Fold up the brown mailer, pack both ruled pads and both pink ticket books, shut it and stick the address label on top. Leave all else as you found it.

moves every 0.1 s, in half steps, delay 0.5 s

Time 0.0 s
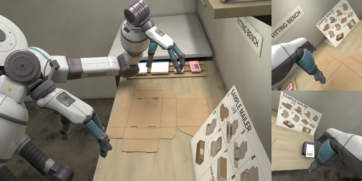C531 R451619389501600500590499456119t521487652i530630654m506630655e367637335 L517626509500600500410500544119t521514652i530370654m506370654e473660588

hold
R500496500 L500496500
R499486502e503490503 L500486500e497486501
R497472501e500478504 L498472499e496472500
R497460501e496466505 L497460501e496462500
R497454501e498458506 L497454501e496458498
R500446500e501452507 L499444502e500450496
R501446498e501454507 L500444500e500450496
R500452500e500458506 L500452500e496456498
R500454500498500499500e498458506 L500456500e496458498
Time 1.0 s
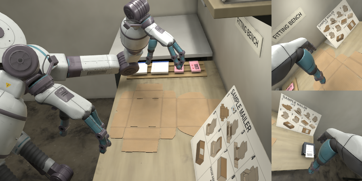C531 R451615389501600500590499456119t521487652i530630654m506630655e367634335 L517622509500600500410500544119t521514652i530370654m506370654e473657588

R500456500e497458503 L500456500499500497500e496458500
R500458500e498460504 L500456500e496458500
R500458500e498462504 L500458500500500500500e496458498
R500458500e496460505 L500460500e496458498
R500458500e496460505 L501458498e496458498
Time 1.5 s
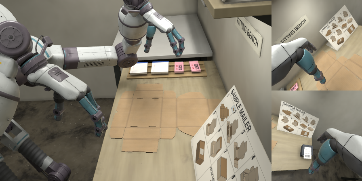C531 R451601389501600500590499456119t521487652i530630654m506630655e368622337 L517607509500600500410500544119t521514652i530370654m506370654e472644587

R500458500e498460506 L500456500e496456500
R500456500e498462506 L500456500e496456500
R502458501e498462506 L500458500e494458500
R502460501e495464507 L501462498e494460500
R500472500e491468505 L503470499e490464504
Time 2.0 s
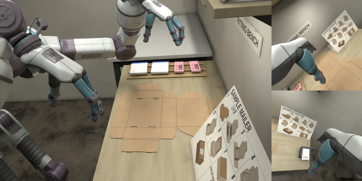C531 R451589389501600499590499456119t521487652i530630654m506630655e367610338 L517595509501600500410501544119t521514652i530370654m506370654e471632587

R501484498502500501500e490480502 L503486499e490476504
R503498499
R503504499 L500504500502500501500
hold
hold
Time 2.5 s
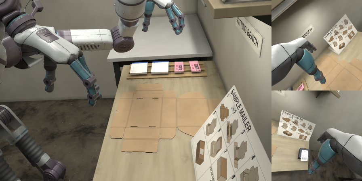C531 R451577389501600499590499456119t521487652i530630654m506630655e366600340 L517584509501600500410501544119t521514652i530370654m506370654e470620586

hold
hold
L500498500 B498503504
B495509511
B491515520
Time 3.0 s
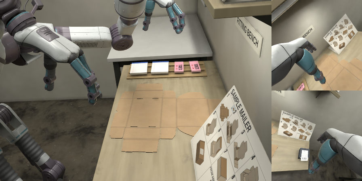C531 R451577389501600500590499456119t521487652i530630654m506630655e365598340 L518584508500600500410500544119t521514652i530370654m506370654e468617587

B488521528
B485527535
B482530540
B480532543
B480533545
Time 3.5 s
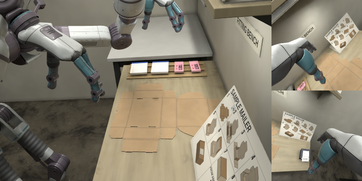C531 R453577393501600501591499458119t521487652i530630654m506630655e367597343 L517583514500600501409500542119t521514652i530370654m506370654e467617591

B481533544
B482531541
B483528537
B486524532
L499498493500500500500 B489518525
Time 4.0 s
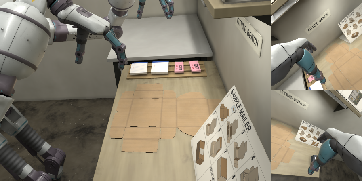C531 R466577433501600500596499471119t521487652i530630654m506630655e387597367 L512584562500600500404500529119t521514652i530370654m506370654e452617627

L500498494 B493512517
B497506509
hold
hold
hold
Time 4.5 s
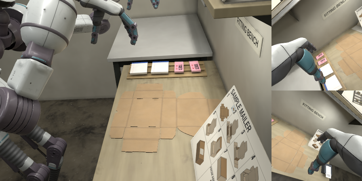C531 R472576473501600500599499485119t521487652i530630654m506630655e404597397 L499583607500600500401500515119t521514652i530370654m506370654e430617664

hold
hold
hold
hold
hold
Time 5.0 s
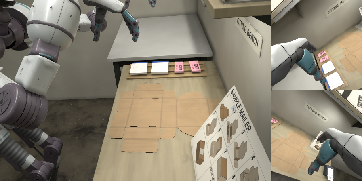C531 R473577477501600500599499488119t521487652i530630654m506630655e408597404 L497583612500600500401500512119t521514652i530370654m506370654e425617671

hold
hold
Ri499500500m500497500
Ri497500500m500476497
Ri494500500m501442479
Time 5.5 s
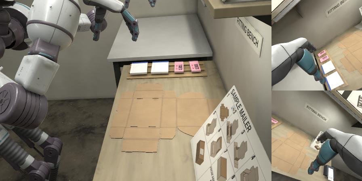C531 R473577478501600500599499488119t521487652i530630654m506630655e408597404 L497583613500600500401500512119t521514652i530370654m506370654e425617671

Ri493500499m502433450
Rm502455446
Rm502484464
Rm501497486
Rm500500495
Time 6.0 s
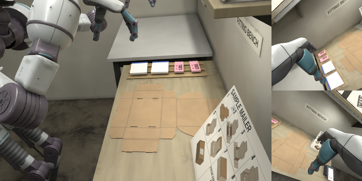C531 R473576478501600500599499488115t521486652i528629653m506613653e408597404 L497583613500600500401500512119t521514652i530370654m506370654e425617671

Rm500500498
Li499500500m500503500
Li497500500m500524497
Li494500500m501558479
Li493500499m502566450
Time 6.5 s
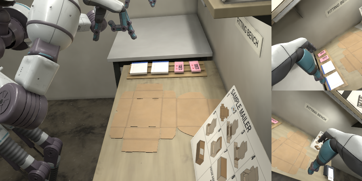C531 R473576478501600500599499488084t521486652i522626654m509554594e408597404 L497583613500600500401500512119t521514652i530370654m506370654e425617671

Lm502545446
Lm502516464
hold
Lm500501495
R500502500t500501500i500499500 L500502500i499501500
R504526491501488498500t500504501i500495500e469502470 L502524475500514500500t500496501i500505500m500500499e486494518
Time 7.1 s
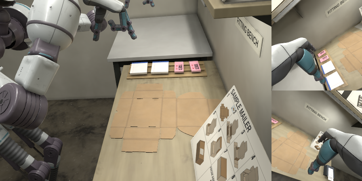C531 R473577478501600500599499488084t521486652i522626654m508555593e408597404 L497583613500600500401500512093t521514652i524372654m507429630e425617671

R511560479501470498500t500507501i500493500e428502435 L502554438500532500500t500493501i500507500e468484539
R513580469503460497500t500509501i500494499e415520429 L502572414500542500500t500490501i500507499e467488538
R512582466506458496500t500510500i500494498e423544446 L501576409498546499500t500490500i500506498e487514510
R513588469506458496500t499510500i499493499e431558458 L505582411497546501500t500490500i500507499e503542484
R516588472504458495500t499510500i499492500 L509582412497546501500t500494500i500503500
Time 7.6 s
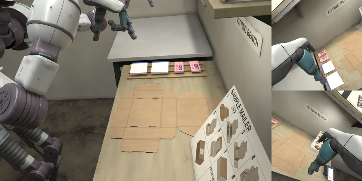C531 R473577478501600500599499488083t522487652i522624655m508555593e408597404 L497583613500600500401500512083t521514652i522376654m508446593e425617671

R516586472504460495500t500511500i500490496 L508582414497546501500t500495500i500503500
R514586471505460498500t500510498i501490490 L504582413497546501500t500498500i500503500
R512584471505458498500t501510492i502490485 L502578412498546499500t500491501i500510501m500500498
R513584469504458495500t502511485i501497492e464552493 L502578412498546499500t500498500i499500500m499500500
R515586469504458495500t502509484i501497492 L503580415497546501500t500499500i500497500m500500501e520554441
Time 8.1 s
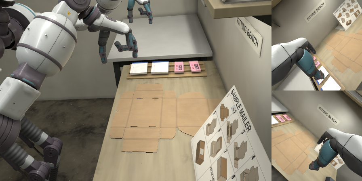C531 R476596471503600502598497521062t521500653i522611654m508555593e389605390 L497601592500600501412500548062t522500653i522389654m509446593e421619674

R516588472503460497500t500507498i501495496m500500499 L505578415497544501500m500500501e522556433
R516584472503460497500t499497504i500499499m500499500 L506578414500544500500
R514584471503460497500t501500497i500500499m500500501 L504578413500544500500
R512584471503460497500t501506495i501495499m500500499 L503576415498544499500
R513584473503460497500t501514494i502488496m500499496 L503578415498546499500
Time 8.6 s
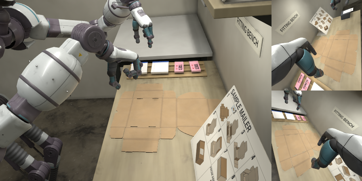C531 R481619464505600506582493557036t522518645i523595641m508555593e377618385 L499623568501600501441500580050t522491654i521396655m508446592e426631663

R513584475502462496500t500499497i500502499m500500501 L503578421500542500500
R511584479502468496500m500500502 L503578432500534500500
R509586484501476498500 L502576453500524500500
R506586492500486500500t500497500 L499576471500516500500
R502584496498494499500e494524508 L499572487
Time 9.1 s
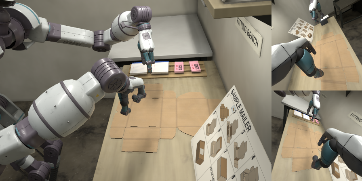C531 R485642456505599511554488583029t524524637i524592637m508554593e374629387 L500644545500600500479500598054t522493653i522392655m508446593e432643644

R498578499498498499500e490520504 L500568496
R497570501 L500560500
R500560500 L499550502
R500552500 L500540500
R500546500 L500534500
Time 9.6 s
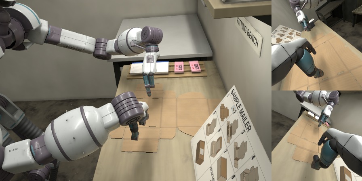C531 R488666451504599514530485594030t524524634i524593636m508554593e376639393 L501666529499600500509500600054t522493653i522392655m508446593e435650629

R498530499 L500522500
R498512499
R500500500
L499500502
hold
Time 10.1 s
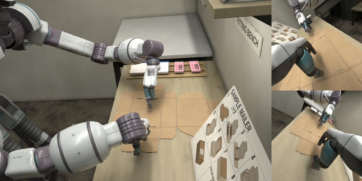C531 R488684451504599514529486595030t524523635i524593636m508554593e374645395 L501681528500600500509500600054t522493653i522392655m508446593e431656629

hold
L501502498
L500508500
L500512500
L500514500
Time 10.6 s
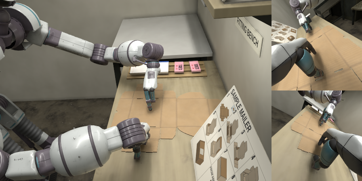C531 R488688450504599513529486595030t524523635i524593636m508554593e373647395 L501684528500600500509500600054t522493653i522392655m508446593e430657629

L500516500
L500522500
L500528500t500499500
L502532501i500499500
hold
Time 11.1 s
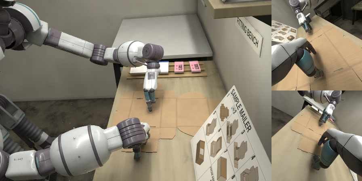C531 R488688451504599513529486595030t524523635i524593636m508554593e374647395 L501685528500600500509500600054t522493653i522392655m508446593e430658629

hold
L502534501t500498500
R506504502
R506506507
R506508507 L502536501t500497500
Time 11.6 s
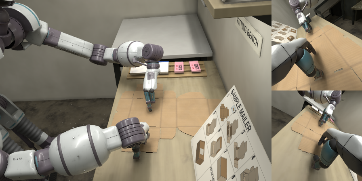C531 R487688451504599513529486595030t524523635i524593636m508554593e374647395 L501685528500600500509500600054t521494653i521392654m508446593e430658629

R506510502
R504512500 Lt499497501
R504512500 Li499499501
R504504500 Lt499496501
L502536501i500498500
L502536501
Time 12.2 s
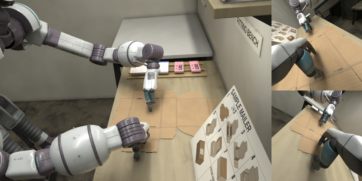C531 R487688452504599513529486595030t524523635i524593636m508554593e374647396 L501685528500600500509500600055t522494653i521392654m508446593e430658629

hold
hold
Lt500496500
R506506500t500499501
R506508507
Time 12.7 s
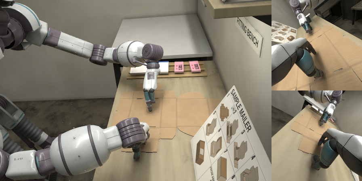C531 R487689452504599513529486595030t524523634i524593636m508554593e374647396 L501685528500600500509500600054t521493653i521392655m508446593e430658629

R506508511
R507510514
R508510512
hold
Li501498501
Lt501495501
Rt501502499
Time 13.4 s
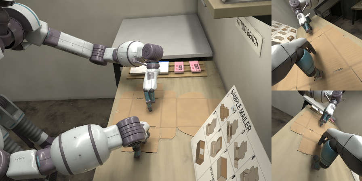C531 R487689453504599513529486595031t524523635i524593636m508554593e374648396 L501685528500600500509500600054t521493653i521391654m508446593e430658629

hold
R506510507t501503499 Lt500494500i501500500
R506508507504500502500 Lt501488500i501508500m500500497
R505500509 Lt501480499i502516499m500501496
R505494509t501503499 Lt501478499i502518499m500500496
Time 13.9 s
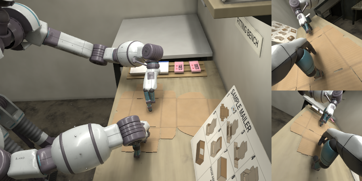C531 R488689454504599512529487595032t524521635i524593636m508554593e375648397 L501685528500600500509500600054t521493653i521392655m508446593e429658629

R507486509t501504498 Lt501483500i501515500m500500496
R506480511 Lt500491500i500508500m500500496
R507478514 Lt500497500i500503500m500500496
R506480516t501505497 Lt500499500i500501500m500500496
R507482518 Lt501501500i501500500m501500496
R508484523t500505497 Lt501502500i501499500m500499498
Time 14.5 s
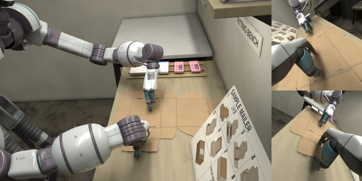C531 R488687454504599514529486595032t524521636i524593636m508554593e375648397 L501685528500600500509500600046t521488653i522396654m508446589e430658629

R507484525t500505497 Li500498500m500500501
R508484527 L500538504t500502501i500497501m500500503
R509488530 Lt500503501m500500504
R509492530 Lm500500504
R511496531t500502501 Lt501504500i501496500m500500504
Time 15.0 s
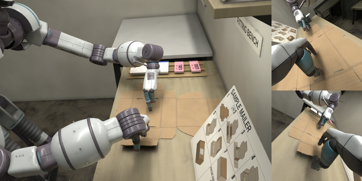C531 R488681455504599514529486595032t524522635i524593636m508554593e376646396 L501685528501600500509500600046t521488653i521397654m509446582e430658629

R511500526
R508504516t500500502 Lm500500502
Lm500500502
Rt499500502
Rt500500502
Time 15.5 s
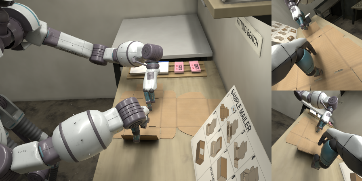C531 R488674461504599513529486595028t524526632i524593636m508554593e378645397 L500685528501600500509500600045t520487654i521397655m509446587e430658629

Rt500499502
Lt501505500
R501504498500502500500t500500501
R486490487500506500500 Lm500500501
R464478492502514501500e451482462
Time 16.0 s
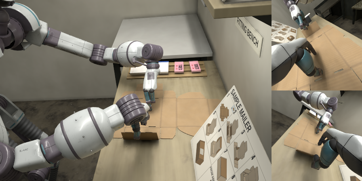C531 R489673463504599514529486595029t524524634i524593636m508554593e380645398 L501685528501600500509500600046t521487653i521396654m509446590e430658629

R444476509502526501500
R432486539500536500500
R428494567500546500500t500500499
R438504591500552500500e445514486
R455510602500554500500e477550519
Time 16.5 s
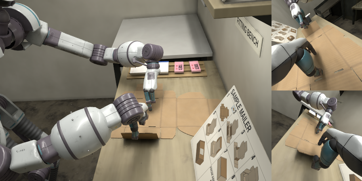C531 R486671462504599513532486594031t523523635i524593636m508554593e377644396 L501685528500600500509500600046t521487653i522396654m509446591e430658629

R470514609500556500500e506570542
R480516615500558500500
R486520622500558500500
R493522621499556497500
R499526617498550499500
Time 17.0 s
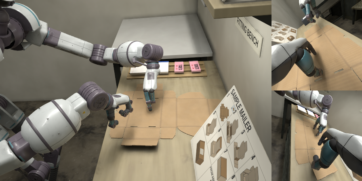C531 R468669478509599510566487573030t524523635i524593636m508554593e360641386 L501685528501600500509500600046t521487653i521396654m509446591e430658629

R504532610498542499500 L501536503
R506538598497534501500
R507542577497524501500 L501538503
R508544553496516500500
R505548528497510501500e502520531
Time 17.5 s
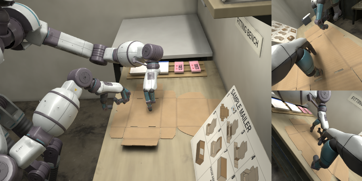C531 R462673509513599506594486530030t524523635i524593636m508554593e369664406 L501685528501600500509500600046t521487653i522396654m509446591e430658629

R506544511
R506528502
hold
hold
R504504500500500500500
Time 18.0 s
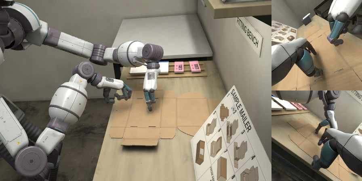C531 R462682530514599502599486505030t524523635i524593636m508554593e380681434 L501685528500600500509500600046t521487653i522396654m509446591e430658628

hold
R504506500
R504510500498500499500
R504514500
R504514502
R504514500
R504512500
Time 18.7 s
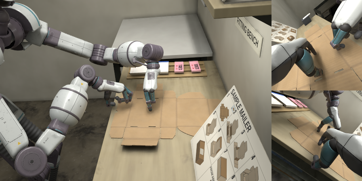C531 R462687530514599502599486504030t524523635i524593636m508554593e379682435 L501685528500600500509500600046t521487653i522396654m509446591e430658628

R504512500
R504504500
hold
hold
hold
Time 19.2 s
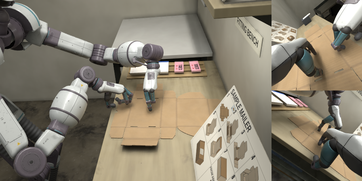C531 R462689530514599501599486505030t524523635i524593636m508554593e378683435 L501685528500600500509500600046t521487653i522396654m509446591e430658628

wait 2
R513506499t501499501
R520506498
R525508497
R522508499
R519508497
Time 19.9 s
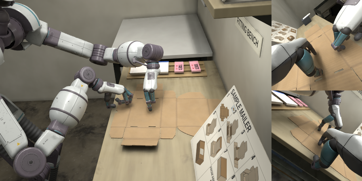C531 R462689530514599501599486505030t523523634i524593636m508554593e377683435 L501685528500600500509500600046t521487653i522396654m509446591e430658628

R516510498t500502499
Rt499503499
Rt499504499
Rt499505498
R518510499
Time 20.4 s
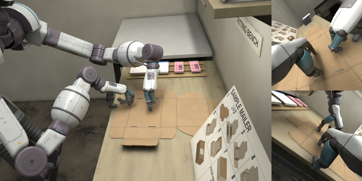C531 R465689530514599501599486505033t525520636i524593636m508554593e379683435 L501685528501600500509500600046t521487653i521396654m509446591e430658628

R520510498499502497500t499506498
R520508498
R519506497t498507497
R519504497 L501540503
R517502496t498508496
R517500496
R517498496
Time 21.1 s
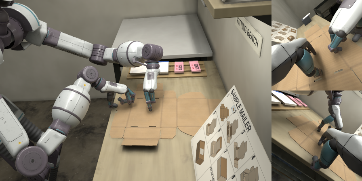C531 R466689530514599500599486504033t525520636i524593636m508554593e379683436 L501685528501600500509500600047t520488653i521396654m509446591e430658629

R519496497t497509495
R519494497
R519494497500500500500t497510495
R519494497
R519492497t497510495
R520492498t496510494
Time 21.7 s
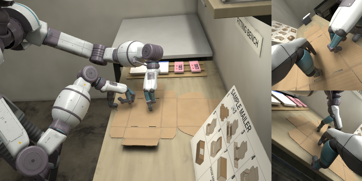C531 R466688530514599500599486504033t525520636i524593636m508554593e380683436 L501685528501600500509500600046t519488653i521396654m509446591e430658629

R521490496t496510494
R523488497
R513490499t501497502
R509488499t502493505
R512488498t502493504e514490497
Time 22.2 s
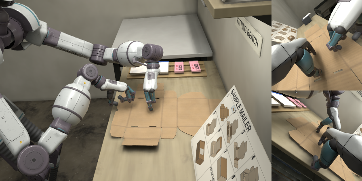C531 R466686530514599500599486504032t525521635i524593636m508554593e381682436 L501685528501600500509500600046t519487653i520396654m509446591e430658629

R513488499 L497538503
R516486498
R518486499
R520486498
R520486498
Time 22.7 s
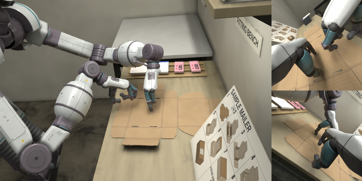C531 R469682530515599500599485504028t523525634i524593636m508554593e384681437 L501685528501600500509500600047t519488653i521395654m509446591e430658628

R516490498
hold
hold
hold
hold
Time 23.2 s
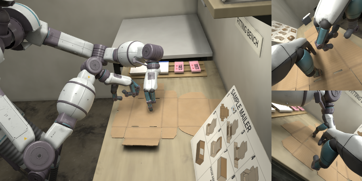C531 R473677529515599500599485504031t524523634i524593636m508554593e388678438 L501685528501600500509500600047t518488653i521395654m509446591e430658629

hold
R506508500
R507508499
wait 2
R500504500
R481504503
R461504505
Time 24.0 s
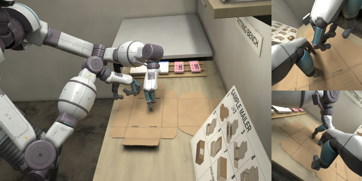C531 R474677529515599500599485504031t524523634i524593636m508554593e389678438 L501685528501600500509500600047t518488653i521395654m509446591e430658629

R454506507e482508492
R461514505
R474526504501498503500
R486536503
R497544501499500502500
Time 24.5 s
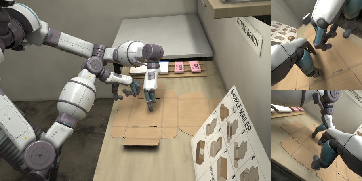C531 R472677529515599500599485504031t524523634i524593636m508554593e388678438 L501685528501600500509500600047t518488653i521395654m509446591e430658629

R504546500
R506530500
R504514500
hold
hold
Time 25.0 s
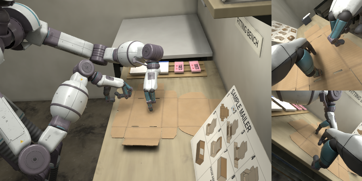C531 R462681531514599501599486505031t524523634i524593636m508554593e382681436 L501685528501600500509500600047t518488653i521395654m509446591e430658629

hold
R504506500
R504510500
R503512499
R503512499
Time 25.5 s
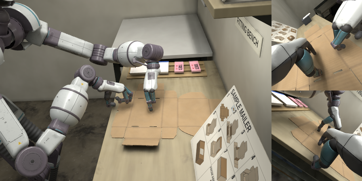C531 R463687531514599500599486505031t524523634i524593636m508554593e379683436 L501685528501600500509500600047t518488653i521395654m509446591e430658629

R504512500
R504512500
R504502500
R504502500
hold
hold
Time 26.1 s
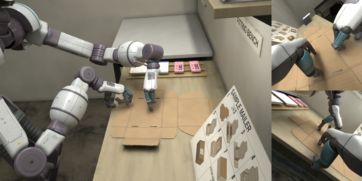C531 R462689530514599500599486505031t524523634i524593636m508554593e378683435 L501685528501600500509500600047t518488653i521395654m509446591e430658629

hold
hold
R512506498
R520506498
R523506497
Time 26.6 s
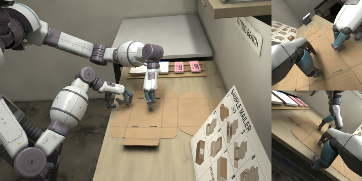C531 R463689531514599500599486505031t524523634i524593636m508554593e378683436 L501685528501600500509500600047t518488653i521395654m509446591e430658629

R523506497t501500501
R516506498
hold
hold
R513508499
R516508498
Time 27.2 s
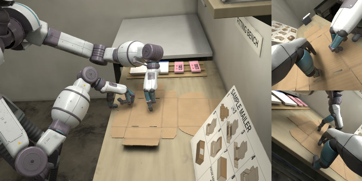C531 R466690530514599500599486505031t524523634i524593636m508554593e378683436 L501685528501600500509500600047t518488653i521395654m509446591e430658629

R516510498
Rt500503499
R513510499t499504499
Rt499505498 L498540504
hold
R518510499
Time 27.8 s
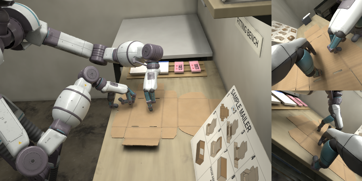C531 R466689530513599500599487505033t525521636i524593636m508554593e379683436 L501685528501600500509500600047t518488653i520395654m509446591e430658629

R520510498t499506498
R520510498 L499540502
R520510498t499507497
hold
Rt499508497
Rt499509496
Rt498509496
R520510498t498510496
R520508498
R520506498t498510496
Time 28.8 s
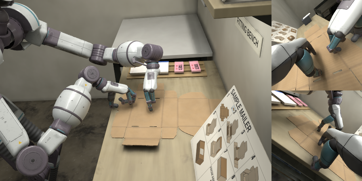C531 R467689530513599500599487505033t524520635i524593636m508554593e380683436 L501685528502600500509500600047t517488653i520395654m509446591e429658629

R520502498t499511495
R520500498
R520498498t498512495
R519498497
R519496497t498511495
R519494497
R519494495
R519494495
R521492496
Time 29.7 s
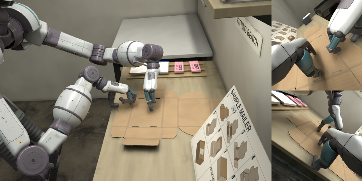C531 R467689530514599500599486505032t524522635i524593636m508554593e380683437 L501685528502600500509500600048t517488653i520394654m509446591e430658629

R521492496t498511495
R521492496
R523490497
R526488496t498512495e514488497
R526488496e514488497
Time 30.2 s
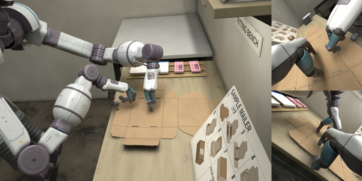C531 R467686530514599500599486505031t524522635i524593636m508554593e381682437 L501685528502600500509500600048t517488653i520394654m509446591e430658629

R526488496e515492500
R526488496e514494502
R528488496t499509498e514492502
R530488495t499508499e514490502
R530490495t499507500e514492502
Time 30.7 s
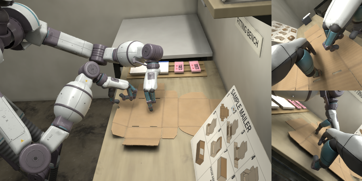C531 R469683530514599500599486505030t524524634i524593636m508554593e383681437 L501685528502600500509500600049t516489652i520394654m509446591e429658629

R530492495t499506500e514492502
R526498496t499506501
Rt500505501
R512508497501500498500
R510510498t500504501
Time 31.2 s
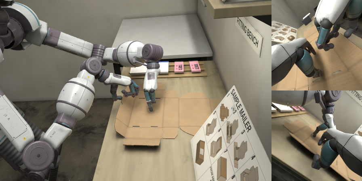C531 R472678530514599501599486505028t523526632i524593636m508554593e387678438 L501685528502600500509500600049t516489652i520394654m509446591e429658629

Rt500504502
Rt500503502
hold
hold
hold
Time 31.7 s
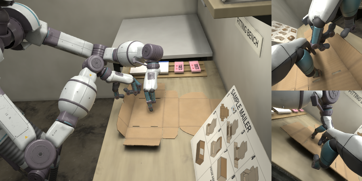C531 R475675529514599501599486504028t523526633i524593636m508554593e389677438 L501685528502600500509500600049t516489652i520394654m509446591e430658629

R489516489
R468520478500502500500
R460524466
R463526458t499502500
R473532450t500498500e447498445
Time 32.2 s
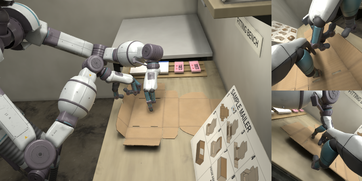C531 R474675529514599501599486505031t524523635i524593636m508554593e389677438 L501685528502600500509500600049t516489652i520394654m509446591e430658629

R483540443t500496499e447492441 L497538503
R490542442
R499540445t500497499
R515522459
R533502473
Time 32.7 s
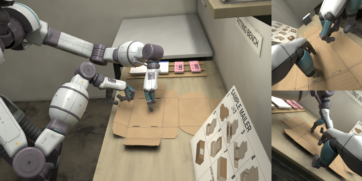C531 R465680522515599501599485504026t523528635i524593636m508554593e380679431 L501685528501600500509500600049t517489652i520394654m509446591e430658629

R541486480
R540478482499496502500
R540470482498492504500
R543466481500488504500t500501500e533464483
R549470482500482506500
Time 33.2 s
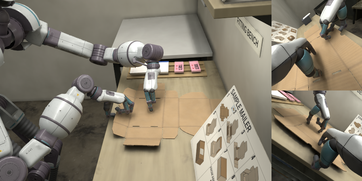C531 R465688508515599501599485504031t524523634i524593636m508554593e367677418 L501685528501600500509500600049t517489652i520394654m509446591e430658629

R554478479498476510500
R559488477499474513500t497502499
R562498476500472511500
R561510478500472511500t496503499
R556518480498474510500
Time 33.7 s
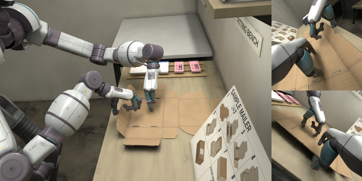C531 R475680503512599501599488511032t526522635i524593636m508554593e374671416 L501685528501600500509500600049t517489653i520393654m509446591e430658629

R538514488500484506500t496503499
R512506492500496500500t496502499
R472498490505506489500
R437494484509514480500
R421498476508518475500
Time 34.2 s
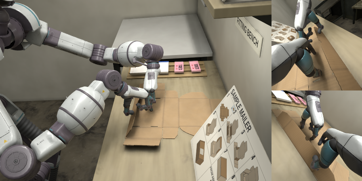C531 R488679498502600500594498535031t525522635i524593636m508554593e384662414 L501685528501600500509500600049t517489653i520393654m509446591e430658629

R425508466507516477500
R440516451506512481500e393496444
R458518439505508487500t502499501
R485514437503502493500
R512506445502496496500
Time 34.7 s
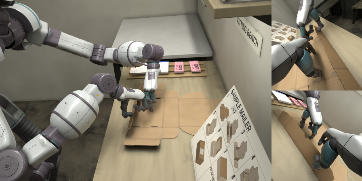C531 R482677495511599503594489532029t522525634i524593636m508554593e378662410 L501685528501600500509500600049t517489653i520393654m509446591e430658629

R539498460501488498500t501499500
R554492479500478500500
R563492500499468502500
R567494517499460502500
R560496534501454503500
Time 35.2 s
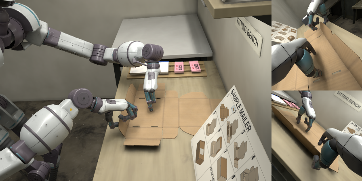C531 R471679481525597506593474525030t523524635i524593636m508554593e352661396 L501685528501600500509500600049t517489652i520394654m509446591e430658629

R548496546500448504500
R532498559496444505500
R515498567495444507500
R499498569492446508500
R487500568490446509500
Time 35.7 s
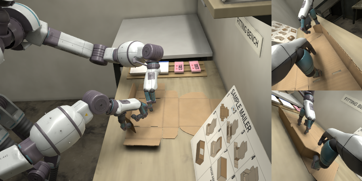C531 R485677480522597512583475549031t524523635i524593636m508554593e360653393 L501685528501600500509500600049t517489652i520394654m509446591e430658629

R473504565485448509500
R464510561484450508500
R455516555481454509500t500501499
R452518547481460509500
R471512529487474505500
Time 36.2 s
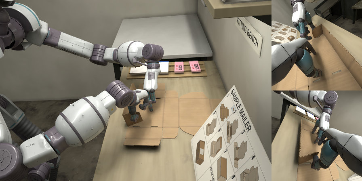C531 R489676496511598515550482585031t524523635i524593636m508554593e381649401 L501685528501600500509500600049t517489652i520394654m509446591e430658629

hold
hold
Rt501500501
hold
hold
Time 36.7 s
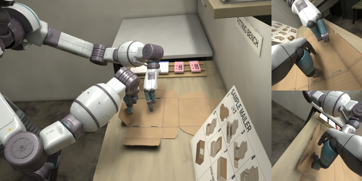C531 R477678510501600501512499599030t523523634i524593636m508554593e395647411 L501685528501600500509500600049t517489653i520394654m509446591e430658629

hold
R507478494502508501500 L500510506
R514456488504516500500 L507484514498500504500
R524452484503524499500e496476483 L520462524
R531468483502528501500t500499500e501478487 L535450536496498500500t500501500i499499500m500500502
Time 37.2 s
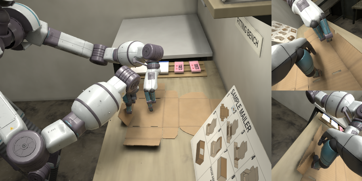C531 R477678510501600500510500599030t524523635i524593636m508554593e396647412 L501685528501600500509500600049t517489652i520394654m509446591e430658629

R543482479500532500500 L546458550493498501500
R552500479497536501500 L558472559492498503500i500499500
R553516483496538500500 L568478561492496503500
R543532490498536499500t500501500 L571488558493496501500
R531546493498534499500 L572494552491496501500
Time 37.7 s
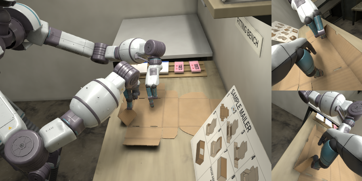C531 R481670508501600502524498597030t524523635i524593636m508554593e396644410 L505680532500600499509501600052t521492653i522393654m509446591e431656630

R523556497498532499500 L568498544491496501500
R515560500499524497500 L557502535
R510556502499516497500 L542504524498498499500
R504552502501510498500 L524502515
R501546503 L508502506501498498500
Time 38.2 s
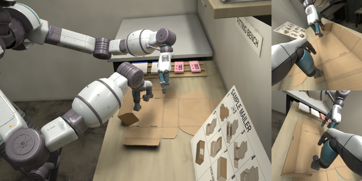C531 R493673503500600501554500584031t524523635i524593636m508554593e397643410 L521673547498600491506510599053t521492653i522391654m509446593e434649632

R499530502
R499510502498500499500
R498502499 L500502500
hold
hold
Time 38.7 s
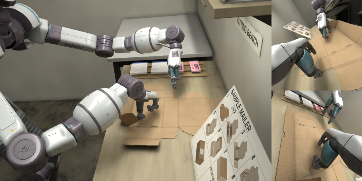C531 R497687503500600501568500573030t524523635i524593636m508554593e395649412 L533673554498599486504514599053t521492653i522391654m509446593e439644628

hold
R498500499
hold
R497500501
hold
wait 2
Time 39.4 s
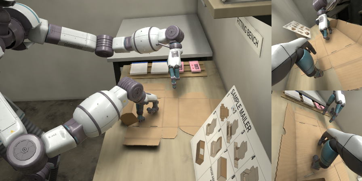C531 R497689503500600500568500573030t524523635i524593636m508554593e394651413 L533673554498599487503513599053t521492653i522391654m509446593e439644628

R500504500
R500510500
R500514500i500500501
R498520499
R498524499
R498526499t500499500
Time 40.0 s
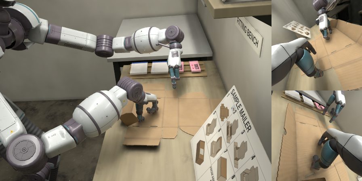C531 R496689503500600500568500573030t524523635i524593636m508554593e394651412 L533673554498599487503513599053t521492653i522391654m509446593e439644628

R500528500
R498530499i500500503
R498530499t499500501
hold
Ri499501504 L504502500
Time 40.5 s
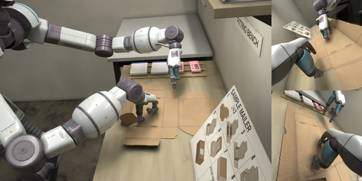C531 R496689503501600501568499573030t524524634i524593635m508554593e393651413 L533673554499599487503514599053t521492653i522391654m509446593e439644628

Rt499499502i499502504
Lt501498500i500502500
R499532497t500499502 L504508500t501496500i500505499
Ri499503504 L504516500t501493495i500508493
L504522500498500499500t501490487i501510488
L504522500t502489483i502506489
Ri499504504 L504522500t501495489i501503492
L505520498t500497494i501504492
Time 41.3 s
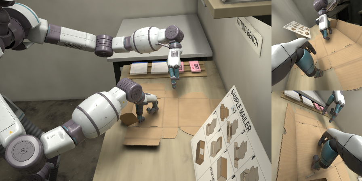C531 R496689503502600501568498573030t524523634i524592635m508554593e393652413 L533673554499599487503514599052t521491653i522393654m509446593e439644628

L505522498t500499497i501502495
Ri499505505 L504524500
L504526500501500498500
L506528500
Ri499506504 L504532500
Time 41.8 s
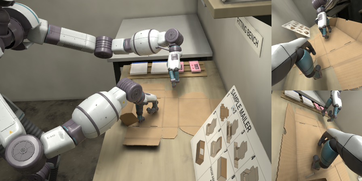C531 R496689503502600501568498573030t524523634i524592636m508554593e393652413 L533678555499599486504514599032t524478637i523405640m509446593e438646628

L504532500e497504501
Ri499507504 L504522500
hold
Rt500498501
Ri499507504
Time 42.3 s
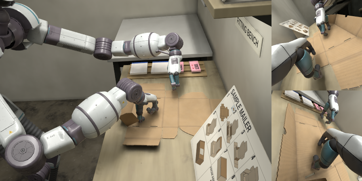C531 R496689503502600502568497573030t524523635i524592636m508554593e393652412 L533683554500599486504514599030t524476634i524407636m509446593e437648627

Ri499508504
hold
hold
L507508499
Ri498509504
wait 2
Rt500497502 L504506500
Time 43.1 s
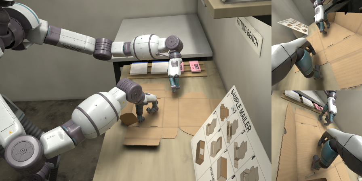C531 R496689503502600502568497573030t524523634i524592636m508554593e393652412 L533687554500599486504514599030t524476634i524407636m509446593e436649627

L504510500
Ri498509504 L503514499
L503514499
Ri498510504 L504514500
L504512500
Rt500496501 L504514500
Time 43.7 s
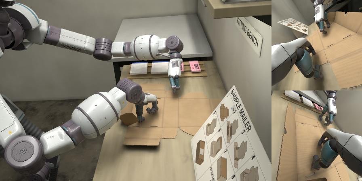C531 R496689503502600502568497573030t524524634i524593636m508554593e392652412 L533687554500599486504514599030t524476634i524407636m509446593e436649627

L504514500
L504504500t500501501
Rt500496502
hold
Ri498510505
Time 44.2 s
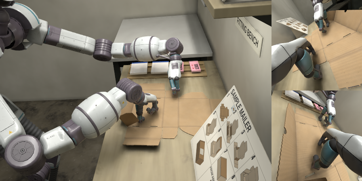C531 R496689503502600502568497573029t524524635i524593636m508554593e393652412 L533690554500599486504514599030t524476634i524407636m509446593e436650626

hold
Ri498511505
hold
L502508494
L502510490
L504510486
L504510486
R500534500
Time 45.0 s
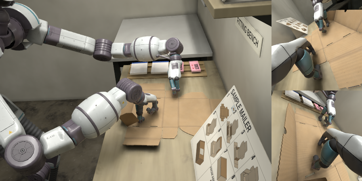C531 R496689503502600502568497573030t524523635i524593636m508554593e393652412 L533690554500599486504514599030t524477635i524407636m509446593e436650626

L503510493
Ri498512505
hold
Lt500498499
L503510493497498503500
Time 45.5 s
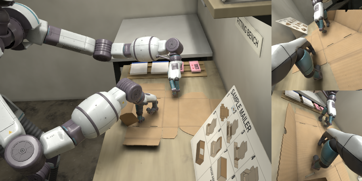C531 R496689503502600502568497573030t524523635i524593636m508554593e393652412 L533690553500599487504513599032t524478635i524407636m509446593e436650625

hold
L503506493t501497499
L503502493
L504496491t501497499
Rt500496501i498513505 L504490491
L503484488
L502480486t500496498
L501476481
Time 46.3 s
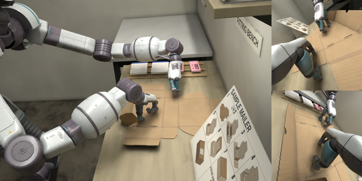C531 R496689503502600502568497573030t524523635i524593636m508554593e392652412 L533690553499599486503514599032t523478635i524407636m509446593e436650625

Rt500497501 L501474477
R500532500 L501474472
Rt500497500 L501478468t501495498
L498482462
Rt500498500i498513505 L498486458t500496499
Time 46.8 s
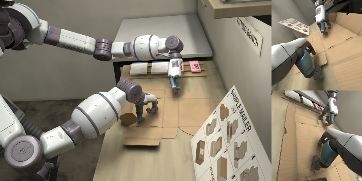C531 R496689503502600502568497573031t524523634i524593636m508554593e392652412 L533685552499599486503515599032t524478636i524407636m509446593e437649626

L498492458
Rt500500499i498513505 L500500463
R502534501t500501500 L503508477t500499501
Rt500501500 L505512489t500501502
Rt500501501 Lt500502503
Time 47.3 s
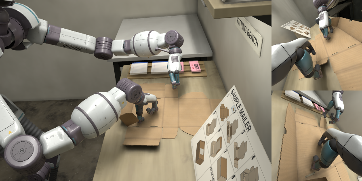C531 R496689503502600502568497573032t524521634i524593636m508554593e392652412 L532676547500599486503514599030t524476633i524407636m509446593e438646624

Rt500501501i498512505
Lt500502503
Ri498511505 Lt500503503
Rt500501501 L506518500t500503503
L509520519
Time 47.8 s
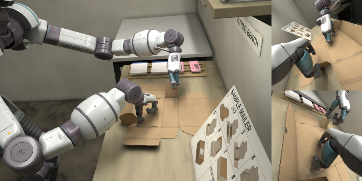C531 R496689503503600502568496573033t524522634i524594636m508554593e392652412 L531672541500599486503514599027t524474632i524407636m509446593e440646621

Rt501501501 L512524540t500502503
Ri498510505 L514536545
L512544538
R502534501 L508550523t500499498
R502532501 L506548507501500503500t500498497i500502499e495506502
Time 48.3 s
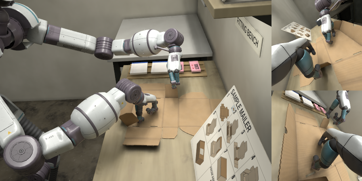C531 R496689503503600502568497573031t524523634i524595636m508554593e392652412 L531672541500599486503514599030t524476634i524407636m509446593e440645621

Ri498510505 L503528488508498508500t500495497i501505499
Rt500500501 L502500475514496513500t500495498
L501484468517494516500i501505500
L501484468515494517500i500505500
L502484468513496514500t500497500i500505500
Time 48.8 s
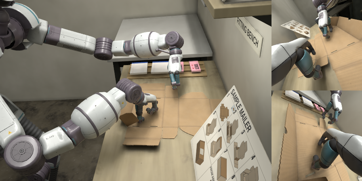C531 R496689503502600502568497573031t524523635i524594636m508554593e392652412 L533680550499599485503515599031t524478636i524406636m509446593e438648625

L503486471514496513500t500496500i500505500
Rt500499500i498510504 L503492482510498508500i501505500
Lt500497500i501505500
Lt500497500i501505500
L506506502t500497500i500505500
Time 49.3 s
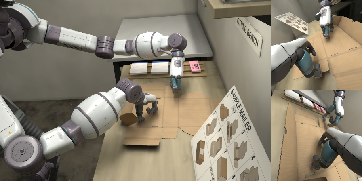C531 R496689503502600502568497573030t524523635i524594637m508554593e392652412 L532680545488599495498504600022t524472633i525414635m509446593e442642618

Lt500496500i500505500
Lt500496500i501505500
Lt500496500i501505500
Lt500496500i501505500
Lt500496500i500505500
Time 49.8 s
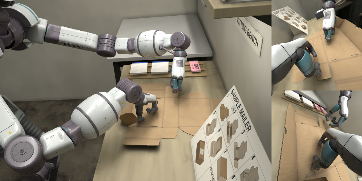C531 R496689503502600502568497573031t524523634i524593636m508554593e392652412 L531678541482598502496497600013t524467633i526421635m509446593e445638613

Lt500496500i500505500
Rt500500501 Lt500495500i500504500
Lt500495500
L504506500t500495500
L504508500t500495500
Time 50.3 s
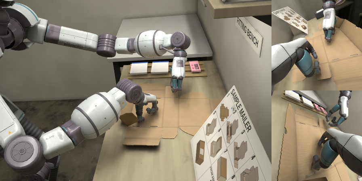C531 R496689503502600502568497573031t524523634i524593636m508554593e392652412 L531678541483598502496497600003t524461633i527429635m509446593e445638613

Lt500495500
Lt500498500
Lt500495497i501506497m500500498
Lt502488493i503513493m500501496
L507506505498500499500t501491494i502509494m500500497
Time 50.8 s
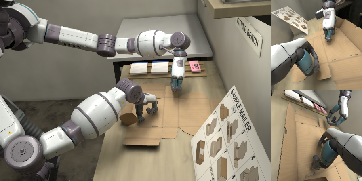C531 R496689503502600502568497573031t524523635i524594636m508554593e392652412 L531678541483598502496497600000t524454634i528435635m509446593e445638613

L505506513495502496500t500504500i499493500m500500499
L507506520493502495500t500517500i497476502m500500503
L507506520492502494500t500524503i496472502m500500503
L507508518492502492500t500521502
L507510518494502493500
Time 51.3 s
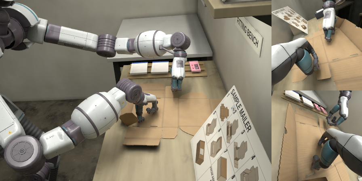C531 R496689503502600502568497573031t524523635i524594636m508554593e392652412 L531678541483598502496498600000t524451633i528436635m509446590e445638613

L507508518493502495500
L507506518492502494500
Rt500499501 L507508520492502492500
L507508520494504493500
L507508520493504495500
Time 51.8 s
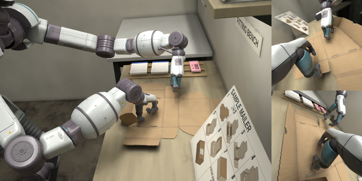C531 R496689503502600502568497573031t524523635i524594636m508554593e392652412 L532679546489599496498504600027t524474635i524408636m509446593e443641618

Ri499509504 L507508518493502495500
L506514516495500496500
Rt500499500 L506520511495502496500
L506526507
L506530502
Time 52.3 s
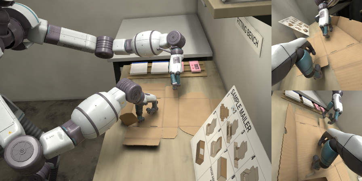C531 R496689503502600502568497573031t524523635i524594636m508554593e392652412 L533679551495599490501510599030t524476635i524407636m509446593e440645623

L504532500
Rt500499501 L504534502
L503528493
L500516478
Ri498510504 L500504470
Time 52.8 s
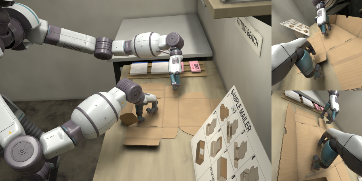C531 R496689503502600502568497573031t524523634i524593636m508554593e392652412 L534683554499599486503514599030t524476635i524407636m509446593e437647626

L501496468
L501492472e504496495
L501488477e503492499
L501486483t500497499i501503499
L502486486501498503500t500495499i501505499
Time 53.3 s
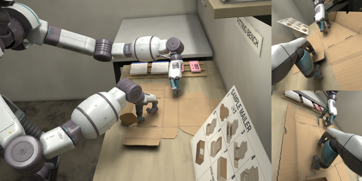C531 R496689503502600502568497573031t524523634i524593636m508554593e392652412 L533688551499599486503514599030t524477635i524407636m509446593e437650624

Rt500500501 L502492490504498506500
L503492493506498507500t500502500i500504500
L504494495506498507500i500505500
L504496495506498507500i501505500
L504498495508498508500i501505500
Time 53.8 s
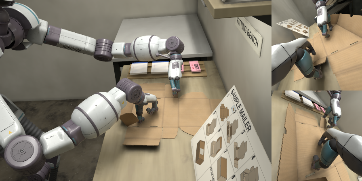C531 R496689503502600502568497573031t524523634i524593636m508554593e392652412 L532684545499599486503514599028t524475634i525409636m509446593e438648622

L504498495508498508500i501505500
L505496493508498508500i500505500
L505496493508498508500i500505500
Rt500499501 L505498493506498507500i500505500
L505498493506498507500i501505500
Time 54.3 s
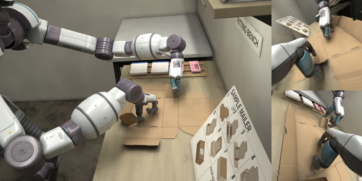C531 R496689503502600502568497573031t524523634i524594636m508554593e392652412 L532681543493599491500509600025t524476634i526416635m509446593e440645620

L505496493508498508500i501505500
Ri499509505 L505496493508498508500i501505500
L507498494506498507500i500505500
Ri498509505 Li500505500
Li500503500
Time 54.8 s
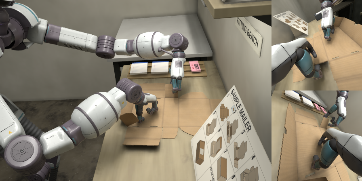C531 R496689503502600502568497573031t524523635i524594636m508554593e392652412 L532679542487599497498503600021t524477634i526424636m509446593e443641616

Lt500494499i501504497m500500499
Lt501486497i502510493m500500496
Lt502479494i504515489
Lt502482494i503513491m500500496
Lt501484494i503515493m500500496
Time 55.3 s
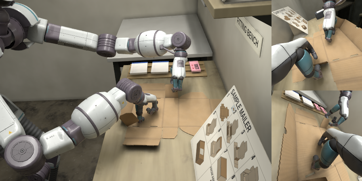C531 R496689503502600502568497573031t524523635i524593636m508554593e392652412 L532678541482598502496498600017t524477634i527432636m509446593e445638612

Lt502481492m500500496
Lt502480491m500500496
Lt502479489i503515490m500500496
Lm500500496
L504512502m500500496
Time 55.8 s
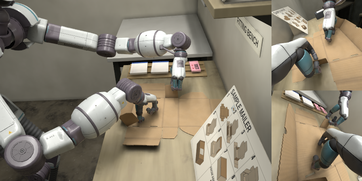C531 R496689503502600502568497573031t524523635i524593636m508554593e392652412 L532678541482598502496498600000t525463632i530442629m509446588e445638612

L496506500499500491500
Ri498509504 L484498497497500475500m500499498
L475494498497498466500
Rt499499501 L470492498494498463500
L468496499494500463500
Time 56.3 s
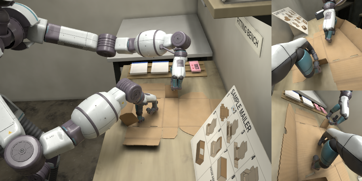C531 R496689503502600502568497573031t524523635i524594636m508554593e392652412 L532677540482598501497498600000t524462633i529442631m509446581e445638612

L468498499494500463500t503481490i503516488m500499500
L465502501493498465500
L465506501493496465500
L467508501491494464500
L468512499491492466500
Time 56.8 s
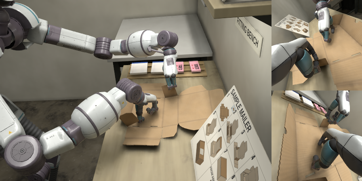C531 R496689503502600502568497573031t524523635i524593636m508554593e392652412 L527674539509600498496502600000t524461633i529442632m509445579e438647625

L469516496488488467500t505479490i504516487
L470520489485486468500
Rt500499501 L471524488484484471500
L472530484481482477500
L474538480479478483500
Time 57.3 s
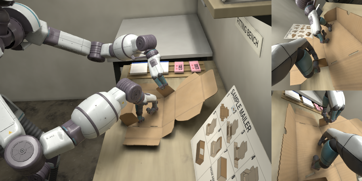C531 R496689503502600502568497573031t524523635i524593636m508554593e392652412 L519673539543590494495510599000t523461633i529442632m509444579e424658641

L474544478477478488500
L482538481481484494500
Ri499509504 L492526488490492498500t510480491i504518485
L501514492
hold
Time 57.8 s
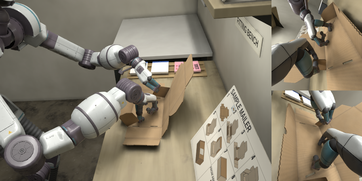C531 R496689503502600502568497573031t524523635i524593636m508554593e392652412 L512675537566575491484525596000t520461633i529442633m509444579e406672648

hold
L503514493t512480491i504518484
L503516493
L503518493
L505518493
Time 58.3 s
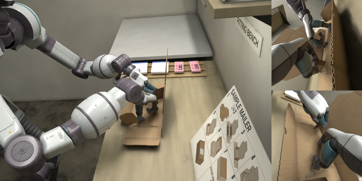C531 R496689503502600502568497573031t524523635i524593636m508554593e392652412 L508679535570571492476535591000t517460632i529441634m509444579e394684642

L505520493
hold
Lt514480492i505518484
L508520492
R500534500
hold
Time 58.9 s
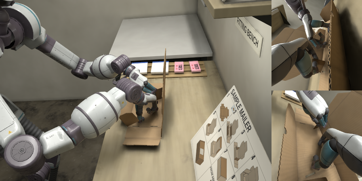C531 R496689503502600502568497573031t524523635i524593636m508554593e392652412 L508680535570571492476535590000t518460632i529441633m509444579e393685642

hold
R508480501498500506500t498496505i498512507
R510452502498502506500t499491511i497513511 L508520492
R508426492500506506500t497491513i497511512 L507516494t506479489i504516487
R496416479501508509500t499493512i499502511 L502516501
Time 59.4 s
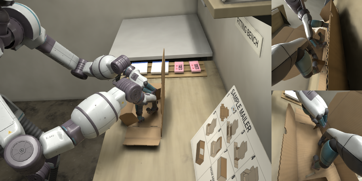C531 R496689503502600502568497573031t524523635i524594636m508554593e392652412 L508680535571570492475535590000t518461632i529441633m509444579e393685642

R488412460505514509500t502493508i500500506
R484424445510518508500t501495504
R483450428512526507500e456474449 L503516499
R483474417517534505500e435486442 L503518499
R483500406523542501500e409502438 L502520501
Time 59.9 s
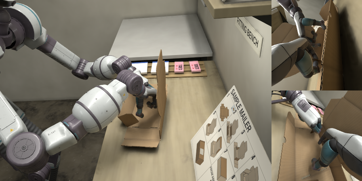C531 R497677502499600502571500571049t521514648i520610650m508554593e395648412 L509681534570571491476535591000t521461633i529441633m509444579e393685642

R484522398527548498500e394510438 Lt505480490
R494536400525552497500t499500500
R506546414521552496500
R523552434518546494500
R535556454513538495500
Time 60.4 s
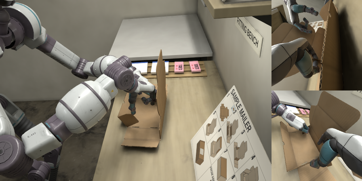C531 R492662485496599515586496552054t522508653i521609654m508554593e387641400 L509682534570571491476535591000t521460632i529441633m509444579e393685642

R542552478508528497500
R541542500503518497500
R527528518498506499500i501500500 L502520501
R507518529496498500500
R486506529492484503500
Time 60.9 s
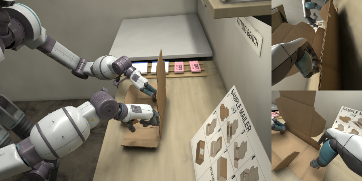C531 R493671463510593534599486507054t521508653i521609654m508554593e363645389 L509682534570571491476535591000t520459632i529441633m509444579e393685642

R470502524488470508500i500501501
R464496518484456508500
R466496514479444509500i500501500
R475494513475436507500
R486494518472432505500
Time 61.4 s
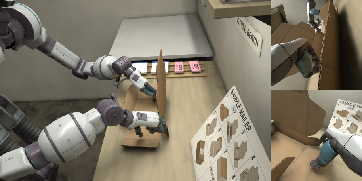C531 R499679465514593534599486499053t521508653i522608654m508554593e365652394 L509682534570571491476535591000t520459632i529441633m509444579e393685642

R499494523469432502500
R509492530466432499500
R519492538462436493500
R525492543462440488500e578474541
R532494548466450488500e571476543
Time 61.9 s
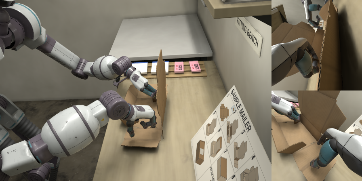C531 R489678469496598517589496546054t521508653i522609655m508554593e370644392 L509682534570571491476535591000t520459632i529441633m509444579e393685642

R540494549472464488500
R545500547482478492500 Lt505481491i504518486
R548500540492490494500
R534502523497496497500
L503518499
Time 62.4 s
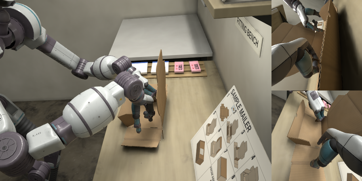C531 R493676477503598481549515586054t521508653i522609655m508554593e389639401 L509682534570571491476535591000t520459631i529441633m509444579e393685642

hold
hold
hold
Rm500501500
hold
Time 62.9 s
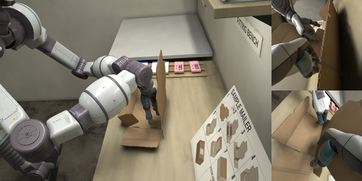C531 R504675486512595470537523590054t521508653i522609655m508554593e403637412 L508682534569571491476535591000t519459631i529441633m509444579e393685642

R504504500
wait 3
R489472491503504503500 L503516499
R474444480507510505500 L504514500
R466436468513522510500 L504510500
R461450458522534516500 L506506500
R462466445527546518500m500499500 L507500499
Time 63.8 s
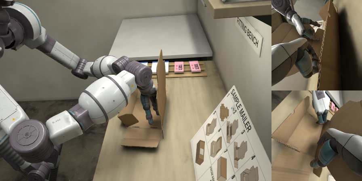C531 R504675486513595471537523590054t521508653i522609655m508555593e403637412 L508682534569571491476535591000t519459631i529441633m509444579e393685642

R466480436530558517500e432498445 L507496499
R470494431529564512500e420500443
R474500428527566507500e413502444 L500498500
R476508427524568504500
R481512427524570504500
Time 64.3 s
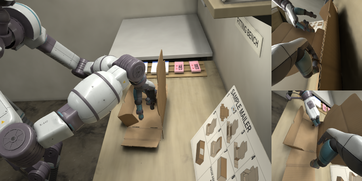C531 R494662479500598482553515583054t521508653i522609655m508555593e397634405 L509682534569572491476535591000t519459631i529441633m509444579e393685642

R485522427523566501500 L500506500
R491534429522562500500 L497514501
R497550429522558500500 L497522501
R503556436520552500500 L497526501
R504540460513532499500 L497526501
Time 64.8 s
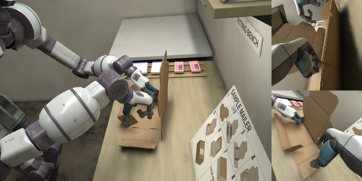C531 R487661461490599513592504540054t521508653i522609655m508554593e375634390 L510681534569571490476535591000t519459632i529441634m509444579e394684642

L500524500t509482491i504517486
R504504500
hold
hold
L500526500
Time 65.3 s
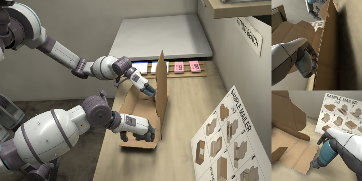C531 R485671444502594535599502488054t521508653i522609655m508554593e355635382 L509683534570571490477536590000t517458631i529441634m509444579e393685642

L500528500
L500530500
L500532500
hold
L503530499
hold
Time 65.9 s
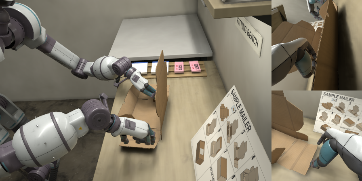C531 R486671443504593536599501487054t521508653i522609655m508554593e353636382 L509683534570571490477536590000t516458630i529440634m509444579e393685642

hold
R529506512499500487500e508510506 L503526499
R556510528497500475500e515526515
R561518536497500475500 L503524499
R554522536498500480500 L503522499
R539526540
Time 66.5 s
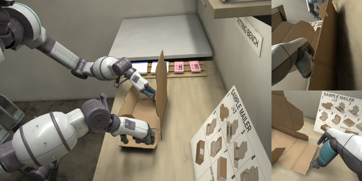C531 R486671443504593536599501487054t521508653i522609655m508554593e353636382 L509684534570571490477536590000t516457629i529440634m509444579e393685642

R528524542500500496500
R514522543
R501518544
R486512538499496502500
R475506529497492503500
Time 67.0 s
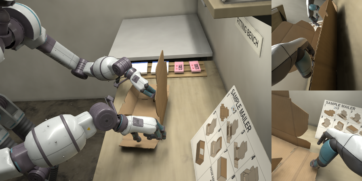C531 R498674451520592534598484487054t521508653i522609655m508554593e358643386 L509684534570571490476536590000t516457629i529440634m509444579e393685642

R463500521491480505500
R457498514487466510500i500499500
R462496512483452510500
R470496514478442510500
R480494516475434509500
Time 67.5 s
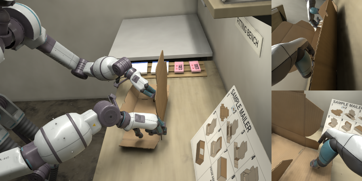C531 R498678462519592534598484489054t521508653i522609655m508554593e362649392 L509684534570571490477536590000t516457629i529440634m509444579e393685642

R491492520471432507500i500498500
R504492526466434503500
R515492530464436498500
R523492538463438495500i501500500
R531494545462442493500e584480544
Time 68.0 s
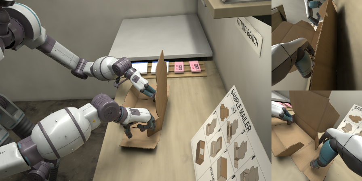C531 R487678466501598521595492530054t521508653i521610655m508554593e364641388 L509684534570571490476536590000t516457629i529440634m509444579e393685642

R538498553464454492500i502508500 L500522500
R544502555471466492500i501513500
R551504550481480494500i501516500
R553502535489490495500i500510499
R533500518i500506499
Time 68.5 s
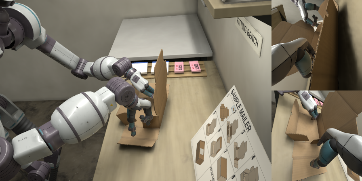C531 R489675471501599488563509578049t521508653i521599655m508554593e381637394 L509684534570571491476535591000t516457629i529440634m509444579e393685642

R515500506i500503499m500501500 L499520497
Ri500501500
Ri499499500m500501501
R501496498i499498500m500501501
R489472500504504502500i499497500 L499518497
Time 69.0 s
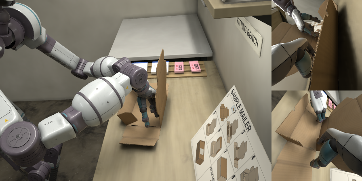C531 R501674482512595471545521587055t521508653i522612655m508553593e398634406 L509684534570571491476535590000t516457629i529439634m509444579e392685642

R475446498507508505500i499497500m500501501 L499516497
R463440484515518511500i499497500 L501512498
R459450470524532515500m500499500 L503506499
R457468452531546515500e441494449 L505502498
R460482440533558514500e423498441 L506498496500500500500
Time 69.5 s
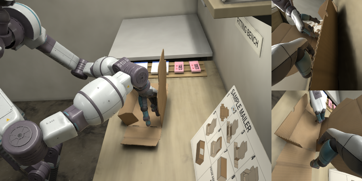C531 R501673482512595471545521587056t521508653i522612654m508554593e399634407 L509684534570571491476536590000t516457629i529439634m509444579e392685642

R466494431532564511500e412500441
R471502429530568506500 L503498499498500499500
R474510428527570503500i501500500
R476516427525568502500 L500502500
R481524427523564501500 L498508499
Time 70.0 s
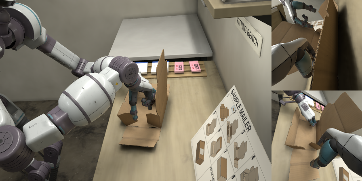C531 R490660475496599489566511574054t521508653i521609654m508554593e391631398 L510684534569571491476535590000t517457630i529440634m509444579e393685642

R488534426523560501500 L498514499
R493548428522556499500 L497520501
R500556433520550498500 L497524501
R502540460513530499500 L497526501
R504516486 L498526499
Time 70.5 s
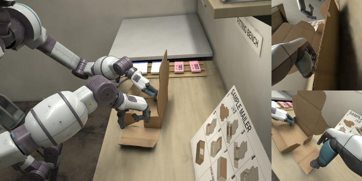C531 R483661457495598520598501521054t521508653i522609654m508554593e366631384 L510683534569571491476536590000t517457630i529440634m509444579e393685642

hold
hold
R503502499
L499528497
L499530497
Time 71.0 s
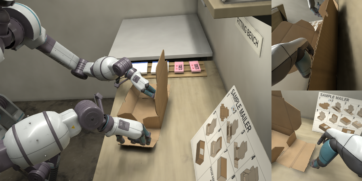C531 R482671443507593537598500481054t521508653i522609654m508554593e349631379 L510684534570571490476536590000t517457629i529440634m509444579e392685642

hold
L498532499
hold
hold
L499528497
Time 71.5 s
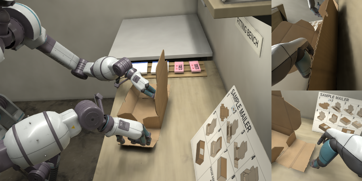C531 R482671443507593536598500481054t521508653i522609654m508554593e348631379 L509684534570571490476536590000t516457629i529440634m509444579e393685642

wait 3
L500530500499506502500
L500532500499512502500
L500532500502514501500
L503534499502516501500
L503534499499516502500
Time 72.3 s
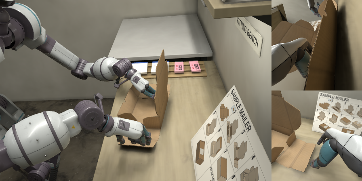C531 R482671443507593536598500481054t521508653i522609654m508554593e348631379 L509685534570571490476536590000t516457629i529439634m509444578e392686642

L503534499499514502500t510484495
L503534499
L503534499499504502500
L503534497
hold
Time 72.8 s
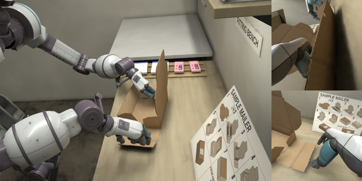C531 R482671443507593536598500481054t521508653i522609654m508554593e348631379 L509685534569571484485535592000t517457629i529439634m509443578e396679649

R504508500
R498524499506504500500e486496496
R491544501513506499500
R491550501512506497500
R495548502510504498500
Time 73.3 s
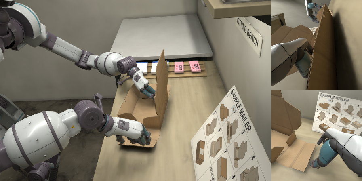C531 R482671443507593536598500481054t521508653i522609654m508554593e348631379 L509685534568571480490535593000t516457628i529439634m509443578e399675653

R500542506507502499500
R504538510503502497500
R509520525499502487500
R512500540494500474500
R511490546491498464500
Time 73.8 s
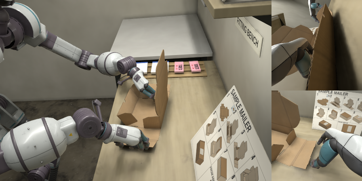C531 R480678443510590542598500478054t521508653i522609654m508554593e344631378 L509685534568571480490535593000t516457628i529439634m509443578e399675653

R510490550489496459500
R512490549486496455500i500499501
R514490549486500457500
R513490551485508468500i501498501e487602557
R513488551485518479500i501498500e503602566
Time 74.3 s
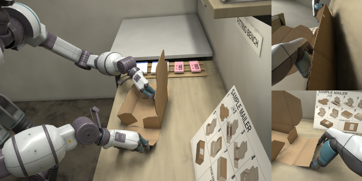C531 R480683448520588543597490476054t521508653i521609654m508554593e341636379 L509685534568571480490535593000t517457628i529439634m509443578e399675653

R513484547492526494500
R511486541501528513500t502502500
R508496532512524529500t508511501i502490501m500500497
R506506522519516538500t510518500i502482500m500499496
R506518511522506540500t508512500i502486499m500499496
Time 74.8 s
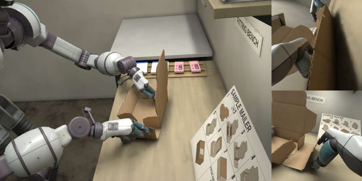C531 R484679461551580532586453480054t521508653i520610655m508554593e336655389 L509685534568571480490535593000t517457628i529439634m509443578e399675653

R506522507523498538500t505492500i499506499m500501502
R500520504520486535500t504482500i499515500 L503536497
R492516508516478529500t503481500
R480510511510478517500t503486500e502464475
R467504512504482510500
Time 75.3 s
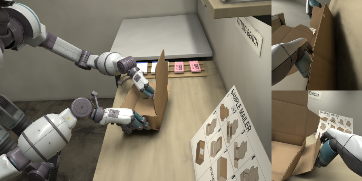C531 R484676468544586526586467462039t517518653i522600655m508554591e346666399 L509685534568571480490535593000t517457629i529440634m509443578e399675653

R454500516501492509500
R447498519499504508500t499504500i500499500
R444496524496514509500t498507500
R451494525495518511500t498507500
R471498516497512507500
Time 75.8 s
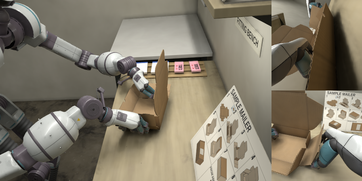C531 R480680471515589543596497471058t522504653i522608655m508555592e352659395 L509685534568571480490535593000t517457629i529440634m509443578e399675653

R496502505498504504500
Ri501498500
hold
hold
R505498519493522501500i501500501
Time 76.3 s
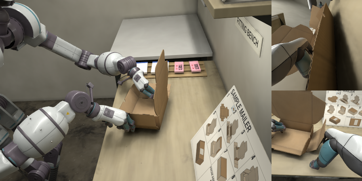C531 R465679477511590541594504466056t522505653i521609654m508555593e347658393 L509685534568571480490535593000t517457629i529440634m509443578e399675653

R506494537487546501500
R509490545483554499500
R511488546481550499500
R518490540479540498500e594534581
R527490535478528500500i500498500
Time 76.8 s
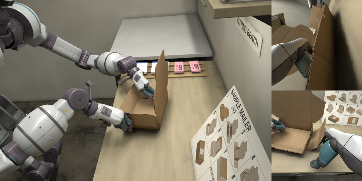C531 R464678477510591541593505464054t521507653i521608654m508555593e348659393 L509685534568571480490535593000t517457629i529440634m509443578e399675653

R539490527478510501500i500498500
R548492520477496503500
R555496514479486504500
R553496514482480506500m500500501
R536500507490486504500i500501500
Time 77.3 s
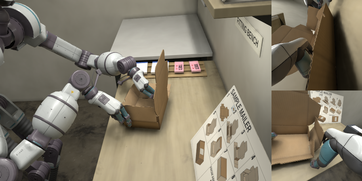C531 R466676486525594521570497429055t521507653i522609655m508555593e367673413 L509685534568571480490535593000t517457629i529440634m509443578e399675653

Rt502501501
Rm500500501
Ri503500500
Rt502502500
hold
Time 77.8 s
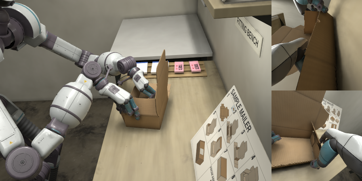C531 R477673491523597503572486433055t520507653i520608655m508555592e383669421 L509685534568571480490535593000t517457629i529440634m509443578e399675653

R510500506495498496500i504500500m500499501
R511492511482498486500e513486499
R513486516473496478500e520482500
R512486523470492479500t501502500i504498500e521484502
R511490526474490485500e522488505
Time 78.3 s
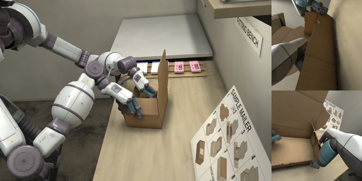C531 R478673490522598503573485434055t521507654i520609655m508555593e384669421 L510685534568571480490535593000t517457629i529440634m509443578e399675653

R511494531480486491500i503496501m500500499e521488507
R513500531488486497500i502495501e518492508
R511504520496492500500i502494501m500501499
Ri501494501
R506504502500498500500
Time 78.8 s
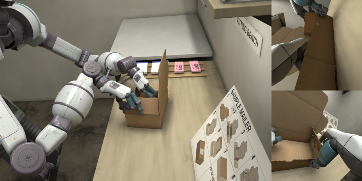C531 R479670492534593488571466439056t521507653i522612654m508554594e388666421 L509685535568571480490536593000t518457629i529440634m509443578e399675653

Ri501494501
R506506502
R507508503502496505500t502502500i500494500
R513514505511488515500
R517518505518480525500
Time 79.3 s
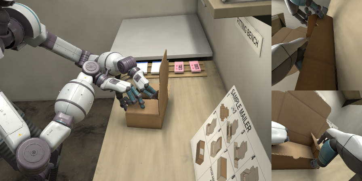C531 R481668497539590480574457448055t521507653i523610654m508554593e391664423 L509685535568571480490535593000t518457629i529440634m509443578e399675653

R520522500521480528500
R519524495523482529500
R515526489527482529500e482490475
R513526486526486526500
R510518487515492517500
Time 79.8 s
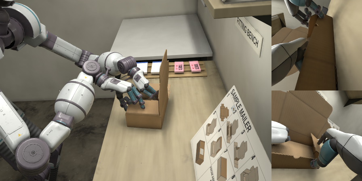C531 R481669497536592484577462450054t521508653i521608655m508555593e391664422 L509685535568571480490535593000t518457629i529440634m509443578e399675653

R508514492506498507500t499502500
Ri499500500
R504510495t498502500i499501500
Ri498502500 L500536494
R504510491503498508500t498502500
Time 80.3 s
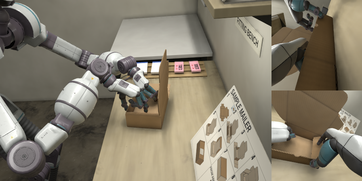C531 R483672498514599507591490459053t523507653i523606655m508555593e388662417 L509685535568571480490535593000t518457629i529440634m509443578e399674653

R504508486506492518500i498503500
R501506483504490526500
R497508481496492524500i499503500
R496512483485494520500t500499500i498501500
R498514484476496516500
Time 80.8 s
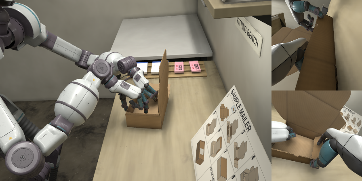C531 R483672498512599509591493460053t522507653i523605655m508555593e387662417 L509685535568571480490535593000t518457629i529440634m509443578e399674653

R499512487477498512500
hold
R503510488i497498499
Ri496498499
hold
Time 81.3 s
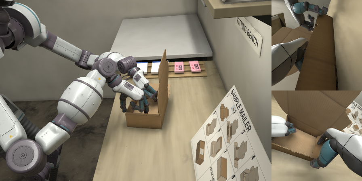C531 R482673494495600507594507468054t521509653i522610655m508555593e391658416 L510685535568571480490535593000t518457629i529440634m509443578e399675653

hold
R502512490497506503500i495498499
R502520490494506504500
R499528491491506505500
R499536491491506507500i495499500
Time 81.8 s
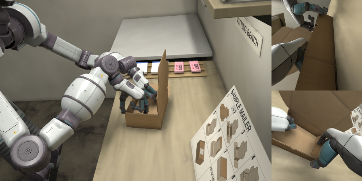C531 R481674493491600497595508470054t521508653i523609655m508555593e394656417 L509685534568571480490535593000t518457629i529440634m509443578e399675653

R499540491490506509500i495498500e504502506
R500540489492506508500e505502504
R501538487494506508500
hold
R503516488i497500500
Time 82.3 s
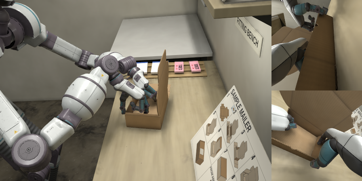C531 R481675494491599494595507469054t521508653i522609654m508555593e395656418 L509685535568571480490536593000t518457629i529440634m509443578e399675653

Ri497501500
hold
Ri498502500m500500501
R503510488
R503498488
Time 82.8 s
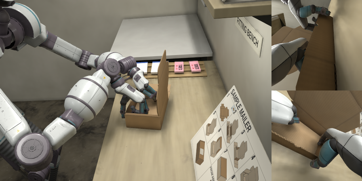C531 R481680494489599488595507469053t521508653i520607654m508555593e396656419 L509685534567571480491536593000t518457630i529440634m509443578e399675653

R503484488498506504500i498503500
R504474491497506503500
R504472491
R502486490507504499500i498502499
R503500488515504495500
R502510486519506495500
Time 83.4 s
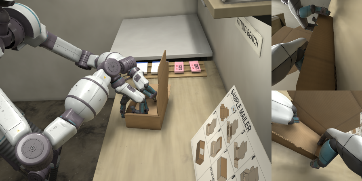C531 R480680494488599488595508469053t521508653i521607655m508555593e396656419 L509685534567571480491536593000t518457630i529440634m509443577e399675653

R502512486518506494500
R502520490510504498500
R503528493
R505532493499502502500e493502497
R502538494498502504500
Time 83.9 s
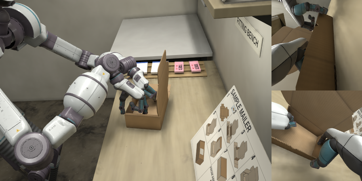C531 R480674493489599493594508468054t521508653i521609655m508555593e396655418 L509685534568571480491536593000t518457630i529440634m509443578e399675653

R502544494500502506500
R503548493501504509500i499503500
R501548492m500500499 L504538495
R501546492504502510500
R501546492
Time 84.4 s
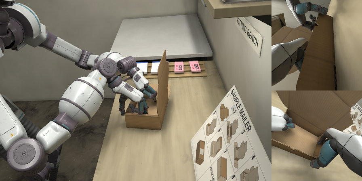C531 R480675492493600500594506467053t521508653i521608655m508554593e391657416 L509685534568571480491536593000t518457630i529440634m509443578e399675653

Ri500503499
Rm500500501
R499544491505502515500
R500544489502502516500
R501544487500502515500m500501500
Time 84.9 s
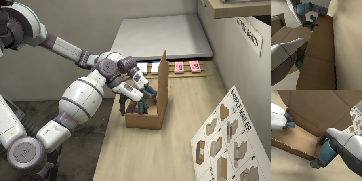C531 R481676492496600496594503467053t521508653i521608655m509554593e392657416 L509685534567571480491536593000t518457630i529440634m509443578e399674653

R501542487500502515500i499501500
R500542485500504515500
R500540485500504515500
R501540483498504514500
R501538483498504514500i498500500
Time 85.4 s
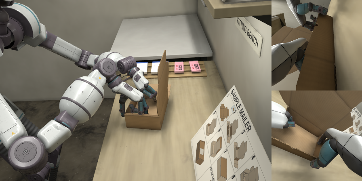C531 R481676492495600493594503467054t521508653i522610654m509554593e393657417 L509685534567571480491536593000t518457630i529440634m509443578e399674653

hold
R501536483
Ri497499500
hold
hold
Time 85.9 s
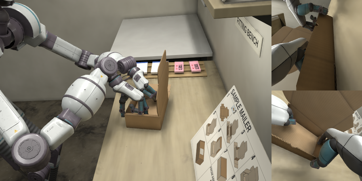C531 R480677492492599486595503468054t521508653i522610654m508554593e395655418 L509685535567571480491536593000t518457630i529439634m509443578e399675653

R500538480503506512500
R500540480501506513500i497498500
R499540478
R499542478501508513500i496498500m500501501
R499542476501508513500
R497544475501508513500i496497500
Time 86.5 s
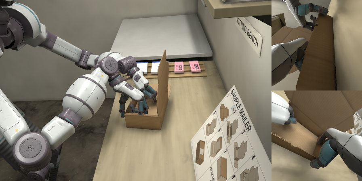C531 R480677492491598485595503469054t521508653i522610655m508554593e396655418 L509685534567571479491536593000t518457630i529440634m509443578e399675653

R498544473500508515500m500501502
R498546473500508515500
R499540476501508513500i497498500
R503518484501508509500
R500516489
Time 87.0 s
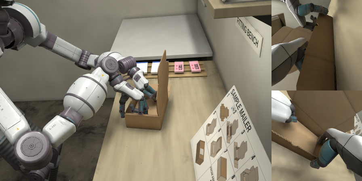C531 R480677491491598480595503470054t521508653i522609655m508554592e397654419 L509685535567571480491536593000t518457630i529440634m509443578e399675653

Ri499500500
Rm500499499
R503514488501504503500
Ri500500499
Ri500501499
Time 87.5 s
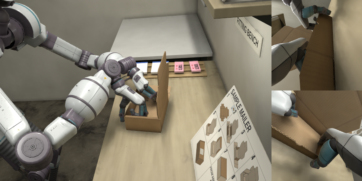C531 R479681488485596477595507468053t521508653i520607655m508555594e397655419 L509685534567571479491536593000t518457630i529440634m509443577e399675652

R501510492m501500499
R502500490i500502500
R504490491504504502500
R505482489i500501500
R505478489i500501500e505486493
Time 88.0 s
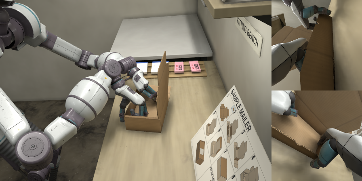C531 R479681488485596477594507468053t521508653i520607655m508554593e397655419 L509685534567571479491536593000t518457630i529440634m509443577e399675653

R504478491i500501500
R505480493504504500500
R505492493514504497500
R504502491523504492500
R503510488525504491500i499501500
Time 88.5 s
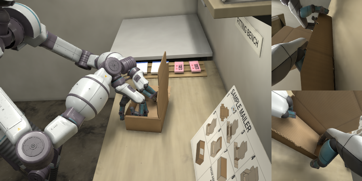C531 R479678488484596478594509468054t521508653i521608655m509554592e398654419 L509685534568571479491536593000t517457630i529440634m509443577e399675653

R503512488523504492500
R506518492513504495500
R507524494i498501500
R506526496498502504500
R504530495496502505500m499500501
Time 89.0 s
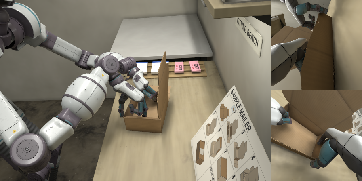C531 R479674487488599490594509467054t521508653i522608655m509554592e395653416 L509685534568571479491536593000t517457630i529440634m509443577e399675653

R505536493496500505500
R502540494497500507500 L506538500
R502544494496500509500i498503499m499501502
R504548495497502512500
Ri498504499
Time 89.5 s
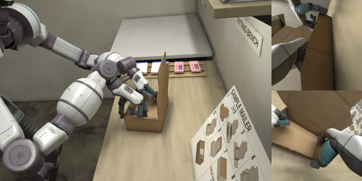C531 R480675487492600497594507467053t521508653i521608655m509554592e389656413 L509685534568571479491536593000t517457630i529440634m509443577e399675653

Rm499502502
R503546493
hold
Ri498504499
Ri498505499 L508536497
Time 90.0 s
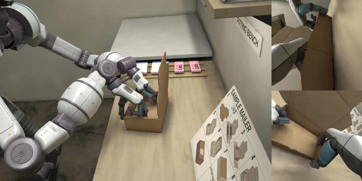C531 R480676486493599490594503466053t521508653i521607655m509553592e391656414 L509685534568570479491536593000t517457631i529439635m509443577e399674653

Rm500502502 L508528497
R505546493 L510520498
R505546493 L512512497
R503546493 L512508497
R503550493m499502503 L512506497
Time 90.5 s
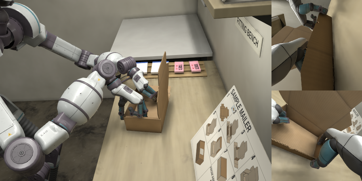C531 R480676486494599490594502466053t521508653i522608654m508554592e391656414 L509685534568571479491536593000t517457631i529439635m509443577e399674653

R503552493i499503500
R503554493e490506498
R503558493506500516500
R503560493i499503500
R502562494m499503504
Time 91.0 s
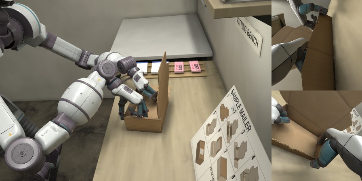C531 R480677486494599490594502466054t521508653i521609654m509554592e391656414 L509685534567571479491536593000t518457631i529440635m509443577e399674653

hold
hold
R503558493i499502500 L512506497
R503554493 L514502497
R502550494 L514502497t509482491
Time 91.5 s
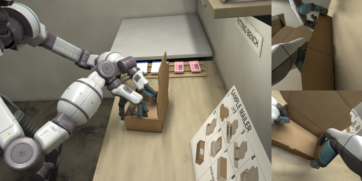C531 R480677486496599489594500466054t521508653i521609655m509554592e390655414 L509685534567571479491536593000t518458631i529440635m509444578e399674652

R502546494 L514502497
R501538492i499500500 L512504498
R500536494 L510502498
Ri500499500
R499540493i500498499
R499544493i500497499m500501502
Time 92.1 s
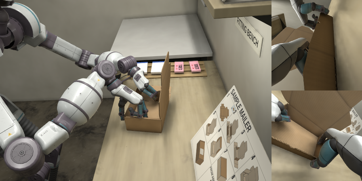C531 R480677487495599489594501466055t521508653i521610655m508555593e391656414 L510684534567571479491536593000t518458631i529440635m509444578e400674652

R498546495i500498500
R498550495m500500501
R498552495
Rm499500500
Rm500500499
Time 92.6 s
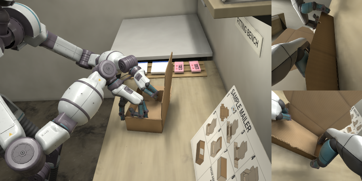C531 R480677486494599490594502466055t521508653i521610655m508555594e391655414 L511683534567571479491536593000t517458631i529440635m509444578e401673652

hold
hold
Rm500499499
hold
L506506496
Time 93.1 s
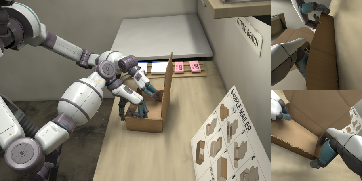C531 R480677486495599489594501466054t521508653i521608655m508555594e391656414 L511683534567571479491536593000t517458631i529440635m509444578e401673652

Rm499499499
hold
Rm499499498
Rm500499498
Lt507487494i503514489
Ri500501500 Lt502495498i501505496
Lt500501500i500499500
L508506497
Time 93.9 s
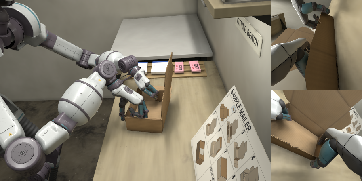C531 R480677486495599489594501467054t521508653i521608655m508555594e391655414 L511683533567571479491536593000t518458631i529440635m509444578e401674652

Lt500502500
Li500498501
Rm500499498 L506508496501500503500t500504500i499497501
Lt502506501i499491501m500502504
L508502497502500505500t503500501i499495500m500502506
L511474505510504517500t503502501i499493500m500502507
L513442510518510529500t504504501i499491500m500500511
R493548495 L510426513521512533500t503509502i498488500m500500509
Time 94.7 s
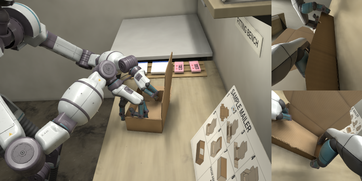C531 R480677486495599489594501467054t521508653i521609655m508555593e391655414 L511683533567571479491536593000t517459631i529439635m509444578e401674652

R493542495 L507434514521510533500t503510503i499488500
R494528498 L507450509515508526500t501510503i498489500
R496512500 L507466505509506519500t500510508i499489500
R498488504510500508500 L504484502506502511500t496510512i498489503
R501464507510496502500 Lt498509514i498489509
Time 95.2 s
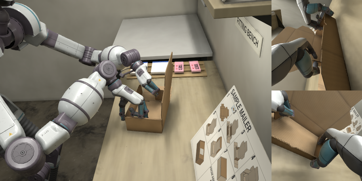C531 R481677486494599489594502467054t521508653i521609655m509554593e391655414 L511677535558579482490528595007t521464632i527428636m509446587e409666652

R509442510511490494500e506478490 L499498502501500503500t500509510i497490513
R514440513511482489500m500501501 L501498503500500504500t502512506i498491514
R522454516510466491500 L504496502502502510500t501512503i499494509
R532472518509452495500 L506496500505502513500t502508501i500494504
R539486521506438496500 L509492499506502518500t501502500
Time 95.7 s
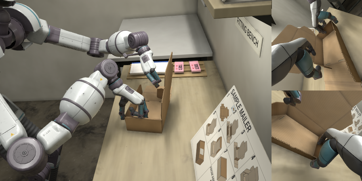C531 R480676486491599491594506467054t521508653i521609655m508554592e392655414 L511666537540591490492515599033t522481642i524409636m509446593e422654650

R542498524504428500500 L513490501506502522500t501499500
R540506523504430500500 L516488509508504523500t498498500
R536514522504436500500 L520490519510504522500t498498500
R527530518503448499500 L527492533512504518500t498497500
R520542515503460499500e503502503 L534494549513504514500t499497500
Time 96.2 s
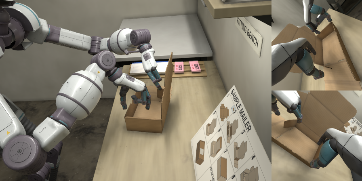C531 R485662491499600498600501492054t521508653i521609655m508554592e392650411 L512664538534594491492512599057t523497654i521394654m509446593e425651648

R512552512502470501500 L536498559514504513500
R508556508502480501500 L536500559513504510500
R504558506502486501500 L531502545510504506500t500499500
R501556503502490501500 L520502530509502504500
R500550500 L509500515
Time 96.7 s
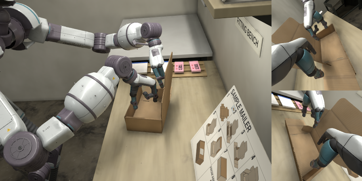C531 R495664497500600498586501550054t521508653i521609655m508555593e395646411 L516661542516599498494503600056t522495653i521392654m509446593e433643642

R500542500501500498500 L503500503502500501500
R498528499
L500502500
hold
hold
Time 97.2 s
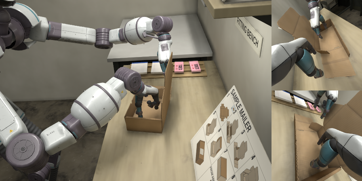C531 R498678499499600499575501566054t521508653i521609655m508555593e394650412 L524661556508599508498492600054t521493653i521392654m509446593e437636641

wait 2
L497500501
R497500501 L495498502
hold
L497498501
hold
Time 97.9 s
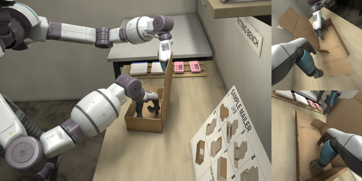C531 R498684499500600499575500566054t521508653i521609655m508555593e392652413 L524661556507599509498491600054t521493653i521392654m509446593e438636640

hold
hold
R500504500
R500510500
R500514500
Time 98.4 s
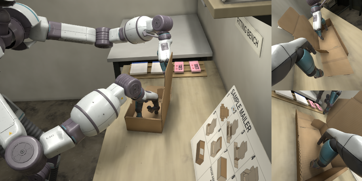C531 R497684499500600499575500566054t521508653i521609655m508555593e392652413 L523660557507599509498491600054t521493653i521392654m509446593e437636641

R498520499
R498526499
R500530500i501500500
R500532500t501500500
R499534497
R499534497
Ri501500501
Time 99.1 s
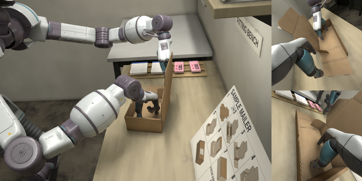C531 R497684499501600500575499566054t521508653i521609654m508555593e391653412 L523660557508599509498491600054t521493653i521392654m509446593e437636641

Rt501500501
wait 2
R498536499 L498516495508502490500
R498538499 L485536489519506475500
Rt501501500i501501500 L479550489519506475500
L480550490513504484500
Ri501501500 L484542482
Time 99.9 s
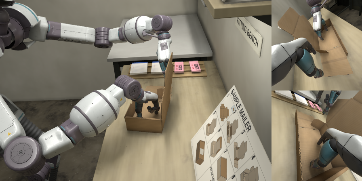C531 R497684499501600500575499566054t521507653i521608655m508555593e392653413 L523660557508599509498491600054t521493653i521392654m509446593e437636641

L481532473501500498500
Ri501501501 L480518461
L480510450
L490504442
Rt502501500i501502500 L504504439
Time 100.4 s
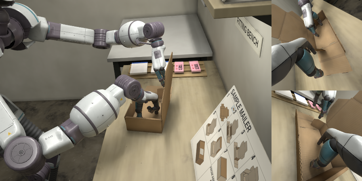C531 R497684499501600500575499566054t521507653i521608654m508555593e392653413 L519668555523595520499479598054t521493653i521392654m509446593e434639645

L520504441i500499501
L532506444
L527506461
Rt502501501 L515504485
L497482512499500502500e500488515
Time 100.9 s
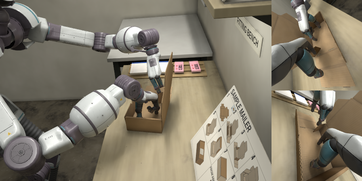C531 R497684499502600500575498566054t521507653i521608655m508555593e391653413 L513672544524595521499479598054t521493653i521392654m509446593e434643640

L482456532i499499499e498478536
L471450553499498508500
L464464570500496515500
L458480584500496520500
L454492594500496522500i501501500
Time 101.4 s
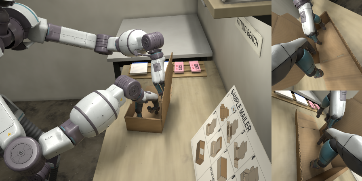C531 R497684499501600501575499566054t522507653i522608655m508555593e392653413 L517672533524595521499479598054t521493653i522392655m509446593e439642629

L445500590500496522500
L437504578500496522500
L430514557502496516500
L425526538502498512500
L442538519
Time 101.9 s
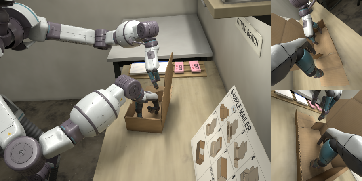C531 R497684499501600500575499566054t521508654i521608655m508555593e392653413 L508662548515597521499479598054t521493653i521391654m509446593e435638643

Ri501502500 L468546508
Rt502500499 L503544499
L534534492
L553520483e526498470
L558510475
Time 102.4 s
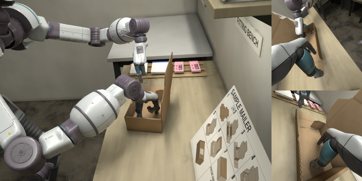C531 R497684499501600500575499566054t521508654i521608655m508555593e392653413 L488664566501598521499479598054t521493653i522392654m509446593e423640660

Rt501501501 L555504462i499499500
L545500450
L527502442
L509504437i499498500
L491504440
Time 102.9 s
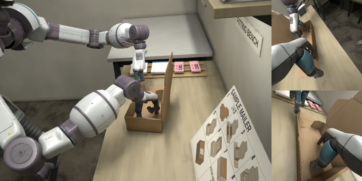C531 R497685499502600501575498566054t521507652i521609654m508555593e391653413 L490672565500598521499479598053t521493653i522392655m509446593e422643659

L478504445
Ri500502501 L463504454
L453506463
L464506476
hold
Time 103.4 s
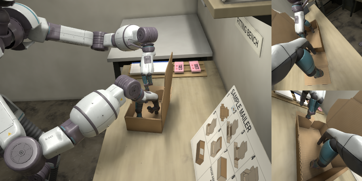C531 R497685499501600500575499566054t521507653i521608654m508555593e392653413 L498672552499598521499479598053t521493653i521392655m509446593e431643646

L515484506i501499500
L534460517
L546450530t500496500i501504500
L551462543t500494498i500508496
L557476554t501491492i501510490
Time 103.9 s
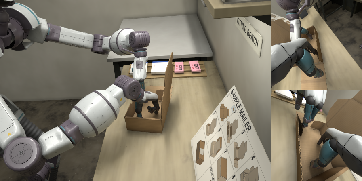C531 R497684499502600501575498566054t521508653i521608655m508555593e391653413 L488672541500598521499479598054t521493653i521391655m509446593e431647642

Rt502500501i501503499 L559490562497500501500t502489484i502509486e500476522
L559508562491502501500t502491484i501504492
L556524558485504500500t501496490i501504492
L550546551476506501500t500499496
L546556545470508500500
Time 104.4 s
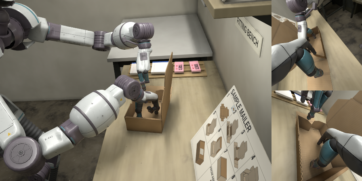C531 R497684499502600501575498566054t521508653i521608655m508555593e391653413 L495662547500598521499479598048t522489653i522395654m509446593e434641643

L539566540469508502500i500500499
L534564534473506502500
Rt502500500i501502501 L524560521482504501500
L517554511489502500500
L509550504
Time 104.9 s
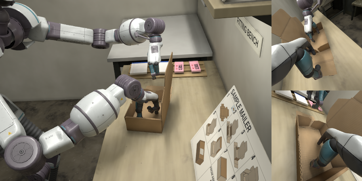C531 R497684499501600500575499566054t521508654i521609654m508555593e392653413 L509665562500600509502491600030t524477635i524407637m509446593e431640649

L506546500498500499500
L504534500
L504516500
Rt502500500
hold
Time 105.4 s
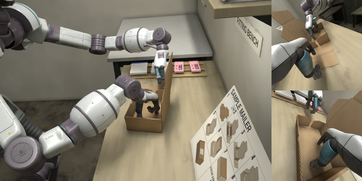C531 R497684499501600500575499566054t521507654i521608655m508555593e392653413 L516680569498599487507513599030t524477635i524407637m509446593e426649649

hold
hold
L506506500
L509508499
Ri500503500
Rt501500500
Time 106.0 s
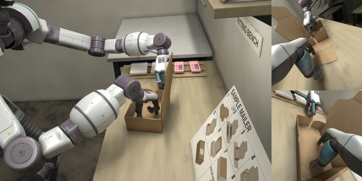C531 R497684499501600500575499566054t521507653i522608655m508555593e392653413 L516686569499599486507514599030t524477635i524407637m509446593e424652648

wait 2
L504506500
L504510500
L503514499
Rt502500500i501503499 L503514499
L504514500
L504514500
L504514500
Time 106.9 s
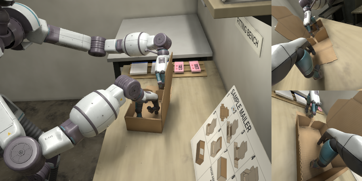C531 R497684499501600501575499566054t521507653i521608655m508555593e391653413 L517687569499599486507514599030t524477635i524407637m509446593e424652648

Ri501503501 L504514502
L504504500
Rt502500501i501502501
hold
hold
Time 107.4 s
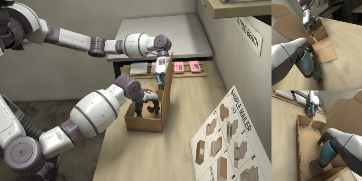C531 R497685499501600500575499566055t521507653i521609654m508555593e392653413 L517689569499599486507514599030t524477635i524407637m509446593e424653648

hold
hold
L502506494
L500508489
Rt501500500 L499508487
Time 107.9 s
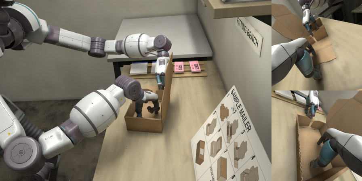C531 R497684499501600500575499566054t522507653i522608654m508555593e392653413 L517690569499599486507514599030t524477635i524407637m509446593e424653647

L501508487
L502508490
Lt501500500
Ri500503501
hold
Lt501499500
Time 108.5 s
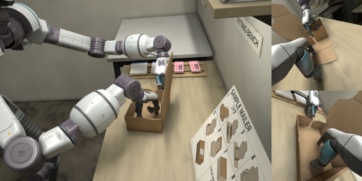C531 R497684499501600500575499566054t521507653i522608654m508555593e392653413 L516690568499599486507514599030t523477634i524407637m509446593e424653647

L504508491
L503508488
hold
Ri501504499 Lt501498499
Lt501497499
hold
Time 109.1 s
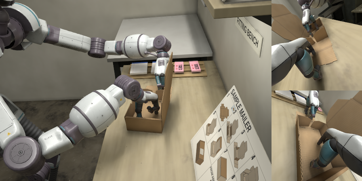C531 R497684499502600501575498566054t521507653i521608655m508555593e391653413 L516690567499599487507514599031t524478635i524407637m509446593e424653647

Rt502501501
L500508489t501497499
L501508487t501496498
L501502487
Ri502504500 L501494487
L502486486
L500482485t501495498
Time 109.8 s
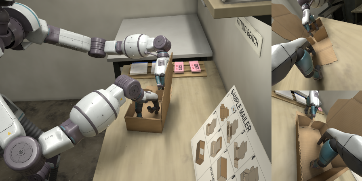C531 R497684499501600500575499566054t521507653i521608654m508555593e392653413 L516690567499599487508513599032t524478635i524407637m509446593e424653647

Rt502501500 L499480482t501495497
L500480480t501494497
L499482478
L498484473
L499484471t502494497
L498486469
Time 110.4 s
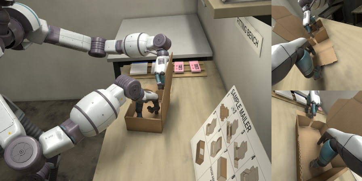C531 R498684499501600500575499566054t521507654i522608654m508555593e392653413 L516686567499599486508514599032t524479636i524407637m509446593e425652647

Ri501504501 L496490468
L496494468
L497496466
L498498469t501498501
L500504478t500500502
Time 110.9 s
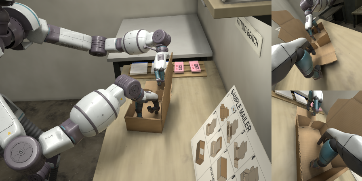C531 R497684499501600500576499566054t521507653i522608654m508555593e392653413 L515679564499599487508513599031t524477634i524407637m509446593e426650646

Rt502500500
Lt500501503
Ri500503499 Lt500502504
Lt500502504
Rt502500500 Lt500502504
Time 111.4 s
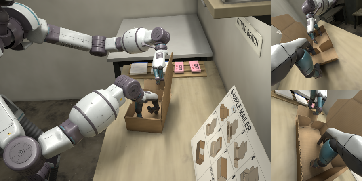C531 R497684499501600500575499566053t521508653i522609655m508555593e391653413 L514674558499599487508513599026t525473631i524407637m509446593e428650644

hold
Rt503500500
R500538500
Lt501499501
Ri501503501 L506510502497496503500
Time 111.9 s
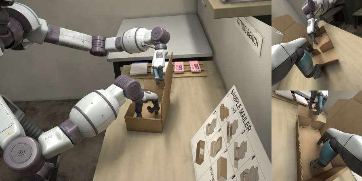C531 R497685499501600500575499566054t521508653i521609654m508555593e392653413 L514673557499599487507513599029t524476634i524407637m509446593e428650644

L510496522496490505500
L513486536497480507500t499502506i499496506
Rt502500501i501503500 L514482539495466511500t496507511i498495510e478494541
L510492537496452516500t497507513i497491516
L508500534494440519500t500508510i499491511
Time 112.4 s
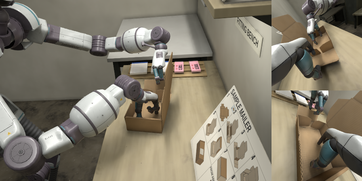C531 R497685499501600500575499566054t521507653i521609654m508555593e392653413 L514673558499599487507513599032t523478636i524407637m509446593e428649644

L507502531493434521500t501508506i500493506
Ri500503500 L507504531493430521500t503506503i501496502
L507502529493430521500t503503501i500498501
L505504528493430521500t502502500
L504506528493432521500t498501500
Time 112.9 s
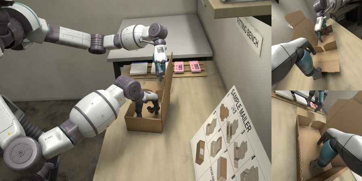C531 R497684499501600500575499566054t522507653i522609655m508555593e391653413 L515670566495598483481515597041t521484647i522399649m509446593e423649653

L504512528493438521500t497500500
Rt501500500 L505520524490448518500
L506534518490462513500
L505546509489478511500
L506554502491490507500
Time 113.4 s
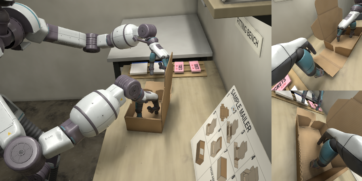C531 R497684499501600500575499566054t522507653i521608655m508555593e392653413 L516669573489595472424510564053t525492653i522391655m509446593e412651665

L503558497492496503500e483518499
L501554492495500502500
L499538482496500494500
L493512465494500482500
L489494454491502470500
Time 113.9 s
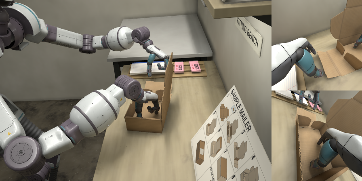C531 R497684499501600500575499566054t521507653i521608655m508555593e392653413 L516674579489590458403500526053t522493653i522391655m509446593e404655670

Rt502501501 L488486451490504461500
L486490451493502456500
L490486452492500453500
Ri501504500 L488488447496494459500
L488486445501484468500i501501500
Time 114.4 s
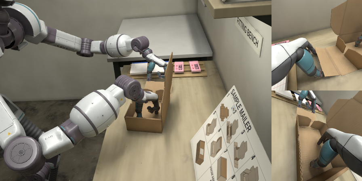C531 R497684499501600501575499566054t521507653i521608655m508555593e391653413 L515684574494588453403506524053t522493653i521391655m509446593e399660669

L489482443507482479500
Rt502501500 L489478443511484489500t501499500
L491476444515492495500t503491500i501508500m500500498
L493478445520504500500t503485500i501515500m500501496
L495478446522514500500t502488500i501513500
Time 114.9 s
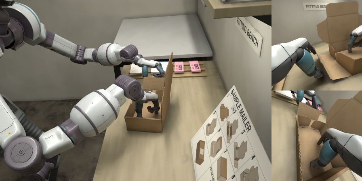C531 R497684499501600500575499566054t521507654i521608655m508555593e392653413 L512679562528581448413544522054t522492653i521391655m509446593e387672665

L495484446522522500500t501497500i500504500m500500496
L497492451524526506500t500505500i500497500m500500496
L500498459528528512500t500507500i500495500m500500496
L503506467529528519500t500508500i500492500m500499506
L505516474530524526500t501510500i501490500
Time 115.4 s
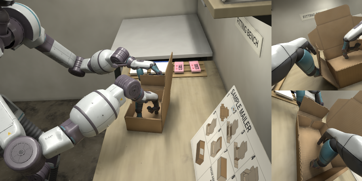C531 R497684499501600500575499566054t521508653i521609655m508555593e392653413 L509671548541582459417551521042t521485653i522398655m509446591e388684649

L506522481532518533500t503510500i501492500
L509526484534510538500t504508500i501495500
Ri500503500 L508522490527504533500
Rt501500500 L506514496514500519500i501502500
L504508500t504501500i500503500
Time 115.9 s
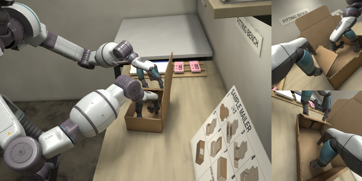C531 R497684499501600500575499566054t521507653i521609655m508555593e392653413 L506669537527592473422538550044t519486653i521397655m509447587e406671650

Lt505500500i500504500
Lt504499500i499505500
Lt504499500i499506500
Lt504498500i499506500
Li500506500
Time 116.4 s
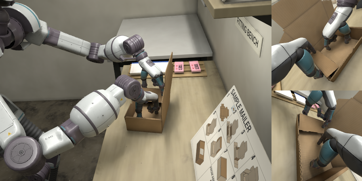C531 R497684499501600500575499566054t522507653i522609655m508555593e392653413 L506673535502600494422505562060t519496653i522386654m509445593e422660641

Lt505497501i500506501
Rt502501500 Lt505497501i499506501
Lt505496501
hold
Lt505496500
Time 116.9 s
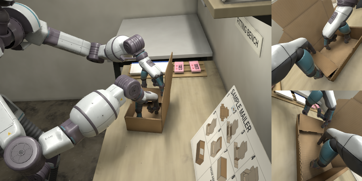C531 R497685499501600500575499566054t521507653i521608654m508555593e392653413 L506673535501600494422504562058t520495653i522389654m509445593e422660641

Ri501503501 Lt505495500
L504506500504498502500
L499506502511496505500t505495500
Rt502501501 L497506503521494507500t505495500i500503500
L496506505524494504500
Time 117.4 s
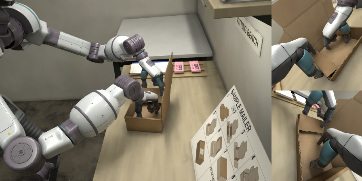C531 R497685499501600500575499566054t521507653i521608654m508555593e391653413 L506673535501600494422505562056t521495653i521392655m509445593e422660641

L497508507523496501500
Ri501504499 L501510509521498496500t504500501
L502514510518498493500t502501501
L505522509516498494500t501502501
L505532509513498495500t500502500
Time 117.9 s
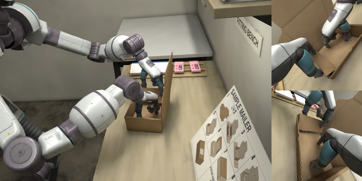C531 R497684499502600501575498566054t521507653i521608655m508555593e391653412 L505673536499600502421498561051t522490653i521392655m509445593e425658640

Ri500502500 L505540509510498498500t497502499i498506500
Rt501499500 L507540509509498499500i498507500
L508538508t497501499
Ri500501500 L508544508506496500500t498501500i498507500m499500501
Rt501498500 L505544509i498506500m499500503
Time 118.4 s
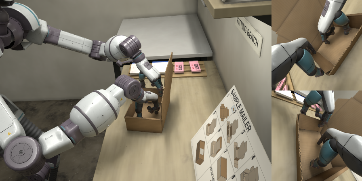C531 R497684499501600500575499566054t522508653i522610654m508555593e392653413 L504674538505598518420493560052t525490654i523390655m509445593e428655638

Rt502498500 L504542510
Ri501500501
Rt502498500 Li499503500
Ri501500501 Lt501499500i499502500m500500505
Rt502497500 Li500501500
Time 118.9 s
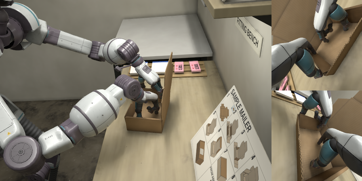C531 R497685499501600500575499566053t521509653i521610654m508555593e392653413 L504677538511597523420495560053t521493653i522393655m509445590e427656638

Lt502499500m500501505
Ri502500500 Lt503499501i500501500m500501505
Rt503497501i502499500 Lt504499501i500500501m500501505
hold
L506534511504496506500i501500500m499500505
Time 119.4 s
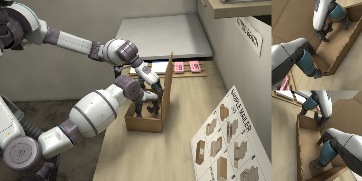C531 R497684499501600500575499566054t521508653i521609655m508555593e392653413 L504678538512596524420495560053t519493653i520394654m508445590e427656638

R500540500 L507528514507496503500t505498500i501499499
L507520514511496500500
Rt502497500 L505512513512496498500
L507512514509496499500
Rt502497500 L508514512507498499500t503500500i498501500m501500502
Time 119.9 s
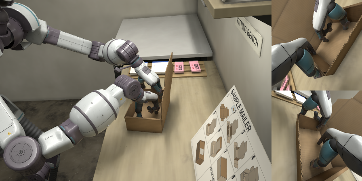C531 R497684499501600500575499566054t521508653i521609654m508555593e392653413 L504678538511596524420494560053t519494653i521393655m509446592e427656638

L507516514508498497500m501500501e502494505
L507518514508496497500t501501500i497502500e502494505
Ri500499501 L509520515t500501500
L510524513i496503500m500500499
L510528513t499501500
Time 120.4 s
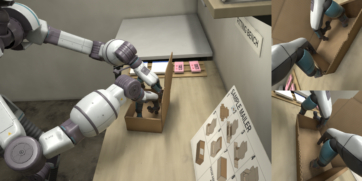C531 R497684499501600500575499566054t522507654i522608654m508555593e392653413 L504677539514594531420492560053t523491653i523391654m508446595e428655637

L508530512i496503500
Rt502497499 L508534512t499500501i496503500m500501500
L508536512502494505500m500501500
Ri501499500 L507540514t499500500i495502499m500501500
Rt502497500 L507542514502496505500
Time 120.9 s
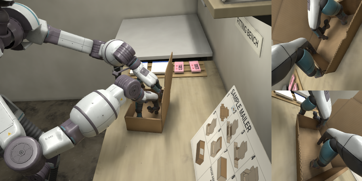C531 R497684499501600500575499566054t522508654i522609655m508555593e392653413 L504677539518592535421493561054t524492653i523391655m509446595e429654637

L507544514t500499500
Rt502496501 L507544514504494506500t500498500
Li496501500
Ri501498500 Lm499502503
R500542500
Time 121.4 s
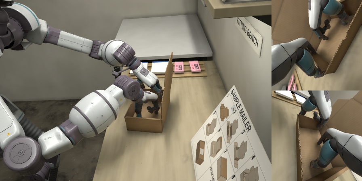C531 R497685499502600501575498566054t521508652i521609655m508555593e391653413 L504678539518593533421494561055t521494654i522392655m509445592e428654638

L506544516505496509500i496500500
Rt503496500 L506546516
L507548514505496509500m499501504
Ri501497501 L507550514507496509500t502498499i497499499
L507552514506496511500
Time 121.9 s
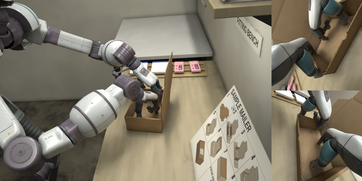C531 R497684499501600500575499566054t521508653i521609654m508555593e392653413 L504678539519593532421495561053t520493653i521393655m509446591e428655638

Ri502497501 L507554514506498511500t502499500m499500505
L507554514506498511500
Rt503495501 L507556514506498511500i498498500m499499506
L507558514t501500500
Ri502496500 Li499499500m500498507
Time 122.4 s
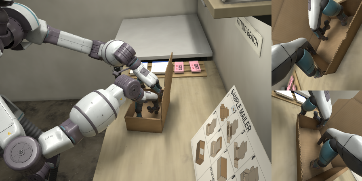C531 R497685499501600500575499566054t521508653i521609654m508555593e392653413 L504678538518593532422494562052t521492653i520393655m508447591e428654638

Rt504494500
Lt500500501m500498508
R501542498i502496501 Li500499500
Rt504494499 L507550514503496512500i501500500m500498509
L507538514501494513500m500497510
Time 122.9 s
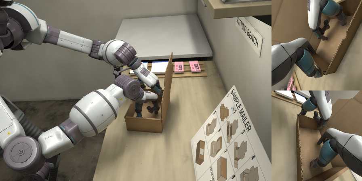C531 R497684499501600500575499566053t521508654i521609655m508555593e392653413 L504678538518593533422493563052t522492653i520391655m508447590e429654637

L507526514499494513500
Ri502496501 L509514515498494510500i501501500m499497509
L510502513497494507500
Rt503495500i501496501 L510494508495494507500t500500499
L510492508498494504500m500498502
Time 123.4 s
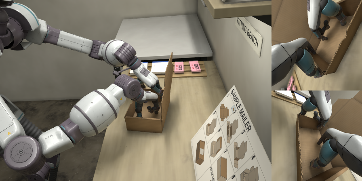C531 R497684499501600500575499566054t521508653i521609654m508555593e392653413 L504678538517593532422493562054t521493654i520391655m509447591e429654637

L509494510503496499500m500501497
Rt502498500i500499500 L510500513505498498500i497503500m500502494
Ri500499500 L511502515506498496500m500502494
Rt502498500i500499500 L511508515504496495500
L509514515505496493500i496505500
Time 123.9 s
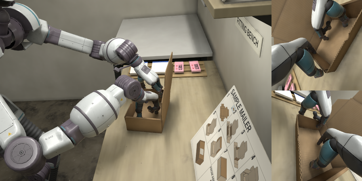C531 R498684499502600501575498566055t522505653i522606655m508555593e392654413 L504676540512595530421492560055t522492653i523390655m508444600e428654638

Rt501498500 L508520512506496496500i495506500
Rt500498501 L509524510506494496500i495507500
L511530511508494497500i494508499
Rt499498501 L512532514507494499500
Ri500495500 L511532515i495509500
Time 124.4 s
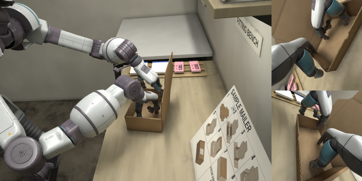C531 R498685500501600501575498566056t523506653i522609655m508555593e392653413 L504676541515593533421491561055t522492653i525388655m508446593e429653638

L509536515
Rt499497500 L510540513501492507500i495509500e497504501
Ri500494501 L510542513501492509500i495509500m500500501
L510544513501492509500i495509500m500499502
Rt499497500i500493501 L510548513500494511500m500499503
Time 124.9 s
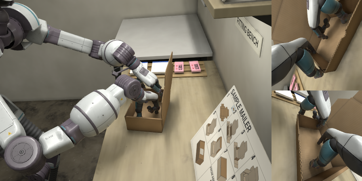C531 R497684499501600500575499566055t523508654i522610655m508555593e392653413 L504677540520591535421494561054t522492653i523389654m508446592e428654638

Rt499496499 L509550515
Lt501500501i498507500m499499505
Ri501492500 L509548515
Lm499499506
Ri502492500
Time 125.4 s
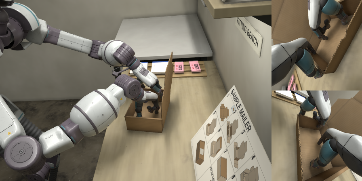C531 R497684500501600500575499566054t522508654i521610655m508555593e392653413 L504678539519593532421496561053t521493653i520392655m509446590e428654639

R502528494 L507532509505494509500t502498500i499507500m499499506
R504506495i502491501 L506508500502496505500t502497500m499499506
R503480497i502491501 L503480497501500503500i499507500
R502452496t500501500 L500450496499502502500m500498504
R497430492t500503500i500502500 L493426506491506507500i500500499m500499500
R488426486499500502500i499506500 L487424521483514515500t500501500i501495500m501500498
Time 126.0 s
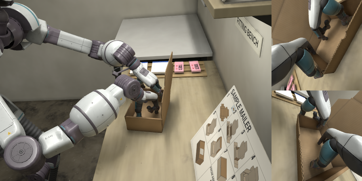C531 R497685500501600500575499566055t521507653i520610654m508555593e392653413 L504679539519593531421496561055t520494653i520392655m509446591e427655639

R484432476i499506500 L489434541478522521500m500501497e488468555
R483442463 L492446555471530527500i501496500m500501497e478472567
R477452447498500504500 L493456562471532527500
R471460434 L492470560476528520500i500499500
R464462420 L492480555484524513500
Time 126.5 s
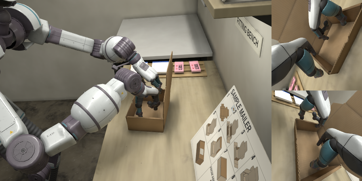C531 R498675498500600500575500566053t521506653i522602655m508555593e394650412 L504669539518595527423496564050t522492653i520398655m508445597e429652640

R460470409e440468440 L493492553492522508500
R457474406 L494498552498520504500
R458474404 L494500552501518503500
R459476407 L493502553501518503500
R459474407 L494500552499518502500
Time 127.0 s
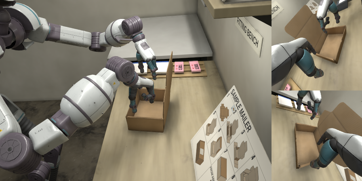C531 R492659487499600499575501566054t521507653i521608655m508555593e390642403 L500654552503600503443499582053t522493653i521392654m508446593e424646655

R469482430 L497500538499512502500
R485494468
L501504503
hold
hold
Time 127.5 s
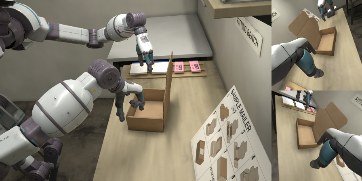C531 R480651462499600499575501566054t521507653i521608655m508555593e372633388 L498652566500600500459500591054t522493653i521392655m508446593e418643664

hold
hold
L496500500
L496500500
hold
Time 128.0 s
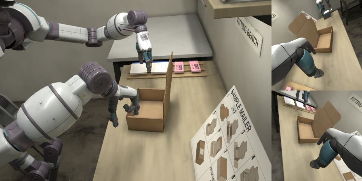C531 R476648453499600499575502566054t521507653i521608655m508555593e365630384 L498652570500600499464500593053t522493653i521392655m508446593e417642667

hold
Lt500501500i500498500m500500501
Lt500512500i501485496m500496512
Lt500531494i504471490m498470538
Lt500542483i507462483m497425544
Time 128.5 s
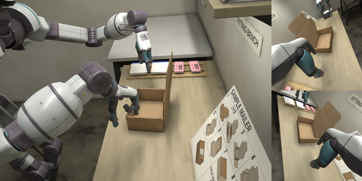C531 R476648453499600499575502566054t521507653i521608655m508555593e366630384 L497652570500600500464500593053t522493653i521392655m508446593e416642667

Lt499535481i507468483m498411526
Lt498521484i505478485m500433501
Lt500509491i502489492m501468493
Lt501504495m500484492
Lm500491495
Lm500495497
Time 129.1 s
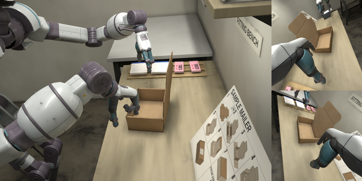C531 R476648453499600499575502566054t521507653i521608655m508555593e366630384 L497652570499600500464500593114t522523648i525363645m506414634e416642667

Lm500499500
L491506527500508500500t500496503i500504504m500503504
L478516567500518500500t500493507i500507507m500507507
L470522596500522500500t500490510i500507507m500507507
L467524603500524500500t500495505i500506505m500506505
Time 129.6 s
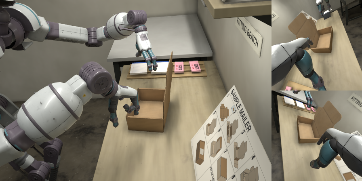C531 R476648453499600499575502566054t521507653i521608655m508555593e366630384 L497652570499600499464500593119t521544630i530341631m506341632e416642667

L467524603500524500500t500496503i500505504m500505504
L469524600501524503500i500503501m500501500
L470524598501524503500t500489506i500508504m500504501
L473526595501524503500t499500500i500500501m500501501
L481532587501520503500t500499501i500501501m500501501e465480531
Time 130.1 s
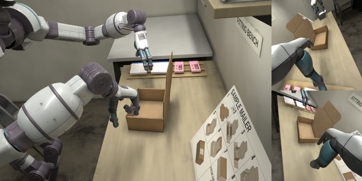C531 R476648453499600499575502566054t521507653i521608655m508555593e365630384 L493655583500600500474500597119t521538637i530347637m506346638e409641675

L493536573502516501500t500491505i500507503m500505502e476486520
L509542556502510501500t500502499i500499500m500499500e489498506
L522546540i500496498m500498500
L520538524501502503500
L510520508
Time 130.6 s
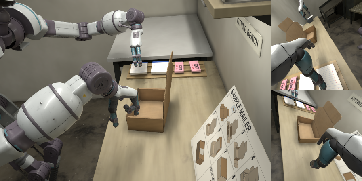C531 R476648453499600499575502566054t521507653i521608655m508555593e365630384 L485661609500600499497501600119t521529643i530354642m506352641e395637688

L502502501
hold
L498498499501500498500
L500500500
L499506502
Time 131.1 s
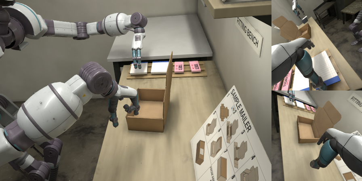C531 R476648453499600499575502566054t521507653i521608655m508555593e365629384 L487672623499600499505501600119t521532641i530352641m506351642e392637690

L498522504500504500500
L498538506500506500500
L498542506
L498538506500502500500
L497534501500502500500
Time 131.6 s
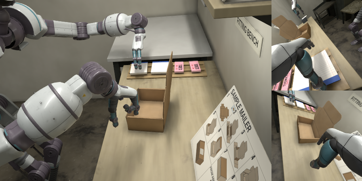C531 R476648453499600499575502566054t521507653i521608655m508555593e365629384 L487672624500600500506500600119t521533641i530352641m506351642e392637690

L498528499
L500516500
hold
hold
hold
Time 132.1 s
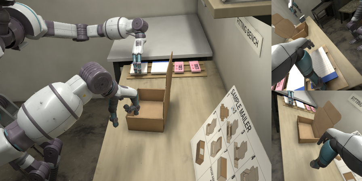C531 R476648453499600499575502566054t521507653i521608655m508555593e365629384 L487681625500600500509500600119t521533641i530351641m506351642e391639689

Li500503503m500504503
Li500506506m500508506
Li500509507m500510507
Li500511507m500511507
Li500511507m500511507
Li500507504m500506504
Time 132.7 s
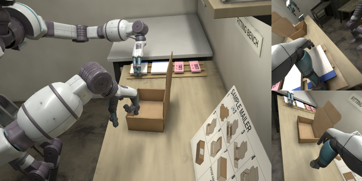C531 R476648453499600499575502566054t521507653i521608655m508555593e365629384 L487685625500600500509500600119t521533641i530352641m506351642e390641689

Li500502501m500506503
Lt500497501i500506502m500503500
Lt500493503i500508503m500503500
Lt500494503
Li500509503m500503500
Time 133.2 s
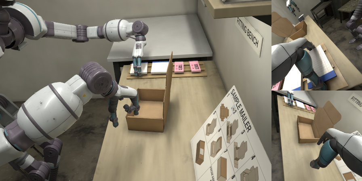C531 R476648453499600499575502566054t521507653i521608655m508555593e365629384 L487684625500600500509500600119t521534641i530364651m506365653e390641689

Lt499498501i500512504m500505501
Li500513505
hold
Lt499496501i499514505m500506501
hold
Lt499495502i499516505m500506501
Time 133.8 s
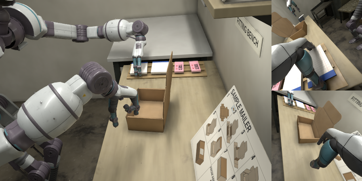C531 R476648453499600499575502566054t521507653i521608655m508555593e365629384 L487684625500600500509500600119t522529643i530362650m506365653e390640689

Lt498495502i500517505m500507501
Lt498494502i500518505
hold
Lt498494502m500509502
hold
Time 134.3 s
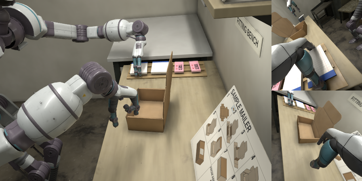C531 R476648453499600499575502566054t521507653i521608655m508555593e365629384 L487684625500600499509501600119t522529643i530362650m506365653e390641689

L501490498t497493502i499519506m500511502
L501470498
L500448500t497492502i499520506
L500436500
L500452500
L500478500
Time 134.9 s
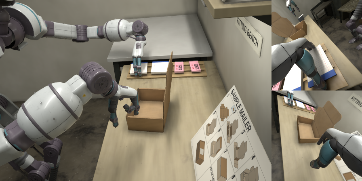C531 R476648453499600499575502566054t521507653i521608655m508555593e365629384 L486684625500600500509500600119t522528644i530363650m506365653e390640689

hold
Lt497494502
hold
hold
L520492458500502500500
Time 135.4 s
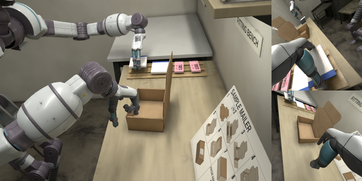C531 R476648453499600499575502566054t521507653i521608655m508555593e365629384 L486672625500600500509500600119t522528644i530363650m506365653e392637689

L541484418500504500500e567518450
L552480398500506500500
L552478398500506500500t497494501i500521506
L548478401500504500500
L546480402501504498500
L545480404501506498500
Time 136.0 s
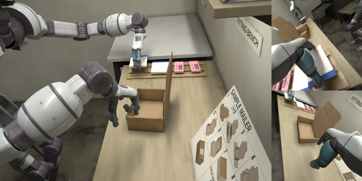C531 R476648453499600499575502566054t521507653i521608655m508555593e366629384 L488671622500600499509501600119t522529644i530363650m506365653e394638687

L546480402
L536482398499504497500
L523486395499504497500e548496433
L506488392501504498500e539498438
L495490389e532504440
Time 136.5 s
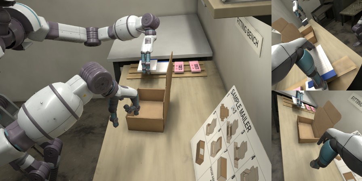C531 R476648453498600498575502566054t521507653i521608655m508555593e366630384 L502666595499600500514500599119t522528644i531363650m506365653e415642668

L483496386498502499500e527510440
L479496385498504499500
L477496384i499522507m501511502
L477496384498502499500
L477502389498502499500
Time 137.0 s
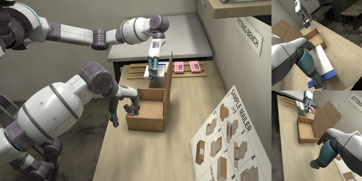C531 R476648453498600499575502566054t521507653i521608655m508555593e366630384 L510662566499600500519500598119t522528644i531363650m506365653e431642648

L480510394
L483518406i498524507
L487528418
L491536438e503512462
L494546458e497514475
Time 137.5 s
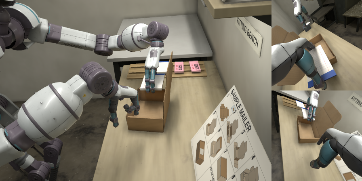C531 R476648453498600499575502566054t521507653i521608655m508555593e366630384 L504661535499600500521500598119t522528644i531362650m507365653e438644630

L496552479e490520487
L497556492e486524496
L499558497
L500554500
L500532500
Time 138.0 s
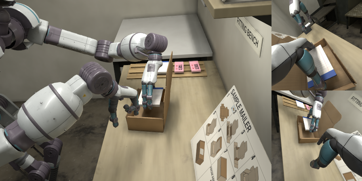C531 R476648453498600499575502566054t521507653i521608655m508555593e366630384 L500668511499600500522500598119t522528644i531362650m507365653e440647614

L500510500
hold
L497498501500502500500
hold
hold
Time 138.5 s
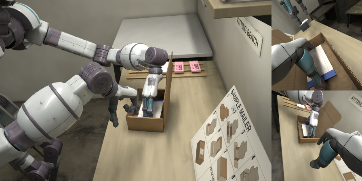C531 R476648453499600499575502566054t521507653i521608655m508555593e365630384 L500683507499600500521500598119t522528644i531362650m507365653e437653612

Lt498494502
hold
hold
L503498499
hold
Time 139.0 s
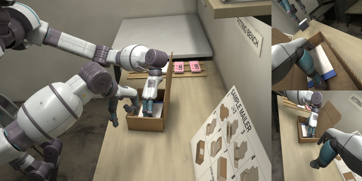C531 R476648453499600499575502566054t521507653i521608655m508555593e365630384 L500684507500600499522501597119t522528644i531362650m507365653e437654612

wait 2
L499502502
L499506502
L500510500
L500510500
L500510500
L500510500
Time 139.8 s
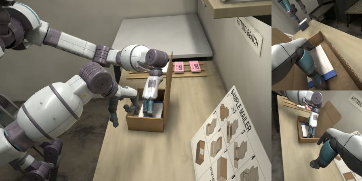C531 R476648453499600499575502566054t521507653i521608655m508555593e365630384 L500684507499600499522501597119t522529644i530363651m507366653e437654612

L500498500
hold
hold
hold
hold
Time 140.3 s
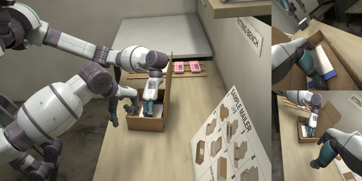C531 R476648453499600499575502566054t521507653i521608655m508555593e365630384 L500686507500600499522501597119t522529644i531363651m507366653e436654612

hold
L500500500t500496502i499511504m500505501
Lt499500500i500501500m500501500
Lt500500499i500499500m500499500
Lt499500499m500499499
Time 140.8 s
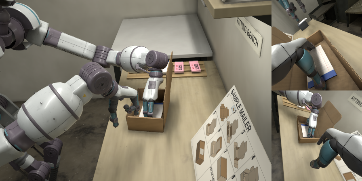C531 R476648453499600499575502566054t521507653i521608655m508555593e365630384 L500686507499600499522501597119t523529644i530363651m506366653e436654612

Lt499501499i500500499m500499499
Lt501501499i500500499
Lt500504497i500495497m500495497
Lt499506496i500491493m500490492
Lt498506496i499491492m500489491
Lt499502499i499494495
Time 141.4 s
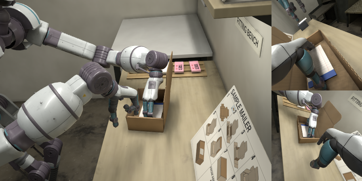C531 R476648453499600499575502566054t521507653i521608655m508555593e365630384 L500686507499600499522501597119t523530643i531361650m506364653e436654612

Lt499498501
Lt500497502
Lt500496501i500501500
hold
hold
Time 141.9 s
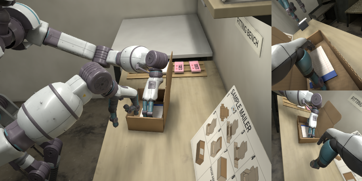C531 R476648453499600499575502566054t521507653i521608655m508555593e365630384 L500686507499600499522501597119t522537639i530354643m506355645e436654612

hold
L500466500t499504498
L500432500t499505498
L502416505
L499420517i500499500
L504432541t500501499i500499499m500499499
L511446566
L514468591502498501500
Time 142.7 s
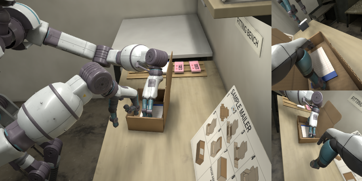C531 R476648453498600499575502566054t521507653i521608655m508555593e365630384 L500681507500600499522501597119t522529642i530352641m506352642e437654612

L517480609
L517488620e482486579
L517490620e480484578
L517490620
L515492619502500501500
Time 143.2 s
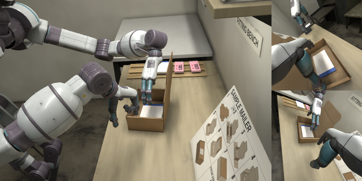C531 R476648453499600499575502566054t521507653i521608655m508555593e365630384 L501663518500600500522500598119t522529642i530351641m506351642e440646618

L517494620
L517498620502498501500
L515502619502496501500
L514508621502494501500
L512510620502494501500e468484560
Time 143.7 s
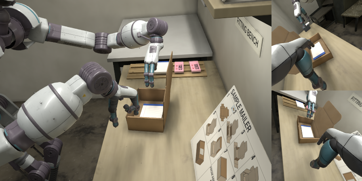C531 R476648453499600499575502566054t521507653i521608655m508555593e365630384 L506659551500600500522500598119t522529642i530351641m506351641e435643638

L512510620502494501500e470480557
L515512619502494501500
L515514615500494500500
L518522603500494500500
L524528586
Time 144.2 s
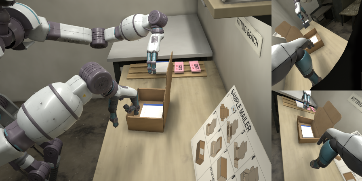C531 R476648453499600499575502566054t521507653i521608655m508555593e365630384 L510660584500600500518500598119t522529642i530351641m506351641e427640655

L530540563
L533546540503498499500
L523532518
L509510504
L501498498503500499500
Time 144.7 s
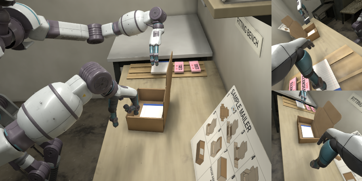C531 R476648453499600499575502566054t521507653i521608655m508555593e365630384 L514664614500600499513501599119t522529642i530351641m506351641e419637668

hold
L500500500
hold
L502502501
L502502501
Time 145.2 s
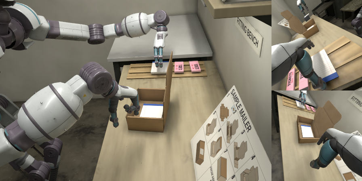C531 R476648453499600499575502566054t521507653i521608655m508555593e365630384 L520671622500600500512500599119t522529642i530351641m506351641e420637666

hold
hold
L500522500
L502542501
L502548501499502502500
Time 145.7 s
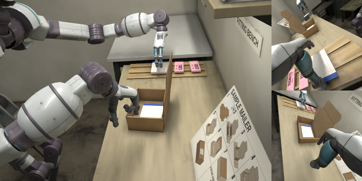C531 R476648453499600499575502566054t521507653i521608655m508555593e365630384 L520671622500600501512499599119t522529642i530351641m506351641e421636666

L502540501
L500536500e496506498
L500528500
L500514500
hold
hold
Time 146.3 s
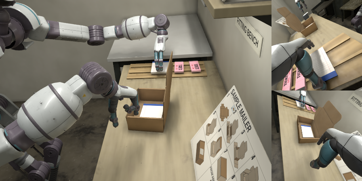C531 R476648453499600499575502566054t521507653i521608655m508555593e365630384 L520678623500600500513500599119t522529642i530351641m506351641e420639665

L500502500t500505497
Lt500506497
Lt499507496
Lt499506497
L498500499t500501500
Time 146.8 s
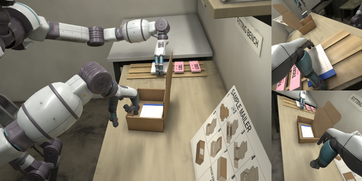C531 R476648453499600499575502566054t521507653i521608655m508555593e365629384 L520684623500600500513500599119t522529642i530351641m506351641e420640664

Lt500498501
Lt500498501
hold
Lt500498501i500503503m500503503
Lt501494504i500506505m500506505
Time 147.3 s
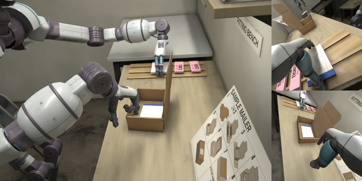C531 R476648453499600499575502566054t521507653i521608655m508555593e365629384 L520685622500600500513500599119t521536639i530351641m506351641e420640664

Lt501491506i500509507m500509507
Lt500490506i500510507m500511507
Lt500502499i500511507m500511507
Lt500505496i500503501m499502501
Lt500498499i500506501m500500498
Lt500487505i500507501m500499498
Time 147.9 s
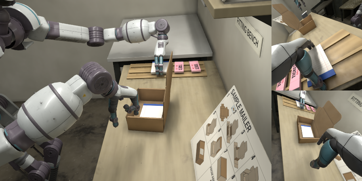C531 R476648453499600499575502566054t521507653i521608655m508555593e365629384 L520685622500600500513500599119t521531642i530354643m506353644e420640664

L502502501t500485506i500512503m500504500
Lt500489505i500513504m500506501
Lt500487504i499516506m500509502
hold
hold
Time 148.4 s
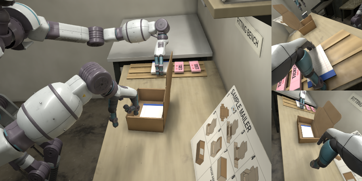C531 R476648453499600499575502566054t521507653i521608655m508555593e365630384 L520684622500600500513500599119t522531642i530362649m506362650e420640664

Lt498488503m500507502
hold
L500490500
L500470500t498490503i500517506m500508502
L500450500
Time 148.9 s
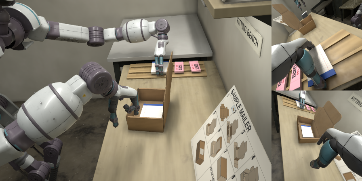C531 R476648453499600499575502566054t521507653i521608655m508555593e365629384 L520684622500600500513500599119t523526645i530361649m506363650e420640664

L500438500
L500448500t498490503i499518506
L500474500
L500496500
hold
hold
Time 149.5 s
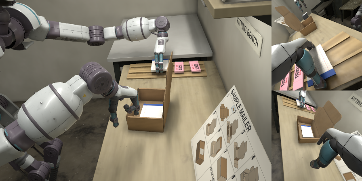C531 R476648453499600499575502566054t521507653i521608655m508555593e365629384 L520679622500600500513500599119t522525645i530361649m506362650e420638665

hold
hold
L500498500
L500498500
Lt499492502i499517505m501509502
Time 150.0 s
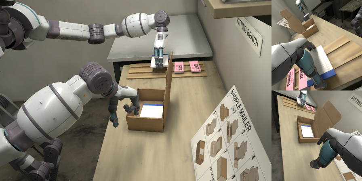C531 R476648453499600499575502566054t521507653i521608655m508555593e365630384 L520672622500600500513500599119t521525645i530362650m506362650e421636666

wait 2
L491488455
L483480411500502500500
L481476390500506500500e511510479
L482476393e516506477
L481476395500504500500
L481478395498504499500
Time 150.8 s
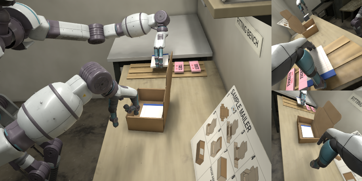C531 R476648453499600499575502566054t521507653i521608655m508555593e365629384 L520672622500600500513500599119t522526645i530363650m506363651e421636665

L481478395498504499500
L480480392497504501500
L479484389497504501500
L479488389500504500500e525508452
L478494387e524506449
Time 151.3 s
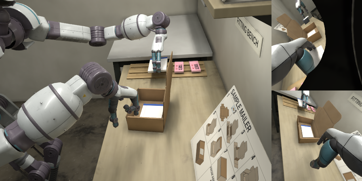C531 R476648453498600499575502566054t521507653i521608655m508555593e366630384 L515666595500600501516499599119t522526645i530363650m506363651e425639659

L479496385498502499500e523510445
L477496384e523512440
L476496386498502499500t498493502i499518505e522510438
L479498389498502499500
L478504391
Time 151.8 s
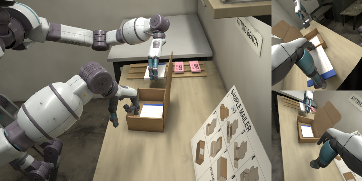C531 R476648453498600499575502566054t521507653i521608655m508555593e366630384 L510662566500600501520499598119t522526645i530363650m506363651e431642647

L481514396
L485518407
L488530426500502500500
L491538444
L493548465
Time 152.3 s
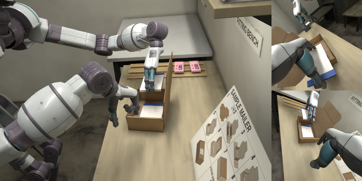C531 R476648453499600499575502566054t521507653i521608655m508555593e366629384 L504661534500600500521500598119t522526645i530363650m506363651e437644630

L495552481
L499556493
L501552498
L500534500
hold
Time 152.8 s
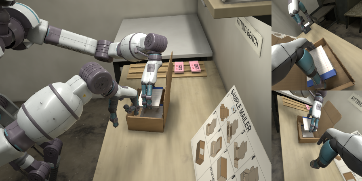C531 R476648453498600499575502566054t521507653i521608655m508555593e366630384 L500668511499600501522499598119t521526645i530364650m506363651e440648614

hold
hold
hold
L500504500
L500508500
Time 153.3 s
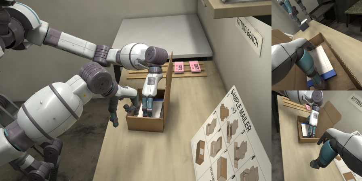C531 R476648453499600499575502566054t521507653i521608655m508555593e365630384 L500681509499600500522500598119t521526645i530364650m506363651e437653613

L498510499
L498510499
L500510500e500500506
L500500500
hold
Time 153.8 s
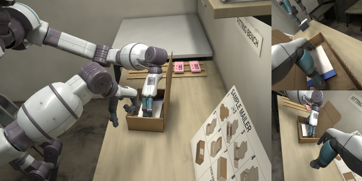C531 R476648453499600499575502566054t521507653i521608655m508555593e365630384 L500682509500600500522500598119t521526645i530364650m506363651e437654613

L500498500
hold
hold
hold
hold
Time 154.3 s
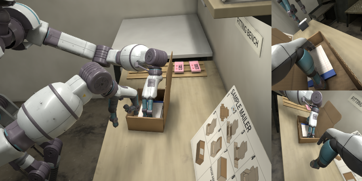C531 R476648453499600499575502566054t521507653i521608655m508555593e366630384 L500683509499600500522500598119t522526645i530363650m506363651e437654613

Lt499496502i500508503m500503501
Lt500501500i500499500m500499500
hold
Lt500500499i500500499m500500499
Lt496500499i500500499m500500499
Lt500502498i500499498m500499498
Lt499505497i500494496m500494495
Lt502507496i500490493m500490493
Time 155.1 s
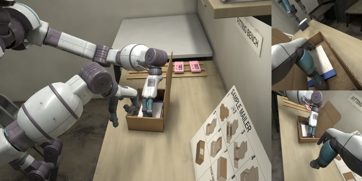C531 R476648453499600499575502566054t521507653i521608655m508555593e366630384 L500683509499600500522500598119t521527645i530362650m506362651e437654613

Lt501504497i500492494
Lt501500500i500496497m500496497
Lt500498501
hold
hold
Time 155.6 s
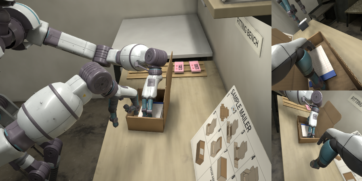C531 R476648453499600499575502566054t521507653i521608655m508555593e366630384 L500683509500600500522500598119t521530642i530359647m506359648e437654613

L500466500
L501432503
L503418514
L503428529t500498501i500503502m500502502
L509442556t500495503i500506504m500505504
L515460582t500491505i500509506m500508506
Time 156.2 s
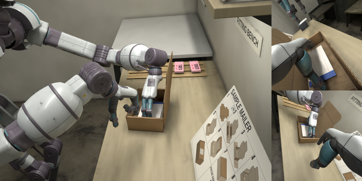C531 R476648453499600499575502566054t521507653i521608655m508555593e366630384 L499683509500600500522500598119t521532641i530352641m506352643e437654613

L519478605t500490506i500510507m500510507
L520486617i500511507m500511507
L521494621500500500500t500495503i500511506m500511505
L521492621t500496502i500511504m500511503
L521492621t500495503i500511502m500511501
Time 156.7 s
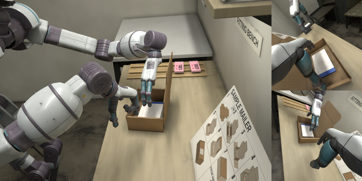C531 R476648453499600499575502566054t521507653i521608655m508555593e365630384 L501664518500600500522500597119t521529643i530356644m506355645e440647618

L521492620502498501500t500493504i500508501m500510501
L525494617502492501500t500491503i500508500m500510500
L528494609502482501500t500489502i500508500m500510500
L535498597500466500500t500488501i500510500m500511500e472486557
L541500584500450500500t500488501i500510500m500511500
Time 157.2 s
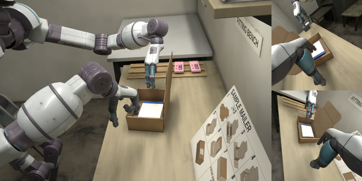C531 R476648453499600499575502566054t521507653i521608655m508555593e365630384 L506660550501600499522500597119t521518649i530373654m506372654e435645637

L547502574500436500500i500511500m500511500
L550506567500426500500t500496499i500506500m500505500
L552504563501424498500t500494499i500505500m500504500
L552504563501424498500t500491500
L552506563501422498500t500490500
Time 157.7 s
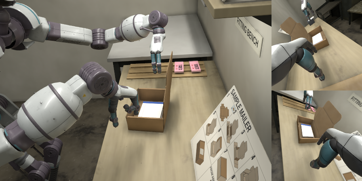C531 R476648453499600499575502566054t521507653i521608655m508555593e365630384 L514659579501600500503500600093t521502655i530388654m506389654e428641653

L553504564501422498500t500497500i500504500m500502500
L552506561502424496500i500500501m499500500
L552508561502426496500t500499500i500499500
L550516556502436496500t500497500m500499500
L549526549502450496500
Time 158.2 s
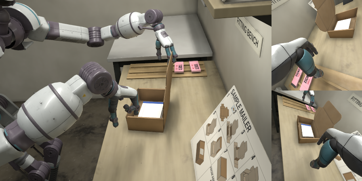C531 R476648453499600499575502566054t521507653i521608655m508555593e365630384 L528660598499600500438500579072t521491653i530398654m506398654e419641665

L546540539501468498500
L544546529501484498500
L527532513503494497500
L509512504503498497500
hold
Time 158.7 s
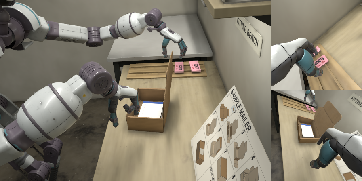C531 R476648453499600499575502566054t521507653i521608655m508555593e365629384 L542663615500600499403500524068t521487653i530398654m506398654e417641667

hold
hold
hold
L503502499
hold
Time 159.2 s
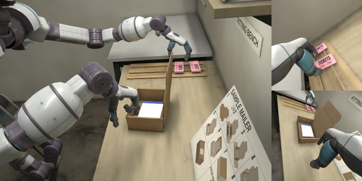C531 R476648453499600499575502566054t521507653i521608655m508555593e365629384 L549670621500600500401500513067t521486653i530398654m506398654e419643663

L501500498
hold
hold
hold
L503520499e499502502
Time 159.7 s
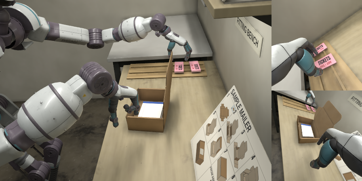C531 R476648453499600499575502566054t521507653i521608655m508555593e365630384 L549670620501600500401501513067t521486653i530398654m506398654e419643663

L505540498e497508497
L505546498500502500500
L503538497
L501536498
L500528500
L500516500
hold
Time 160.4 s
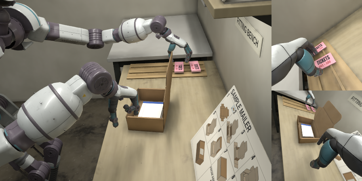C531 R476648453498600499575502566054t521507653i521608655m508555593e365630384 L550674620500600500401500513067t521486653i530398654m506398654e419644663

hold
hold
Lt500497500i500504500m500503500
Lt500493500i500507500m500507500
Lt500490500i500510500m500510500
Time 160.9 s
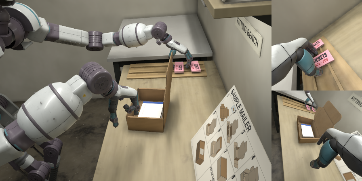C531 R476648453499600499575502566054t521507653i521608655m508555593e365629384 L551682620501600500401501514067t521486653i530398654m506398654e418647661

Lt500500499i500510500m500511500
Lt500504500i500511500m500511500
Lt500496500i500501500m500499500
Lt501484498i500501499m500497499
Lt502475497i500503499m500498499
Lt501480497i500509498m500504499
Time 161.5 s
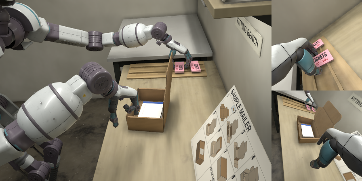C531 R476648453499600499575502566054t521507653i521608655m508555593e365629384 L551683620501600500401501514055t521480653i530405654m506405654e418647661

Lt501482497i500514497m500509498
hold
hold
Lt501481497i499513498
hold
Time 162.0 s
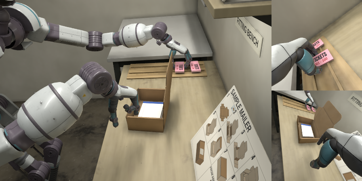C531 R476648453499600499575502566054t521507653i521608655m508555593e365629384 L551683620501600500401501514050t522477653i530407655m506406654e418647661

L497498501
hold
hold
hold
L501478498
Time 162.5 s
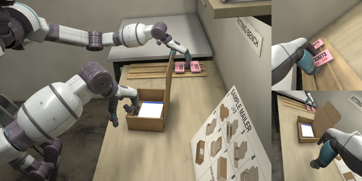C531 R476648453499600499575502566054t521507653i521608655m508555593e365629384 L551683620501600500401501514050t522478653i530408654m506407654e418647661

L500456500
L500440500
L498444499
L500462500
hold
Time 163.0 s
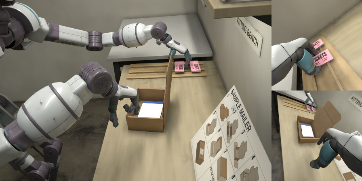C531 R476648453499600499575502566054t521507653i521608655m508555593e365629384 L550682620501600500401501514050t521478653i529408654m506408654e418647662

hold
hold
L471488460500504500500
L443478420500506500500e488508508
L432474404500508500500e489510506
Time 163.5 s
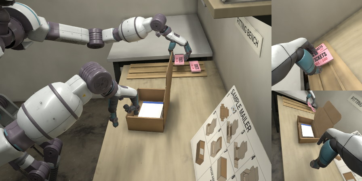C531 R476648453499600499575502566054t521507653i521608655m508555593e365629384 L550670620501600500401501514050t521478653i529408654m506408654e420643662

L434472405499508502500e496510500
L434478405499508502500e499512493
L434480405499506502500e501512487
L432484404499506502500e504514484
L431488401499506502500e507516479
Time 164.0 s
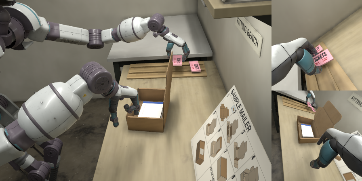C531 R476648453498600499575502566054t521507653i521608655m508555593e365629384 L544668611501600500401501516050t521478653i529408654m506408654e418644663

L431490401
L434488403500504500500
L441494397
L453494396500502500500
L465494392500502500500
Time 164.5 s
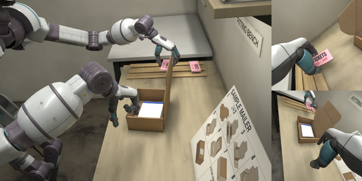C531 R476648453498600499575502566054t521507653i521608655m508555593e366630384 L526662586501600500402501522050t521478653i529408654m506408654e418647662

L474496387e537510427
L480496383500502500500e539506419
L483498385500504500500e536506413
L484502389e529508415
L482512397e523510421
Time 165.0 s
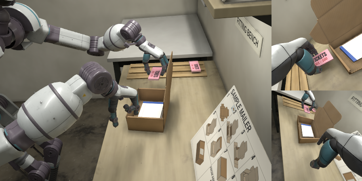C531 R476648453498600499575502566054t521507653i521608655m508555593e365629384 L510660558502600500403502525050t521478653i529408654m506408654e422653650

L485522411e513514434
L487536427e502518449
L489548450
L492552468
L497558486t500481497
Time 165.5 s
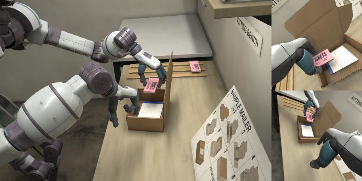C531 R476648453498600499575502566054t521507653i521608655m508555593e366629384 L504659527502600500404502527050t521478653i529408654m506408654e432655628

L499554497
L499534502498500499500
hold
hold
hold
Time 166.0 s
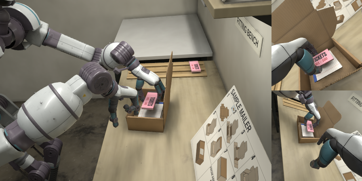C531 R476648453499600499575502566054t521507653i521608655m508555593e365629384 L501670510502600500404502527050t521478653i529408654m506408654e432660615

L500502500
L500506500
L500508500
L500510500
L500510500
L500510500
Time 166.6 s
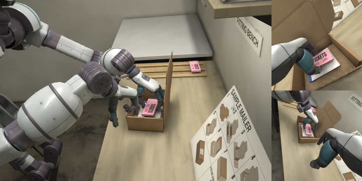C531 R476648453499600499575502566054t521507653i521608655m508555593e365629384 L501677509502600499404502527050t521478653i529408654m506408654e429663616

L500500500
hold
hold
hold
hold
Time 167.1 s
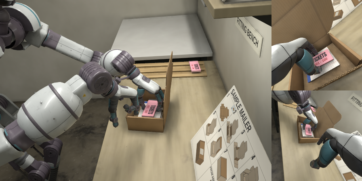C531 R476648453499600499575502566054t521507653i521608655m508555593e365629384 L501679509502600499404502527050t521478653i529408654m506408654e429664616

hold
Lt501487498i500508499m500505499
Lt500497500i500502500m500501500
Lt500501500i500499500m500499500
hold
Lt500501500i500499500m500499500
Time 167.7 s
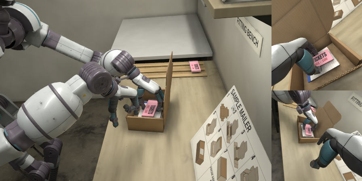C531 R476648453499600499575502566054t521507653i521608655m508555593e365629384 L501679509502600499404502527050t520478653i529408654m506408654e429664616

Lm500499500
Lt500504500i500497500m500496500
Lt500507500i500492500m500493500
Lt501508500
Li500496500
Lm500497500
Lm500497500
hold
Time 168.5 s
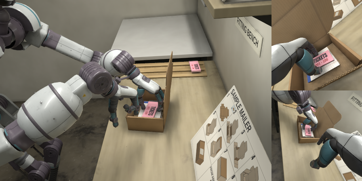C531 R476648453499600499575502566054t521507653i521608655m508555593e365629384 L501679509502600499404502527057t520482653i530404655m505403655e429664616

Lt501500500m501497500
Lt501499500
hold
Lt500498500
L500492500
L497464501t500498500
L495438507
L495432522m499501500
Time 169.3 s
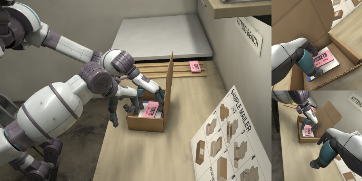C531 R476648453499600499575502566054t521507653i521608655m508555593e365629384 L501679509502600499404502527069t522488653i530399655m506398655e428664616

L500442541
L510456565502498501500e504476547
L517470588m500501500e496480566
L522482603499498502500e485486576
L525490610499496502500e477488581
L524490612501496503500
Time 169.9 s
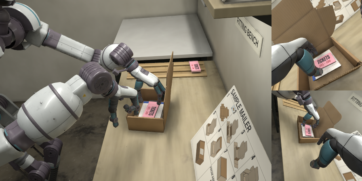C531 R476648453499600499575502566054t521507653i521608655m508555593e365629384 L500668511503600499404503527068t522486653i530399655m506397655e431661616

L524492612
L529492612501498503500
L536492611499496502500
L545494604500496500500e480476559
L554494599502496501500
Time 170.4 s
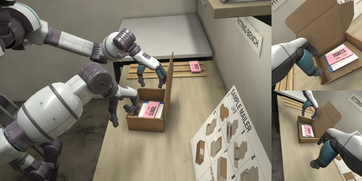C531 R476648453499600499575502566054t521507653i521608655m508555593e365629384 L505660535502600499403502525067t522486653i530399655m506398655e429656634

L564494594500494500500
L570496592500494500500
L570498590500496500500
L572498587501494498500
L581502575501492498500
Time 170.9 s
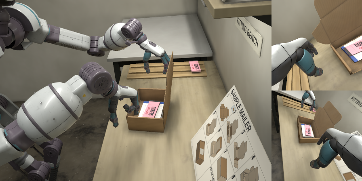C531 R476648453499600499575502566054t521507653i521608655m508555593e365629384 L513658565501600500403501522067t522486653i530399655m506398655e421651653

L590508560501490498500
L593512552501490498500e532478475
L590512553501490498500e533474473
L589514552501490498500e534474466
L585516551502490496500
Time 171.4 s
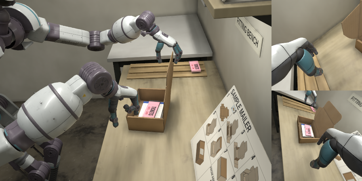C531 R476648453499600499575502566054t521507653i521608655m508555593e365630384 L532657591500600500402500518067t522486653i530399655m506398655e421645659

L575524544502492496500
L564532538502494496500
L555542530502496496500
L541542522
L520524509
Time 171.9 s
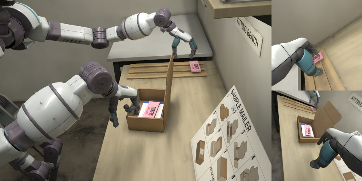C531 R476648453499600499575502566054t521507653i521608655m508555593e365629384 L557660607499600499400499509067t522486653i530399655m506398655e430638652

L506506502
L499500497
hold
hold
hold
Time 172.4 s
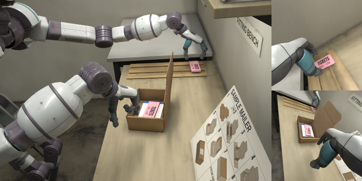C531 R476648453498600499575502566054t521507653i521608655m508555593e365629384 L573669617499600499400499504067t522486653i530399655m506398655e437634642

L503502499
hold
hold
hold
L502520501500502500500
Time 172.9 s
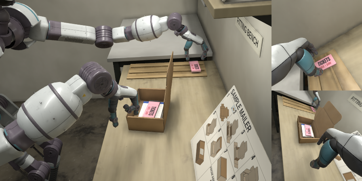C531 R476648453499600499575502566054t521507653i521608655m508555593e365629384 L574670617501600500400501504067t522486653i530399655m506398655e437634642

L504540502500504500500
L502548501500504500500
L502538501500504500500
L502532501
L500526500
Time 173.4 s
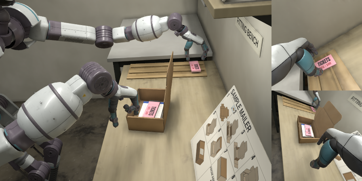C531 R476648453499600499575502566054t521507653i521608655m508555593e365629384 L574670617501600500400501504067t522486653i530399655m506398655e437634641

L500518500
hold
L500500500
hold
hold
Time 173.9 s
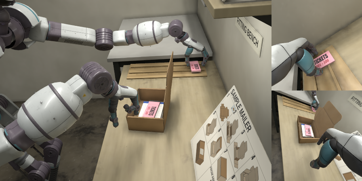C531 R476648453499600499575502566054t521507653i521608655m508555593e365629384 L575681617500600500400500508067t522486653i530399655m506398655e437637639

hold
hold
L499500502
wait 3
Lt500496500i500503500m500504500
Lt500493500i500507500m500507500
Lt499490500i500510500m500510500
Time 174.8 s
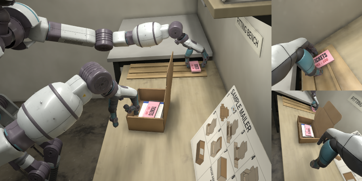C531 R476648453499600499575502566054t521507653i521608655m508555593e365629384 L575682617500600500400500507067t522486653i530399655m506398655e437638639

Lt499489500i500511500m500511500
Lt500495500i500507500m500511500
Lt500497499i500502499m500500499
L498500499t501489498i500505498m500501498
Lt501480497i500509498m500502498
Li500511498m500505498
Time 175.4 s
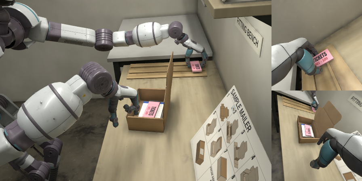C531 R476648453499600499575502566054t521507653i521608655m508555593e365629384 L575682617500600500400500507052t521479653i530406655m506406655e437638639

Lt501481497i500513498m500507499
Li500514498
hold
hold
L500478500
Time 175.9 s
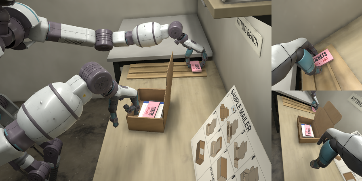C531 R476648453499600499575502566054t521507653i521608655m508555593e365629384 L574682617500600500400500507050t521478653i530408654m506407654e436638639

L500456500
L500440500
L500442500
L500462500
L500488500
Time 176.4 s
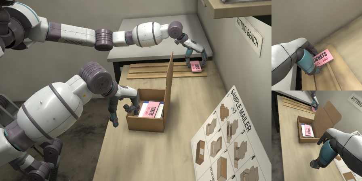C531 R476648453499600499575502566054t521507653i521608655m508555593e365629384 L574682617500600500400500507050t521478653i530408655m505408655e436638639

hold
hold
L456490471500504500500e474520537
L409482442500510500500e449540563
L389480434500512500500e443544563
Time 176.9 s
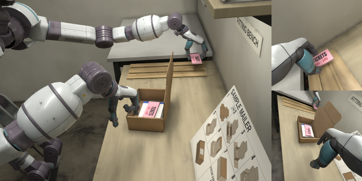C531 R476648453499600499575502566054t521507653i521608655m508555593e365629384 L574669617500600500400500507050t521478653i530408655m505408655e438634641

L392478433499510502500e451532549
L392482431499510502500
L395482430498512504500
L400484428498510504500
L404484423498508504500
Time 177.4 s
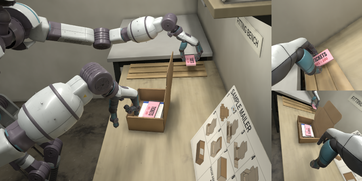C531 R476648453498600499575502566054t521507653i521608655m508555593e365630384 L562668609501600501401501512050t521478653i530408655m505408655e432639648

L411486413498508504500
L417488402499506502500t502481497m501507498
L426490397499504502500e509516473
L432492393499504502500e518514462
L443492387499504502500e527516446
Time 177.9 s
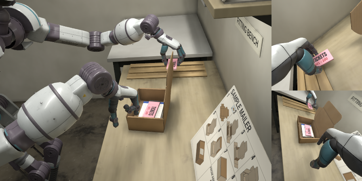C531 R476648453499600499575502566054t521507653i521608655m508555593e365630384 L534663590502600500402502521050t521478653i530408655m505408655e420647659

L456494384
L468494380499502502500
L475496374
L480500377500502500500
L481504381e531504411
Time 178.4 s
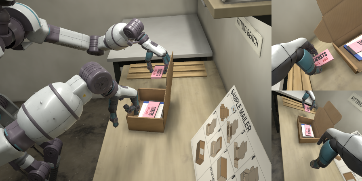C531 R476648453498600499575502566054t521507653i521608655m508555593e365630384 L513660563502600500403502525050t522478653i530408655m506408655e420652654

L480516394500502500500e522506422
L482528408e511514433
L487544434e498522454
L492554458e489524476
L495562481
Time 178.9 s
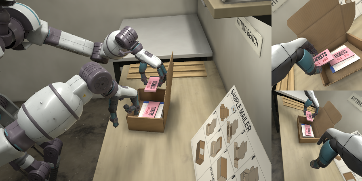C531 R476648453498600499575502566054t521507653i521608655m508555593e366630384 L505659530501600500404501527050t522478653i530408655m506408655e430656631

L499558493
L498536499
L500510500
hold
hold
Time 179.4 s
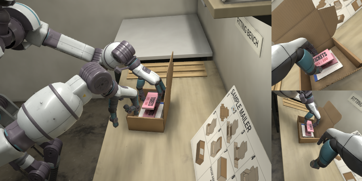C531 R476648453499600499575502566054t521507653i521608655m508555593e366629384 L502670511501600500404501527050t522478653i530408655m506408655e432660616

L499502502
L500504500
L500508500
L500510500t503480496
L500510500501500498500
L500500500500500500500
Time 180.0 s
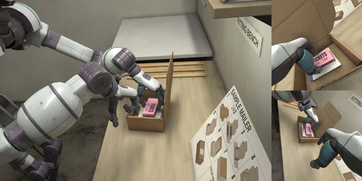C531 R476648453499600499575502566054t521507653i521608655m508555593e365629384 L502676510501600500404501528050t522478653i530408655m506408655e429663616

hold
hold
hold
hold
hold
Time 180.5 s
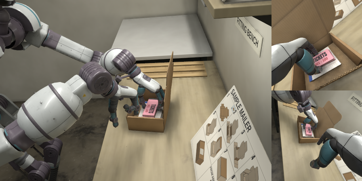C531 R476648453499600499575502566054t521507653i521608655m508555593e365629384 L502678510502600500404502528049t522478653i530408655m506408655e429664616

Lt501482497i499512497
Lt500491499i500506499m500503499
L500500500501500498500t501500500i501500500m500500501
Lt500501500i500499500m500499500
hold
Lt500501500i500499500m500499499
Lt500501500i500499500m500498500
Lt500505500i500494500m500494500
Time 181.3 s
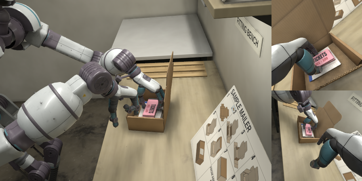C531 R476648453499600499575502566054t521507653i521608655m508555593e365629384 L502678510501600500404501528050t523479653i530408655m506408655e429664616

Lt499507500i500493500m500493500
Lt499504500
Lm500497500
Lm500497500
hold
hold
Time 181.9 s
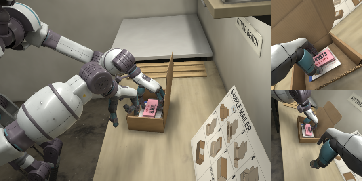C531 R476648453499600499575502566054t521507653i521608655m508555593e365630384 L502678510502600500404502528057t523482653i530404655m506404655e429664616

R505500498 L500496500t499499500m499499500
R529502482500504500500 L500484500t499495500i500504500m500504500
R555502467501508498500 L498470499t500494500i500505500m500506500
R563502464503508499500 L498468499499506502500t500495500i500505500
R559504468501508498500 L497472501499516502500t500496500i500505500m500505500
R553504477 L498478504500530500500t500496500i500505500m500505500
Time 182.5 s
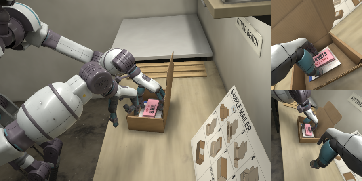C531 R476648453499600499575502566054t521507653i521608655m508555593e365629384 L501678510502600500404502528067t522486653i530399655m506399655e429664616

R545502486499504497500 L501482503500546500500
R536504496 L503490503502560501500t499500500i500501500m500501500
R530504500 L505498504501572503500t500495499i500504499m500502499
R529504499 L503500503499576502500t500499500i500501500m500501500
R530504502 L505498504499576502500t500498500i500501500
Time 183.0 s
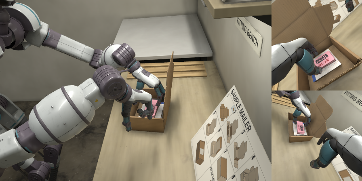C531 R490649445499600500579501561054t521507653i521608655m508555593e372631387 L501671510502600500407502536053t521479653i530406655m506406655e430662616

R530506502 L503500503499572502500i500499500m500499500
R531506504 L505502504498566504500
R532508511 L503508503498552504500i500499500
R536510517 L504514502499536502500
R537510524 L502522501499518502500
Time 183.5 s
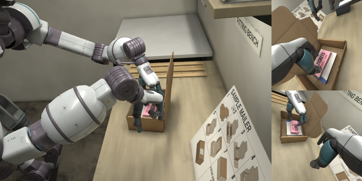C531 R499650443500600500580500560054t521507653i521608655m508555593e379632391 L501669511502600501445500583045t521475653i530410654m506409654e433655624

R537508524 L500522500499506502500
R523506516 L500516500
hold
hold
R498500499 L498498499
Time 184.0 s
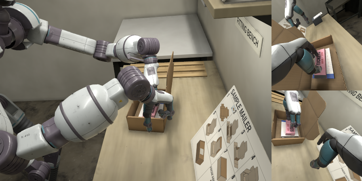C531 R509652446500600500580500560054t521507653i521608655m508555593e387633397 L502671512501600500490500600046t521475653i530409654m506409654e437650622

hold
hold
hold
R502500501 L501500503
hold
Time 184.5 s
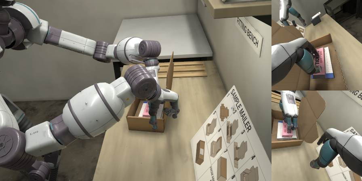C531 R513653449500600500580500560054t521507653i521608655m508555593e392634401 L502674512500600500492500600046t521475653i530409654m506409654e436651622

hold
hold
L501504498
L501510498
L500512500
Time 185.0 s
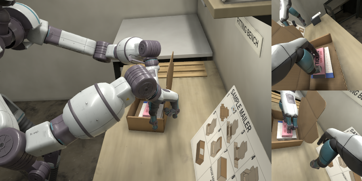C531 R513653449500600500580500560054t521507653i521608655m508555593e392634401 L502674512500600500491500600046t521475653i530409654m506409654e436651622

L500518500
L500524500
L500528500
L501532503
L501534503t501500501
L501536503
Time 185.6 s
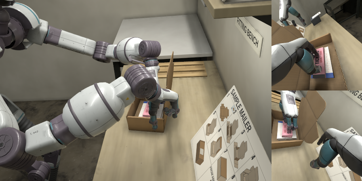C531 R513653449500600500580500560054t521507653i521608655m508555593e392634401 L502674512501600500491500600046t521475653i530409654m506409654e436651622

Lt501497500i500501500
Lt501493499i500504500m500502500
Lt501489499i500506500m500503500
Lt501490499
R498502510 L502538501
R487504527e492500492 Lt501493499i500505499
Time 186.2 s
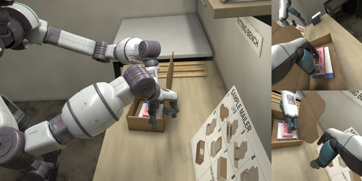C531 R512653449500600500580500560054t521507653i521608655m508555593e392634401 L502674512501600500491500600046t521475653i530409654m506409654e436651621

R473504532e485502489 Lt501495499i500503499m500499500
R465502527e476504485 Lt501496500i500502500
R459500520e471502481 Lt501497500
R452502517 Lt501496500
R451504518i500501499 L501538503t501495500i500502500
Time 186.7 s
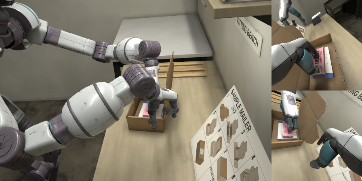C531 R512652450500600500580500560054t521507653i521608655m508555593e392634401 L502674512501600500491500600044t521475653i530409655m506411654e436651622

R453506524
R461510531
R471510542
R484506548502498501500
R501500550503498497500i502500501
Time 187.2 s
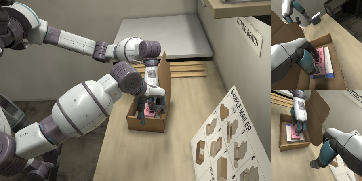C531 R500653457500600500580500559054t521507653i521608655m508555593e385635396 L502674512500600500491500600045t521476653i530410654m506410654e436651621

R518496551505498493500
R534496549506498492500
R545500543506498490500i501501500
R551504534509498489500 Lt501496500
R555510525509498489500 Li500502500m500499500
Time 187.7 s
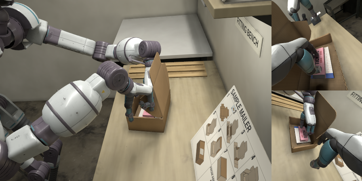C531 R490654466500600500581500559054t521507653i520608654m508555593e380637394 L502674512500600500491500600045t521476653i530410654m506410654e436651621

R558512518509500489500i500502500 Lt501497500
R547512511506500492500i500503500
R526510506 Lt501496500
R499500502 Lt501494500i500503500m500501500
R476488505496500505500i499504499e495484485 Li500504500
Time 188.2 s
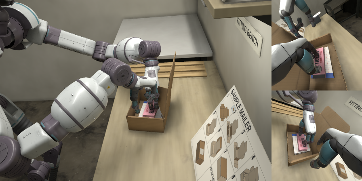C531 R498653478509599507580489559053t521507653i522607655m508555593e386641400 L502674512501600500491500600045t521475653i530409654m506410654e436651621

R461482505494500508500t501505500i499498499
R454484502494498510500t501507496i499493495 Li500503500
R448492495493496512500t502511489i501490490 Lt501496499i500502500
R445498486491494511500t502511483i502491486 Lt501497500m500499500
R441504480491490511500t501506488i502491486 Li500502500
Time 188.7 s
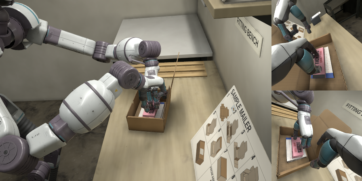C531 R505653482514598511579482559054t521507653i523608655m508555593e389644404 L502674512501600500491500600046t521475653i530409654m506410654e436651621

R437510475493490512500t501504491i501497492
R452510480495492511500t501504496i501497496 Lt501495500i500503500m500501500
R479508487t501508497i500498502m500500499 Lt501494500
Rt500499499i500500499m500500501
Rt499498502i500500499m500500501 Lt501495500
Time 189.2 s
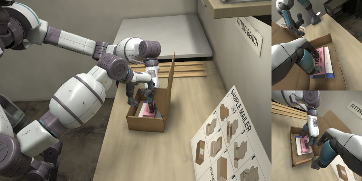C531 R491649481506600504578492562035t523520642i523596644m508555593e385639398 L502674512500600500491500600045t521475653i530409654m506410654e436651621

Rt500506498i501491495m500500498 Lt501496500i500502500m500499500
Rt500499500i500499500m500499500 Lt501497500
Rt500499499m500500501 Lt501498500i500501500
R508506497m500500501
R510506498
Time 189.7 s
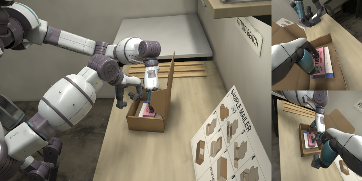C531 R480651477501600500575499566025t525528633i524591637m508555592e379637394 L502674512501600500491500600045t521475653i530409654m506411654e436651621

Lt501497500i500502500
Lt501495500i500503500
Lt501494500m500501500
hold
L499520508500498500500t501496500i500501500m500499500
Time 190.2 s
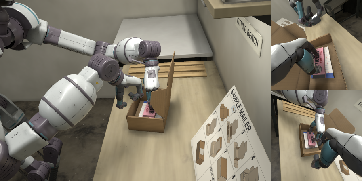C531 R480651477500600500575500566026t524526633i525590635m508554593e380637394 L502674512501600500491500600045t521475653i530409654m506410654e436651621

R505506498 L495488517500494500500t501505501i500494501m500491501
R506504500 L492456534498488499500t501517501i500486501m500483501
R504502506500498500500 L490430550498480499500t500520500i500483500m500483500
R505506513498496499500 L490432570500478500500
R512516523498496499500 L497444584499478502500
R525524534500494500500 L509460593499480502500
R532530542500490500500 L521472600499482502500
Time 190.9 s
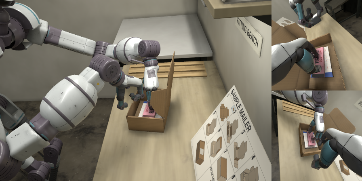C531 R481651477500600500575500566026t524526633i525590635m508554593e380637394 L502674513500600501489499599046t521474653i530407654m506408654e436651623

R534532547500488500500 L527476600499484502500
R534532547500488500500 L531478597501486503500e480476557
R533530546500488500500 L542484587502488501500e488474543
R530528543500488500500 L557490572500490500500
R528526542500486500500 L570496555500494500500
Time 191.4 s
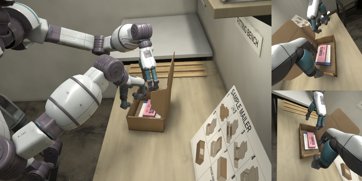C531 R485654481500600500572500569026t524526633i525590635m508554593e384639398 L501657533501600500470500595082t521493653i530391654m506391654e432647640

R529526540500486500500 L582500543502496501500
R525526539501486498500 L584506533
R522528535501486498500 L581508523501498498500
R518530529500490500500 L570506510501496498500
R513536521500494500500 L555508493
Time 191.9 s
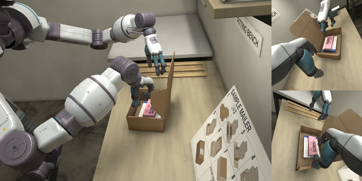C531 R494662494500600500564500577026t524526633i525590635m508554593e395643408 L511651557500600499458501591082t521493653i530391654m506391654e428641653

R506542511501496498500 L541510476
R501548503e491514501 L528512460
R500538500 L516510461
R498518499500500500500 L507504479
hold
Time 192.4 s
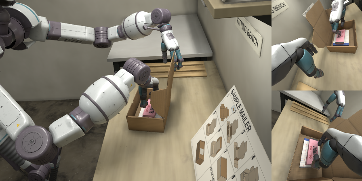C531 R500669504499600500554500584026t524526633i525590635m508554593e402646418 L533652566499600499456500590082t521493653i530391654m506391654e435636645

hold
R500502500
hold
L501502498
R498500499 L500502496
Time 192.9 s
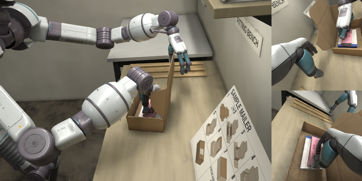C531 R501678505500600500552500585026t524526633i525590635m508554593e401649419 L540654559499600500455500589082t521493653i530391654m506391654e439635637

hold
R498500499i500500499
hold
hold
hold
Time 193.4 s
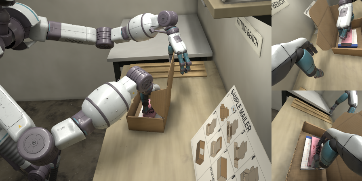C531 R501678505500600500552500585026t524526633i525590635m508554593e401649419 L540654559500600500455500589082t521493653i530391654m506391654e439635637

R500506500
R500512500
R500514500i500500501
R500518500
R498524499
R498528499i499502503
R498534499
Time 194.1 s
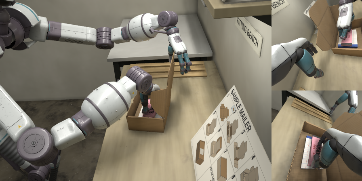C531 R501679505500600500552500585026t524526633i525590634m508554593e401649419 L540654558500600500455500589082t521493653i530391654m506391654e439635637

R498538499t500500501
R498540499t501500502i499502504 L504504500
Ri499503504
Ri499503505
hold
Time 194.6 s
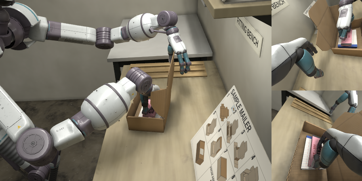C531 R501679505501600501552499585026t524526632i525589633m508554593e400650419 L539654558500600500455500589082t521493653i530391654m506391654e439635637

Rt501499502 L503502497
R498544499t501499502i499503505 L487500490
R498546499i499504505 L469498481
Ri499505506 L459496485501498498500
Rt501499503 L454496496e478508536
Rt501498503 L451500508
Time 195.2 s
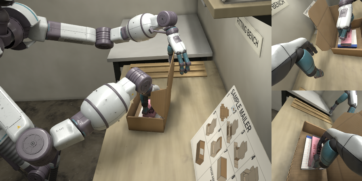C531 R501679505501600501552499585025t524527633i525589633m508554593e400650419 L539654558500600500455500589082t521493653i530391654m506391654e439635637

Ri499506506 L449504509
Ri498507506 L447510502
L448510494
L454510481
Ri498508507 L462508471
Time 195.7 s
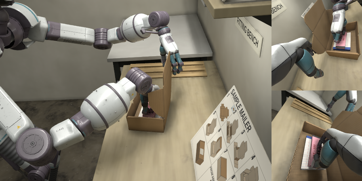C531 R501679506501600501552498585025t524527633i525589634m508554593e400650419 L528652556502600500454501589082t521493653i530390654m506391654e436638642

R499548497 L476502459497502501500i502500501
Rt501497503i498509507 L491498449494502500500
Ri498510506 L502498442491502496500i502499500
L507500438489504495500m501498500
Ri498512506 L506500429490506494500i501498499m502494500
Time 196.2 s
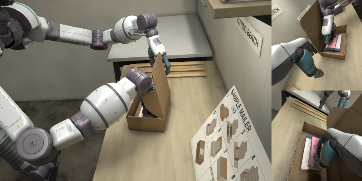C531 R501679506501600501552498585025t524527633i525589634m508554593e400650419 L513654555502600500454501589082t521493653i529391654m506391654e429642651

L506498424490508492500m504491500
Ri497513506 L509500428491510490500i501497500m506490499
R493548506t501499502i497514506 L514502436492510488500i501497500m507489499
R495546507 L517508464498508490500i500498500m503496499
R495548507i498514506 L513506490i499500500m501498500
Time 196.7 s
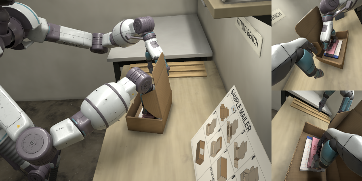C531 R502679505501600501552499585025t524525634i525587635m508554593e400650419 L512654544503600492451509587078t521494653i530392655m502397655e428646647

L494492510504502502500i499501500m500499500
Rt502497502 L472476525508500506500t500499500m499500500
Ri497514506 L462470534510498506500t500495500i500504500m499505500
L461472542512494507500t500492500i500508500m499508500
L458474549512490507500t500490500i500510500m500510500e493472547
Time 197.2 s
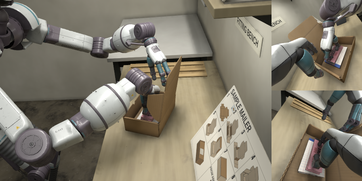C531 R501679504501600502553498585025t524527633i525589635m508554593e400650419 L514654529509598484455518587084t521494653i531389655m507389654e430650638

R498548504t503498502i498513506 L455474555510488506500t500489500i500511500m500511500
L454476557510488508500t500490500i500511500m500511500
L457478556510488508500t500491500i500511500m500511500
Rt504498502 L476488536506492507500t500491500i500511500m500511500
L496500514503496503500t500491500i500505500m500506500
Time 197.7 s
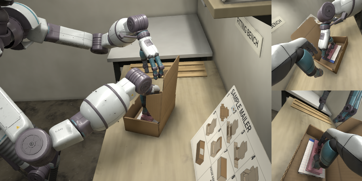C531 R501679505502600502552498585027t523526633i525591635m508554593e400650419 L504647538505600493451509587072t521488653i530396655m506395654e430646644

Lt500497500i500505500m500504500
L508506501501500503500t500497500m500503500
Rt504498501 Lt500499500i500502500m500501500
R497546503t504497501i497514506 L508504501i500501500
R493522501496502505500t504495503i497517507 L512500497499500502500i500501500
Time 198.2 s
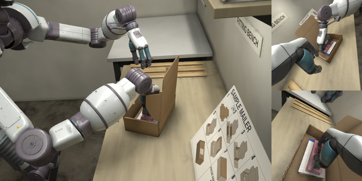C531 R501679505502600502552498585027t523526633i525591635m508554593e400650419 L492640550502600499443501582040t522473653i530413655m506413654e426641657

R486494498494506504500t503496502i497516506 L515496489497498503500t500492499i500505499m500503500
R479472489495512502500t499495505i497518508 L525484478494496504500t500498500i500501500m500501500
R471458475495518502500t496495509i497514509 L534468466491494507500i500499500m500501500
R461450460497524503500t495493513i499501510 L544454451485492509500
R454456448497530501500t496495512i501492509 L551448441484492508500
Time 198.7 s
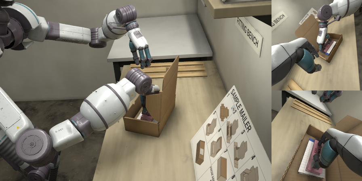C531 R501679505501600502552497585028t526525633i525592635m508554593e400651419 L492640551501600500443500582033t522469653i530416655m506415654e426640657

R453460441497530501500t500492508i501496506 L554448438484490508500
R455458438499526502500t500494504 L553448440485488509500
R456452429500522500500e447466441 L547454444487486510500
R455448420500518500500t499498500 L540458447488486508500
R456444414503512499500 L532462450490484504500
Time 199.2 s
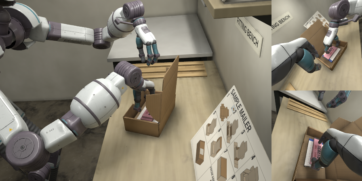C531 R493669498500600499565501576048t523515647i520611650m508554593e396647412 L501632541494599491439504579029t522467653i530417655m506417654e432639648

R462444410503506497500t499499500 L528464453491480505500
R476448407503504497500 L530466450493478506500
R495452409504502495500 L535466447491478505500
R524464417507498494500 L538472446492478503500
R551478426507494494500 L540480447494476504500
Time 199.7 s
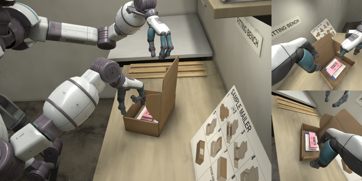C531 R480655479500600499580500560054t522508653i521609655m508554593e381640396 L514618525487596477429507571030t522467653i530417655m506417654e443633630

R572494443507492494500 L535492452495480502500
R585504458506490492500 L529504456496484500500
R590510473506490492500 L523512462498486499500
R588512483505492493500e557510535 L514518467498488499500
R573512492502494494500e548508531 L508526475498490499500
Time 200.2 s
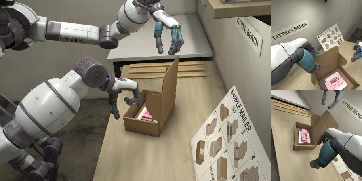C531 R480642455506600504581493559054t521507653i521609655m508554593e366631384 L523609511487594468416508554030t522467653i530417655m506417654e449627617

R553508498502496494500e537506524 L505534483498494499500
R533506505e522504516 L501542492
R516502509500498496500 L496542498
R505502509 L496530500500498500500
hold
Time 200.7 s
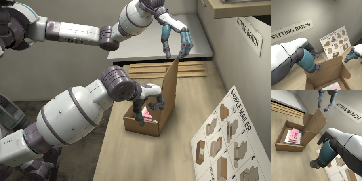C531 R502643446511599511575485565054t521507653i521609655m508554593e377633391 L529610499490592463410507542030t522467653i530417655m506417654e451625607

hold
hold
L500502500
hold
R499500502 L499502502
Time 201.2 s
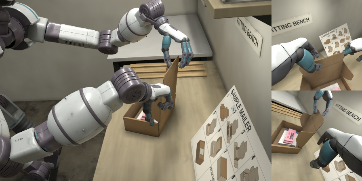C531 R509644447514598512573482566054t521507653i521609655m508554593e383634395 L529619498491592463409508540030t522467653i530417655m506417654e449631606

R498500504 L498502504
hold
L502500501
R500500500
hold
L498500499t500497500i500503500m500503500
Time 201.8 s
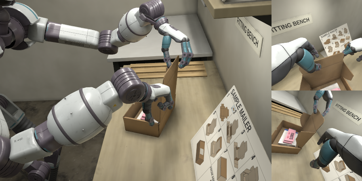C531 R509644447514598512573482566054t521507653i521609655m508554593e383634395 L529619498491592463409508540030t522467653i530417655m506417654e449631606

L494498500499500497500t500495500i500505500m500505500
L493498501t500495500i500505500
L492498503t500495500i500505500m500505500
L493498501t500495500i500505500m500505500
L491498501499500497500t500495500i500505500m500505500
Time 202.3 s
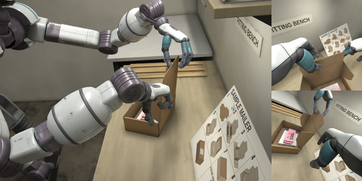C531 R509644448514598512573482566054t521507653i521609655m508554593e383634395 L529619498491592463409508540030t522467653i530417655m506417654e449631607

L491498501t500495500i500505500m500505500
L493498501t499495500i500505500m500505500
L496498500t499495500i500506500m500505500
Lt500495500i500506500m500505500e501496507
L498500499t500495500i500505500m500505500
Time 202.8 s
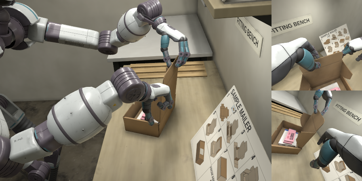C531 R509643448514598512573482566054t521507653i521609655m508554593e383634395 L528619498493592462409509540014t522459653i530425655m506425654e448632608

Lt501497499i500503499m500500499
L500500500t501491497i499506497m500501499
Lt502486495i499509496m500502498
L500500500t501486495m500503498
Lt502485495i500511496m500504498
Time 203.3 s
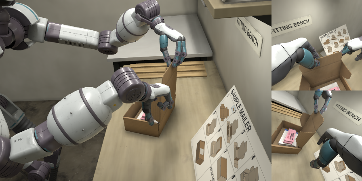C531 R509644448514598512573482566054t521507653i521609655m508554593e383634395 L526618499494592462409510540001t521453654i530432656m506432655e448632609

hold
hold
Lt501486495
hold
L500496500
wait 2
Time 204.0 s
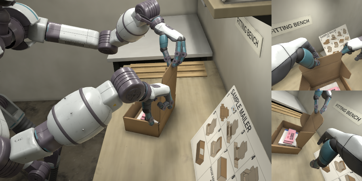C531 R509644448514598512573482566054t521507653i521609655m508554593e383635395 L526618499494592462409510540000t521451653i530433655m506433654e448632609

hold
L481502509491500479500
L463508517483500458500
L457514521479500452500
L462520519477502451500
L470528514479502452500
L476536511478500454500
L478544510478500454500t500488496i499514495m500504499
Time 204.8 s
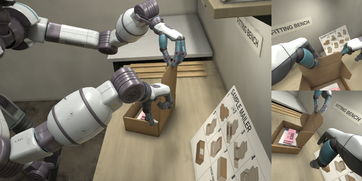C531 R509644447514598512573482566054t521507653i521609655m508554593e383634395 L525618499499592460410516539000t521451653i530433655m506433654e447635612

L479552509479500452500t500488496i499513495
L484560506481500453500
L490564502480500455500
L496564500478500454500
L498558499479500452500
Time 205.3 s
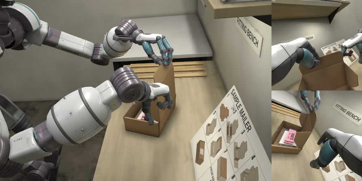C531 R508643448514598512573482566054t521507653i521609655m508554593e383634395 L517620503538573443428562531000t522449652i530430656m506432654e429659627

L500554500479500452500
L501548498481500457500
L503534497487500473500
L503518497
L502502501500500500500t501487495i499511496
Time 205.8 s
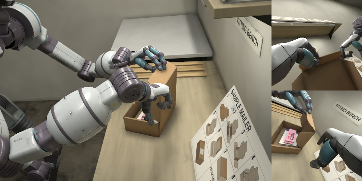C531 R508644448514598512573482566054t521507653i521609655m508554593e383635395 L512629505563537432463592516000t523448652i530430655m506429656e404685624

L502502501
hold
hold
hold
L508506497505500513500
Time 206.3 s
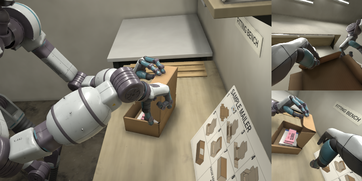C531 R508643448514598512573482566054t521507653i521609655m508554593e383635395 L512634505570509429492600504000t522449653i530431655m505430656e392695613

L510504496510500524500
L509506495509500525500
L509512495508500523500
L511516494507500518500
L513518495506500516500
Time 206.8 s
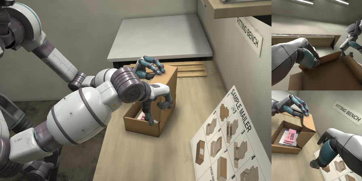C531 R508643448514598512573482566054t521507653i521609655m508554593e383635395 L512634505570509429492600504000t522449652i529430655m505430656e392695613

L510518496504500510500
L505512498503500508500t503486495i500510497m501510496
L505496498507500518500
L505476498512502529500
L503464497515502532500
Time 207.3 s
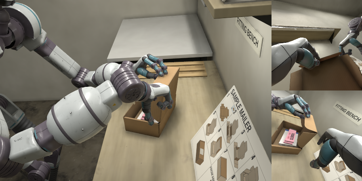C531 R508643448514598512573482566054t521507653i521609655m508554593e383634395 L514635504567526430474596511000t522450653i529431655m505428656e397691618

L501464498514500530500
L500478500509500519500
L500492500
L501500498501500503500
hold
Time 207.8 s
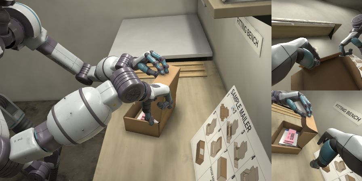C531 R509643448514598512573482566054t521507653i521609655m508554593e383635395 L515631503562539432461591517000t522450653i530432655m506429655e404686622

hold
Lt502489496i500507497m500505498
Lt501496499i500502499m500502499
Lt500501500i500499500m500499500
hold
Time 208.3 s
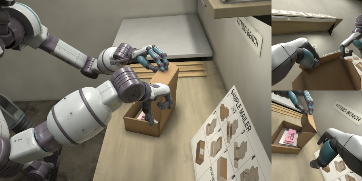C531 R509644448514598512573482566054t521507653i521609655m508554593e383635395 L515628504557550434451584521000t522450653i530431655m506430655e412678627

Lt500501500
Lt500501500i500499500m500499500
Lt500503500i500497500m500497500
Lt500508500i500492499m500493499
Lt500511500i500489498m500492499
Lt499512500i499487498m500491499
Lt499512501i500490500m500491500
Li500495501m500494500
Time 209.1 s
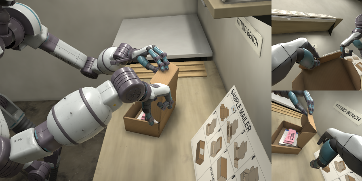C531 R509643448514598512573482566054t521507653i521609655m508554593e383635395 L515628503557550434451584521003t522452653i530429656m506428656e412678627

Lt500505500i500499501
hold
Li500501500
hold
hold
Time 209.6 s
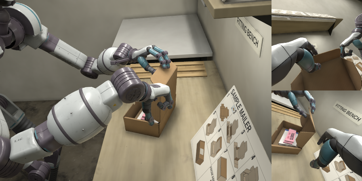C531 R509644448514598512573482566054t521507653i521609655m508554593e383635395 L515628503557550434451584521033t521467653i530413654m506415655e412678627

R507492520 L481482509
R515484541500502500500 L460466518500502500500
R516482550 L448468526503504499500
R513484547 L446482530506504500500
R510490539 L443502532512506503500e490474570
R508494534 L438520535516508503500e486466585
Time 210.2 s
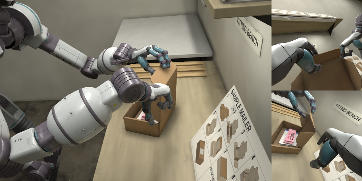C531 R509643448514598512573482566054t521507653i521609655m508554593e383635395 L514628503557550434451584521037t521470653i530413655m506413655e412678627

R507496531 L434534539518508503500e479462591
R505498530 L433542541520510504500t500502500i500498500m500498500e478456593
R504498532 L437548541521516507500e482438599
R505500535 L443556537524522510500
R507498535 L451566534527530513500
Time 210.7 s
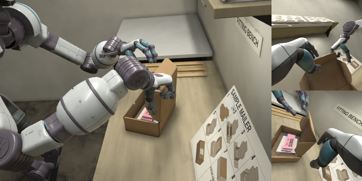C531 R512640460514598512573482566054t521507653i521609655m508554593e390634399 L500623511554554436451582528037t521470653i530413655m506413655e410675638

R505500535 L461572531530536517500
R503500529 L474564526533536514500e528380562
R501500522503500499500 L481554518533538509500e535404530
R501500513 L482550507537542505500e547416507
R500502506 L482544501545548497500e559428484
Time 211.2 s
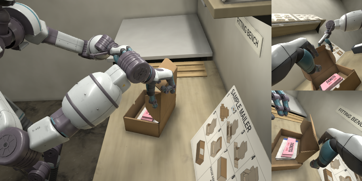C531 R514639469514598512573482566054t521507653i521609655m508554593e394635403 L482637521543569442453572551040t521472653i530411655m506411655e404661663

R501500503 L483540495549552492500
Rt501502500 L485542489548550490500
L490546483540544488500
Rt501502501 L495554476531538489500
R499500502 L503558471522530490500
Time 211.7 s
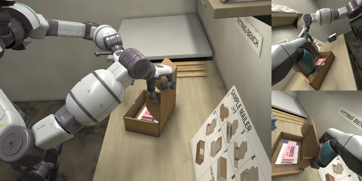C531 R514639475514598513573481565055t521506653i521609655m508554593e397636406 L473654527520588457473547584041t521472653i530411655m506411655e412634677

Rt501502501 L511558468513522490500
R497500501501500498500 L519554469506514492500
R495502502t501503500 L523548471e517514466
R484504506504496495500 L519532480501502498500e513508475
R467508512508492490500 L508512490
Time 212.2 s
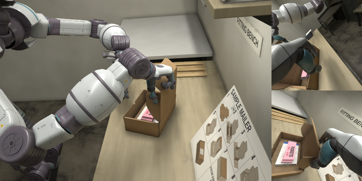C531 R514639475514598513573481565055t521506653i521609655m508554593e397636406 L470668524518597483515514598041t521472653i530411655m506411655e426627664

R456514516511490489500 L501502498
R454516516514488488500t501501500
R456520516513486490500
R457524514513486490500t501500499 L502500501
R467522512509490493500m500500501e463520489 L494492508502494505500
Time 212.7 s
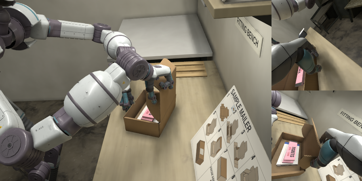C531 R512639476516597515571478567053t521508654i521609655m508554593e395637405 L475680517521597486524509597041t521472653i530411655m506411654e432632654

R484512506505494498500t501499500e483506493 L482476523503486512500
Rt500499500i501498500 L482462542505476519500
Ri501497500 L493460562504468526500
L511456578504462532500
L527456591502456538500e469464559
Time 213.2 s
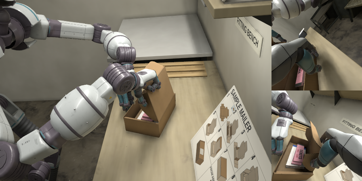C531 R501644481524593527561464571054t522509653i521610654m508554593e382646400 L475680517521597486524509597041t521472653i530411655m506411654e432632653

Ri501497501 L545456588498454536500
Rt499501501i502497501 L563460577497454533500
L579466555495454533500
L598470530492454529500e509488493
Ri501498500m500500499 L610474516489456526500e523490477
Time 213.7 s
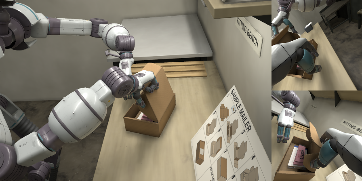C531 R500645482524593529559463571055t522507653i521609654m508554593e380646399 L473669533501600493494507600041t521472653i530411655m506411654e428626663

Rt500508500i501492500m500500497 L616476508488458523500e526498470
Rt500517499i501484500m500499496 L617478506487456521500e530498465
Rt501522498i502478499m500500496 L618476504487456521500e532494461
Rt500512499i501487500m500500496 L592482504491466516500
Ri501492499m500500496 L543490501495484507500
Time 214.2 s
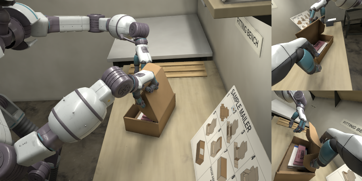C531 R500644482524593529559463571055t521507654i522609655m508554593e380646399 L493659548476595481450504586041t521472653i530411655m506411654e424620670

Rt498499500i500499500m500500496
Rt498496500i500502500m500500496 L498500499502498496500
Rt498495500i500503500m500500496
Rt499495500i500504500m500501497
Rm500501500
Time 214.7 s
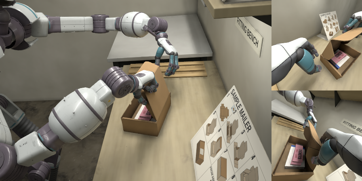C531 R500645482524593529560463571032t523523653i522595655m508554587e380646399 L520653549467586461423499564041t521472653i530411655m506411654e432619661

Rt500498500i501503500m500500503 L500502500
Rt500499500m500499504
Rt500499500i500502500m500499504
Rt500499500m500500503
Rm500500503
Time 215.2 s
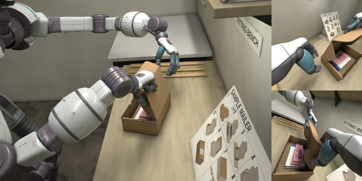C531 R499645481523593529559463571040t522516653i521599655m508555582e380646399 L520653549469587461422500563041t521472653i530411655m506411654e432619661

Rt500499500i500501500
Rm500500502
Rm500500502
hold
L498500499499498497500
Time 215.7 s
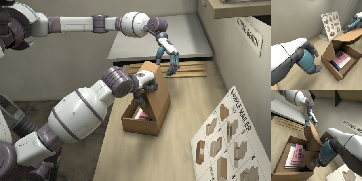C531 R500645481523593529559463571044t521514653i521602655m508554587e380646399 L520653549469587461422500563041t521472653i530411655m506411654e432619661

Rm500500501 L489508495492488484500
Ri500501500 L475514492483474467500
L471512492481472462500
L473508493482476466500e450508553
L477510488482480471500e457522536
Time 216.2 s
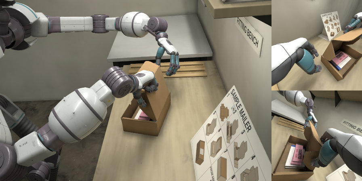C531 R500645482523593529559463571045t521513653i521602654m508554590e380646399 L520653549469587461422500563041t521472653i530411655m506411654e432619661

L478514486484480471500e457554521
L478514486486482472500e454580507
L479512487487482473500e451592497
L479510483487482475500e452600484
L479512478488484477500
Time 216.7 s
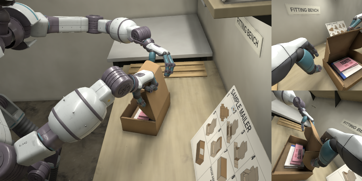C531 R499644482523593529559463571046t521512653i521603654m508554591e380646399 L516656546503585447415530543041t521472653i530411655m506411654e421622673

L481510473490488483500
L484508471494494489500
L487508475499498493500
L488512482500498496500
L490518487
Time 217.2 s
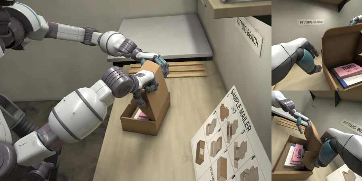C531 R499645482523593529559463571046t521512653i521603654m508554591e380646399 L512658542531573440420554524041t521472653i530411655m506411654e409642675

L492522494i500501500
L493520497
L496518498
L498516499i501501500
Lt500504501
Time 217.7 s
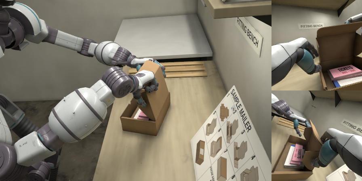C531 R500645482523593529559463571046t521512653i521603654m508554591e380646399 L508661536540568439423561519041t521472653i530411655m506411654e402658668

Lt499506502
Lt499508502i500501500
Lt498509502
Lt498510501
Lt497511501
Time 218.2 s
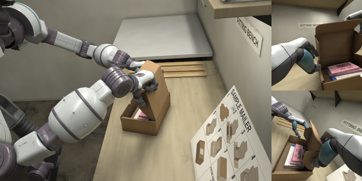C531 R499645482523593529559463571046t521512653i521603654m508554591e380646400 L507664536540568439423562519036t522467652i530411655m506411654e400662667

R497504503500498500500 L504510495500502504500t497512501
R491508507500492500500 L507512494503504512500t497513501
R484512508501488498500 L511512494505504519500
R481516509503488497500 L513514495507502525500t498514502i500499500
R478520510505486498500 L511516494509500525500t498514502e542448503
R479522509505486498500 L511518494507500525500t497515502i500498500
R482520507505486498500 L510518496507496525500t497516502
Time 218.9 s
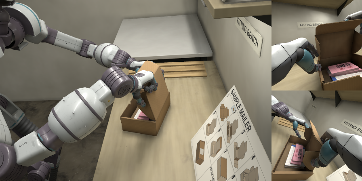C531 R499645482523593529558463572046t521512653i521603654m508554591e380646399 L507664535537569438422560520036t522468652i530413655m506411654e401660667

R482522507505486498500 L508520497507492525500t497516502i501496500
R484524508505484498500 L506520496505488519500t496517502
R484524506503484499500 L503520499503482514500
R486524507502484501500 L500520500502480510500t496517501
R486524507502484501500 L498520499502480505500t496518501i500501501
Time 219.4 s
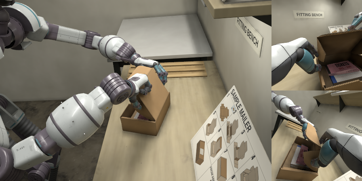C531 R493649484522591535548459577047t521512653i520603654m508554591e377650400 L509665535521579442412540523036t522469653i530414654m506411654e411647669

R489524506502484501500 L498520499501482503500t495518501
R490524504500484500500 L496518498502486501500t495518501i499501500
R492520503500488500500 L496518498502490501500e499514493
Lt495519501e499508497
hold
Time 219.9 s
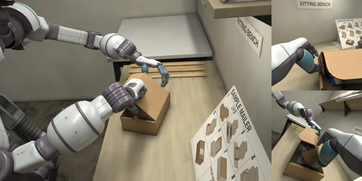C531 R488654486519589541537455582047t521512653i520604654m508554591e374654401 L510665536517583447404527511039t522470653i530410654m506411654e415646665

Lt495520500
hold
R503506497504490500500 Lt494520500
R506512490517476496500
R509516484524472495500
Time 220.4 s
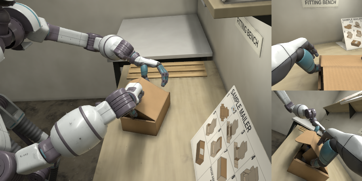C531 R486658487515589543529454584047t521512653i520604654m508554591e375657403 L510665536521583449403525502039t522471653i530411654m506411654e415649663

R509520484521478496500
R506516490514488497500 L499512502
R502512494 L498498510t494515501
R501510498502498501500 L491484522503508499500
L480474533504518500500t497507501
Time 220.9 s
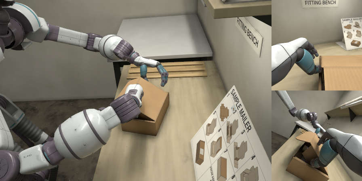C531 R486659486512585551519447583048t522512653i520605654m508554591e376658406 L510665536521583449403526502043t522474653i530411654m506411654e415649663

L463468541506528502500t502492500
L446472547506542507500t505485499
L432478547510552508500t505486499
L425480544512556507500
L418482535516562504500
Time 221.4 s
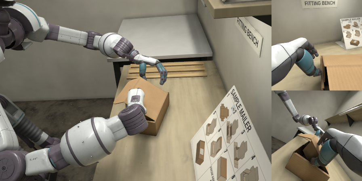C531 R487661484509580560511440579043t523517653i521606654m508554591e378662410 L508663539518584450403525507057t516489654i529411654m506411654e415647665

L414486524521566502500
L413490511523570501500e512466503
L413494496524574499500e529480482
L421496476522576500500e550498458
L433498452516576504500e573510431
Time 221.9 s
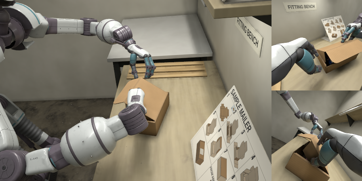C531 R487661485509580560511440579043t523517653i520606654m508554591e379662410 L490657551494589456414519548042t521474653i529411654m506411654e408628682

L449500431510574506500
R503508499 L463500413507570509500
L473500404504560510500
L484500404503550512500e581514375
L496502416504536510500e564506388
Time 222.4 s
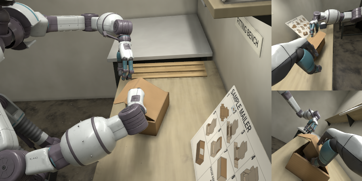C531 R487661485509580560511440579043t522517653i520605654m508554591e379662410 L466655551477596485464505593041t521473653i529411654m506411654e412621681

L512500431501524507500e548502407
L515500454500514504500
L509500480
hold
hold
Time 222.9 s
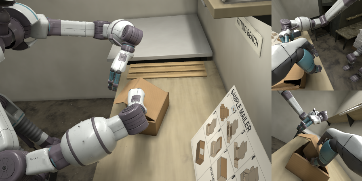C531 R487661485508580560511440579043t523517653i521605654m508554591e379662410 L457655529466594506518500598041t521473653i529411654m506411654e435626652

hold
hold
hold
L502504501
hold
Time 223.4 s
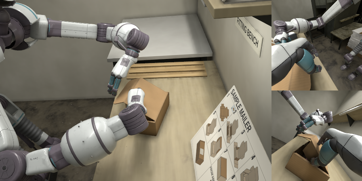C531 R487661485509580560511440579043t523517653i521605654m508554591e379662410 L459655521465593510527500596041t521473653i529411654m506411654e442627638

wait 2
R501510498504498500500 L508500490500498500500
R499514497507498499500 L513500484
L514508487499498497500
L515518491499498493500
L515522495498500490500
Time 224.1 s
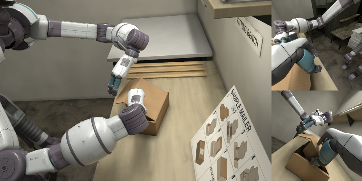C531 R487661485509580560511440579043t523517653i521605654m508554591e379662410 L460656521465593510527500596041t521473653i529411654m506411654e442627639

L515522495497500488500
R502512501 L515522495498500488500
L515522495498500490500
L518520494496498490500
L520518493498498490500
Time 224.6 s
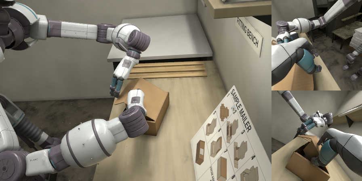C531 R487661484509578562510438578041t522519653i521605654m508554591e378663411 L462657518467594509525500597041t521473653i529411654m506411654e442628636

L520514493498500490500
L521512491498500490500m499501500
L523508492498498490500
L523504492499498493500
L515502495e503492499
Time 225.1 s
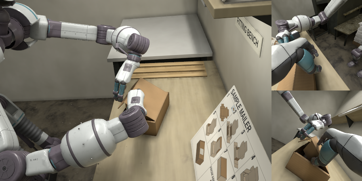C531 R487661484508578562510438578041t522519653i520605654m508554591e378663411 L466663517476597506525500597041t521473653i529411654m506411655e442630637

L508500497499500497500
hold
L503500499m499500499
R501512503500498500500
R500514504491494501500 L505500498
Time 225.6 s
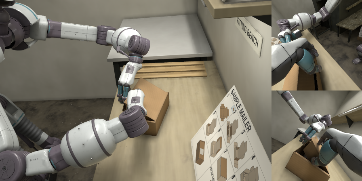C531 R487661484509578562510438577041t522519653i520606654m508554591e378663411 L471666515484599504525500597041t521473653i529411654m506412655e442630635

R501516509481490503500 L508500497
R500516511478490501500
R499518513478490501500e522474494 L508498497m498499501
R497518512478490501500 L508496497m498498501
R498520510480492502500
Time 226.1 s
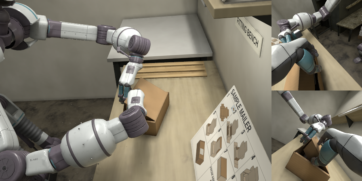C531 R487661484508578562510438577041t522519653i520606654m508554591e378663411 L472666515485599504526500597041t521473653i529411654m506412654e442629636

R497520507484494502500
hold
Lm497497500
R498518504
L507494499
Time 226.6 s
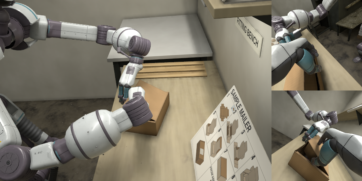C531 R486662486503587549505451587042t522518653i520607654m508554591e384657410 L472667515486599505527499596040t521473653i529411654m506413654e442629635

L494490508
R498516504491498501500 L481484520
R498510506487498501500 L475480535
R498506504484498502500 L474480546m501501500
R497502503481504503500 L484474554m502502500
R492500503478510506500 L495468559e481480551
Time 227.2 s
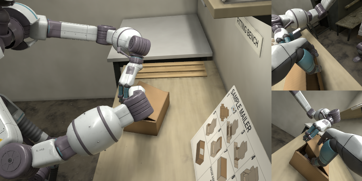C531 R486662486502589545504455589043t521518653i520606654m508554591e386655410 L472667515486599505528499596041t521473653i529411654m506412654e442629635

R486502503476520511500 L507464561e482474547
R483506504475530513500 L517464562t500498500i500501500m500502500e486476539
R481506503477532512500 L532466557500498500500t500495500i500505500m500505500e489478532
R482508501479528513500t500496500i501502500 L544470551501498498500t500492500i500508500m500508500
R488506502480520511500t500495500m500500502 L558474542500496496500t500496500i500510500m500505500
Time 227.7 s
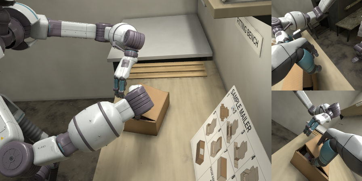C531 R486662487501593538505462592043t521516653i520605654m508554591e387653409 L467661525486599504525500597041t521473653i529411654m505411655e438628646

R495506502481510509500i501502500 L570480534499494491500t500496500i500505500m500505500
R498506504482504507500 L577482528498494488500t500496500i500503500m500504500
R500506504482500506500i501500501 L578484526498494488500
R500506504482498506500t500499500 L575486523498492488500t500499500i500502500e509482495
R498506504484500506500 L568486520498494488500t500495498i500505499m500503499e505482498
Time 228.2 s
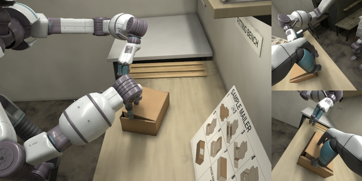C531 R481663487497598520531482594048t521512653i521607654m508554591e384648403 L473651541487599503524500597031t522468653i529416655m505416655e434622656

R499508502488500503500 L552490515499496491500t500499500i500501500m500501500
R499510502492500503500 L535494510500496494500i500499500m500499500
R497512501i500499500 L516498504
R498512499i500498500 Lm500499500
R498512499
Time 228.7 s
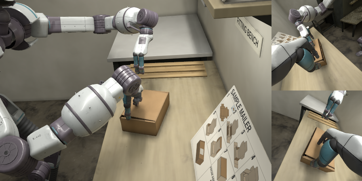C531 R480665487490599504536500593054t521508653i521609655m508554593e389644404 L493646548495600500518500598020t522463653i529422655m506422655e435618656

hold
Ri501498500 L503502499
Ri501498500
Ri501498500
hold
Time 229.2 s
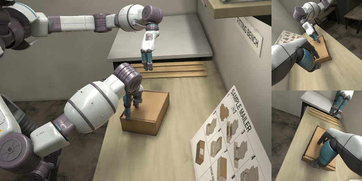C531 R480666487488599498536506593054t521507653i521610655m508554593e391643405 L502645551500600500516500599019t522462653i529423654m505422654e436616655

R499506497t500499500i501499500
R498488495498506499500t500497500i501501500
R498468488502514496500
R495448481508524490500i500502500
R494442474515534485500i499502500
R491442466519544480500e422490443
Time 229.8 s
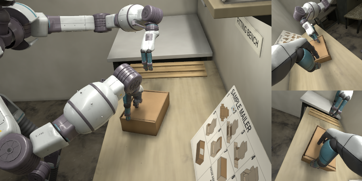C531 R480667488489599499536505593054t521507653i521609654m508554593e390643405 L502645551500600500516500599019t522462653i529423654m505422654e436616655

R491446464522548479500
R494466478514530487500
R499488493507510494500
R502502501
hold
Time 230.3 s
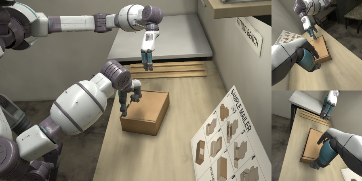C531 R479655483498600508555494583058t521505653i522611654m508554593e383641398 L502645551500600500516500599019t522462653i529423654m505422654e436616655

R500500500
hold
hold
R501500498
R501500498
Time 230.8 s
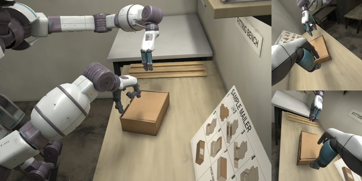C531 R479650480508598516569482571058t521505653i521612654m508554593e371640391 L502645551500600500516500599019t522462653i529423654m505422654e436616655

hold
hold
hold
Rt500498500i501503500m500500505
Rt500492501i504509501m499504525
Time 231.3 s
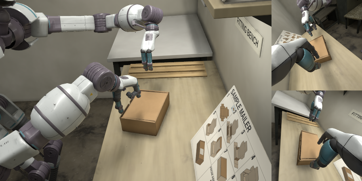C531 R479649479509598516568482571058t521505653i521612654m508554593e371640391 L502645551500600500516500599019t522462653i529423654m505422654e436616655

Rt500486500i506511501m498531551
Rt500485499i507510500m498559552
Ri505508498m499568532
Rm500538511
Rm500521500
Rt500499500
hold
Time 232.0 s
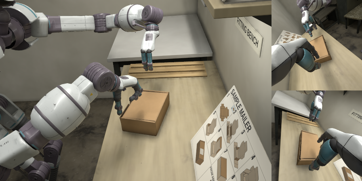C531 R479649479509598516568482571084t521493654i526623655m507570636e371640391 L502645551500600500516500599019t522462653i529423654m505422654e436616655

hold
R486500461504504495500t500507501i500502499m500498500
R472498421508508490500t500511501i500498499m500494500
R463498402511510489500t500512501i500496499m500491500
R463500402513510490500t500511500i500493499m500490500
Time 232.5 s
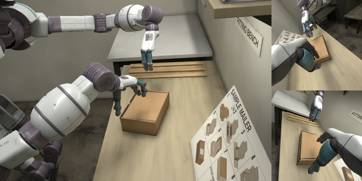C531 R479649479509598516568482571119t521486652i530624655m506629655e371640391 L502645551500600500516500599019t522462653i529423654m505422654e436616655

R467500404513510490500t500510500i500492499m500489500
R468500406511508489500t500510500i500491500m500489500e395444460
R467500408511508489500t500511500i500490500m500489500e400432464
R468500411511510489500t500511500i500490500m500490500e407418469
R473502426509508493500t500511500i500489500m500490500e429420477
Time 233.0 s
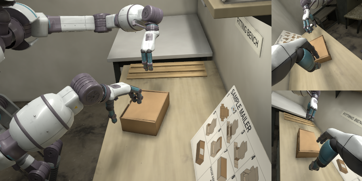C531 R473649464516596522571474565102t521499653i530619655m506622654e356637383 L502645551500600500516500599019t522462653i529423654m505422654e436616655

R481502442507506494500t500510500i500489500m500489500
R485504453506504496500t500509500i500489500m500489500 L502504501500500500500
R486500457506504496500t500508500i500489500m500489500
R487500464503504497500t500508500i500489500m500489500
R489500476502502496500t500509500i500495500m500489500
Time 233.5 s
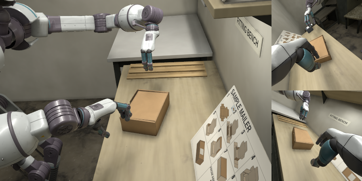C531 R465648439528591530573460556069t521515653i530604655m506605654e328620373 L502645551500600500516500599019t522462653i529423654m505422654e436616655

R493500482t500502500i500495500m500495500
R494500482503502499500t500503500i500496500m500496500e489488500
R494500482503502499500i500497500m500499500e485496500
R493502482503502499500t501513497i500492498m500495499e484510502
R494500484503502499500t500501500i500499500m499500500e488524503
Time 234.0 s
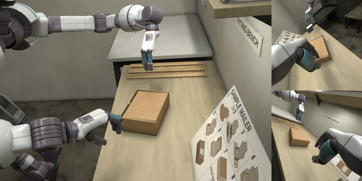C531 R461648428533589533573454551038t521529653i529586655m506587655e317605370 L502645551500600500516500599019t522462653i529423654m505422654e436616655

R494498482501502498500t500499500m500501500e485530505
R494502482501502498500e482534506 L500500500
R494500482503502499500e484532506
R492500477503502497500e482534507
R482500451507504494500e463564517
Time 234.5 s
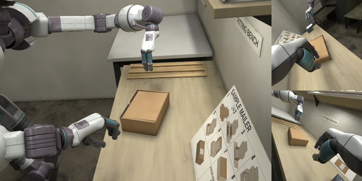C531 R460648424535587534573452549021t522538652i529579654m506580654e314602370 L502645551500600500516500599019t522462653i529423654m505422654e436616655

R471502425510508491500e449592528
R466504412511510489500e449594535
R467506413509512489500e455582535
R473512424508516486500e456576538
R479522437507520483500e456576542
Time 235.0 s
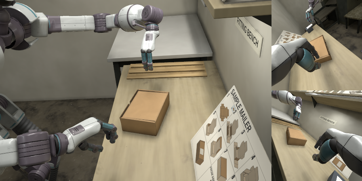C531 R458648418538585536572449546027t521534653i529581655m506582654e309611371 L502645551500600500516500599019t522462653i529423654m505422654e436616655

R482530449504524480500
R484534456502528479500
R484536461502530479500
R485538463502532479500
R487540464502532479500
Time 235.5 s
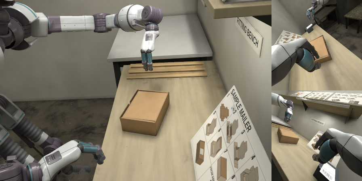C531 R450649395552577538570436532027t521534653i529581655m506582654e296635381 L502645551500600500516500599019t522462653i529423654m505422654e436616655

R487540464503530477500e485590583
R487540464503530477500e496594592
R488536467502530479500
R495522481501520487500
hold
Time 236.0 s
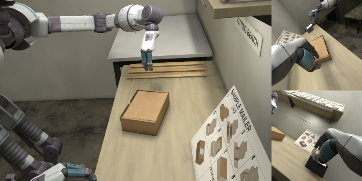C531 R447658383574563522562423512027t521534653i529581655m506582654e286658397 L502645551500600500516500599019t522462653i529423654m505422654e436616655

R500500500
hold
hold
hold
R502500501
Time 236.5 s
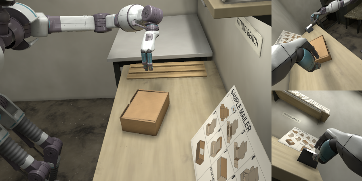C531 R445665374587550505550413497027t521534653i529581655m506582654e285680418 L502645551500600500516500599019t522462653i529423654m505422654e436616655

R501500503
hold
hold
hold
R516510498501500498500
R532520496500500496500
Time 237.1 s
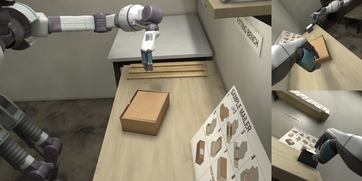C531 R445665374587550505550413497027t521534653i529581655m506582654e285680419 L502645551500600500516500599019t522462653i529423654m505422654e436616655

R538520497500500494500
R536514496500500496500
R532508496e531506493
R529502497
R529502499
R529502499
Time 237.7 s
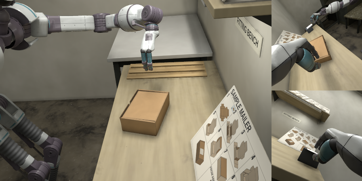C531 R448667374587548505549413497027t521534653i529581655m506582654e289683420 L502645551500600500516500599019t522462653i529423654m505422654e436616655

R520502500
R506502500
hold
hold
Ri500498500m500499500
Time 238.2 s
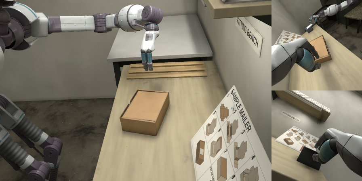C531 R457669373588547505547412497027t521534653i529581655m506582654e299686420 L502645551500600500516500599019t522462653i529423654m505422654e436616655

Rt500504500i500495500m500495500
Ri500495500
Ri500495500m500495500
Rt500503501i500495500m500495500
Ri500494500m500495500
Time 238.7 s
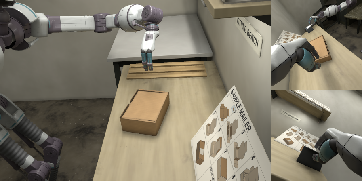C531 R459670373588547505547412497027t521534653i529581655m506582654e301686420 L502645551500600500516500599019t522462653i529423654m505422654e436616655

Rt500504500i500494500m500495500
Rt500506500i500494500m500495500
Rt500506500i500494500m500495500
Rt500505500i500499500m500498500
Rt500506499i500500499m500500499
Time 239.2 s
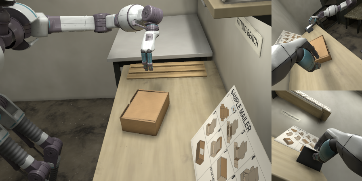C531 R459670373588547505547412497017t522538653i529574655m506576654e301686420 L502645551500600500516500599019t522462653i529423654m505422654e436616655

Rt500503499i500495498m500498499 L500500500
Rt500507497i500490497m500495498
Rt501511496i500486496m500493498
Rt501512496
R500502500
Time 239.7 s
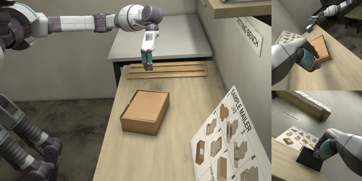C531 R459669373588547505547412497004t522545654i529568656m506570655e301686420 L502645551500600500516500599019t522462653i529423654m505422654e436616655

R500496500m500495497
R500486500i499488495
R500476500m500496498
R498470499e487476475
R496464500
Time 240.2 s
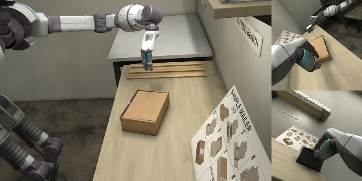C531 R459669373589546505546411497000t522548653i530566655m506569655e301686420 L502645551500600500516500599019t522462653i529423654m505422654e436616655

R496460500
R498454499t501508497i499493497m500499499
R501450498t501506498i499494498m500499500
R501446498e487458460
R500444500
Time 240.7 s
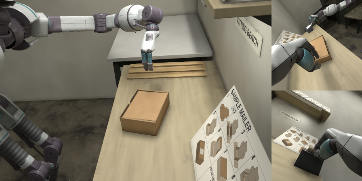C531 R460665373588547505547412497000t522549652i530564654m506566653e300683416 L502645551500600500516500599019t522462653i529423654m505422654e436616655

R500464500
hold
hold
hold
hold
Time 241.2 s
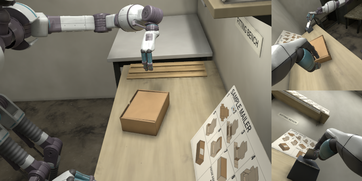C531 R459652373588547505547412497000t521549652i529564654m506567654e296674407 L502645551500600500516500599019t522462653i529423654m505422654e436616655

R507494544500504500500
R514490591500510500500
R517488609498514499500t501508498i500493497
R517488609498512499500t502509497m501498499e484374415
R517488609500510500500t502511497i500492497m501497499e514378419
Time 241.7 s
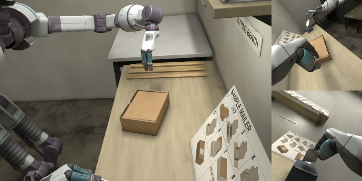C531 R459647373588547505547412497000t521549652i529563654m506567654e295671404 L502645551500600500516500599019t522462653i529423654m505422654e436616655

R520492608500512500500e540406436
R520492606500512500500i499491496e559438453
R518490603500510500500m500496498e569468470
R515492598500510500500e564514492
R516490596500510500500e556574526
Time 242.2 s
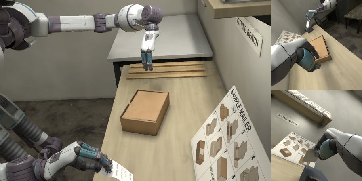C531 R463645394589546498546411494000t521549652i530563654m506567654e289651391 L502645551500600500516500599019t522462653i529423654m505422654e436616655

R517490598500510500500e560604547
R519488605500510500500e573602553
R522492609500508500500e582596558
R526494609498506499500e587594567
R529498606500506500500e589590577
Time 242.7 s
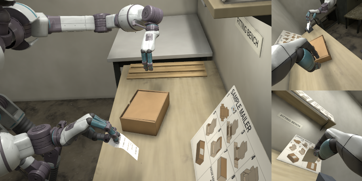C531 R467643422588546488545412488000t521549652i529564654m506566654e304639381 L502645551500600500516500599019t522462653i529423654m505422654e436616655

R533500603500504500500e587582582
R536502604500502500500
R537506602500502500500t502508497i500492497m500497498
R537506602t502507498i500493498m500498499
R535504602500502500500
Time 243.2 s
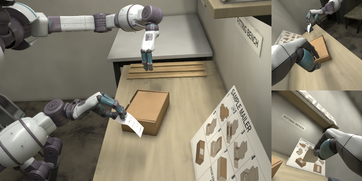C531 R472641450586547480544412484000t521549652i529564654m506566654e324667396 L502645551500600500516500599019t522462653i529423654m505422654e436616655

R535506602t501507498
R536508600500502500500
R532512589e539538603
R524518573501502498500e520534593
R514528549e505522556
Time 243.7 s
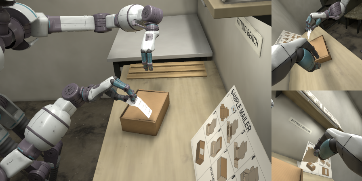C531 R482642478585547476544412483000t522549652i530564654m506566654e347686420 L502645551500600500516500599019t522462653i529423654m505422654e436616655

R508536527
R499542513
R491538507
R487534505
R484532506
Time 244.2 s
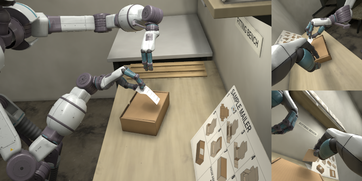C531 R491645502584547474543412481000t521549653i530563655m506566654e361696447 L502645551500600500516500599019t522462653i529423654m505422654e436616655

R482530506
R482532506
R490524504
hold
R500502500
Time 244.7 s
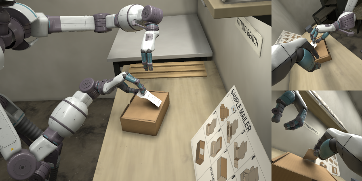C531 R490655507585546474542411481000t521549653i530563655m506566654e357699451 L502645551500600500516500599019t522462653i529423654m505422654e436616655

hold
hold
L507506479500504500500
L519514445500508500500
L529520421500510500500
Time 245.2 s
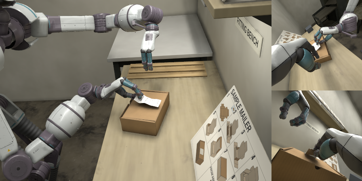C531 R487662508585546474542411481000t521549653i530563655m506566654e352701450 L502645551500600500516500599019t522462653i529423654m505422654e436616655

R502502494 L531520415500510500500e538500420
R502500496 L528518418501510498500e536496420
L524516421501510498500e532498418
L517520423499510497500e526502422
R500502500 L509520426499508497500e520502432
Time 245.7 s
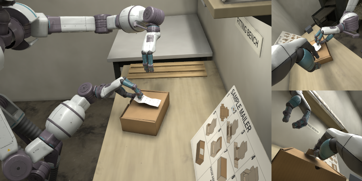C531 R487662508585546474542411481000t521549653i530563655m506566654e352701451 L503646546500600500519500598019t522462653i529423654m505422654e439617650

L499522430501506498500e513506443
R498506499 L489522434500504500500e509510452
L483522438498504499500e506512461
R499504502 L480524444
L482530455501502498500
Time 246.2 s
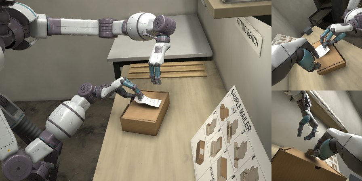C531 R487662508585546474542411481000t521549653i530563655m506566654e352700450 L511651523499600500528500596019t522462653i529423654m505422654e448618627

R500504500 L487536469
L493538482498502499500
L498538495
L502532501
L500526500
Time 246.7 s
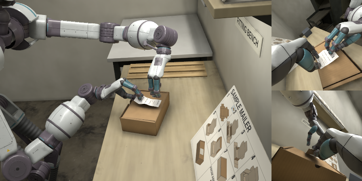C531 R487663508585546474542411481000t521549653i530563655m506566654e351700450 L508658506499600500533500595019t522462653i529423654m505422654e451620614

Rt503509497m500499500 L502522501
Rt503510497i499492497 L502522501t500499500
Rt503512496i499491496m500498499 L498512504i501498501
L494494504m500498501e502492512
Rt503513496i500489496m500497499 L489484506t500499500i501498501
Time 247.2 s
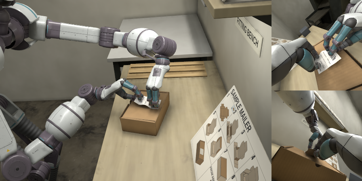C531 R487663508585546474542411481000t521549653i530563655m506566654e351700450 L506667501500600499534501594018t522462653i529424654m506423654e450625611

L481476509
R500498500 L475486509m500501500
L477500508i499500500m500501500
R503502499 L487514505
R505504498t502510497i499491497 L495520502
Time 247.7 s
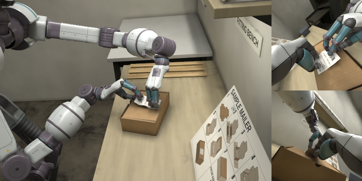C531 R487663508585546474543412481000t522549653i529564654m506566654e351701450 L505667501500600500534500594018t521461653i530423655m506423654e450625611

R505504498t502508497i499493497m501498499 L497524501i500501500
Rm501499500 L497528501
R503500497t502512496i500492497 L499530502502500501500
R503496499500500500500t502516495m500498499
Rt502518494i500491496
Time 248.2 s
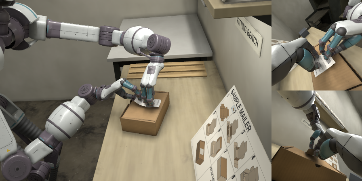C531 R487663508585546474542411481000t522549653i530563655m505566654e351701450 L500665503500600500534500594019t521461653i530422655m506423654e449625616

R503496499i499491496 Li501500499
Rt501517495i499492497 Lm500499500
Rt501508498i500496499m500499500
R503494499t500499500i501500500m500501500 Li500501500
R503492499t500499500
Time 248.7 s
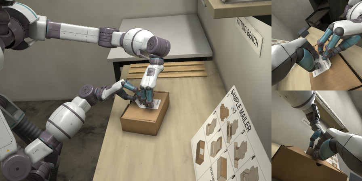C531 R488664507584547474543412481000t522544654i530563655m506564654e351700450 L500667503500600499533501594019t521462653i530423655m506423654e449627616

R500492500i500501500m500502500 Lt500498499i500499500
R492494503t500502499i500502500 Lt500494499i500502500m500502500
R480496507i500503500m500502500 Lt501490497i500504499m500503499
R471496512t501502498i500506500m500506500 Lt501486496i500507498m500504498
R467494512t500502497i500513500m500510501 Lm500503499
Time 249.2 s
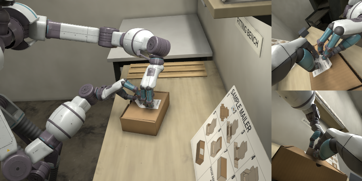C531 R488663507584547474543412481000t522543654i530563655m506564653e352700450 L500667503500600500533500594019t522462653i530422654m506422654e449627616

R459492511m500509501
R451492508500498500500t501507497 L502516501
R444490500500496500500t501510497 L502514501t498502501
R439486490501494503500t501512497m500501500 L502512501t498504502i499497502m500497502
R440484473501492503500t500512497 L502508501t498507503i499495503m500497502
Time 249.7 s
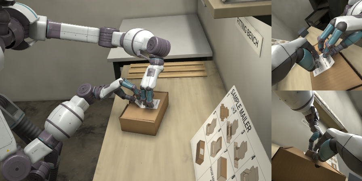C531 R485663508585546474543412481013t521533655i530566654m506567653e350701450 L500668503500600500534500594008t523454651i530425653m506425653e449627616

R445480455502492501500t500511497e456474425 L502500501t499507503i500494503
R455478438502492501500e457462410 L500490500t499511503i500492503m500496501
R465476423499492502500t498501499i500503500m500504500e457452402 L496480500i500494502
R472476417499492502500t498493500i500507500m500507500 L488476503i500498501
R476474414500492500500t498487501i500510500m500510500 L477480508t500502500e498488521
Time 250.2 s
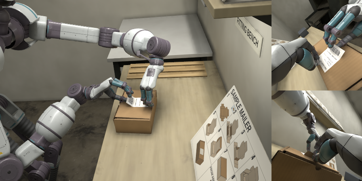C531 R473661508585546476543411482024t522532653i530577654m506576654e341701446 L499667503499600499534501594000t523448649i530430651m506427653e448627617

R479474411500492500500t498483501i500511500m500511500 L469484511
R482476408500494500500t498481501i500511500m500511500 L463488515
R484480409500494500500t499481500i500510500m500511500 L464500513
R487480412500494500500t499483499i500508500m500508500 L471506512
R492482421500494500500t499489499 L480512507
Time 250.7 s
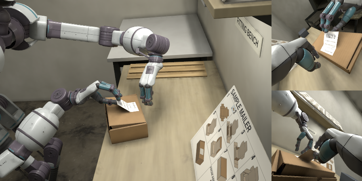C531 R462654491587547484545412486021t522539651i530580654m506580654e330690422 L498664504500600500534500594019t521461653i530422655m506422654e449626618

R496486431498496499500t499494500 L490520502
R496492446497498501500t499500501 L497524501
R498496462t499503501e480456474 L500524500
R499496478500500500500t499506501e488478488 L500524500
R499498491t499507501 L499524502
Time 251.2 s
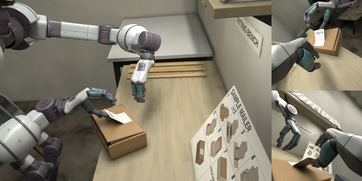C531 R457647468588547491546412489067t521510652i530597654m506597654e316664395 L490662507501600500534500594019t521461653i530422655m506422654e447626625

Rt499507501 L499518502
Rt499507500 L500506500
Rt499506500
Rt499506500
Rt499505500
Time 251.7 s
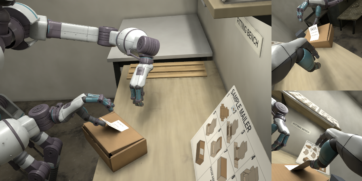C531 R456645455588547493546412491073t521506653i530599654m506599654e310648384 L488668508500600500534500594019t521461653i530422655m506422654e445629626

hold
Rt499502499
hold
Rt501499500
Rt501500500 L499500502
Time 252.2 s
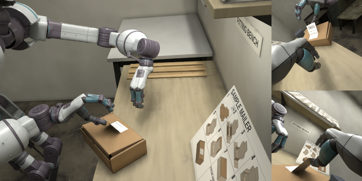C531 R456645455588547493546412491065t521513653i530599654m506599654e310648384 L488670508500600500534500594019t521461653i530422655m506422654e445630626

hold
L500500500
hold
hold
R498504499t500503500i500498500m500498500 L491488490500494500500
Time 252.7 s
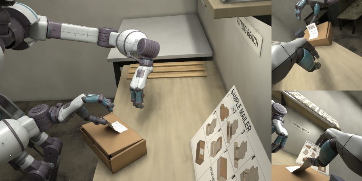C531 R456645455588547493546412491063t521516653i530599654m506599654e310648384 L488670508500600500534500594019t521461653i530422655m506422654e445630626

R496506498t500505500i500495500m500495500 L483476480500486500500e505486504
R494508498t500505500 L478468469500480500500e506482502
R494510500t500504500i500495500m500495500 L475470461500478500500e506486496
R496510500t500504500i500496500m500496500 L473468450498474499500
R496512498t500505500i500496500m500496500 L471470440500470500500
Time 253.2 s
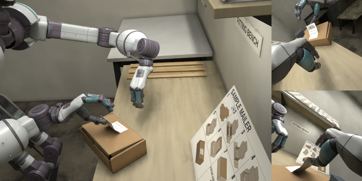C531 R456645455588547493546412491062t521516653i530599654m506599654e310648384 L488670508500600500534500594019t521461653i530422655m506422654e445630626

R494512498t500503500i500496500m500496500 L468472432500464500500
R494512500t500504500i500496500m500496500 L466478427498462499500
R494512500t500507500i500496500m500496500 L465484429498460499500
R494512500t500503500i500496500m500496500 L465490429498462499500e512490455
R494512498t500503500i500496500m500496500 L466498436498466499500
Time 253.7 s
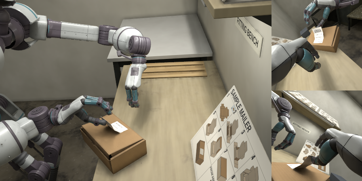C531 R455647455588547493546412491049t522522653i530592654m506592654e308648385 L482662498500600500515500599019t521461653i530422655m506422654e447626625

R494512498t500504500i500496500m500496500 L468504441500468500500
R494512500t500508500i500496500m500496500 L474510454501474498500
R494512500t500504500i500496500m500496500 L479514463499482497500
R494510500t499503500i500496500m500496500 L484518476498488499500
R496510500t499499500i499500500m500501500 L487522486500492500500
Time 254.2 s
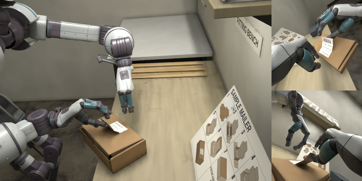C531 R453650455588547493546412491036t522530653i530586654m506586654e306648385 L473657479499600500480500598019t521461653i530422655m506422654e450624615

R497508501t500504499i500498499m500499500 L490522492500494500500
R498506499t500501500i500499500 L494522493
R498504499t500499500i500501500m500501500 L497520497
Rt500504500i500498500m500499500 L498518499
Rt501510498i500494499m500497499 L500518500
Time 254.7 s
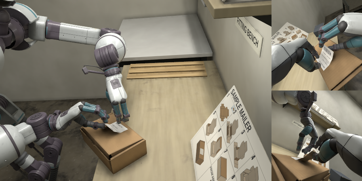C531 R452653454588547493546412491024t522536653i530579654m506579654e303649386 L467659467500600500459500591019t521461653i530422655m506422654e451626604

Rt501513497i500492498m500495499 L500520500
Rt500497501i500502501m500500501 L500522500
Rt499493502m500501501 L500522500e499502502
Le499502502
R501502498i500501500 Li500500499
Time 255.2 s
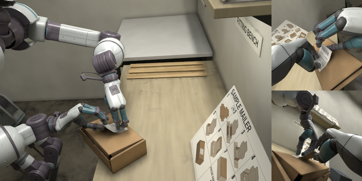C531 R451655454588547493546412491022t521537653i530579654m506580654e303649386 L465665466500600500456500590019t521461653i530422655m506422654e450629603

hold
hold
hold
Li500500501
hold
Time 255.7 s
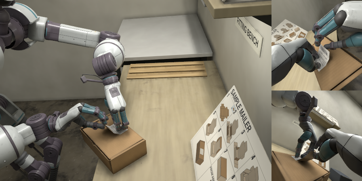C531 R451654454588547493546412491018t521539653i530578655m506577654e303649386 L465667466500600500456500590018t521461653i530423655m506422654e450630603

R503502497 Lm500500501
Lt500501501
hold
Li500499500
Lt501501501
hold
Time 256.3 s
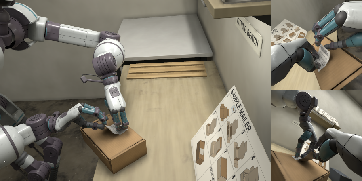C531 R451654454588547493546412491019t521539653i530577654m506577654e303649386 L465667466500600500457500590018t521461653i530423655m506422654e450630603

R508502501 L507520505
R519502506 L518520510
R529500512 L529520514t500502500
R537500516 L538520518m500499500
R540502519 L542520520t496502500
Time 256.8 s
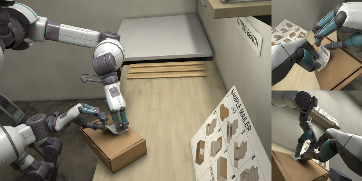C531 R451655454588547493546412491019t521539653i530577654m506577654e303649386 L465667466500600500457500590018t521461654i530423655m506423655e450630603

R542502520 L547520522t493502500
R542502520 L548520525t492503500
R543502520 L548520525t492503500
R543500520 L548520525
R542502520 L546518524t499500500i500497501e500494515
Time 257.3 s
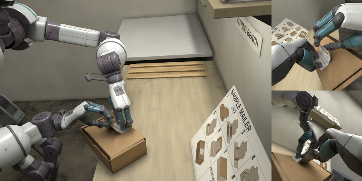C531 R457654457588546492546412491019t521539653i530577654m506577654e307655389 L470667468499600500457500590017t527460653i530423655m506423654e450629605

R542502520500498500500 L546516524t503499500i500495502
R540500519 L543510522i500494502
R540498519 L540500519t502499500i500499500
R539500521 L539498521i500501499
R539500521t501501500 L539500521
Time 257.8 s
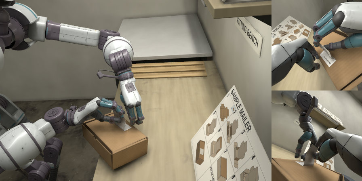C531 R468654462588547492546412491019t521539653i530577654m506577654e319665394 L481668474499600499457501590018t518463653i530427653m506422655e449629609

R535500519 L538500518
R532502516e529520525 L534500517
R529502514 L529500514
R520500510 L520500510
L507502503
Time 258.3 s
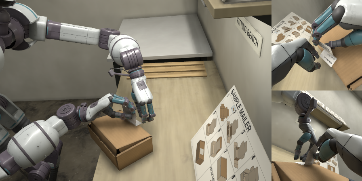C531 R479655468588547493546412491019t521538653i530577654m506577654e330671400 L493669480499600500457500590019t521462653i530422654m506422655e449628612

Rt499500500
hold
R500500500 L500500500
hold
hold
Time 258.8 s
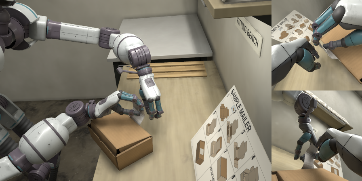C531 R487655471588547493546412491019t522539653i530577654m506577654e338676406 L500669483499600500457500590019t521462653i530423654m506422655e449627613

hold
R497502501
hold
L502502501
hold
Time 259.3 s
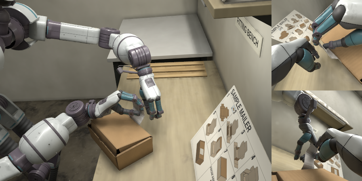C531 R487655471588547493546412491019t521538653i530577654m506577654e338676406 L500669483500600500457500590019t521462653i530423654m506422655e449627613

Rt500498500i500502500m500502500 L498500504
R503498499t500496500i500504500m500505500 L491492520496504498500
R503494499501500503500t500499500i500501500m500501500 L486484538493508497500
R502494501t500497500i500503500m500503500 L482480549489510495500e485500565
R504494502500500504500t500494500i500506500m500506500 L475480548489512495500
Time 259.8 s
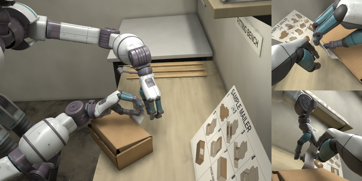C531 R486655472588547493546412491019t521538653i530577654m506577654e338676406 L500670483500600500457500590019t521462653i530423654m506422655e449627613

R504494500500500504500 L471480544488512497500
R503494497500498504500t500499500i500500501m499500500 L467478538488510497500
R503496497500498504500t500499500i500501500m500501500 L459478535488510497500
R503496499t500495500i500504500m500504500 L455478529488510497500
R502496501501498503500i500506500 L453480524488512497500
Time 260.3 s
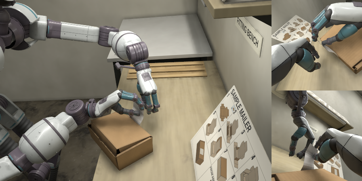C531 R487654471587548493547413490026t521535653i530581654m506581654e339675405 L497666491503600494462507592019t521462653i530423654m506422655e447627622

R501494498500494504500i500504500 L453480515487512499500
R501494498500486504500 L454484507487512499500
R501498498501480503500m500501500 L454486496489512500500e487506521
R501500498501474503500 L455490488492512499500e494504510
R498498499501468503500 L457490480492512499500
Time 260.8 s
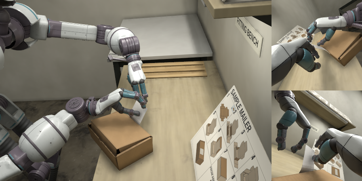C531 R488653471586551495551414491039t521529653i530587655m506588654e341672403 L487660500506598482472519594019t521462653i530423654m506422655e441630639

R497498501501464503500e489432450 L460494472493510501500
R497498501501462503500e494426452 L464496467494510500500
R498498499501462503500e499434461 L466500462496508500500
R498500499501464503500e502450470 L467506460497508501500
R498500499499466502500 L472508458500506500500
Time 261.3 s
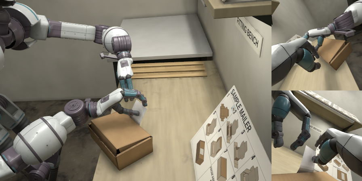C531 R488652472584554509554416500044t521526653i530590655m506590655e340664395 L474656500506596472483529594019t521462653i530423654m506422655e436632646

R501498498500468500500 L477512458500506500500
R500500500502474501500 L480518459
R500502500501482503500 L484526465500502500500
R500498500500488500500 L490528476
L495532485
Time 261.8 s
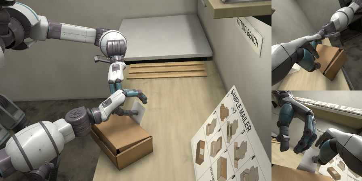C531 R487651473575555536553417518044t521526653i530590655m506590655e339648385 L464656490503595468491533594019t521462653i530423654m506422655e437635641

L497530492
L497524497
L497522497
L495520496t501500500
L493516495
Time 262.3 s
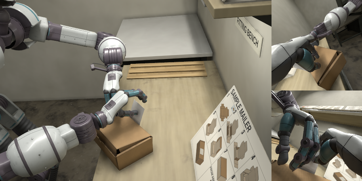C531 R487651474567556549549417527044t521526653i530590655m506590655e340647384 L460662481502595468493532594019t521462653i530423654m506422655e439639632

R501502498 L490518492t502502501
hold
L496518494t504504502
Lt505505502
Lt505506502
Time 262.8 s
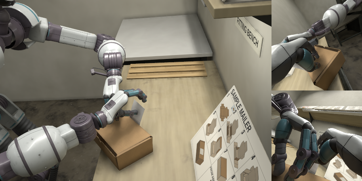C531 R486651474567555549549417527044t521526653i530590655m506590655e340648385 L459666480503595468493532594017t520460652i530423654m506422655e438642632

Lt506507502
hold
Lt506508502
Lt507508502
Lt507509502
R502500496
Lt508510503
hold
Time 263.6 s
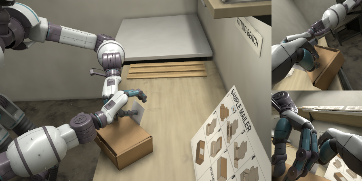C531 R486651474567555549549417527044t521526653i530590655m506590655e339648385 L459666479503595468494532595016t519458652i530423654m506422655e438643631

Lt508511503
Lt508511503
R502500501498500504500
R503502503496498509500 Lt509512503
R505502504493498512500
R505502504492500514500 Lt509512502
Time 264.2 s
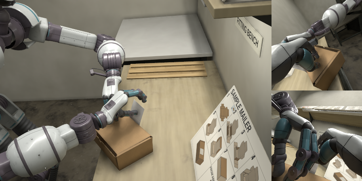C531 R486651474567555549549417527044t521526653i530590655m506590655e339648385 L459666479503595468494532595016t520459653i530423654m506422655e438642631

R503502503493500512500 Lt509513502
R501506498494500510500
R500510496494500510500 Lt508514503
R500514496495500511500
R501518498496500509500
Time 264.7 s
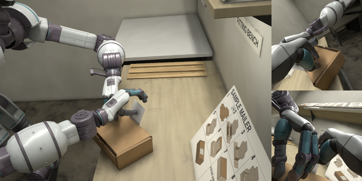C531 R487652475563561547554421530044t521526653i530590655m506590655e343638381 L459666479503595468494532595017t521459653i530423654m506422655e438642631

R499522497495500507500t501501500e512472497 Lt509514503
R498516495t501502500i500499500e506478496
R498506495t501506499i500497499m500498499 Lt509515503
R497500497t500502500i500498500m500498500
R497496497t500503500i500496500m500495500 Lt508516503
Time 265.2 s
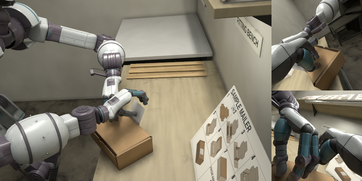C531 R487654475557570544561429534044t521526653i530590655m506590655e350620376 L459666479503595468494532594017t521460653i530423654m506422655e438642631

R495498496t500503500 Lm500501500
R495498496t500504500i500496500m500495500
R497498497t500504500i500496500m500495500 Lt508516503
R497498497t500503500i500496500m500495500 Lt508517503
R497498497t500503500i500496500m500495500 Lm500499500
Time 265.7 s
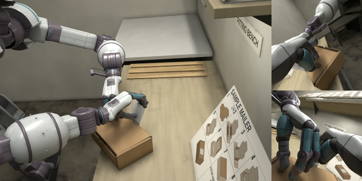C531 R486657474556571542563430535038t522530653i530588654m506588654e351616375 L459666479503595468494532594017t522460653i530423654m506422655e438643631

R497498497t499504500i500496500m500495500
R497498497i500496500m500495500
R495498496t500504500i500495500m500495500 Lt508518503
R495498496t500504500i500495500m500495500
R497498497t500504500i500495500m500496500
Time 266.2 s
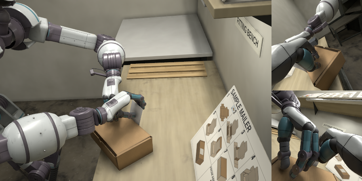C531 R484656473556571542563430535026t522535653i530581654m506580654e349615374 L459666479503595468494532594017t521460653i530423654m506423655e438643631

R497498497t500504500i500495500m500495500
R497498497t500504500i500495500m500495500 L496520500t508518503
R497500497t500504500i500495500m500495500
Rt500505500i500495500m500496500 L496520500499500502500
Rt500505500i500495500 Lt508519503
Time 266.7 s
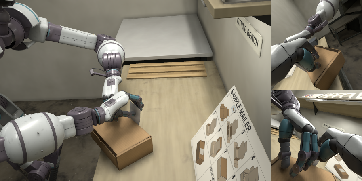C531 R483655472556571542563430535013t521541653i530574655m506572654e348615374 L459666479503595468494532594018t521461653i530423654m506422655e438643631

Rt500505500 Lt508518503
Rt500503499i500497499m500499499
Rt500509497i500494498m500497499
Rt501514495i499491496m500496498
Rt501515495i499491496m500496498
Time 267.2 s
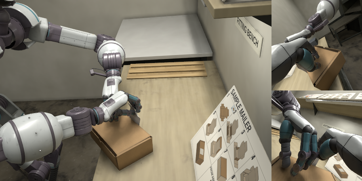C531 R482655472556571542563430535000t522546654i530567655m506566655e347614374 L459666479503595468494533594018t522461653i530423654m506422655e438643631

Rt501516494i499490496m500495498
R504500502t501515495
R507500503
R510502506m501497499
R510502506
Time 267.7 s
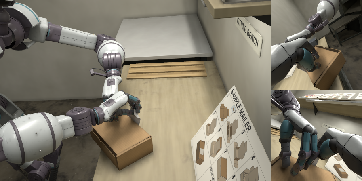C531 R482655472556572542563430535000t522547654i530565655m506564654e347614374 L459666478503595467494533594019t522461653i530423654m506422655e438643631

R511502505 Lt507517502
R511502505
R508506506
R508506506
R510504506
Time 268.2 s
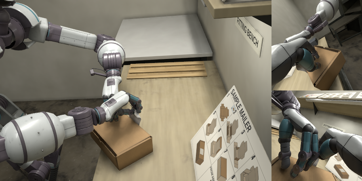C531 R484655473556572542563431535000t521548653i529564654m506563654e348614374 L459666478503595467494533594019t522461653i530423654m506422655e438643631

R510504506e516492503 Lt507516503
R511504505e514490502 Lt506516503
R511504505e512496503
R508504506e512498503
R508502506e512500503
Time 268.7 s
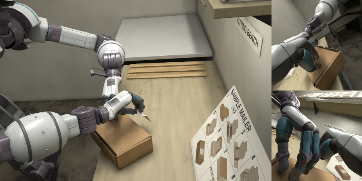C531 R486656474556571542563430535000t521549653i529564654m506563655e351615375 L459666478503595467494533594019t522461652i530423654m506422655e438643631

R510502506e512500503 Lt506515503
R510500506e512498503 Lt506515503
R508498506i500492497m500495497e512496503
R509496504e510494502 Lt505515504
R510494502e510492502
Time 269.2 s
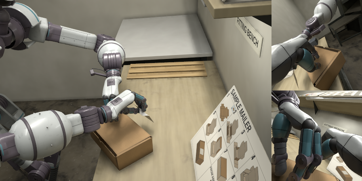C531 R489657476556571542563430535000t521549653i529564654m506563655e355614376 L459666478503595467494533594019t522461652i530423654m506422655e438643631

R507494503e510490502 Lt505515503
R507492503e507486499
R507490503e509486499 Lt504515502
R507492503e510490502
R506494502
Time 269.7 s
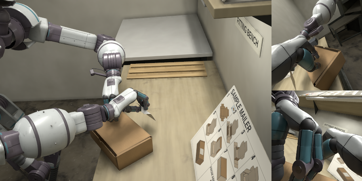C531 R491656478556571542563430535000t522549653i530564654m506563654e358613376 L459666479503595468494533594018t522461653i530423654m506422655e438643631

R506492502
R507492503
R507492503
R507494503
R507492503
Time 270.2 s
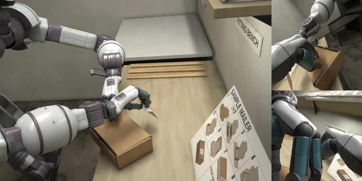C531 R493653479556571542563430535000t522549653i530564654m506563654e360610377 L459666479503595468494533594018t521461653i530423654m506422655e438643631

R507492503 Lt504516503
hold
hold
hold
hold
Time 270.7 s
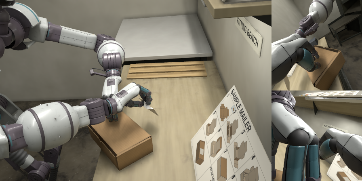C531 R494651480556571542563430535000t522549653i530564654m506563654e362608377 L459666479503595468494533594018t521461653i530423654m506422655e438643631

Lt503515502
hold
R502502501
hold
hold
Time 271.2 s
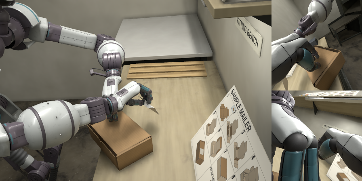C531 R495650480556571542563430535000t522549653i530564654m506563654e363607377 L459666479503595468494533594018t521461653i530423654m506422655e438643631

hold
R510482482 L497504503
R518464462501502498500 L495488507t504518503i500497501m500497500
R515454443502506496500 L494476510502502501500t502521502i500494501m500494500
R506458433502510494500 L490470513504504502500t500517500i500491500m500491500
R498460417503514493500 L485466515504504500500t498502499i500490500m500490500
R493464408503516493500 L482472516506506500500t498497498i500489500m500489500
R490464405504516491500 L485474515509510499500t498498499i500489500m500489500
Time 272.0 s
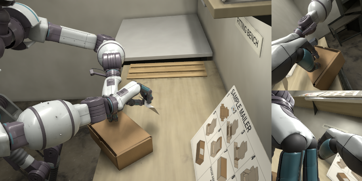C531 R495649479556571542563430535000t522549653i530564654m506563654e363606377 L458666479503595468494532594020t521463653i530423654m506422655e438643631

R488470406504516491500 L488478512511512500500t499505499i500489500m500489500
R482480408504518491500 L496486505512516497500t500509500i500489500m500489500
R478484413504520491500 L501492498516518494500t500510500i500489500m500489500
R474488417502520490500 L505496493518522494500t500511500i500489500m500489500
R472490421503518488500 L506496492518524493500t500511500i500489500m500490500
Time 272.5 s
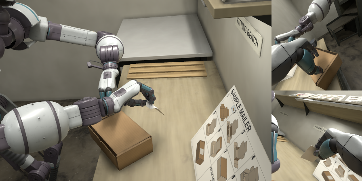C531 R497637459564567538562426527000t522549653i530564654m506563654e351604373 L455658483501596471497529596051t522481654i530410655m506409655e440638633

R473492424503518488500 L508498490518524493500t500511500i500490500m500490500
R473492424502518490500 L506500490518524493500t500511500i500490500m500490500
R475494426501518492500 L505502487514524493500t500511500i500491500m500489500e520470457
R475498431501516492500 L506502485509524493500t500510499i500491499m500489500
R476500438500514494500 L507504483504524495500t500510497i500490497m500489498
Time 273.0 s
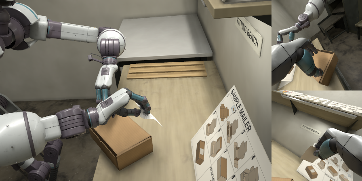C531 R492630434575560528559420514000t522549653i530564654m506563654e333606370 L454654484502599483513517598080t521492654i530392655m506391655e445629628

R476500442500514496500 L507506483502524496500t500510495i500490495m500489496
R476502444500514496500 L507508483500526496500t500512494i500486493m500489494
R477504447500514496500 L506506481499526497500t500512493i500486492m500489493
R479504452500512496500 L506508481499524497500t502512493i500486492m500489493
R480502459500510496500 L506510481497524497500t500511493i500489490m500489492
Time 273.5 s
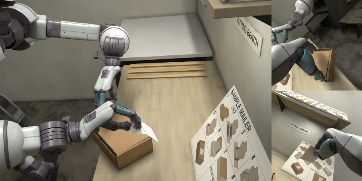C531 R485627413584552517552415504000t522549653i530564654m506563654e321598369 L456655482507600496536502593115t521510653i530374655m506374655e450622616

R488502471499508497500 L504512484497524497500t498510492i500487489m500490491
R494500484 L505514487497522497500t499510490i500488489m500490490
R497500492500502500500 L505514487499522497500t500509491i500490490m500490491e500500474
L505516487499522497500t501506494e500498474
L504516486497522497500
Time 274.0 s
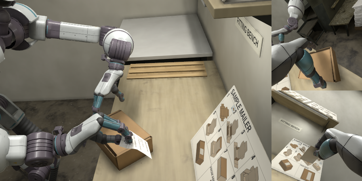C531 R479627398587548506548412498000t522549653i530564654m506563654e314591369 L458656477509599493558501582119t522527644i530358647m506356646e451623607

L503520488497520497500
L504516491499516497500
L503516493499512497500
L502516496
L500518500
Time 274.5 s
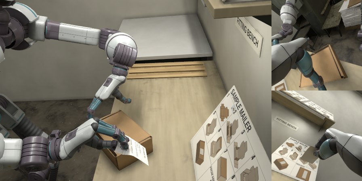C531 R477627393588547503547412496000t522549653i530564654m506563654e313589369 L459659472509599488574501567119t521543631i530341632m506341632e451624599

L500516500
L500516500
L500516500
L500516500
hold
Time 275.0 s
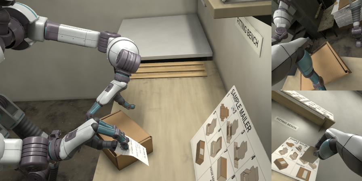C531 R477627393588547503547412496000t522549653i530564654m506563654e313589369 L460664470510598485583500556119t522544630i530341631m506340632e451627595

hold
L500500500
hold
hold
hold
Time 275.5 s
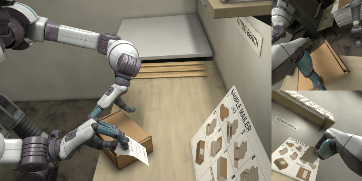C531 R477627393588547503547412496000t522549653i530564654m506563654e313589369 L460669470510598485583500556119t522544630i530341631m506340632e450629595

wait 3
L498508499504502502500
Rt500514495 L498514499505502504500
L498518499507500505500
R500500500 L497518501507500505500
L497516501507500505500
Rt499510497i500495498m501497498 L498516499506500502500e502496490
L498510499504500502500
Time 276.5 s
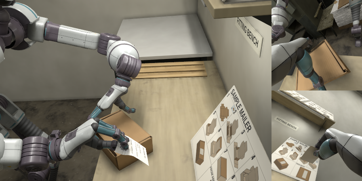C531 R477627394588547503547412496000t522549653i530564654m506563654e313589369 L460670470509599486583500556119t522544630i530341631m506340632e450629594

hold
hold
Lt500498501i500501502m500502502
Lt500494504i500505505m500506505
Lt500492509i500508508m500509508
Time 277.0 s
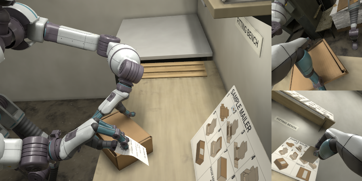C531 R477627394588547503547412496000t521549653i530564654m506563654e313589369 L459674470505600492583500556119t522544630i530341631m506340632e450630591

Lt500490509i500510509m500510509
L500500500t500497504i500511509m500511509
Lt500497500i500502500m500500499
Lt500496501i500501498m500498496
Lt500494504i500503501m500501499
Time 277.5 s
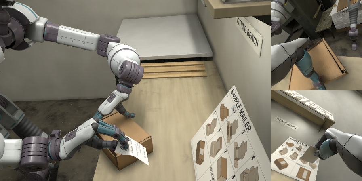C531 R477627394588547503547412496000t521549653i530564654m506564654e313589369 L459675470505600493583500556119t522541633i530344634m506344635e450630591

Lt500492507i500503502
hold
hold
Li500503502
hold
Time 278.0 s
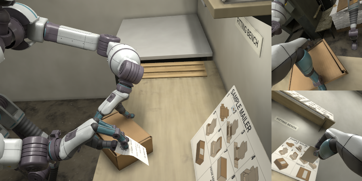C531 R477627393588547503547412496000t521549653i530564654m506564654e313589369 L459675470505600493583500556119t522539635i530349638m506348639e450630591

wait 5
L509504504500508500500
Rt500510497 L520504510500516500500t499496503m500503502
L528504516500520500500
L532504518500522500500
L536504517500526500500t498495502i500505502m501504501
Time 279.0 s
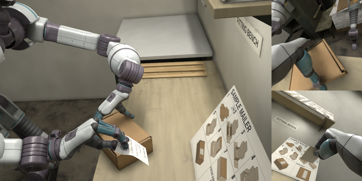C531 R477627394588547503547412496000t521549653i530564654m506564654e313589369 L459674470505600493583500556119t522537638i530350640m505349640e450630591

L538504518502528501500
L538504518502526501500t498494503i500505503
L538504518502526501500t498494503m500503501
L538504518500528500500i500505503m500504502
L538504518500528500500t499494503i501507503m500505502e504476469
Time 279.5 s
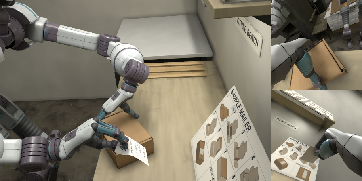C531 R476627393588547503547412496000t521549653i530564654m506564654e312589369 L464674473504600492590500544119t522536640i530349640m505350641e450628589

L538504518503528499500t499493504i501508504m501507503
L539504516503528499500t499492504i501509504
L537504516501528498500t500491504
L535506515501526498500e504470469
L533506514503522499500m500506502e503464471
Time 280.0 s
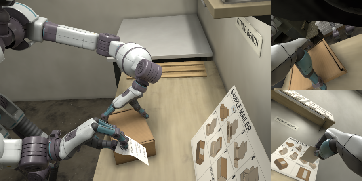C531 R477627393588547503547412496000t521549653i530564654m506564654e313589369 L474674478501600491598501521119t521533641i529351640m505351641e451625582

L528506512501518498500i500508504e504470476
L518506508501512498500
hold
hold
hold
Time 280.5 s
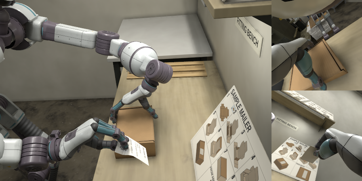C531 R476627393588547503547412496000t521549653i530564654m506564654e313589369 L483674482499600490600501497119t521531641i530353641m506353643e452618574

L502502501500500500500
hold
L502502501
hold
L500500500500500500500t500494503i501508504m501507503
hold
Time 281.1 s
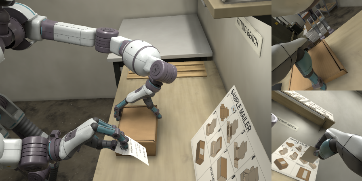C531 R476627394588547503547412496000t521549653i530564654m506564654e313589369 L486674484498600491599501489119t521531641i529352641m505353643e452614571

Rt501510497
R500500500
L500500500500500500500
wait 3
Lt500495503i500505503m500505502
Lt500498501i500502501m500502501
Lt500500499i500500499m500500499
Lt500501499i500500499m500500499
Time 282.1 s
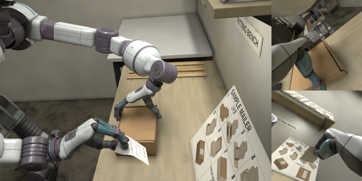C531 R477627393588547503547412496000t522549653i530564654m506564654e312589369 L486674484497600491599502489119t521532641i530354642m506354644e452614571

Lt500503498i500500499m500500499
Lt499504498i500501500m500500499
Lt499506496i500498498m500498498
Lt500507492i500494494m500493493
Lt500509489i500489490m500490490
Lt500507493m500491492
Lt501505496i500495496
hold
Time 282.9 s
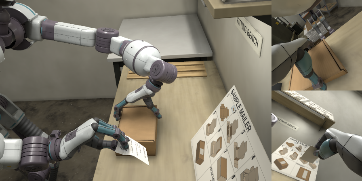C531 R477627393588547503547412496000t522549653i530564654m506564654e312589369 L486674484498600491599501489119t521532641i530351640m506351642e452614571

hold
hold
hold
hold
L498500499501502498500
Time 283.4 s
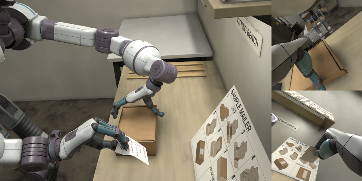C531 R477627393588547503547412496000t522549653i530564654m506564654e312589369 L486674484497600491599502489119t521544630i530340630m506340632e452614571

L498500499500504496500
hold
L500500500500500500500
hold
L500498500
L503480508502492501500
L506456518502484501500t500498501i500502501m500502501
L506442526502476501500t501495504i500505505m500505505
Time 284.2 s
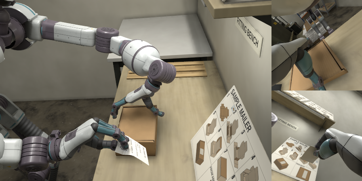C531 R477627393588547503547412496000t522549653i530564654m506564654e312589369 L486674484499600491599500488119t521544630i530340630m506340631e452614571

L504440532504468500500t500493508i500508508m500508508e513478557
L504440536508460501500t500490510i500510510m500510510e511476566
R501500503 L504438541507452503500t500489509i500511509m500511509e510478574
R501502513500502500500 L506444542507450505500t500489507i500511509m500511509e504484578
R501504529 L510452543505450504500i500511508m500511508e502486577
R501510550500504500500 L513466540504450502500i500511507m500511507
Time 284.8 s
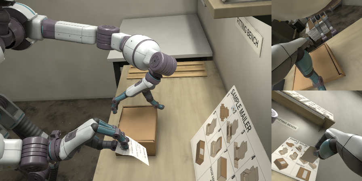C531 R477627393588547503547412496000t522549653i530564654m506564654e312589369 L487666487500600492600500499119t521542632i530342632m506342633e453612577

R501512570500508500500 L516478539502450501500t500497501i500511506m500511506
R502512583498508499500t502510496i499495498 L517484537499452502500t500497501i500511505m500511504
R501514590498508499500 L519488536497454501500t500495503i500511504m500511502e490500576
R502516592500508500500t502511496i500494498m500495498 L519490532497456501500t500493505i500511502m500511501e488496569
R504518595500508500500 L516494529500458500500t500491505i500508501m500511500
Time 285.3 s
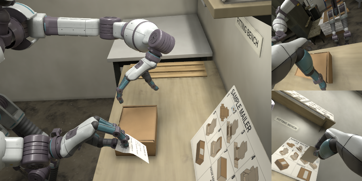C531 R477627397588547502547412496000t522549653i530564654m506564654e313590369 L488651498500600500591500541119t521526645i530358647m506358648e455606597

R505520596500506500500t501512496 L514496519500464500500t500490504i500508500m500511500
R505522596500506500500 L512498512498470499500t500489503i500508500m500510500
R507522596500506500500 L512498507498472499500t500490502i500509500m500510500
R508524599500504500500t501510497i499495498m500497498 L510500506498474499500t500491501i500510500m500511500
R508524599500504500500e572582530 L510502506500474500500t500491500i500510500m500511500e494494526
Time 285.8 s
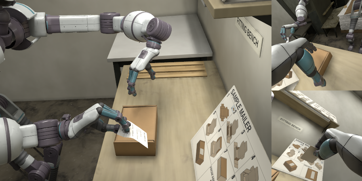C531 R477631418588547496546412492000t522549653i530564654m506564654e320600369 L493646508500600501564500577119t521520649i530377655m506376654e453605616

R508524599500506500500e574582535 L509500504500474500500t500491500i500511500m500511500e494492524
R509522597501506498500e573584544 L509498504498476499500t500491499i500511500m500511500e494494524
R507524592501504498500 L509500504498478499500t500491500i500511500m500511500
R506530574498504499500 L507502503500480500500t500491500i500511500m500511500
R505534554 L506500502500486500500t500490500i500511500m500510500
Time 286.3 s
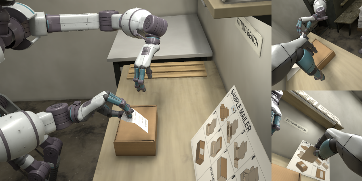C531 R479637444588547491546412490000t522549653i530564655m506563654e336621373 L496645511500600501538499593091t521504654i530391655m506393654e451605626

R503540529500502500500 L504498502498492499500t500490500i500510500m500510500
R499542513 Lt500489500m500505500
R497536503 Lt500489500i500506500m500505500
R493528501 Lt500489500i500505500
R491522501 Lt500489500
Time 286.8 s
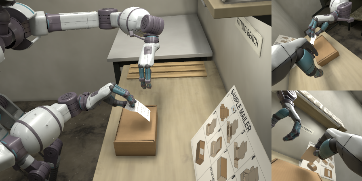C531 R481644469587547486545412488000t522549653i530565655m506563654e354642385 L499645512499600501516499599059t521489654i530409655m506411655e450604631

R488522502 Lt500489500
R487522501 Lt500496499i500503499m500501499
R487522501 Lt500499500i500500499m499500500
R488522502 Lt500499500m499500500
R488522502 Lt501493499i500503500m500501500
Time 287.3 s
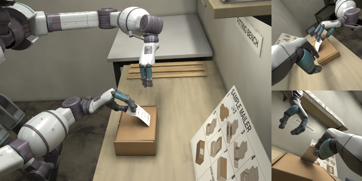C531 R480654473587546485545412487000t522549653i530565655m506563654e355649389 L499645512500600500513500599031t521473654i530421655m506422655e449604633

R494514500e499498497 Lt501487497i500507499m501504499
R498504499 Lt500499500i500499500m501499500
Li500496501
Rt500509497
L500502496
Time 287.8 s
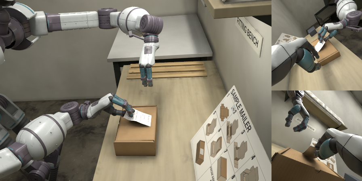C531 R477660473587546486545412487000t522549653i530565655m506563654e352651390 L499645512500600500513500599021t521464653i530423654m505423654e449604633

L497512471500498500500
R501502498 L495522439e513506453
L496528422503498499500e516504442
R502502496 L495528420501498498500e515506439
L493528423e511510442
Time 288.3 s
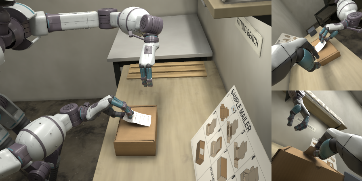C531 R476662473587546486545412487000t522549653i530565655m506563654e352651389 L499645512500600500513500599017t522461653i530423655m506422654e449604633

R500498500 L493524428499498497500e511508444
R500502500 L491524433e510506446
R501504498 L490524435
R501504498 L492524440
R500506500 L492528447
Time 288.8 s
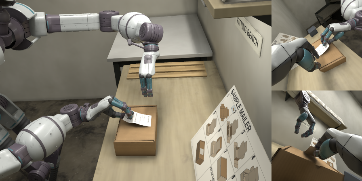C531 R476662473587547485545412487000t522549653i530565654m506563654e352651389 L498651497499600501511499599018t522461653i530423655m506422654e453605621

R500504500 L493530460
R502504501 L495534472
R502506501 L499534487
L499532493e498510495
L500528500
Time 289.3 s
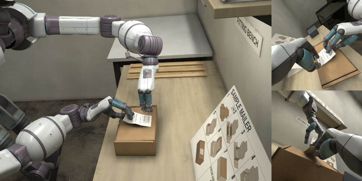C531 R476663473587547485545412487000t522549653i530565654m506563654e352651389 L496658479500600501511499599018t522461653i530423655m506422654e455608605

L500522500
R499502502 L499520502
Rt499511497i500493498 L499518502
Rt500512496i500492497m501496498 L495504502i500499500
Rt500513495i499491496m501495498 L490488502
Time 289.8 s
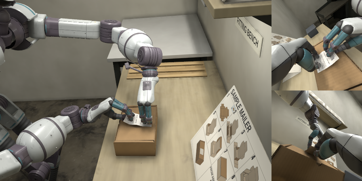C531 R477664473587547485545412487000t522549653i530565654m506563654e352652390 L495666472500600501511499599018t522461653i530423655m506422654e454612599

R503500499500502500500t499509497i499494498m500497499 L483482504
Rt500510497i499493498m500496499 L481486503
R502500501t499509497i500494498m500497499 L482502501
R503500499 L487516501
R505500498i500495498 L493524501
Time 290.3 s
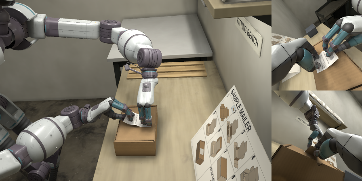C531 R477664473587546486545412487000t522549653i530565655m506563654e352652390 L495667472500600501511499599018t521461653i530423655m506422654e454613599

Rt500511496 L497528501
R504500500t500513495i499493497 L497528503
Rt500512497i499494498
R503496499t500504499i500498499m500499499 L498526504
R503494497t500499500i501500500m500501500 Li501497502
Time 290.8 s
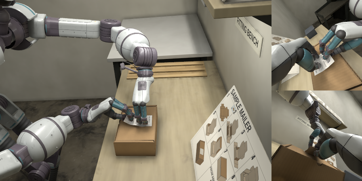C531 R477664473587547485545412487000t521548653i530564655m506563654e352652390 L490666472501600500510500599019t521461653i530423654m506422654e454613602

R503494497i500501500 Li501496502
R503492499t500503499m500501500
R500490500t500504499i500501500m500502500
R500490500t500504498i500503500m500503500 Li501496501
R500490500t500503498i500508500m500508500 Lt500501500i501495501
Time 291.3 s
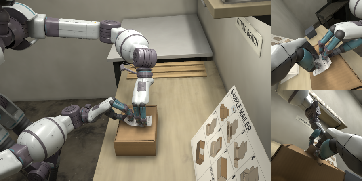C531 R477664473587547485545412487000t521547654i530564655m506563654e352652390 L490667472500600499510501599018t521461653i529425653m506422654e454614602

R500488500t500501497i500510500m500512500
R498488499t500499497i500511500m500513501 Li500495502
R498488499t501498496i500511500m500512500 Lt499502501
Rt501497496i500511500m500511500 Li500495502
Li500494502
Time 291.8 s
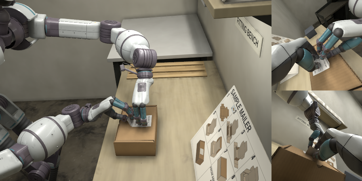C531 R478663473587547485545412487009t521537655i530566655m506565654e353652390 L490667472500600499510501599017t522461653i530424654m506422654e454614602

Rt501504498
hold
Rt501507500 Lt498503500i500494501
Rt501508500
Rt502509500 Lt498504501i500493501
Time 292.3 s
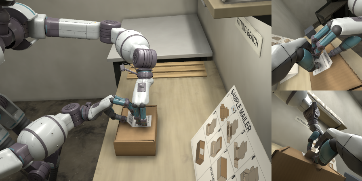C531 R478661472587546484544411487040t521523652i530583655m506583654e353651390 L490667472500600500510500599017t522460653i530424655m506422654e454614602

Rt502509500
hold
R502498501t501508500 L502522501e499502502
R506498500 L502526501t498505501
R509498499 L502528501
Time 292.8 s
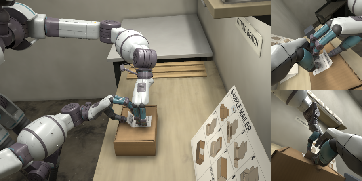C531 R478660473587546484544411487044t521523652i530587655m506587654e353651390 L490667472500600500510500599017t522460653i530423655m506422654e454614602

R509498499 L501530503
Lt498506501
hold
hold
Li501495502
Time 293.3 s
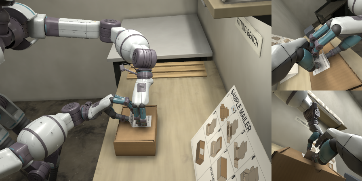C531 R478660473587546485544411487040t521527653i530587655m506587654e353651390 L490667472500600500510500599018t522460653i530422655m506422654e454613601

Rt502505499 Lt498507502
hold
Lm499500500
hold
Rt501504499 L501532503
R498504499502500505500t500498500 L501534503t498508501
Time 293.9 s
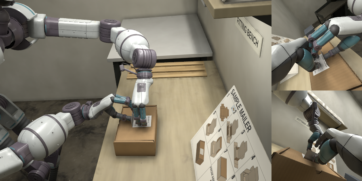C531 R479660473587546485545411487039t521528653i530587655m506587654e354651390 L490667472501600500510500599018t521460653i530422655m506422654e454613602

R496506498503500508500t499496501 L502536501
R496508498502500510500 Lm501500500
R496508498502500510500t499499500 L501538503t498508501
R496506498503500512500t499501500
R496506498503500514500 L503538503502500501500i501494501
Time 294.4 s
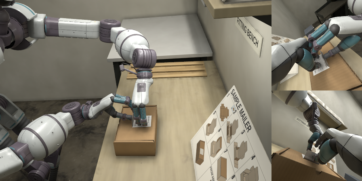C531 R479659473587546485545411487035t523532652i530587655m506587654e354651390 L490667472501600500510500599017t522460653i530423655m505422654e454613602

R497504497503500512500
R495504496503500512500 Lt498507502
R494504498503500512500 Lt499500500i500501500m500501500
R496502500502500510500 Lt500493498i499506498m500502499
R496502500502500505500 Lt501487496i499510497m500504498
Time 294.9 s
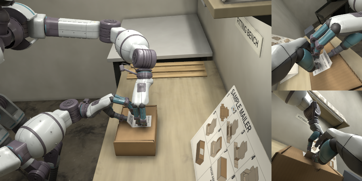C531 R477661473583554486552416484039t521528653i530587655m506587654e353649389 L490667472500600500510500599018t521462653i530423655m506422654e454613601

R494502500501500503500
R494502500 Lt501488497
R494502498
R493502495 L499532493
R493504495 Lt500492499
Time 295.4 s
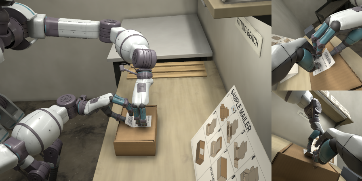C531 R474661473577563488561422482038t521529653i530587655m506587654e353647387 L490667472500600500510500600018t521461653i530423654m506423654e454613601

R493504497 Lt500494499i500498501m500500501
R494502498 Lt499506502i501490503m500496502
Lt499507503
Lt499508503i501491502m499495502
Li500492502m499496502
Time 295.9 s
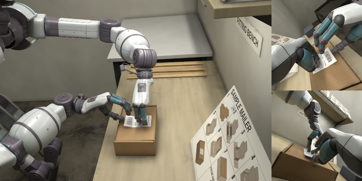C531 R471661474576564488561423482038t521529653i530587655m506587654e352646387 L490668473501600502510498599006t522456651i529433652m506426652e454613601

Lt500506502i500494502
Lt500506502i500495502m500497502
Li500495502
Lt500507502i500494502
R508506497 Li500494501
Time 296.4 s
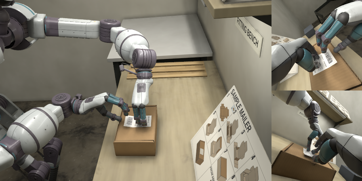C531 R469661473576563488561423482038t521529653i530587655m506587654e350646386 L489667472501600502510498599014t521459653i530426654m506424653e454612601

R510508498 Lt501508501
Li500494501
R505504498
Lt501508502
R502500496 Lm500496502
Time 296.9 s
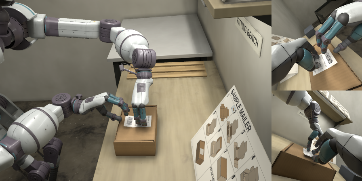C531 R469661474576563488561423482038t521529653i530587655m506587654e350646386 L489667472501600501510499599016t521460653i530424655m506423654e454613601

R490488487501500498500 Lt501508502i499494502
R478478475500498496500 L504534502t501509502
R475476461498496495500 L503532503
R480478450498496495500e454434461 L503526503m500496502
R485478437500494496500 L502520501
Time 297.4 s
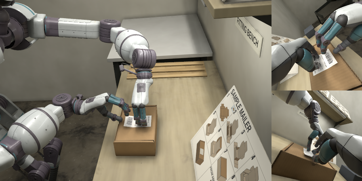C531 R469661473576564488561423482038t521529653i530587655m506587654e351646386 L489667472501600501510499599017t521460653i530423654m506423654e454613601

R490478426500492496500t500498500i500502500m500502500 L502512501t501509502i500494501
R492478421500490496500t500494500i500506500m500506500 L501504503
R496476416500490496500t500491500i500509500m500509500 L499498502
R502476414499490497500t500489500i500510500m500510500 L499490502t500502500i501498500m500497501
R504478413499492497500t500489500i500510500m500510500 L497486501t500496499i501503499m500499500
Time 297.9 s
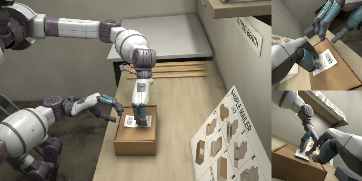C531 R463654464580560489558420485038t521529653i530587655m506587654e342636379 L490667472500600500510500599018t521461653i529423655m506423655e454613601

R503478415501492498500t500490500i500509500m500509500 L495486502t499493499i500505499m500502499
R503480415500492500500 L490490504t499494499m500503499
R505482415500492500500 L486494507m500503499
R505484422500492500500 L484500506i500501500
R502488434500492500500 L484508506e499498513
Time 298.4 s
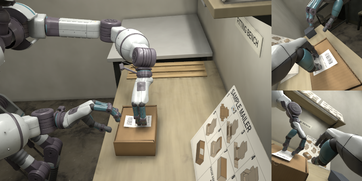C531 R462647442582556496556418490059t521519653i530598655m506598654e325610370 L489665472500600501510499599030t522469655i530417656m506419656e454612602

R502492449500494500500 L484516506e499502513
R501496468 L491520505e499508508
R501498481 L495524502e497514503
R500500494500500500500 L497522501e497512501
L498522499e497510501
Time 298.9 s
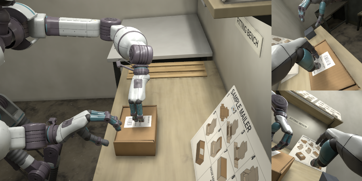C531 R463641421583556503556417495074t521511653i530605655m505605654e313590369 L486663474500600501510499599019t521462654i530422655m506423655e454611605

L499522502t500499500
R503502499 L499518502
L496502500t501499500m500499500
L489488500
L478478501
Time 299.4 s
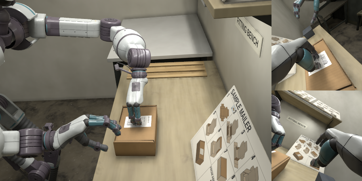C531 R463640415583556505556417496074t521511653i530605655m505605654e310585370 L484667475501600501510499599019t521462653i530422655m506423655e454613606

L470478505
L465494505
L471510503
L482524501e498504510
L491528501
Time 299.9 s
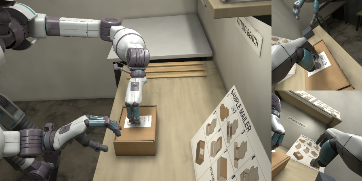C531 R464640414583556504556417496074t521511653i530605655m505605654e310585370 L482666475500600501510499599018t521461653i530423655m506422655e454612607

L497526501
R500500500 L499522502
L500524500
Lt500501500
hold
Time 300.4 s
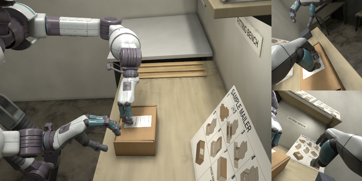C531 R464640414583556504556417496074t521511653i530605655m505605654e310585370 L475667476501600501510499599018t521461653i530423655m506422655e454612610

hold
Lt501500500
hold
hold
hold
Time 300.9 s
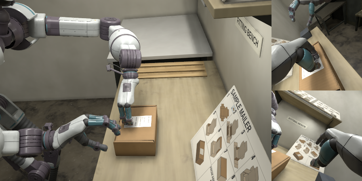C531 R463640415583556504556417496074t521511653i530605655m505605654e310585370 L475668475501600501510499599018t521461653i530423654m506423654e453612610

hold
R501500498
Li501499501m500499501
hold
Li501498501
Rt501501500i500499500m500499500 Lt501499501
Rt501497500i500503500m500503500 L499516502i500497500
Rt500494500i500506500m500506500 L499504502
Rt500491500i500510500m500510500 L499488502
Rt500489500i500510500m500511500 L500472506t502500500i500501500
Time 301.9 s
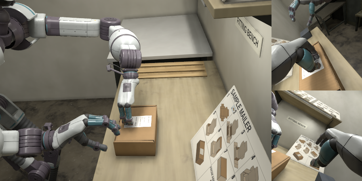C531 R463640415583556504556417496074t521511653i530605655m505605654e310585370 L475668475500600500510500600018t521462653i530424655m506423654e453613610

Rt500489500i500511500m500511500 L501456518498498499500t500503500i500499500m500497500
Rt500490500i500509500m500509500 L502450531500494500500t499507500i500495500m500494500e499470532
L502448546500490500500t499510500i500491500m500491500e496466546
L504450562499486502500t500511500i500490500m500490500e490466565
L505452576499484502500t500511500i500489500m500489500
L505456587500482500500t500511500i500489500m500489500
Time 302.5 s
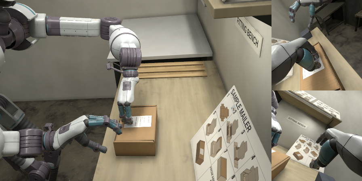C531 R464640414583556504556417496093t521502653i530615655m505615654e310585370 L475665476500600501510499599019t522461654i530421655m506422655e454611611

L505460591502482501500t500511500i500489500m500489500
L506466594502484501500t500511500i500490500m500490500e471476585
L505474596501486503500t500511500i500489500m500490500e466480586
L506480598501488503500t500512500i500489500m500489500e460486585
L506482598500490500500t500512499i500489499m500489499e457488582
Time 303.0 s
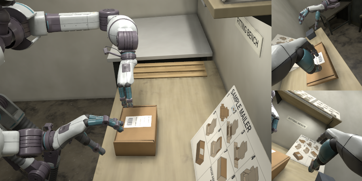C531 R463640414583556504556417496112t521492653i530624655m505624654e310585370 L476651490500600500500500600044t521474654i530410655m506409655e451603626

L506482598500488500500t500511499i500490499m500489499e453490580
L505488571502490501500t500511500i500490500m500489500e466494555
L502492531t500509500i500492500m500492500
hold
hold
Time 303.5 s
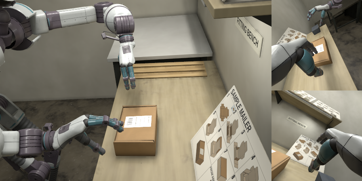C531 R463640414583556505556417496112t521492653i530624655m505624654e310585370 L477642516500600500485500599079t521492654i530392655m506392655e442598650

hold
hold
hold
R497498503 L501500503
R497498503
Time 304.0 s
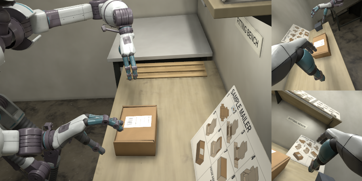C531 R463640414583556504556417496112t521492653i530624655m505624654e310585370 L478639531501600500479500598110t521508653i530377654m506377654e435596662

L500500500
hold
hold
hold
hold
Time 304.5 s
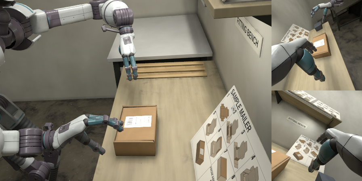C531 R463640415583556504556417496112t521492653i530624655m505624654e310585370 L478639531501600501479500598111t521508653i530377654m506377654e435596662

hold
hold
hold
hold
hold
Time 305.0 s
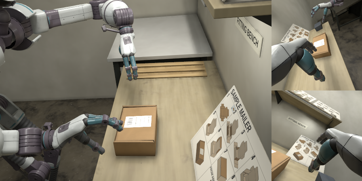C531 R463640415583556504556417496112t521492653i530624655m505624654e310585370 L478639531501600501479499598111t521508653i530377654m506377654e435596662

hold
hold
hold
hold
hold
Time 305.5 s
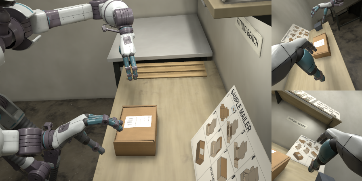C531 R463640415583556504556417496112t521492653i530624655m505624654e310585370 L478639531501600501479499598111t521508653i530377654m506377654e435596662

done
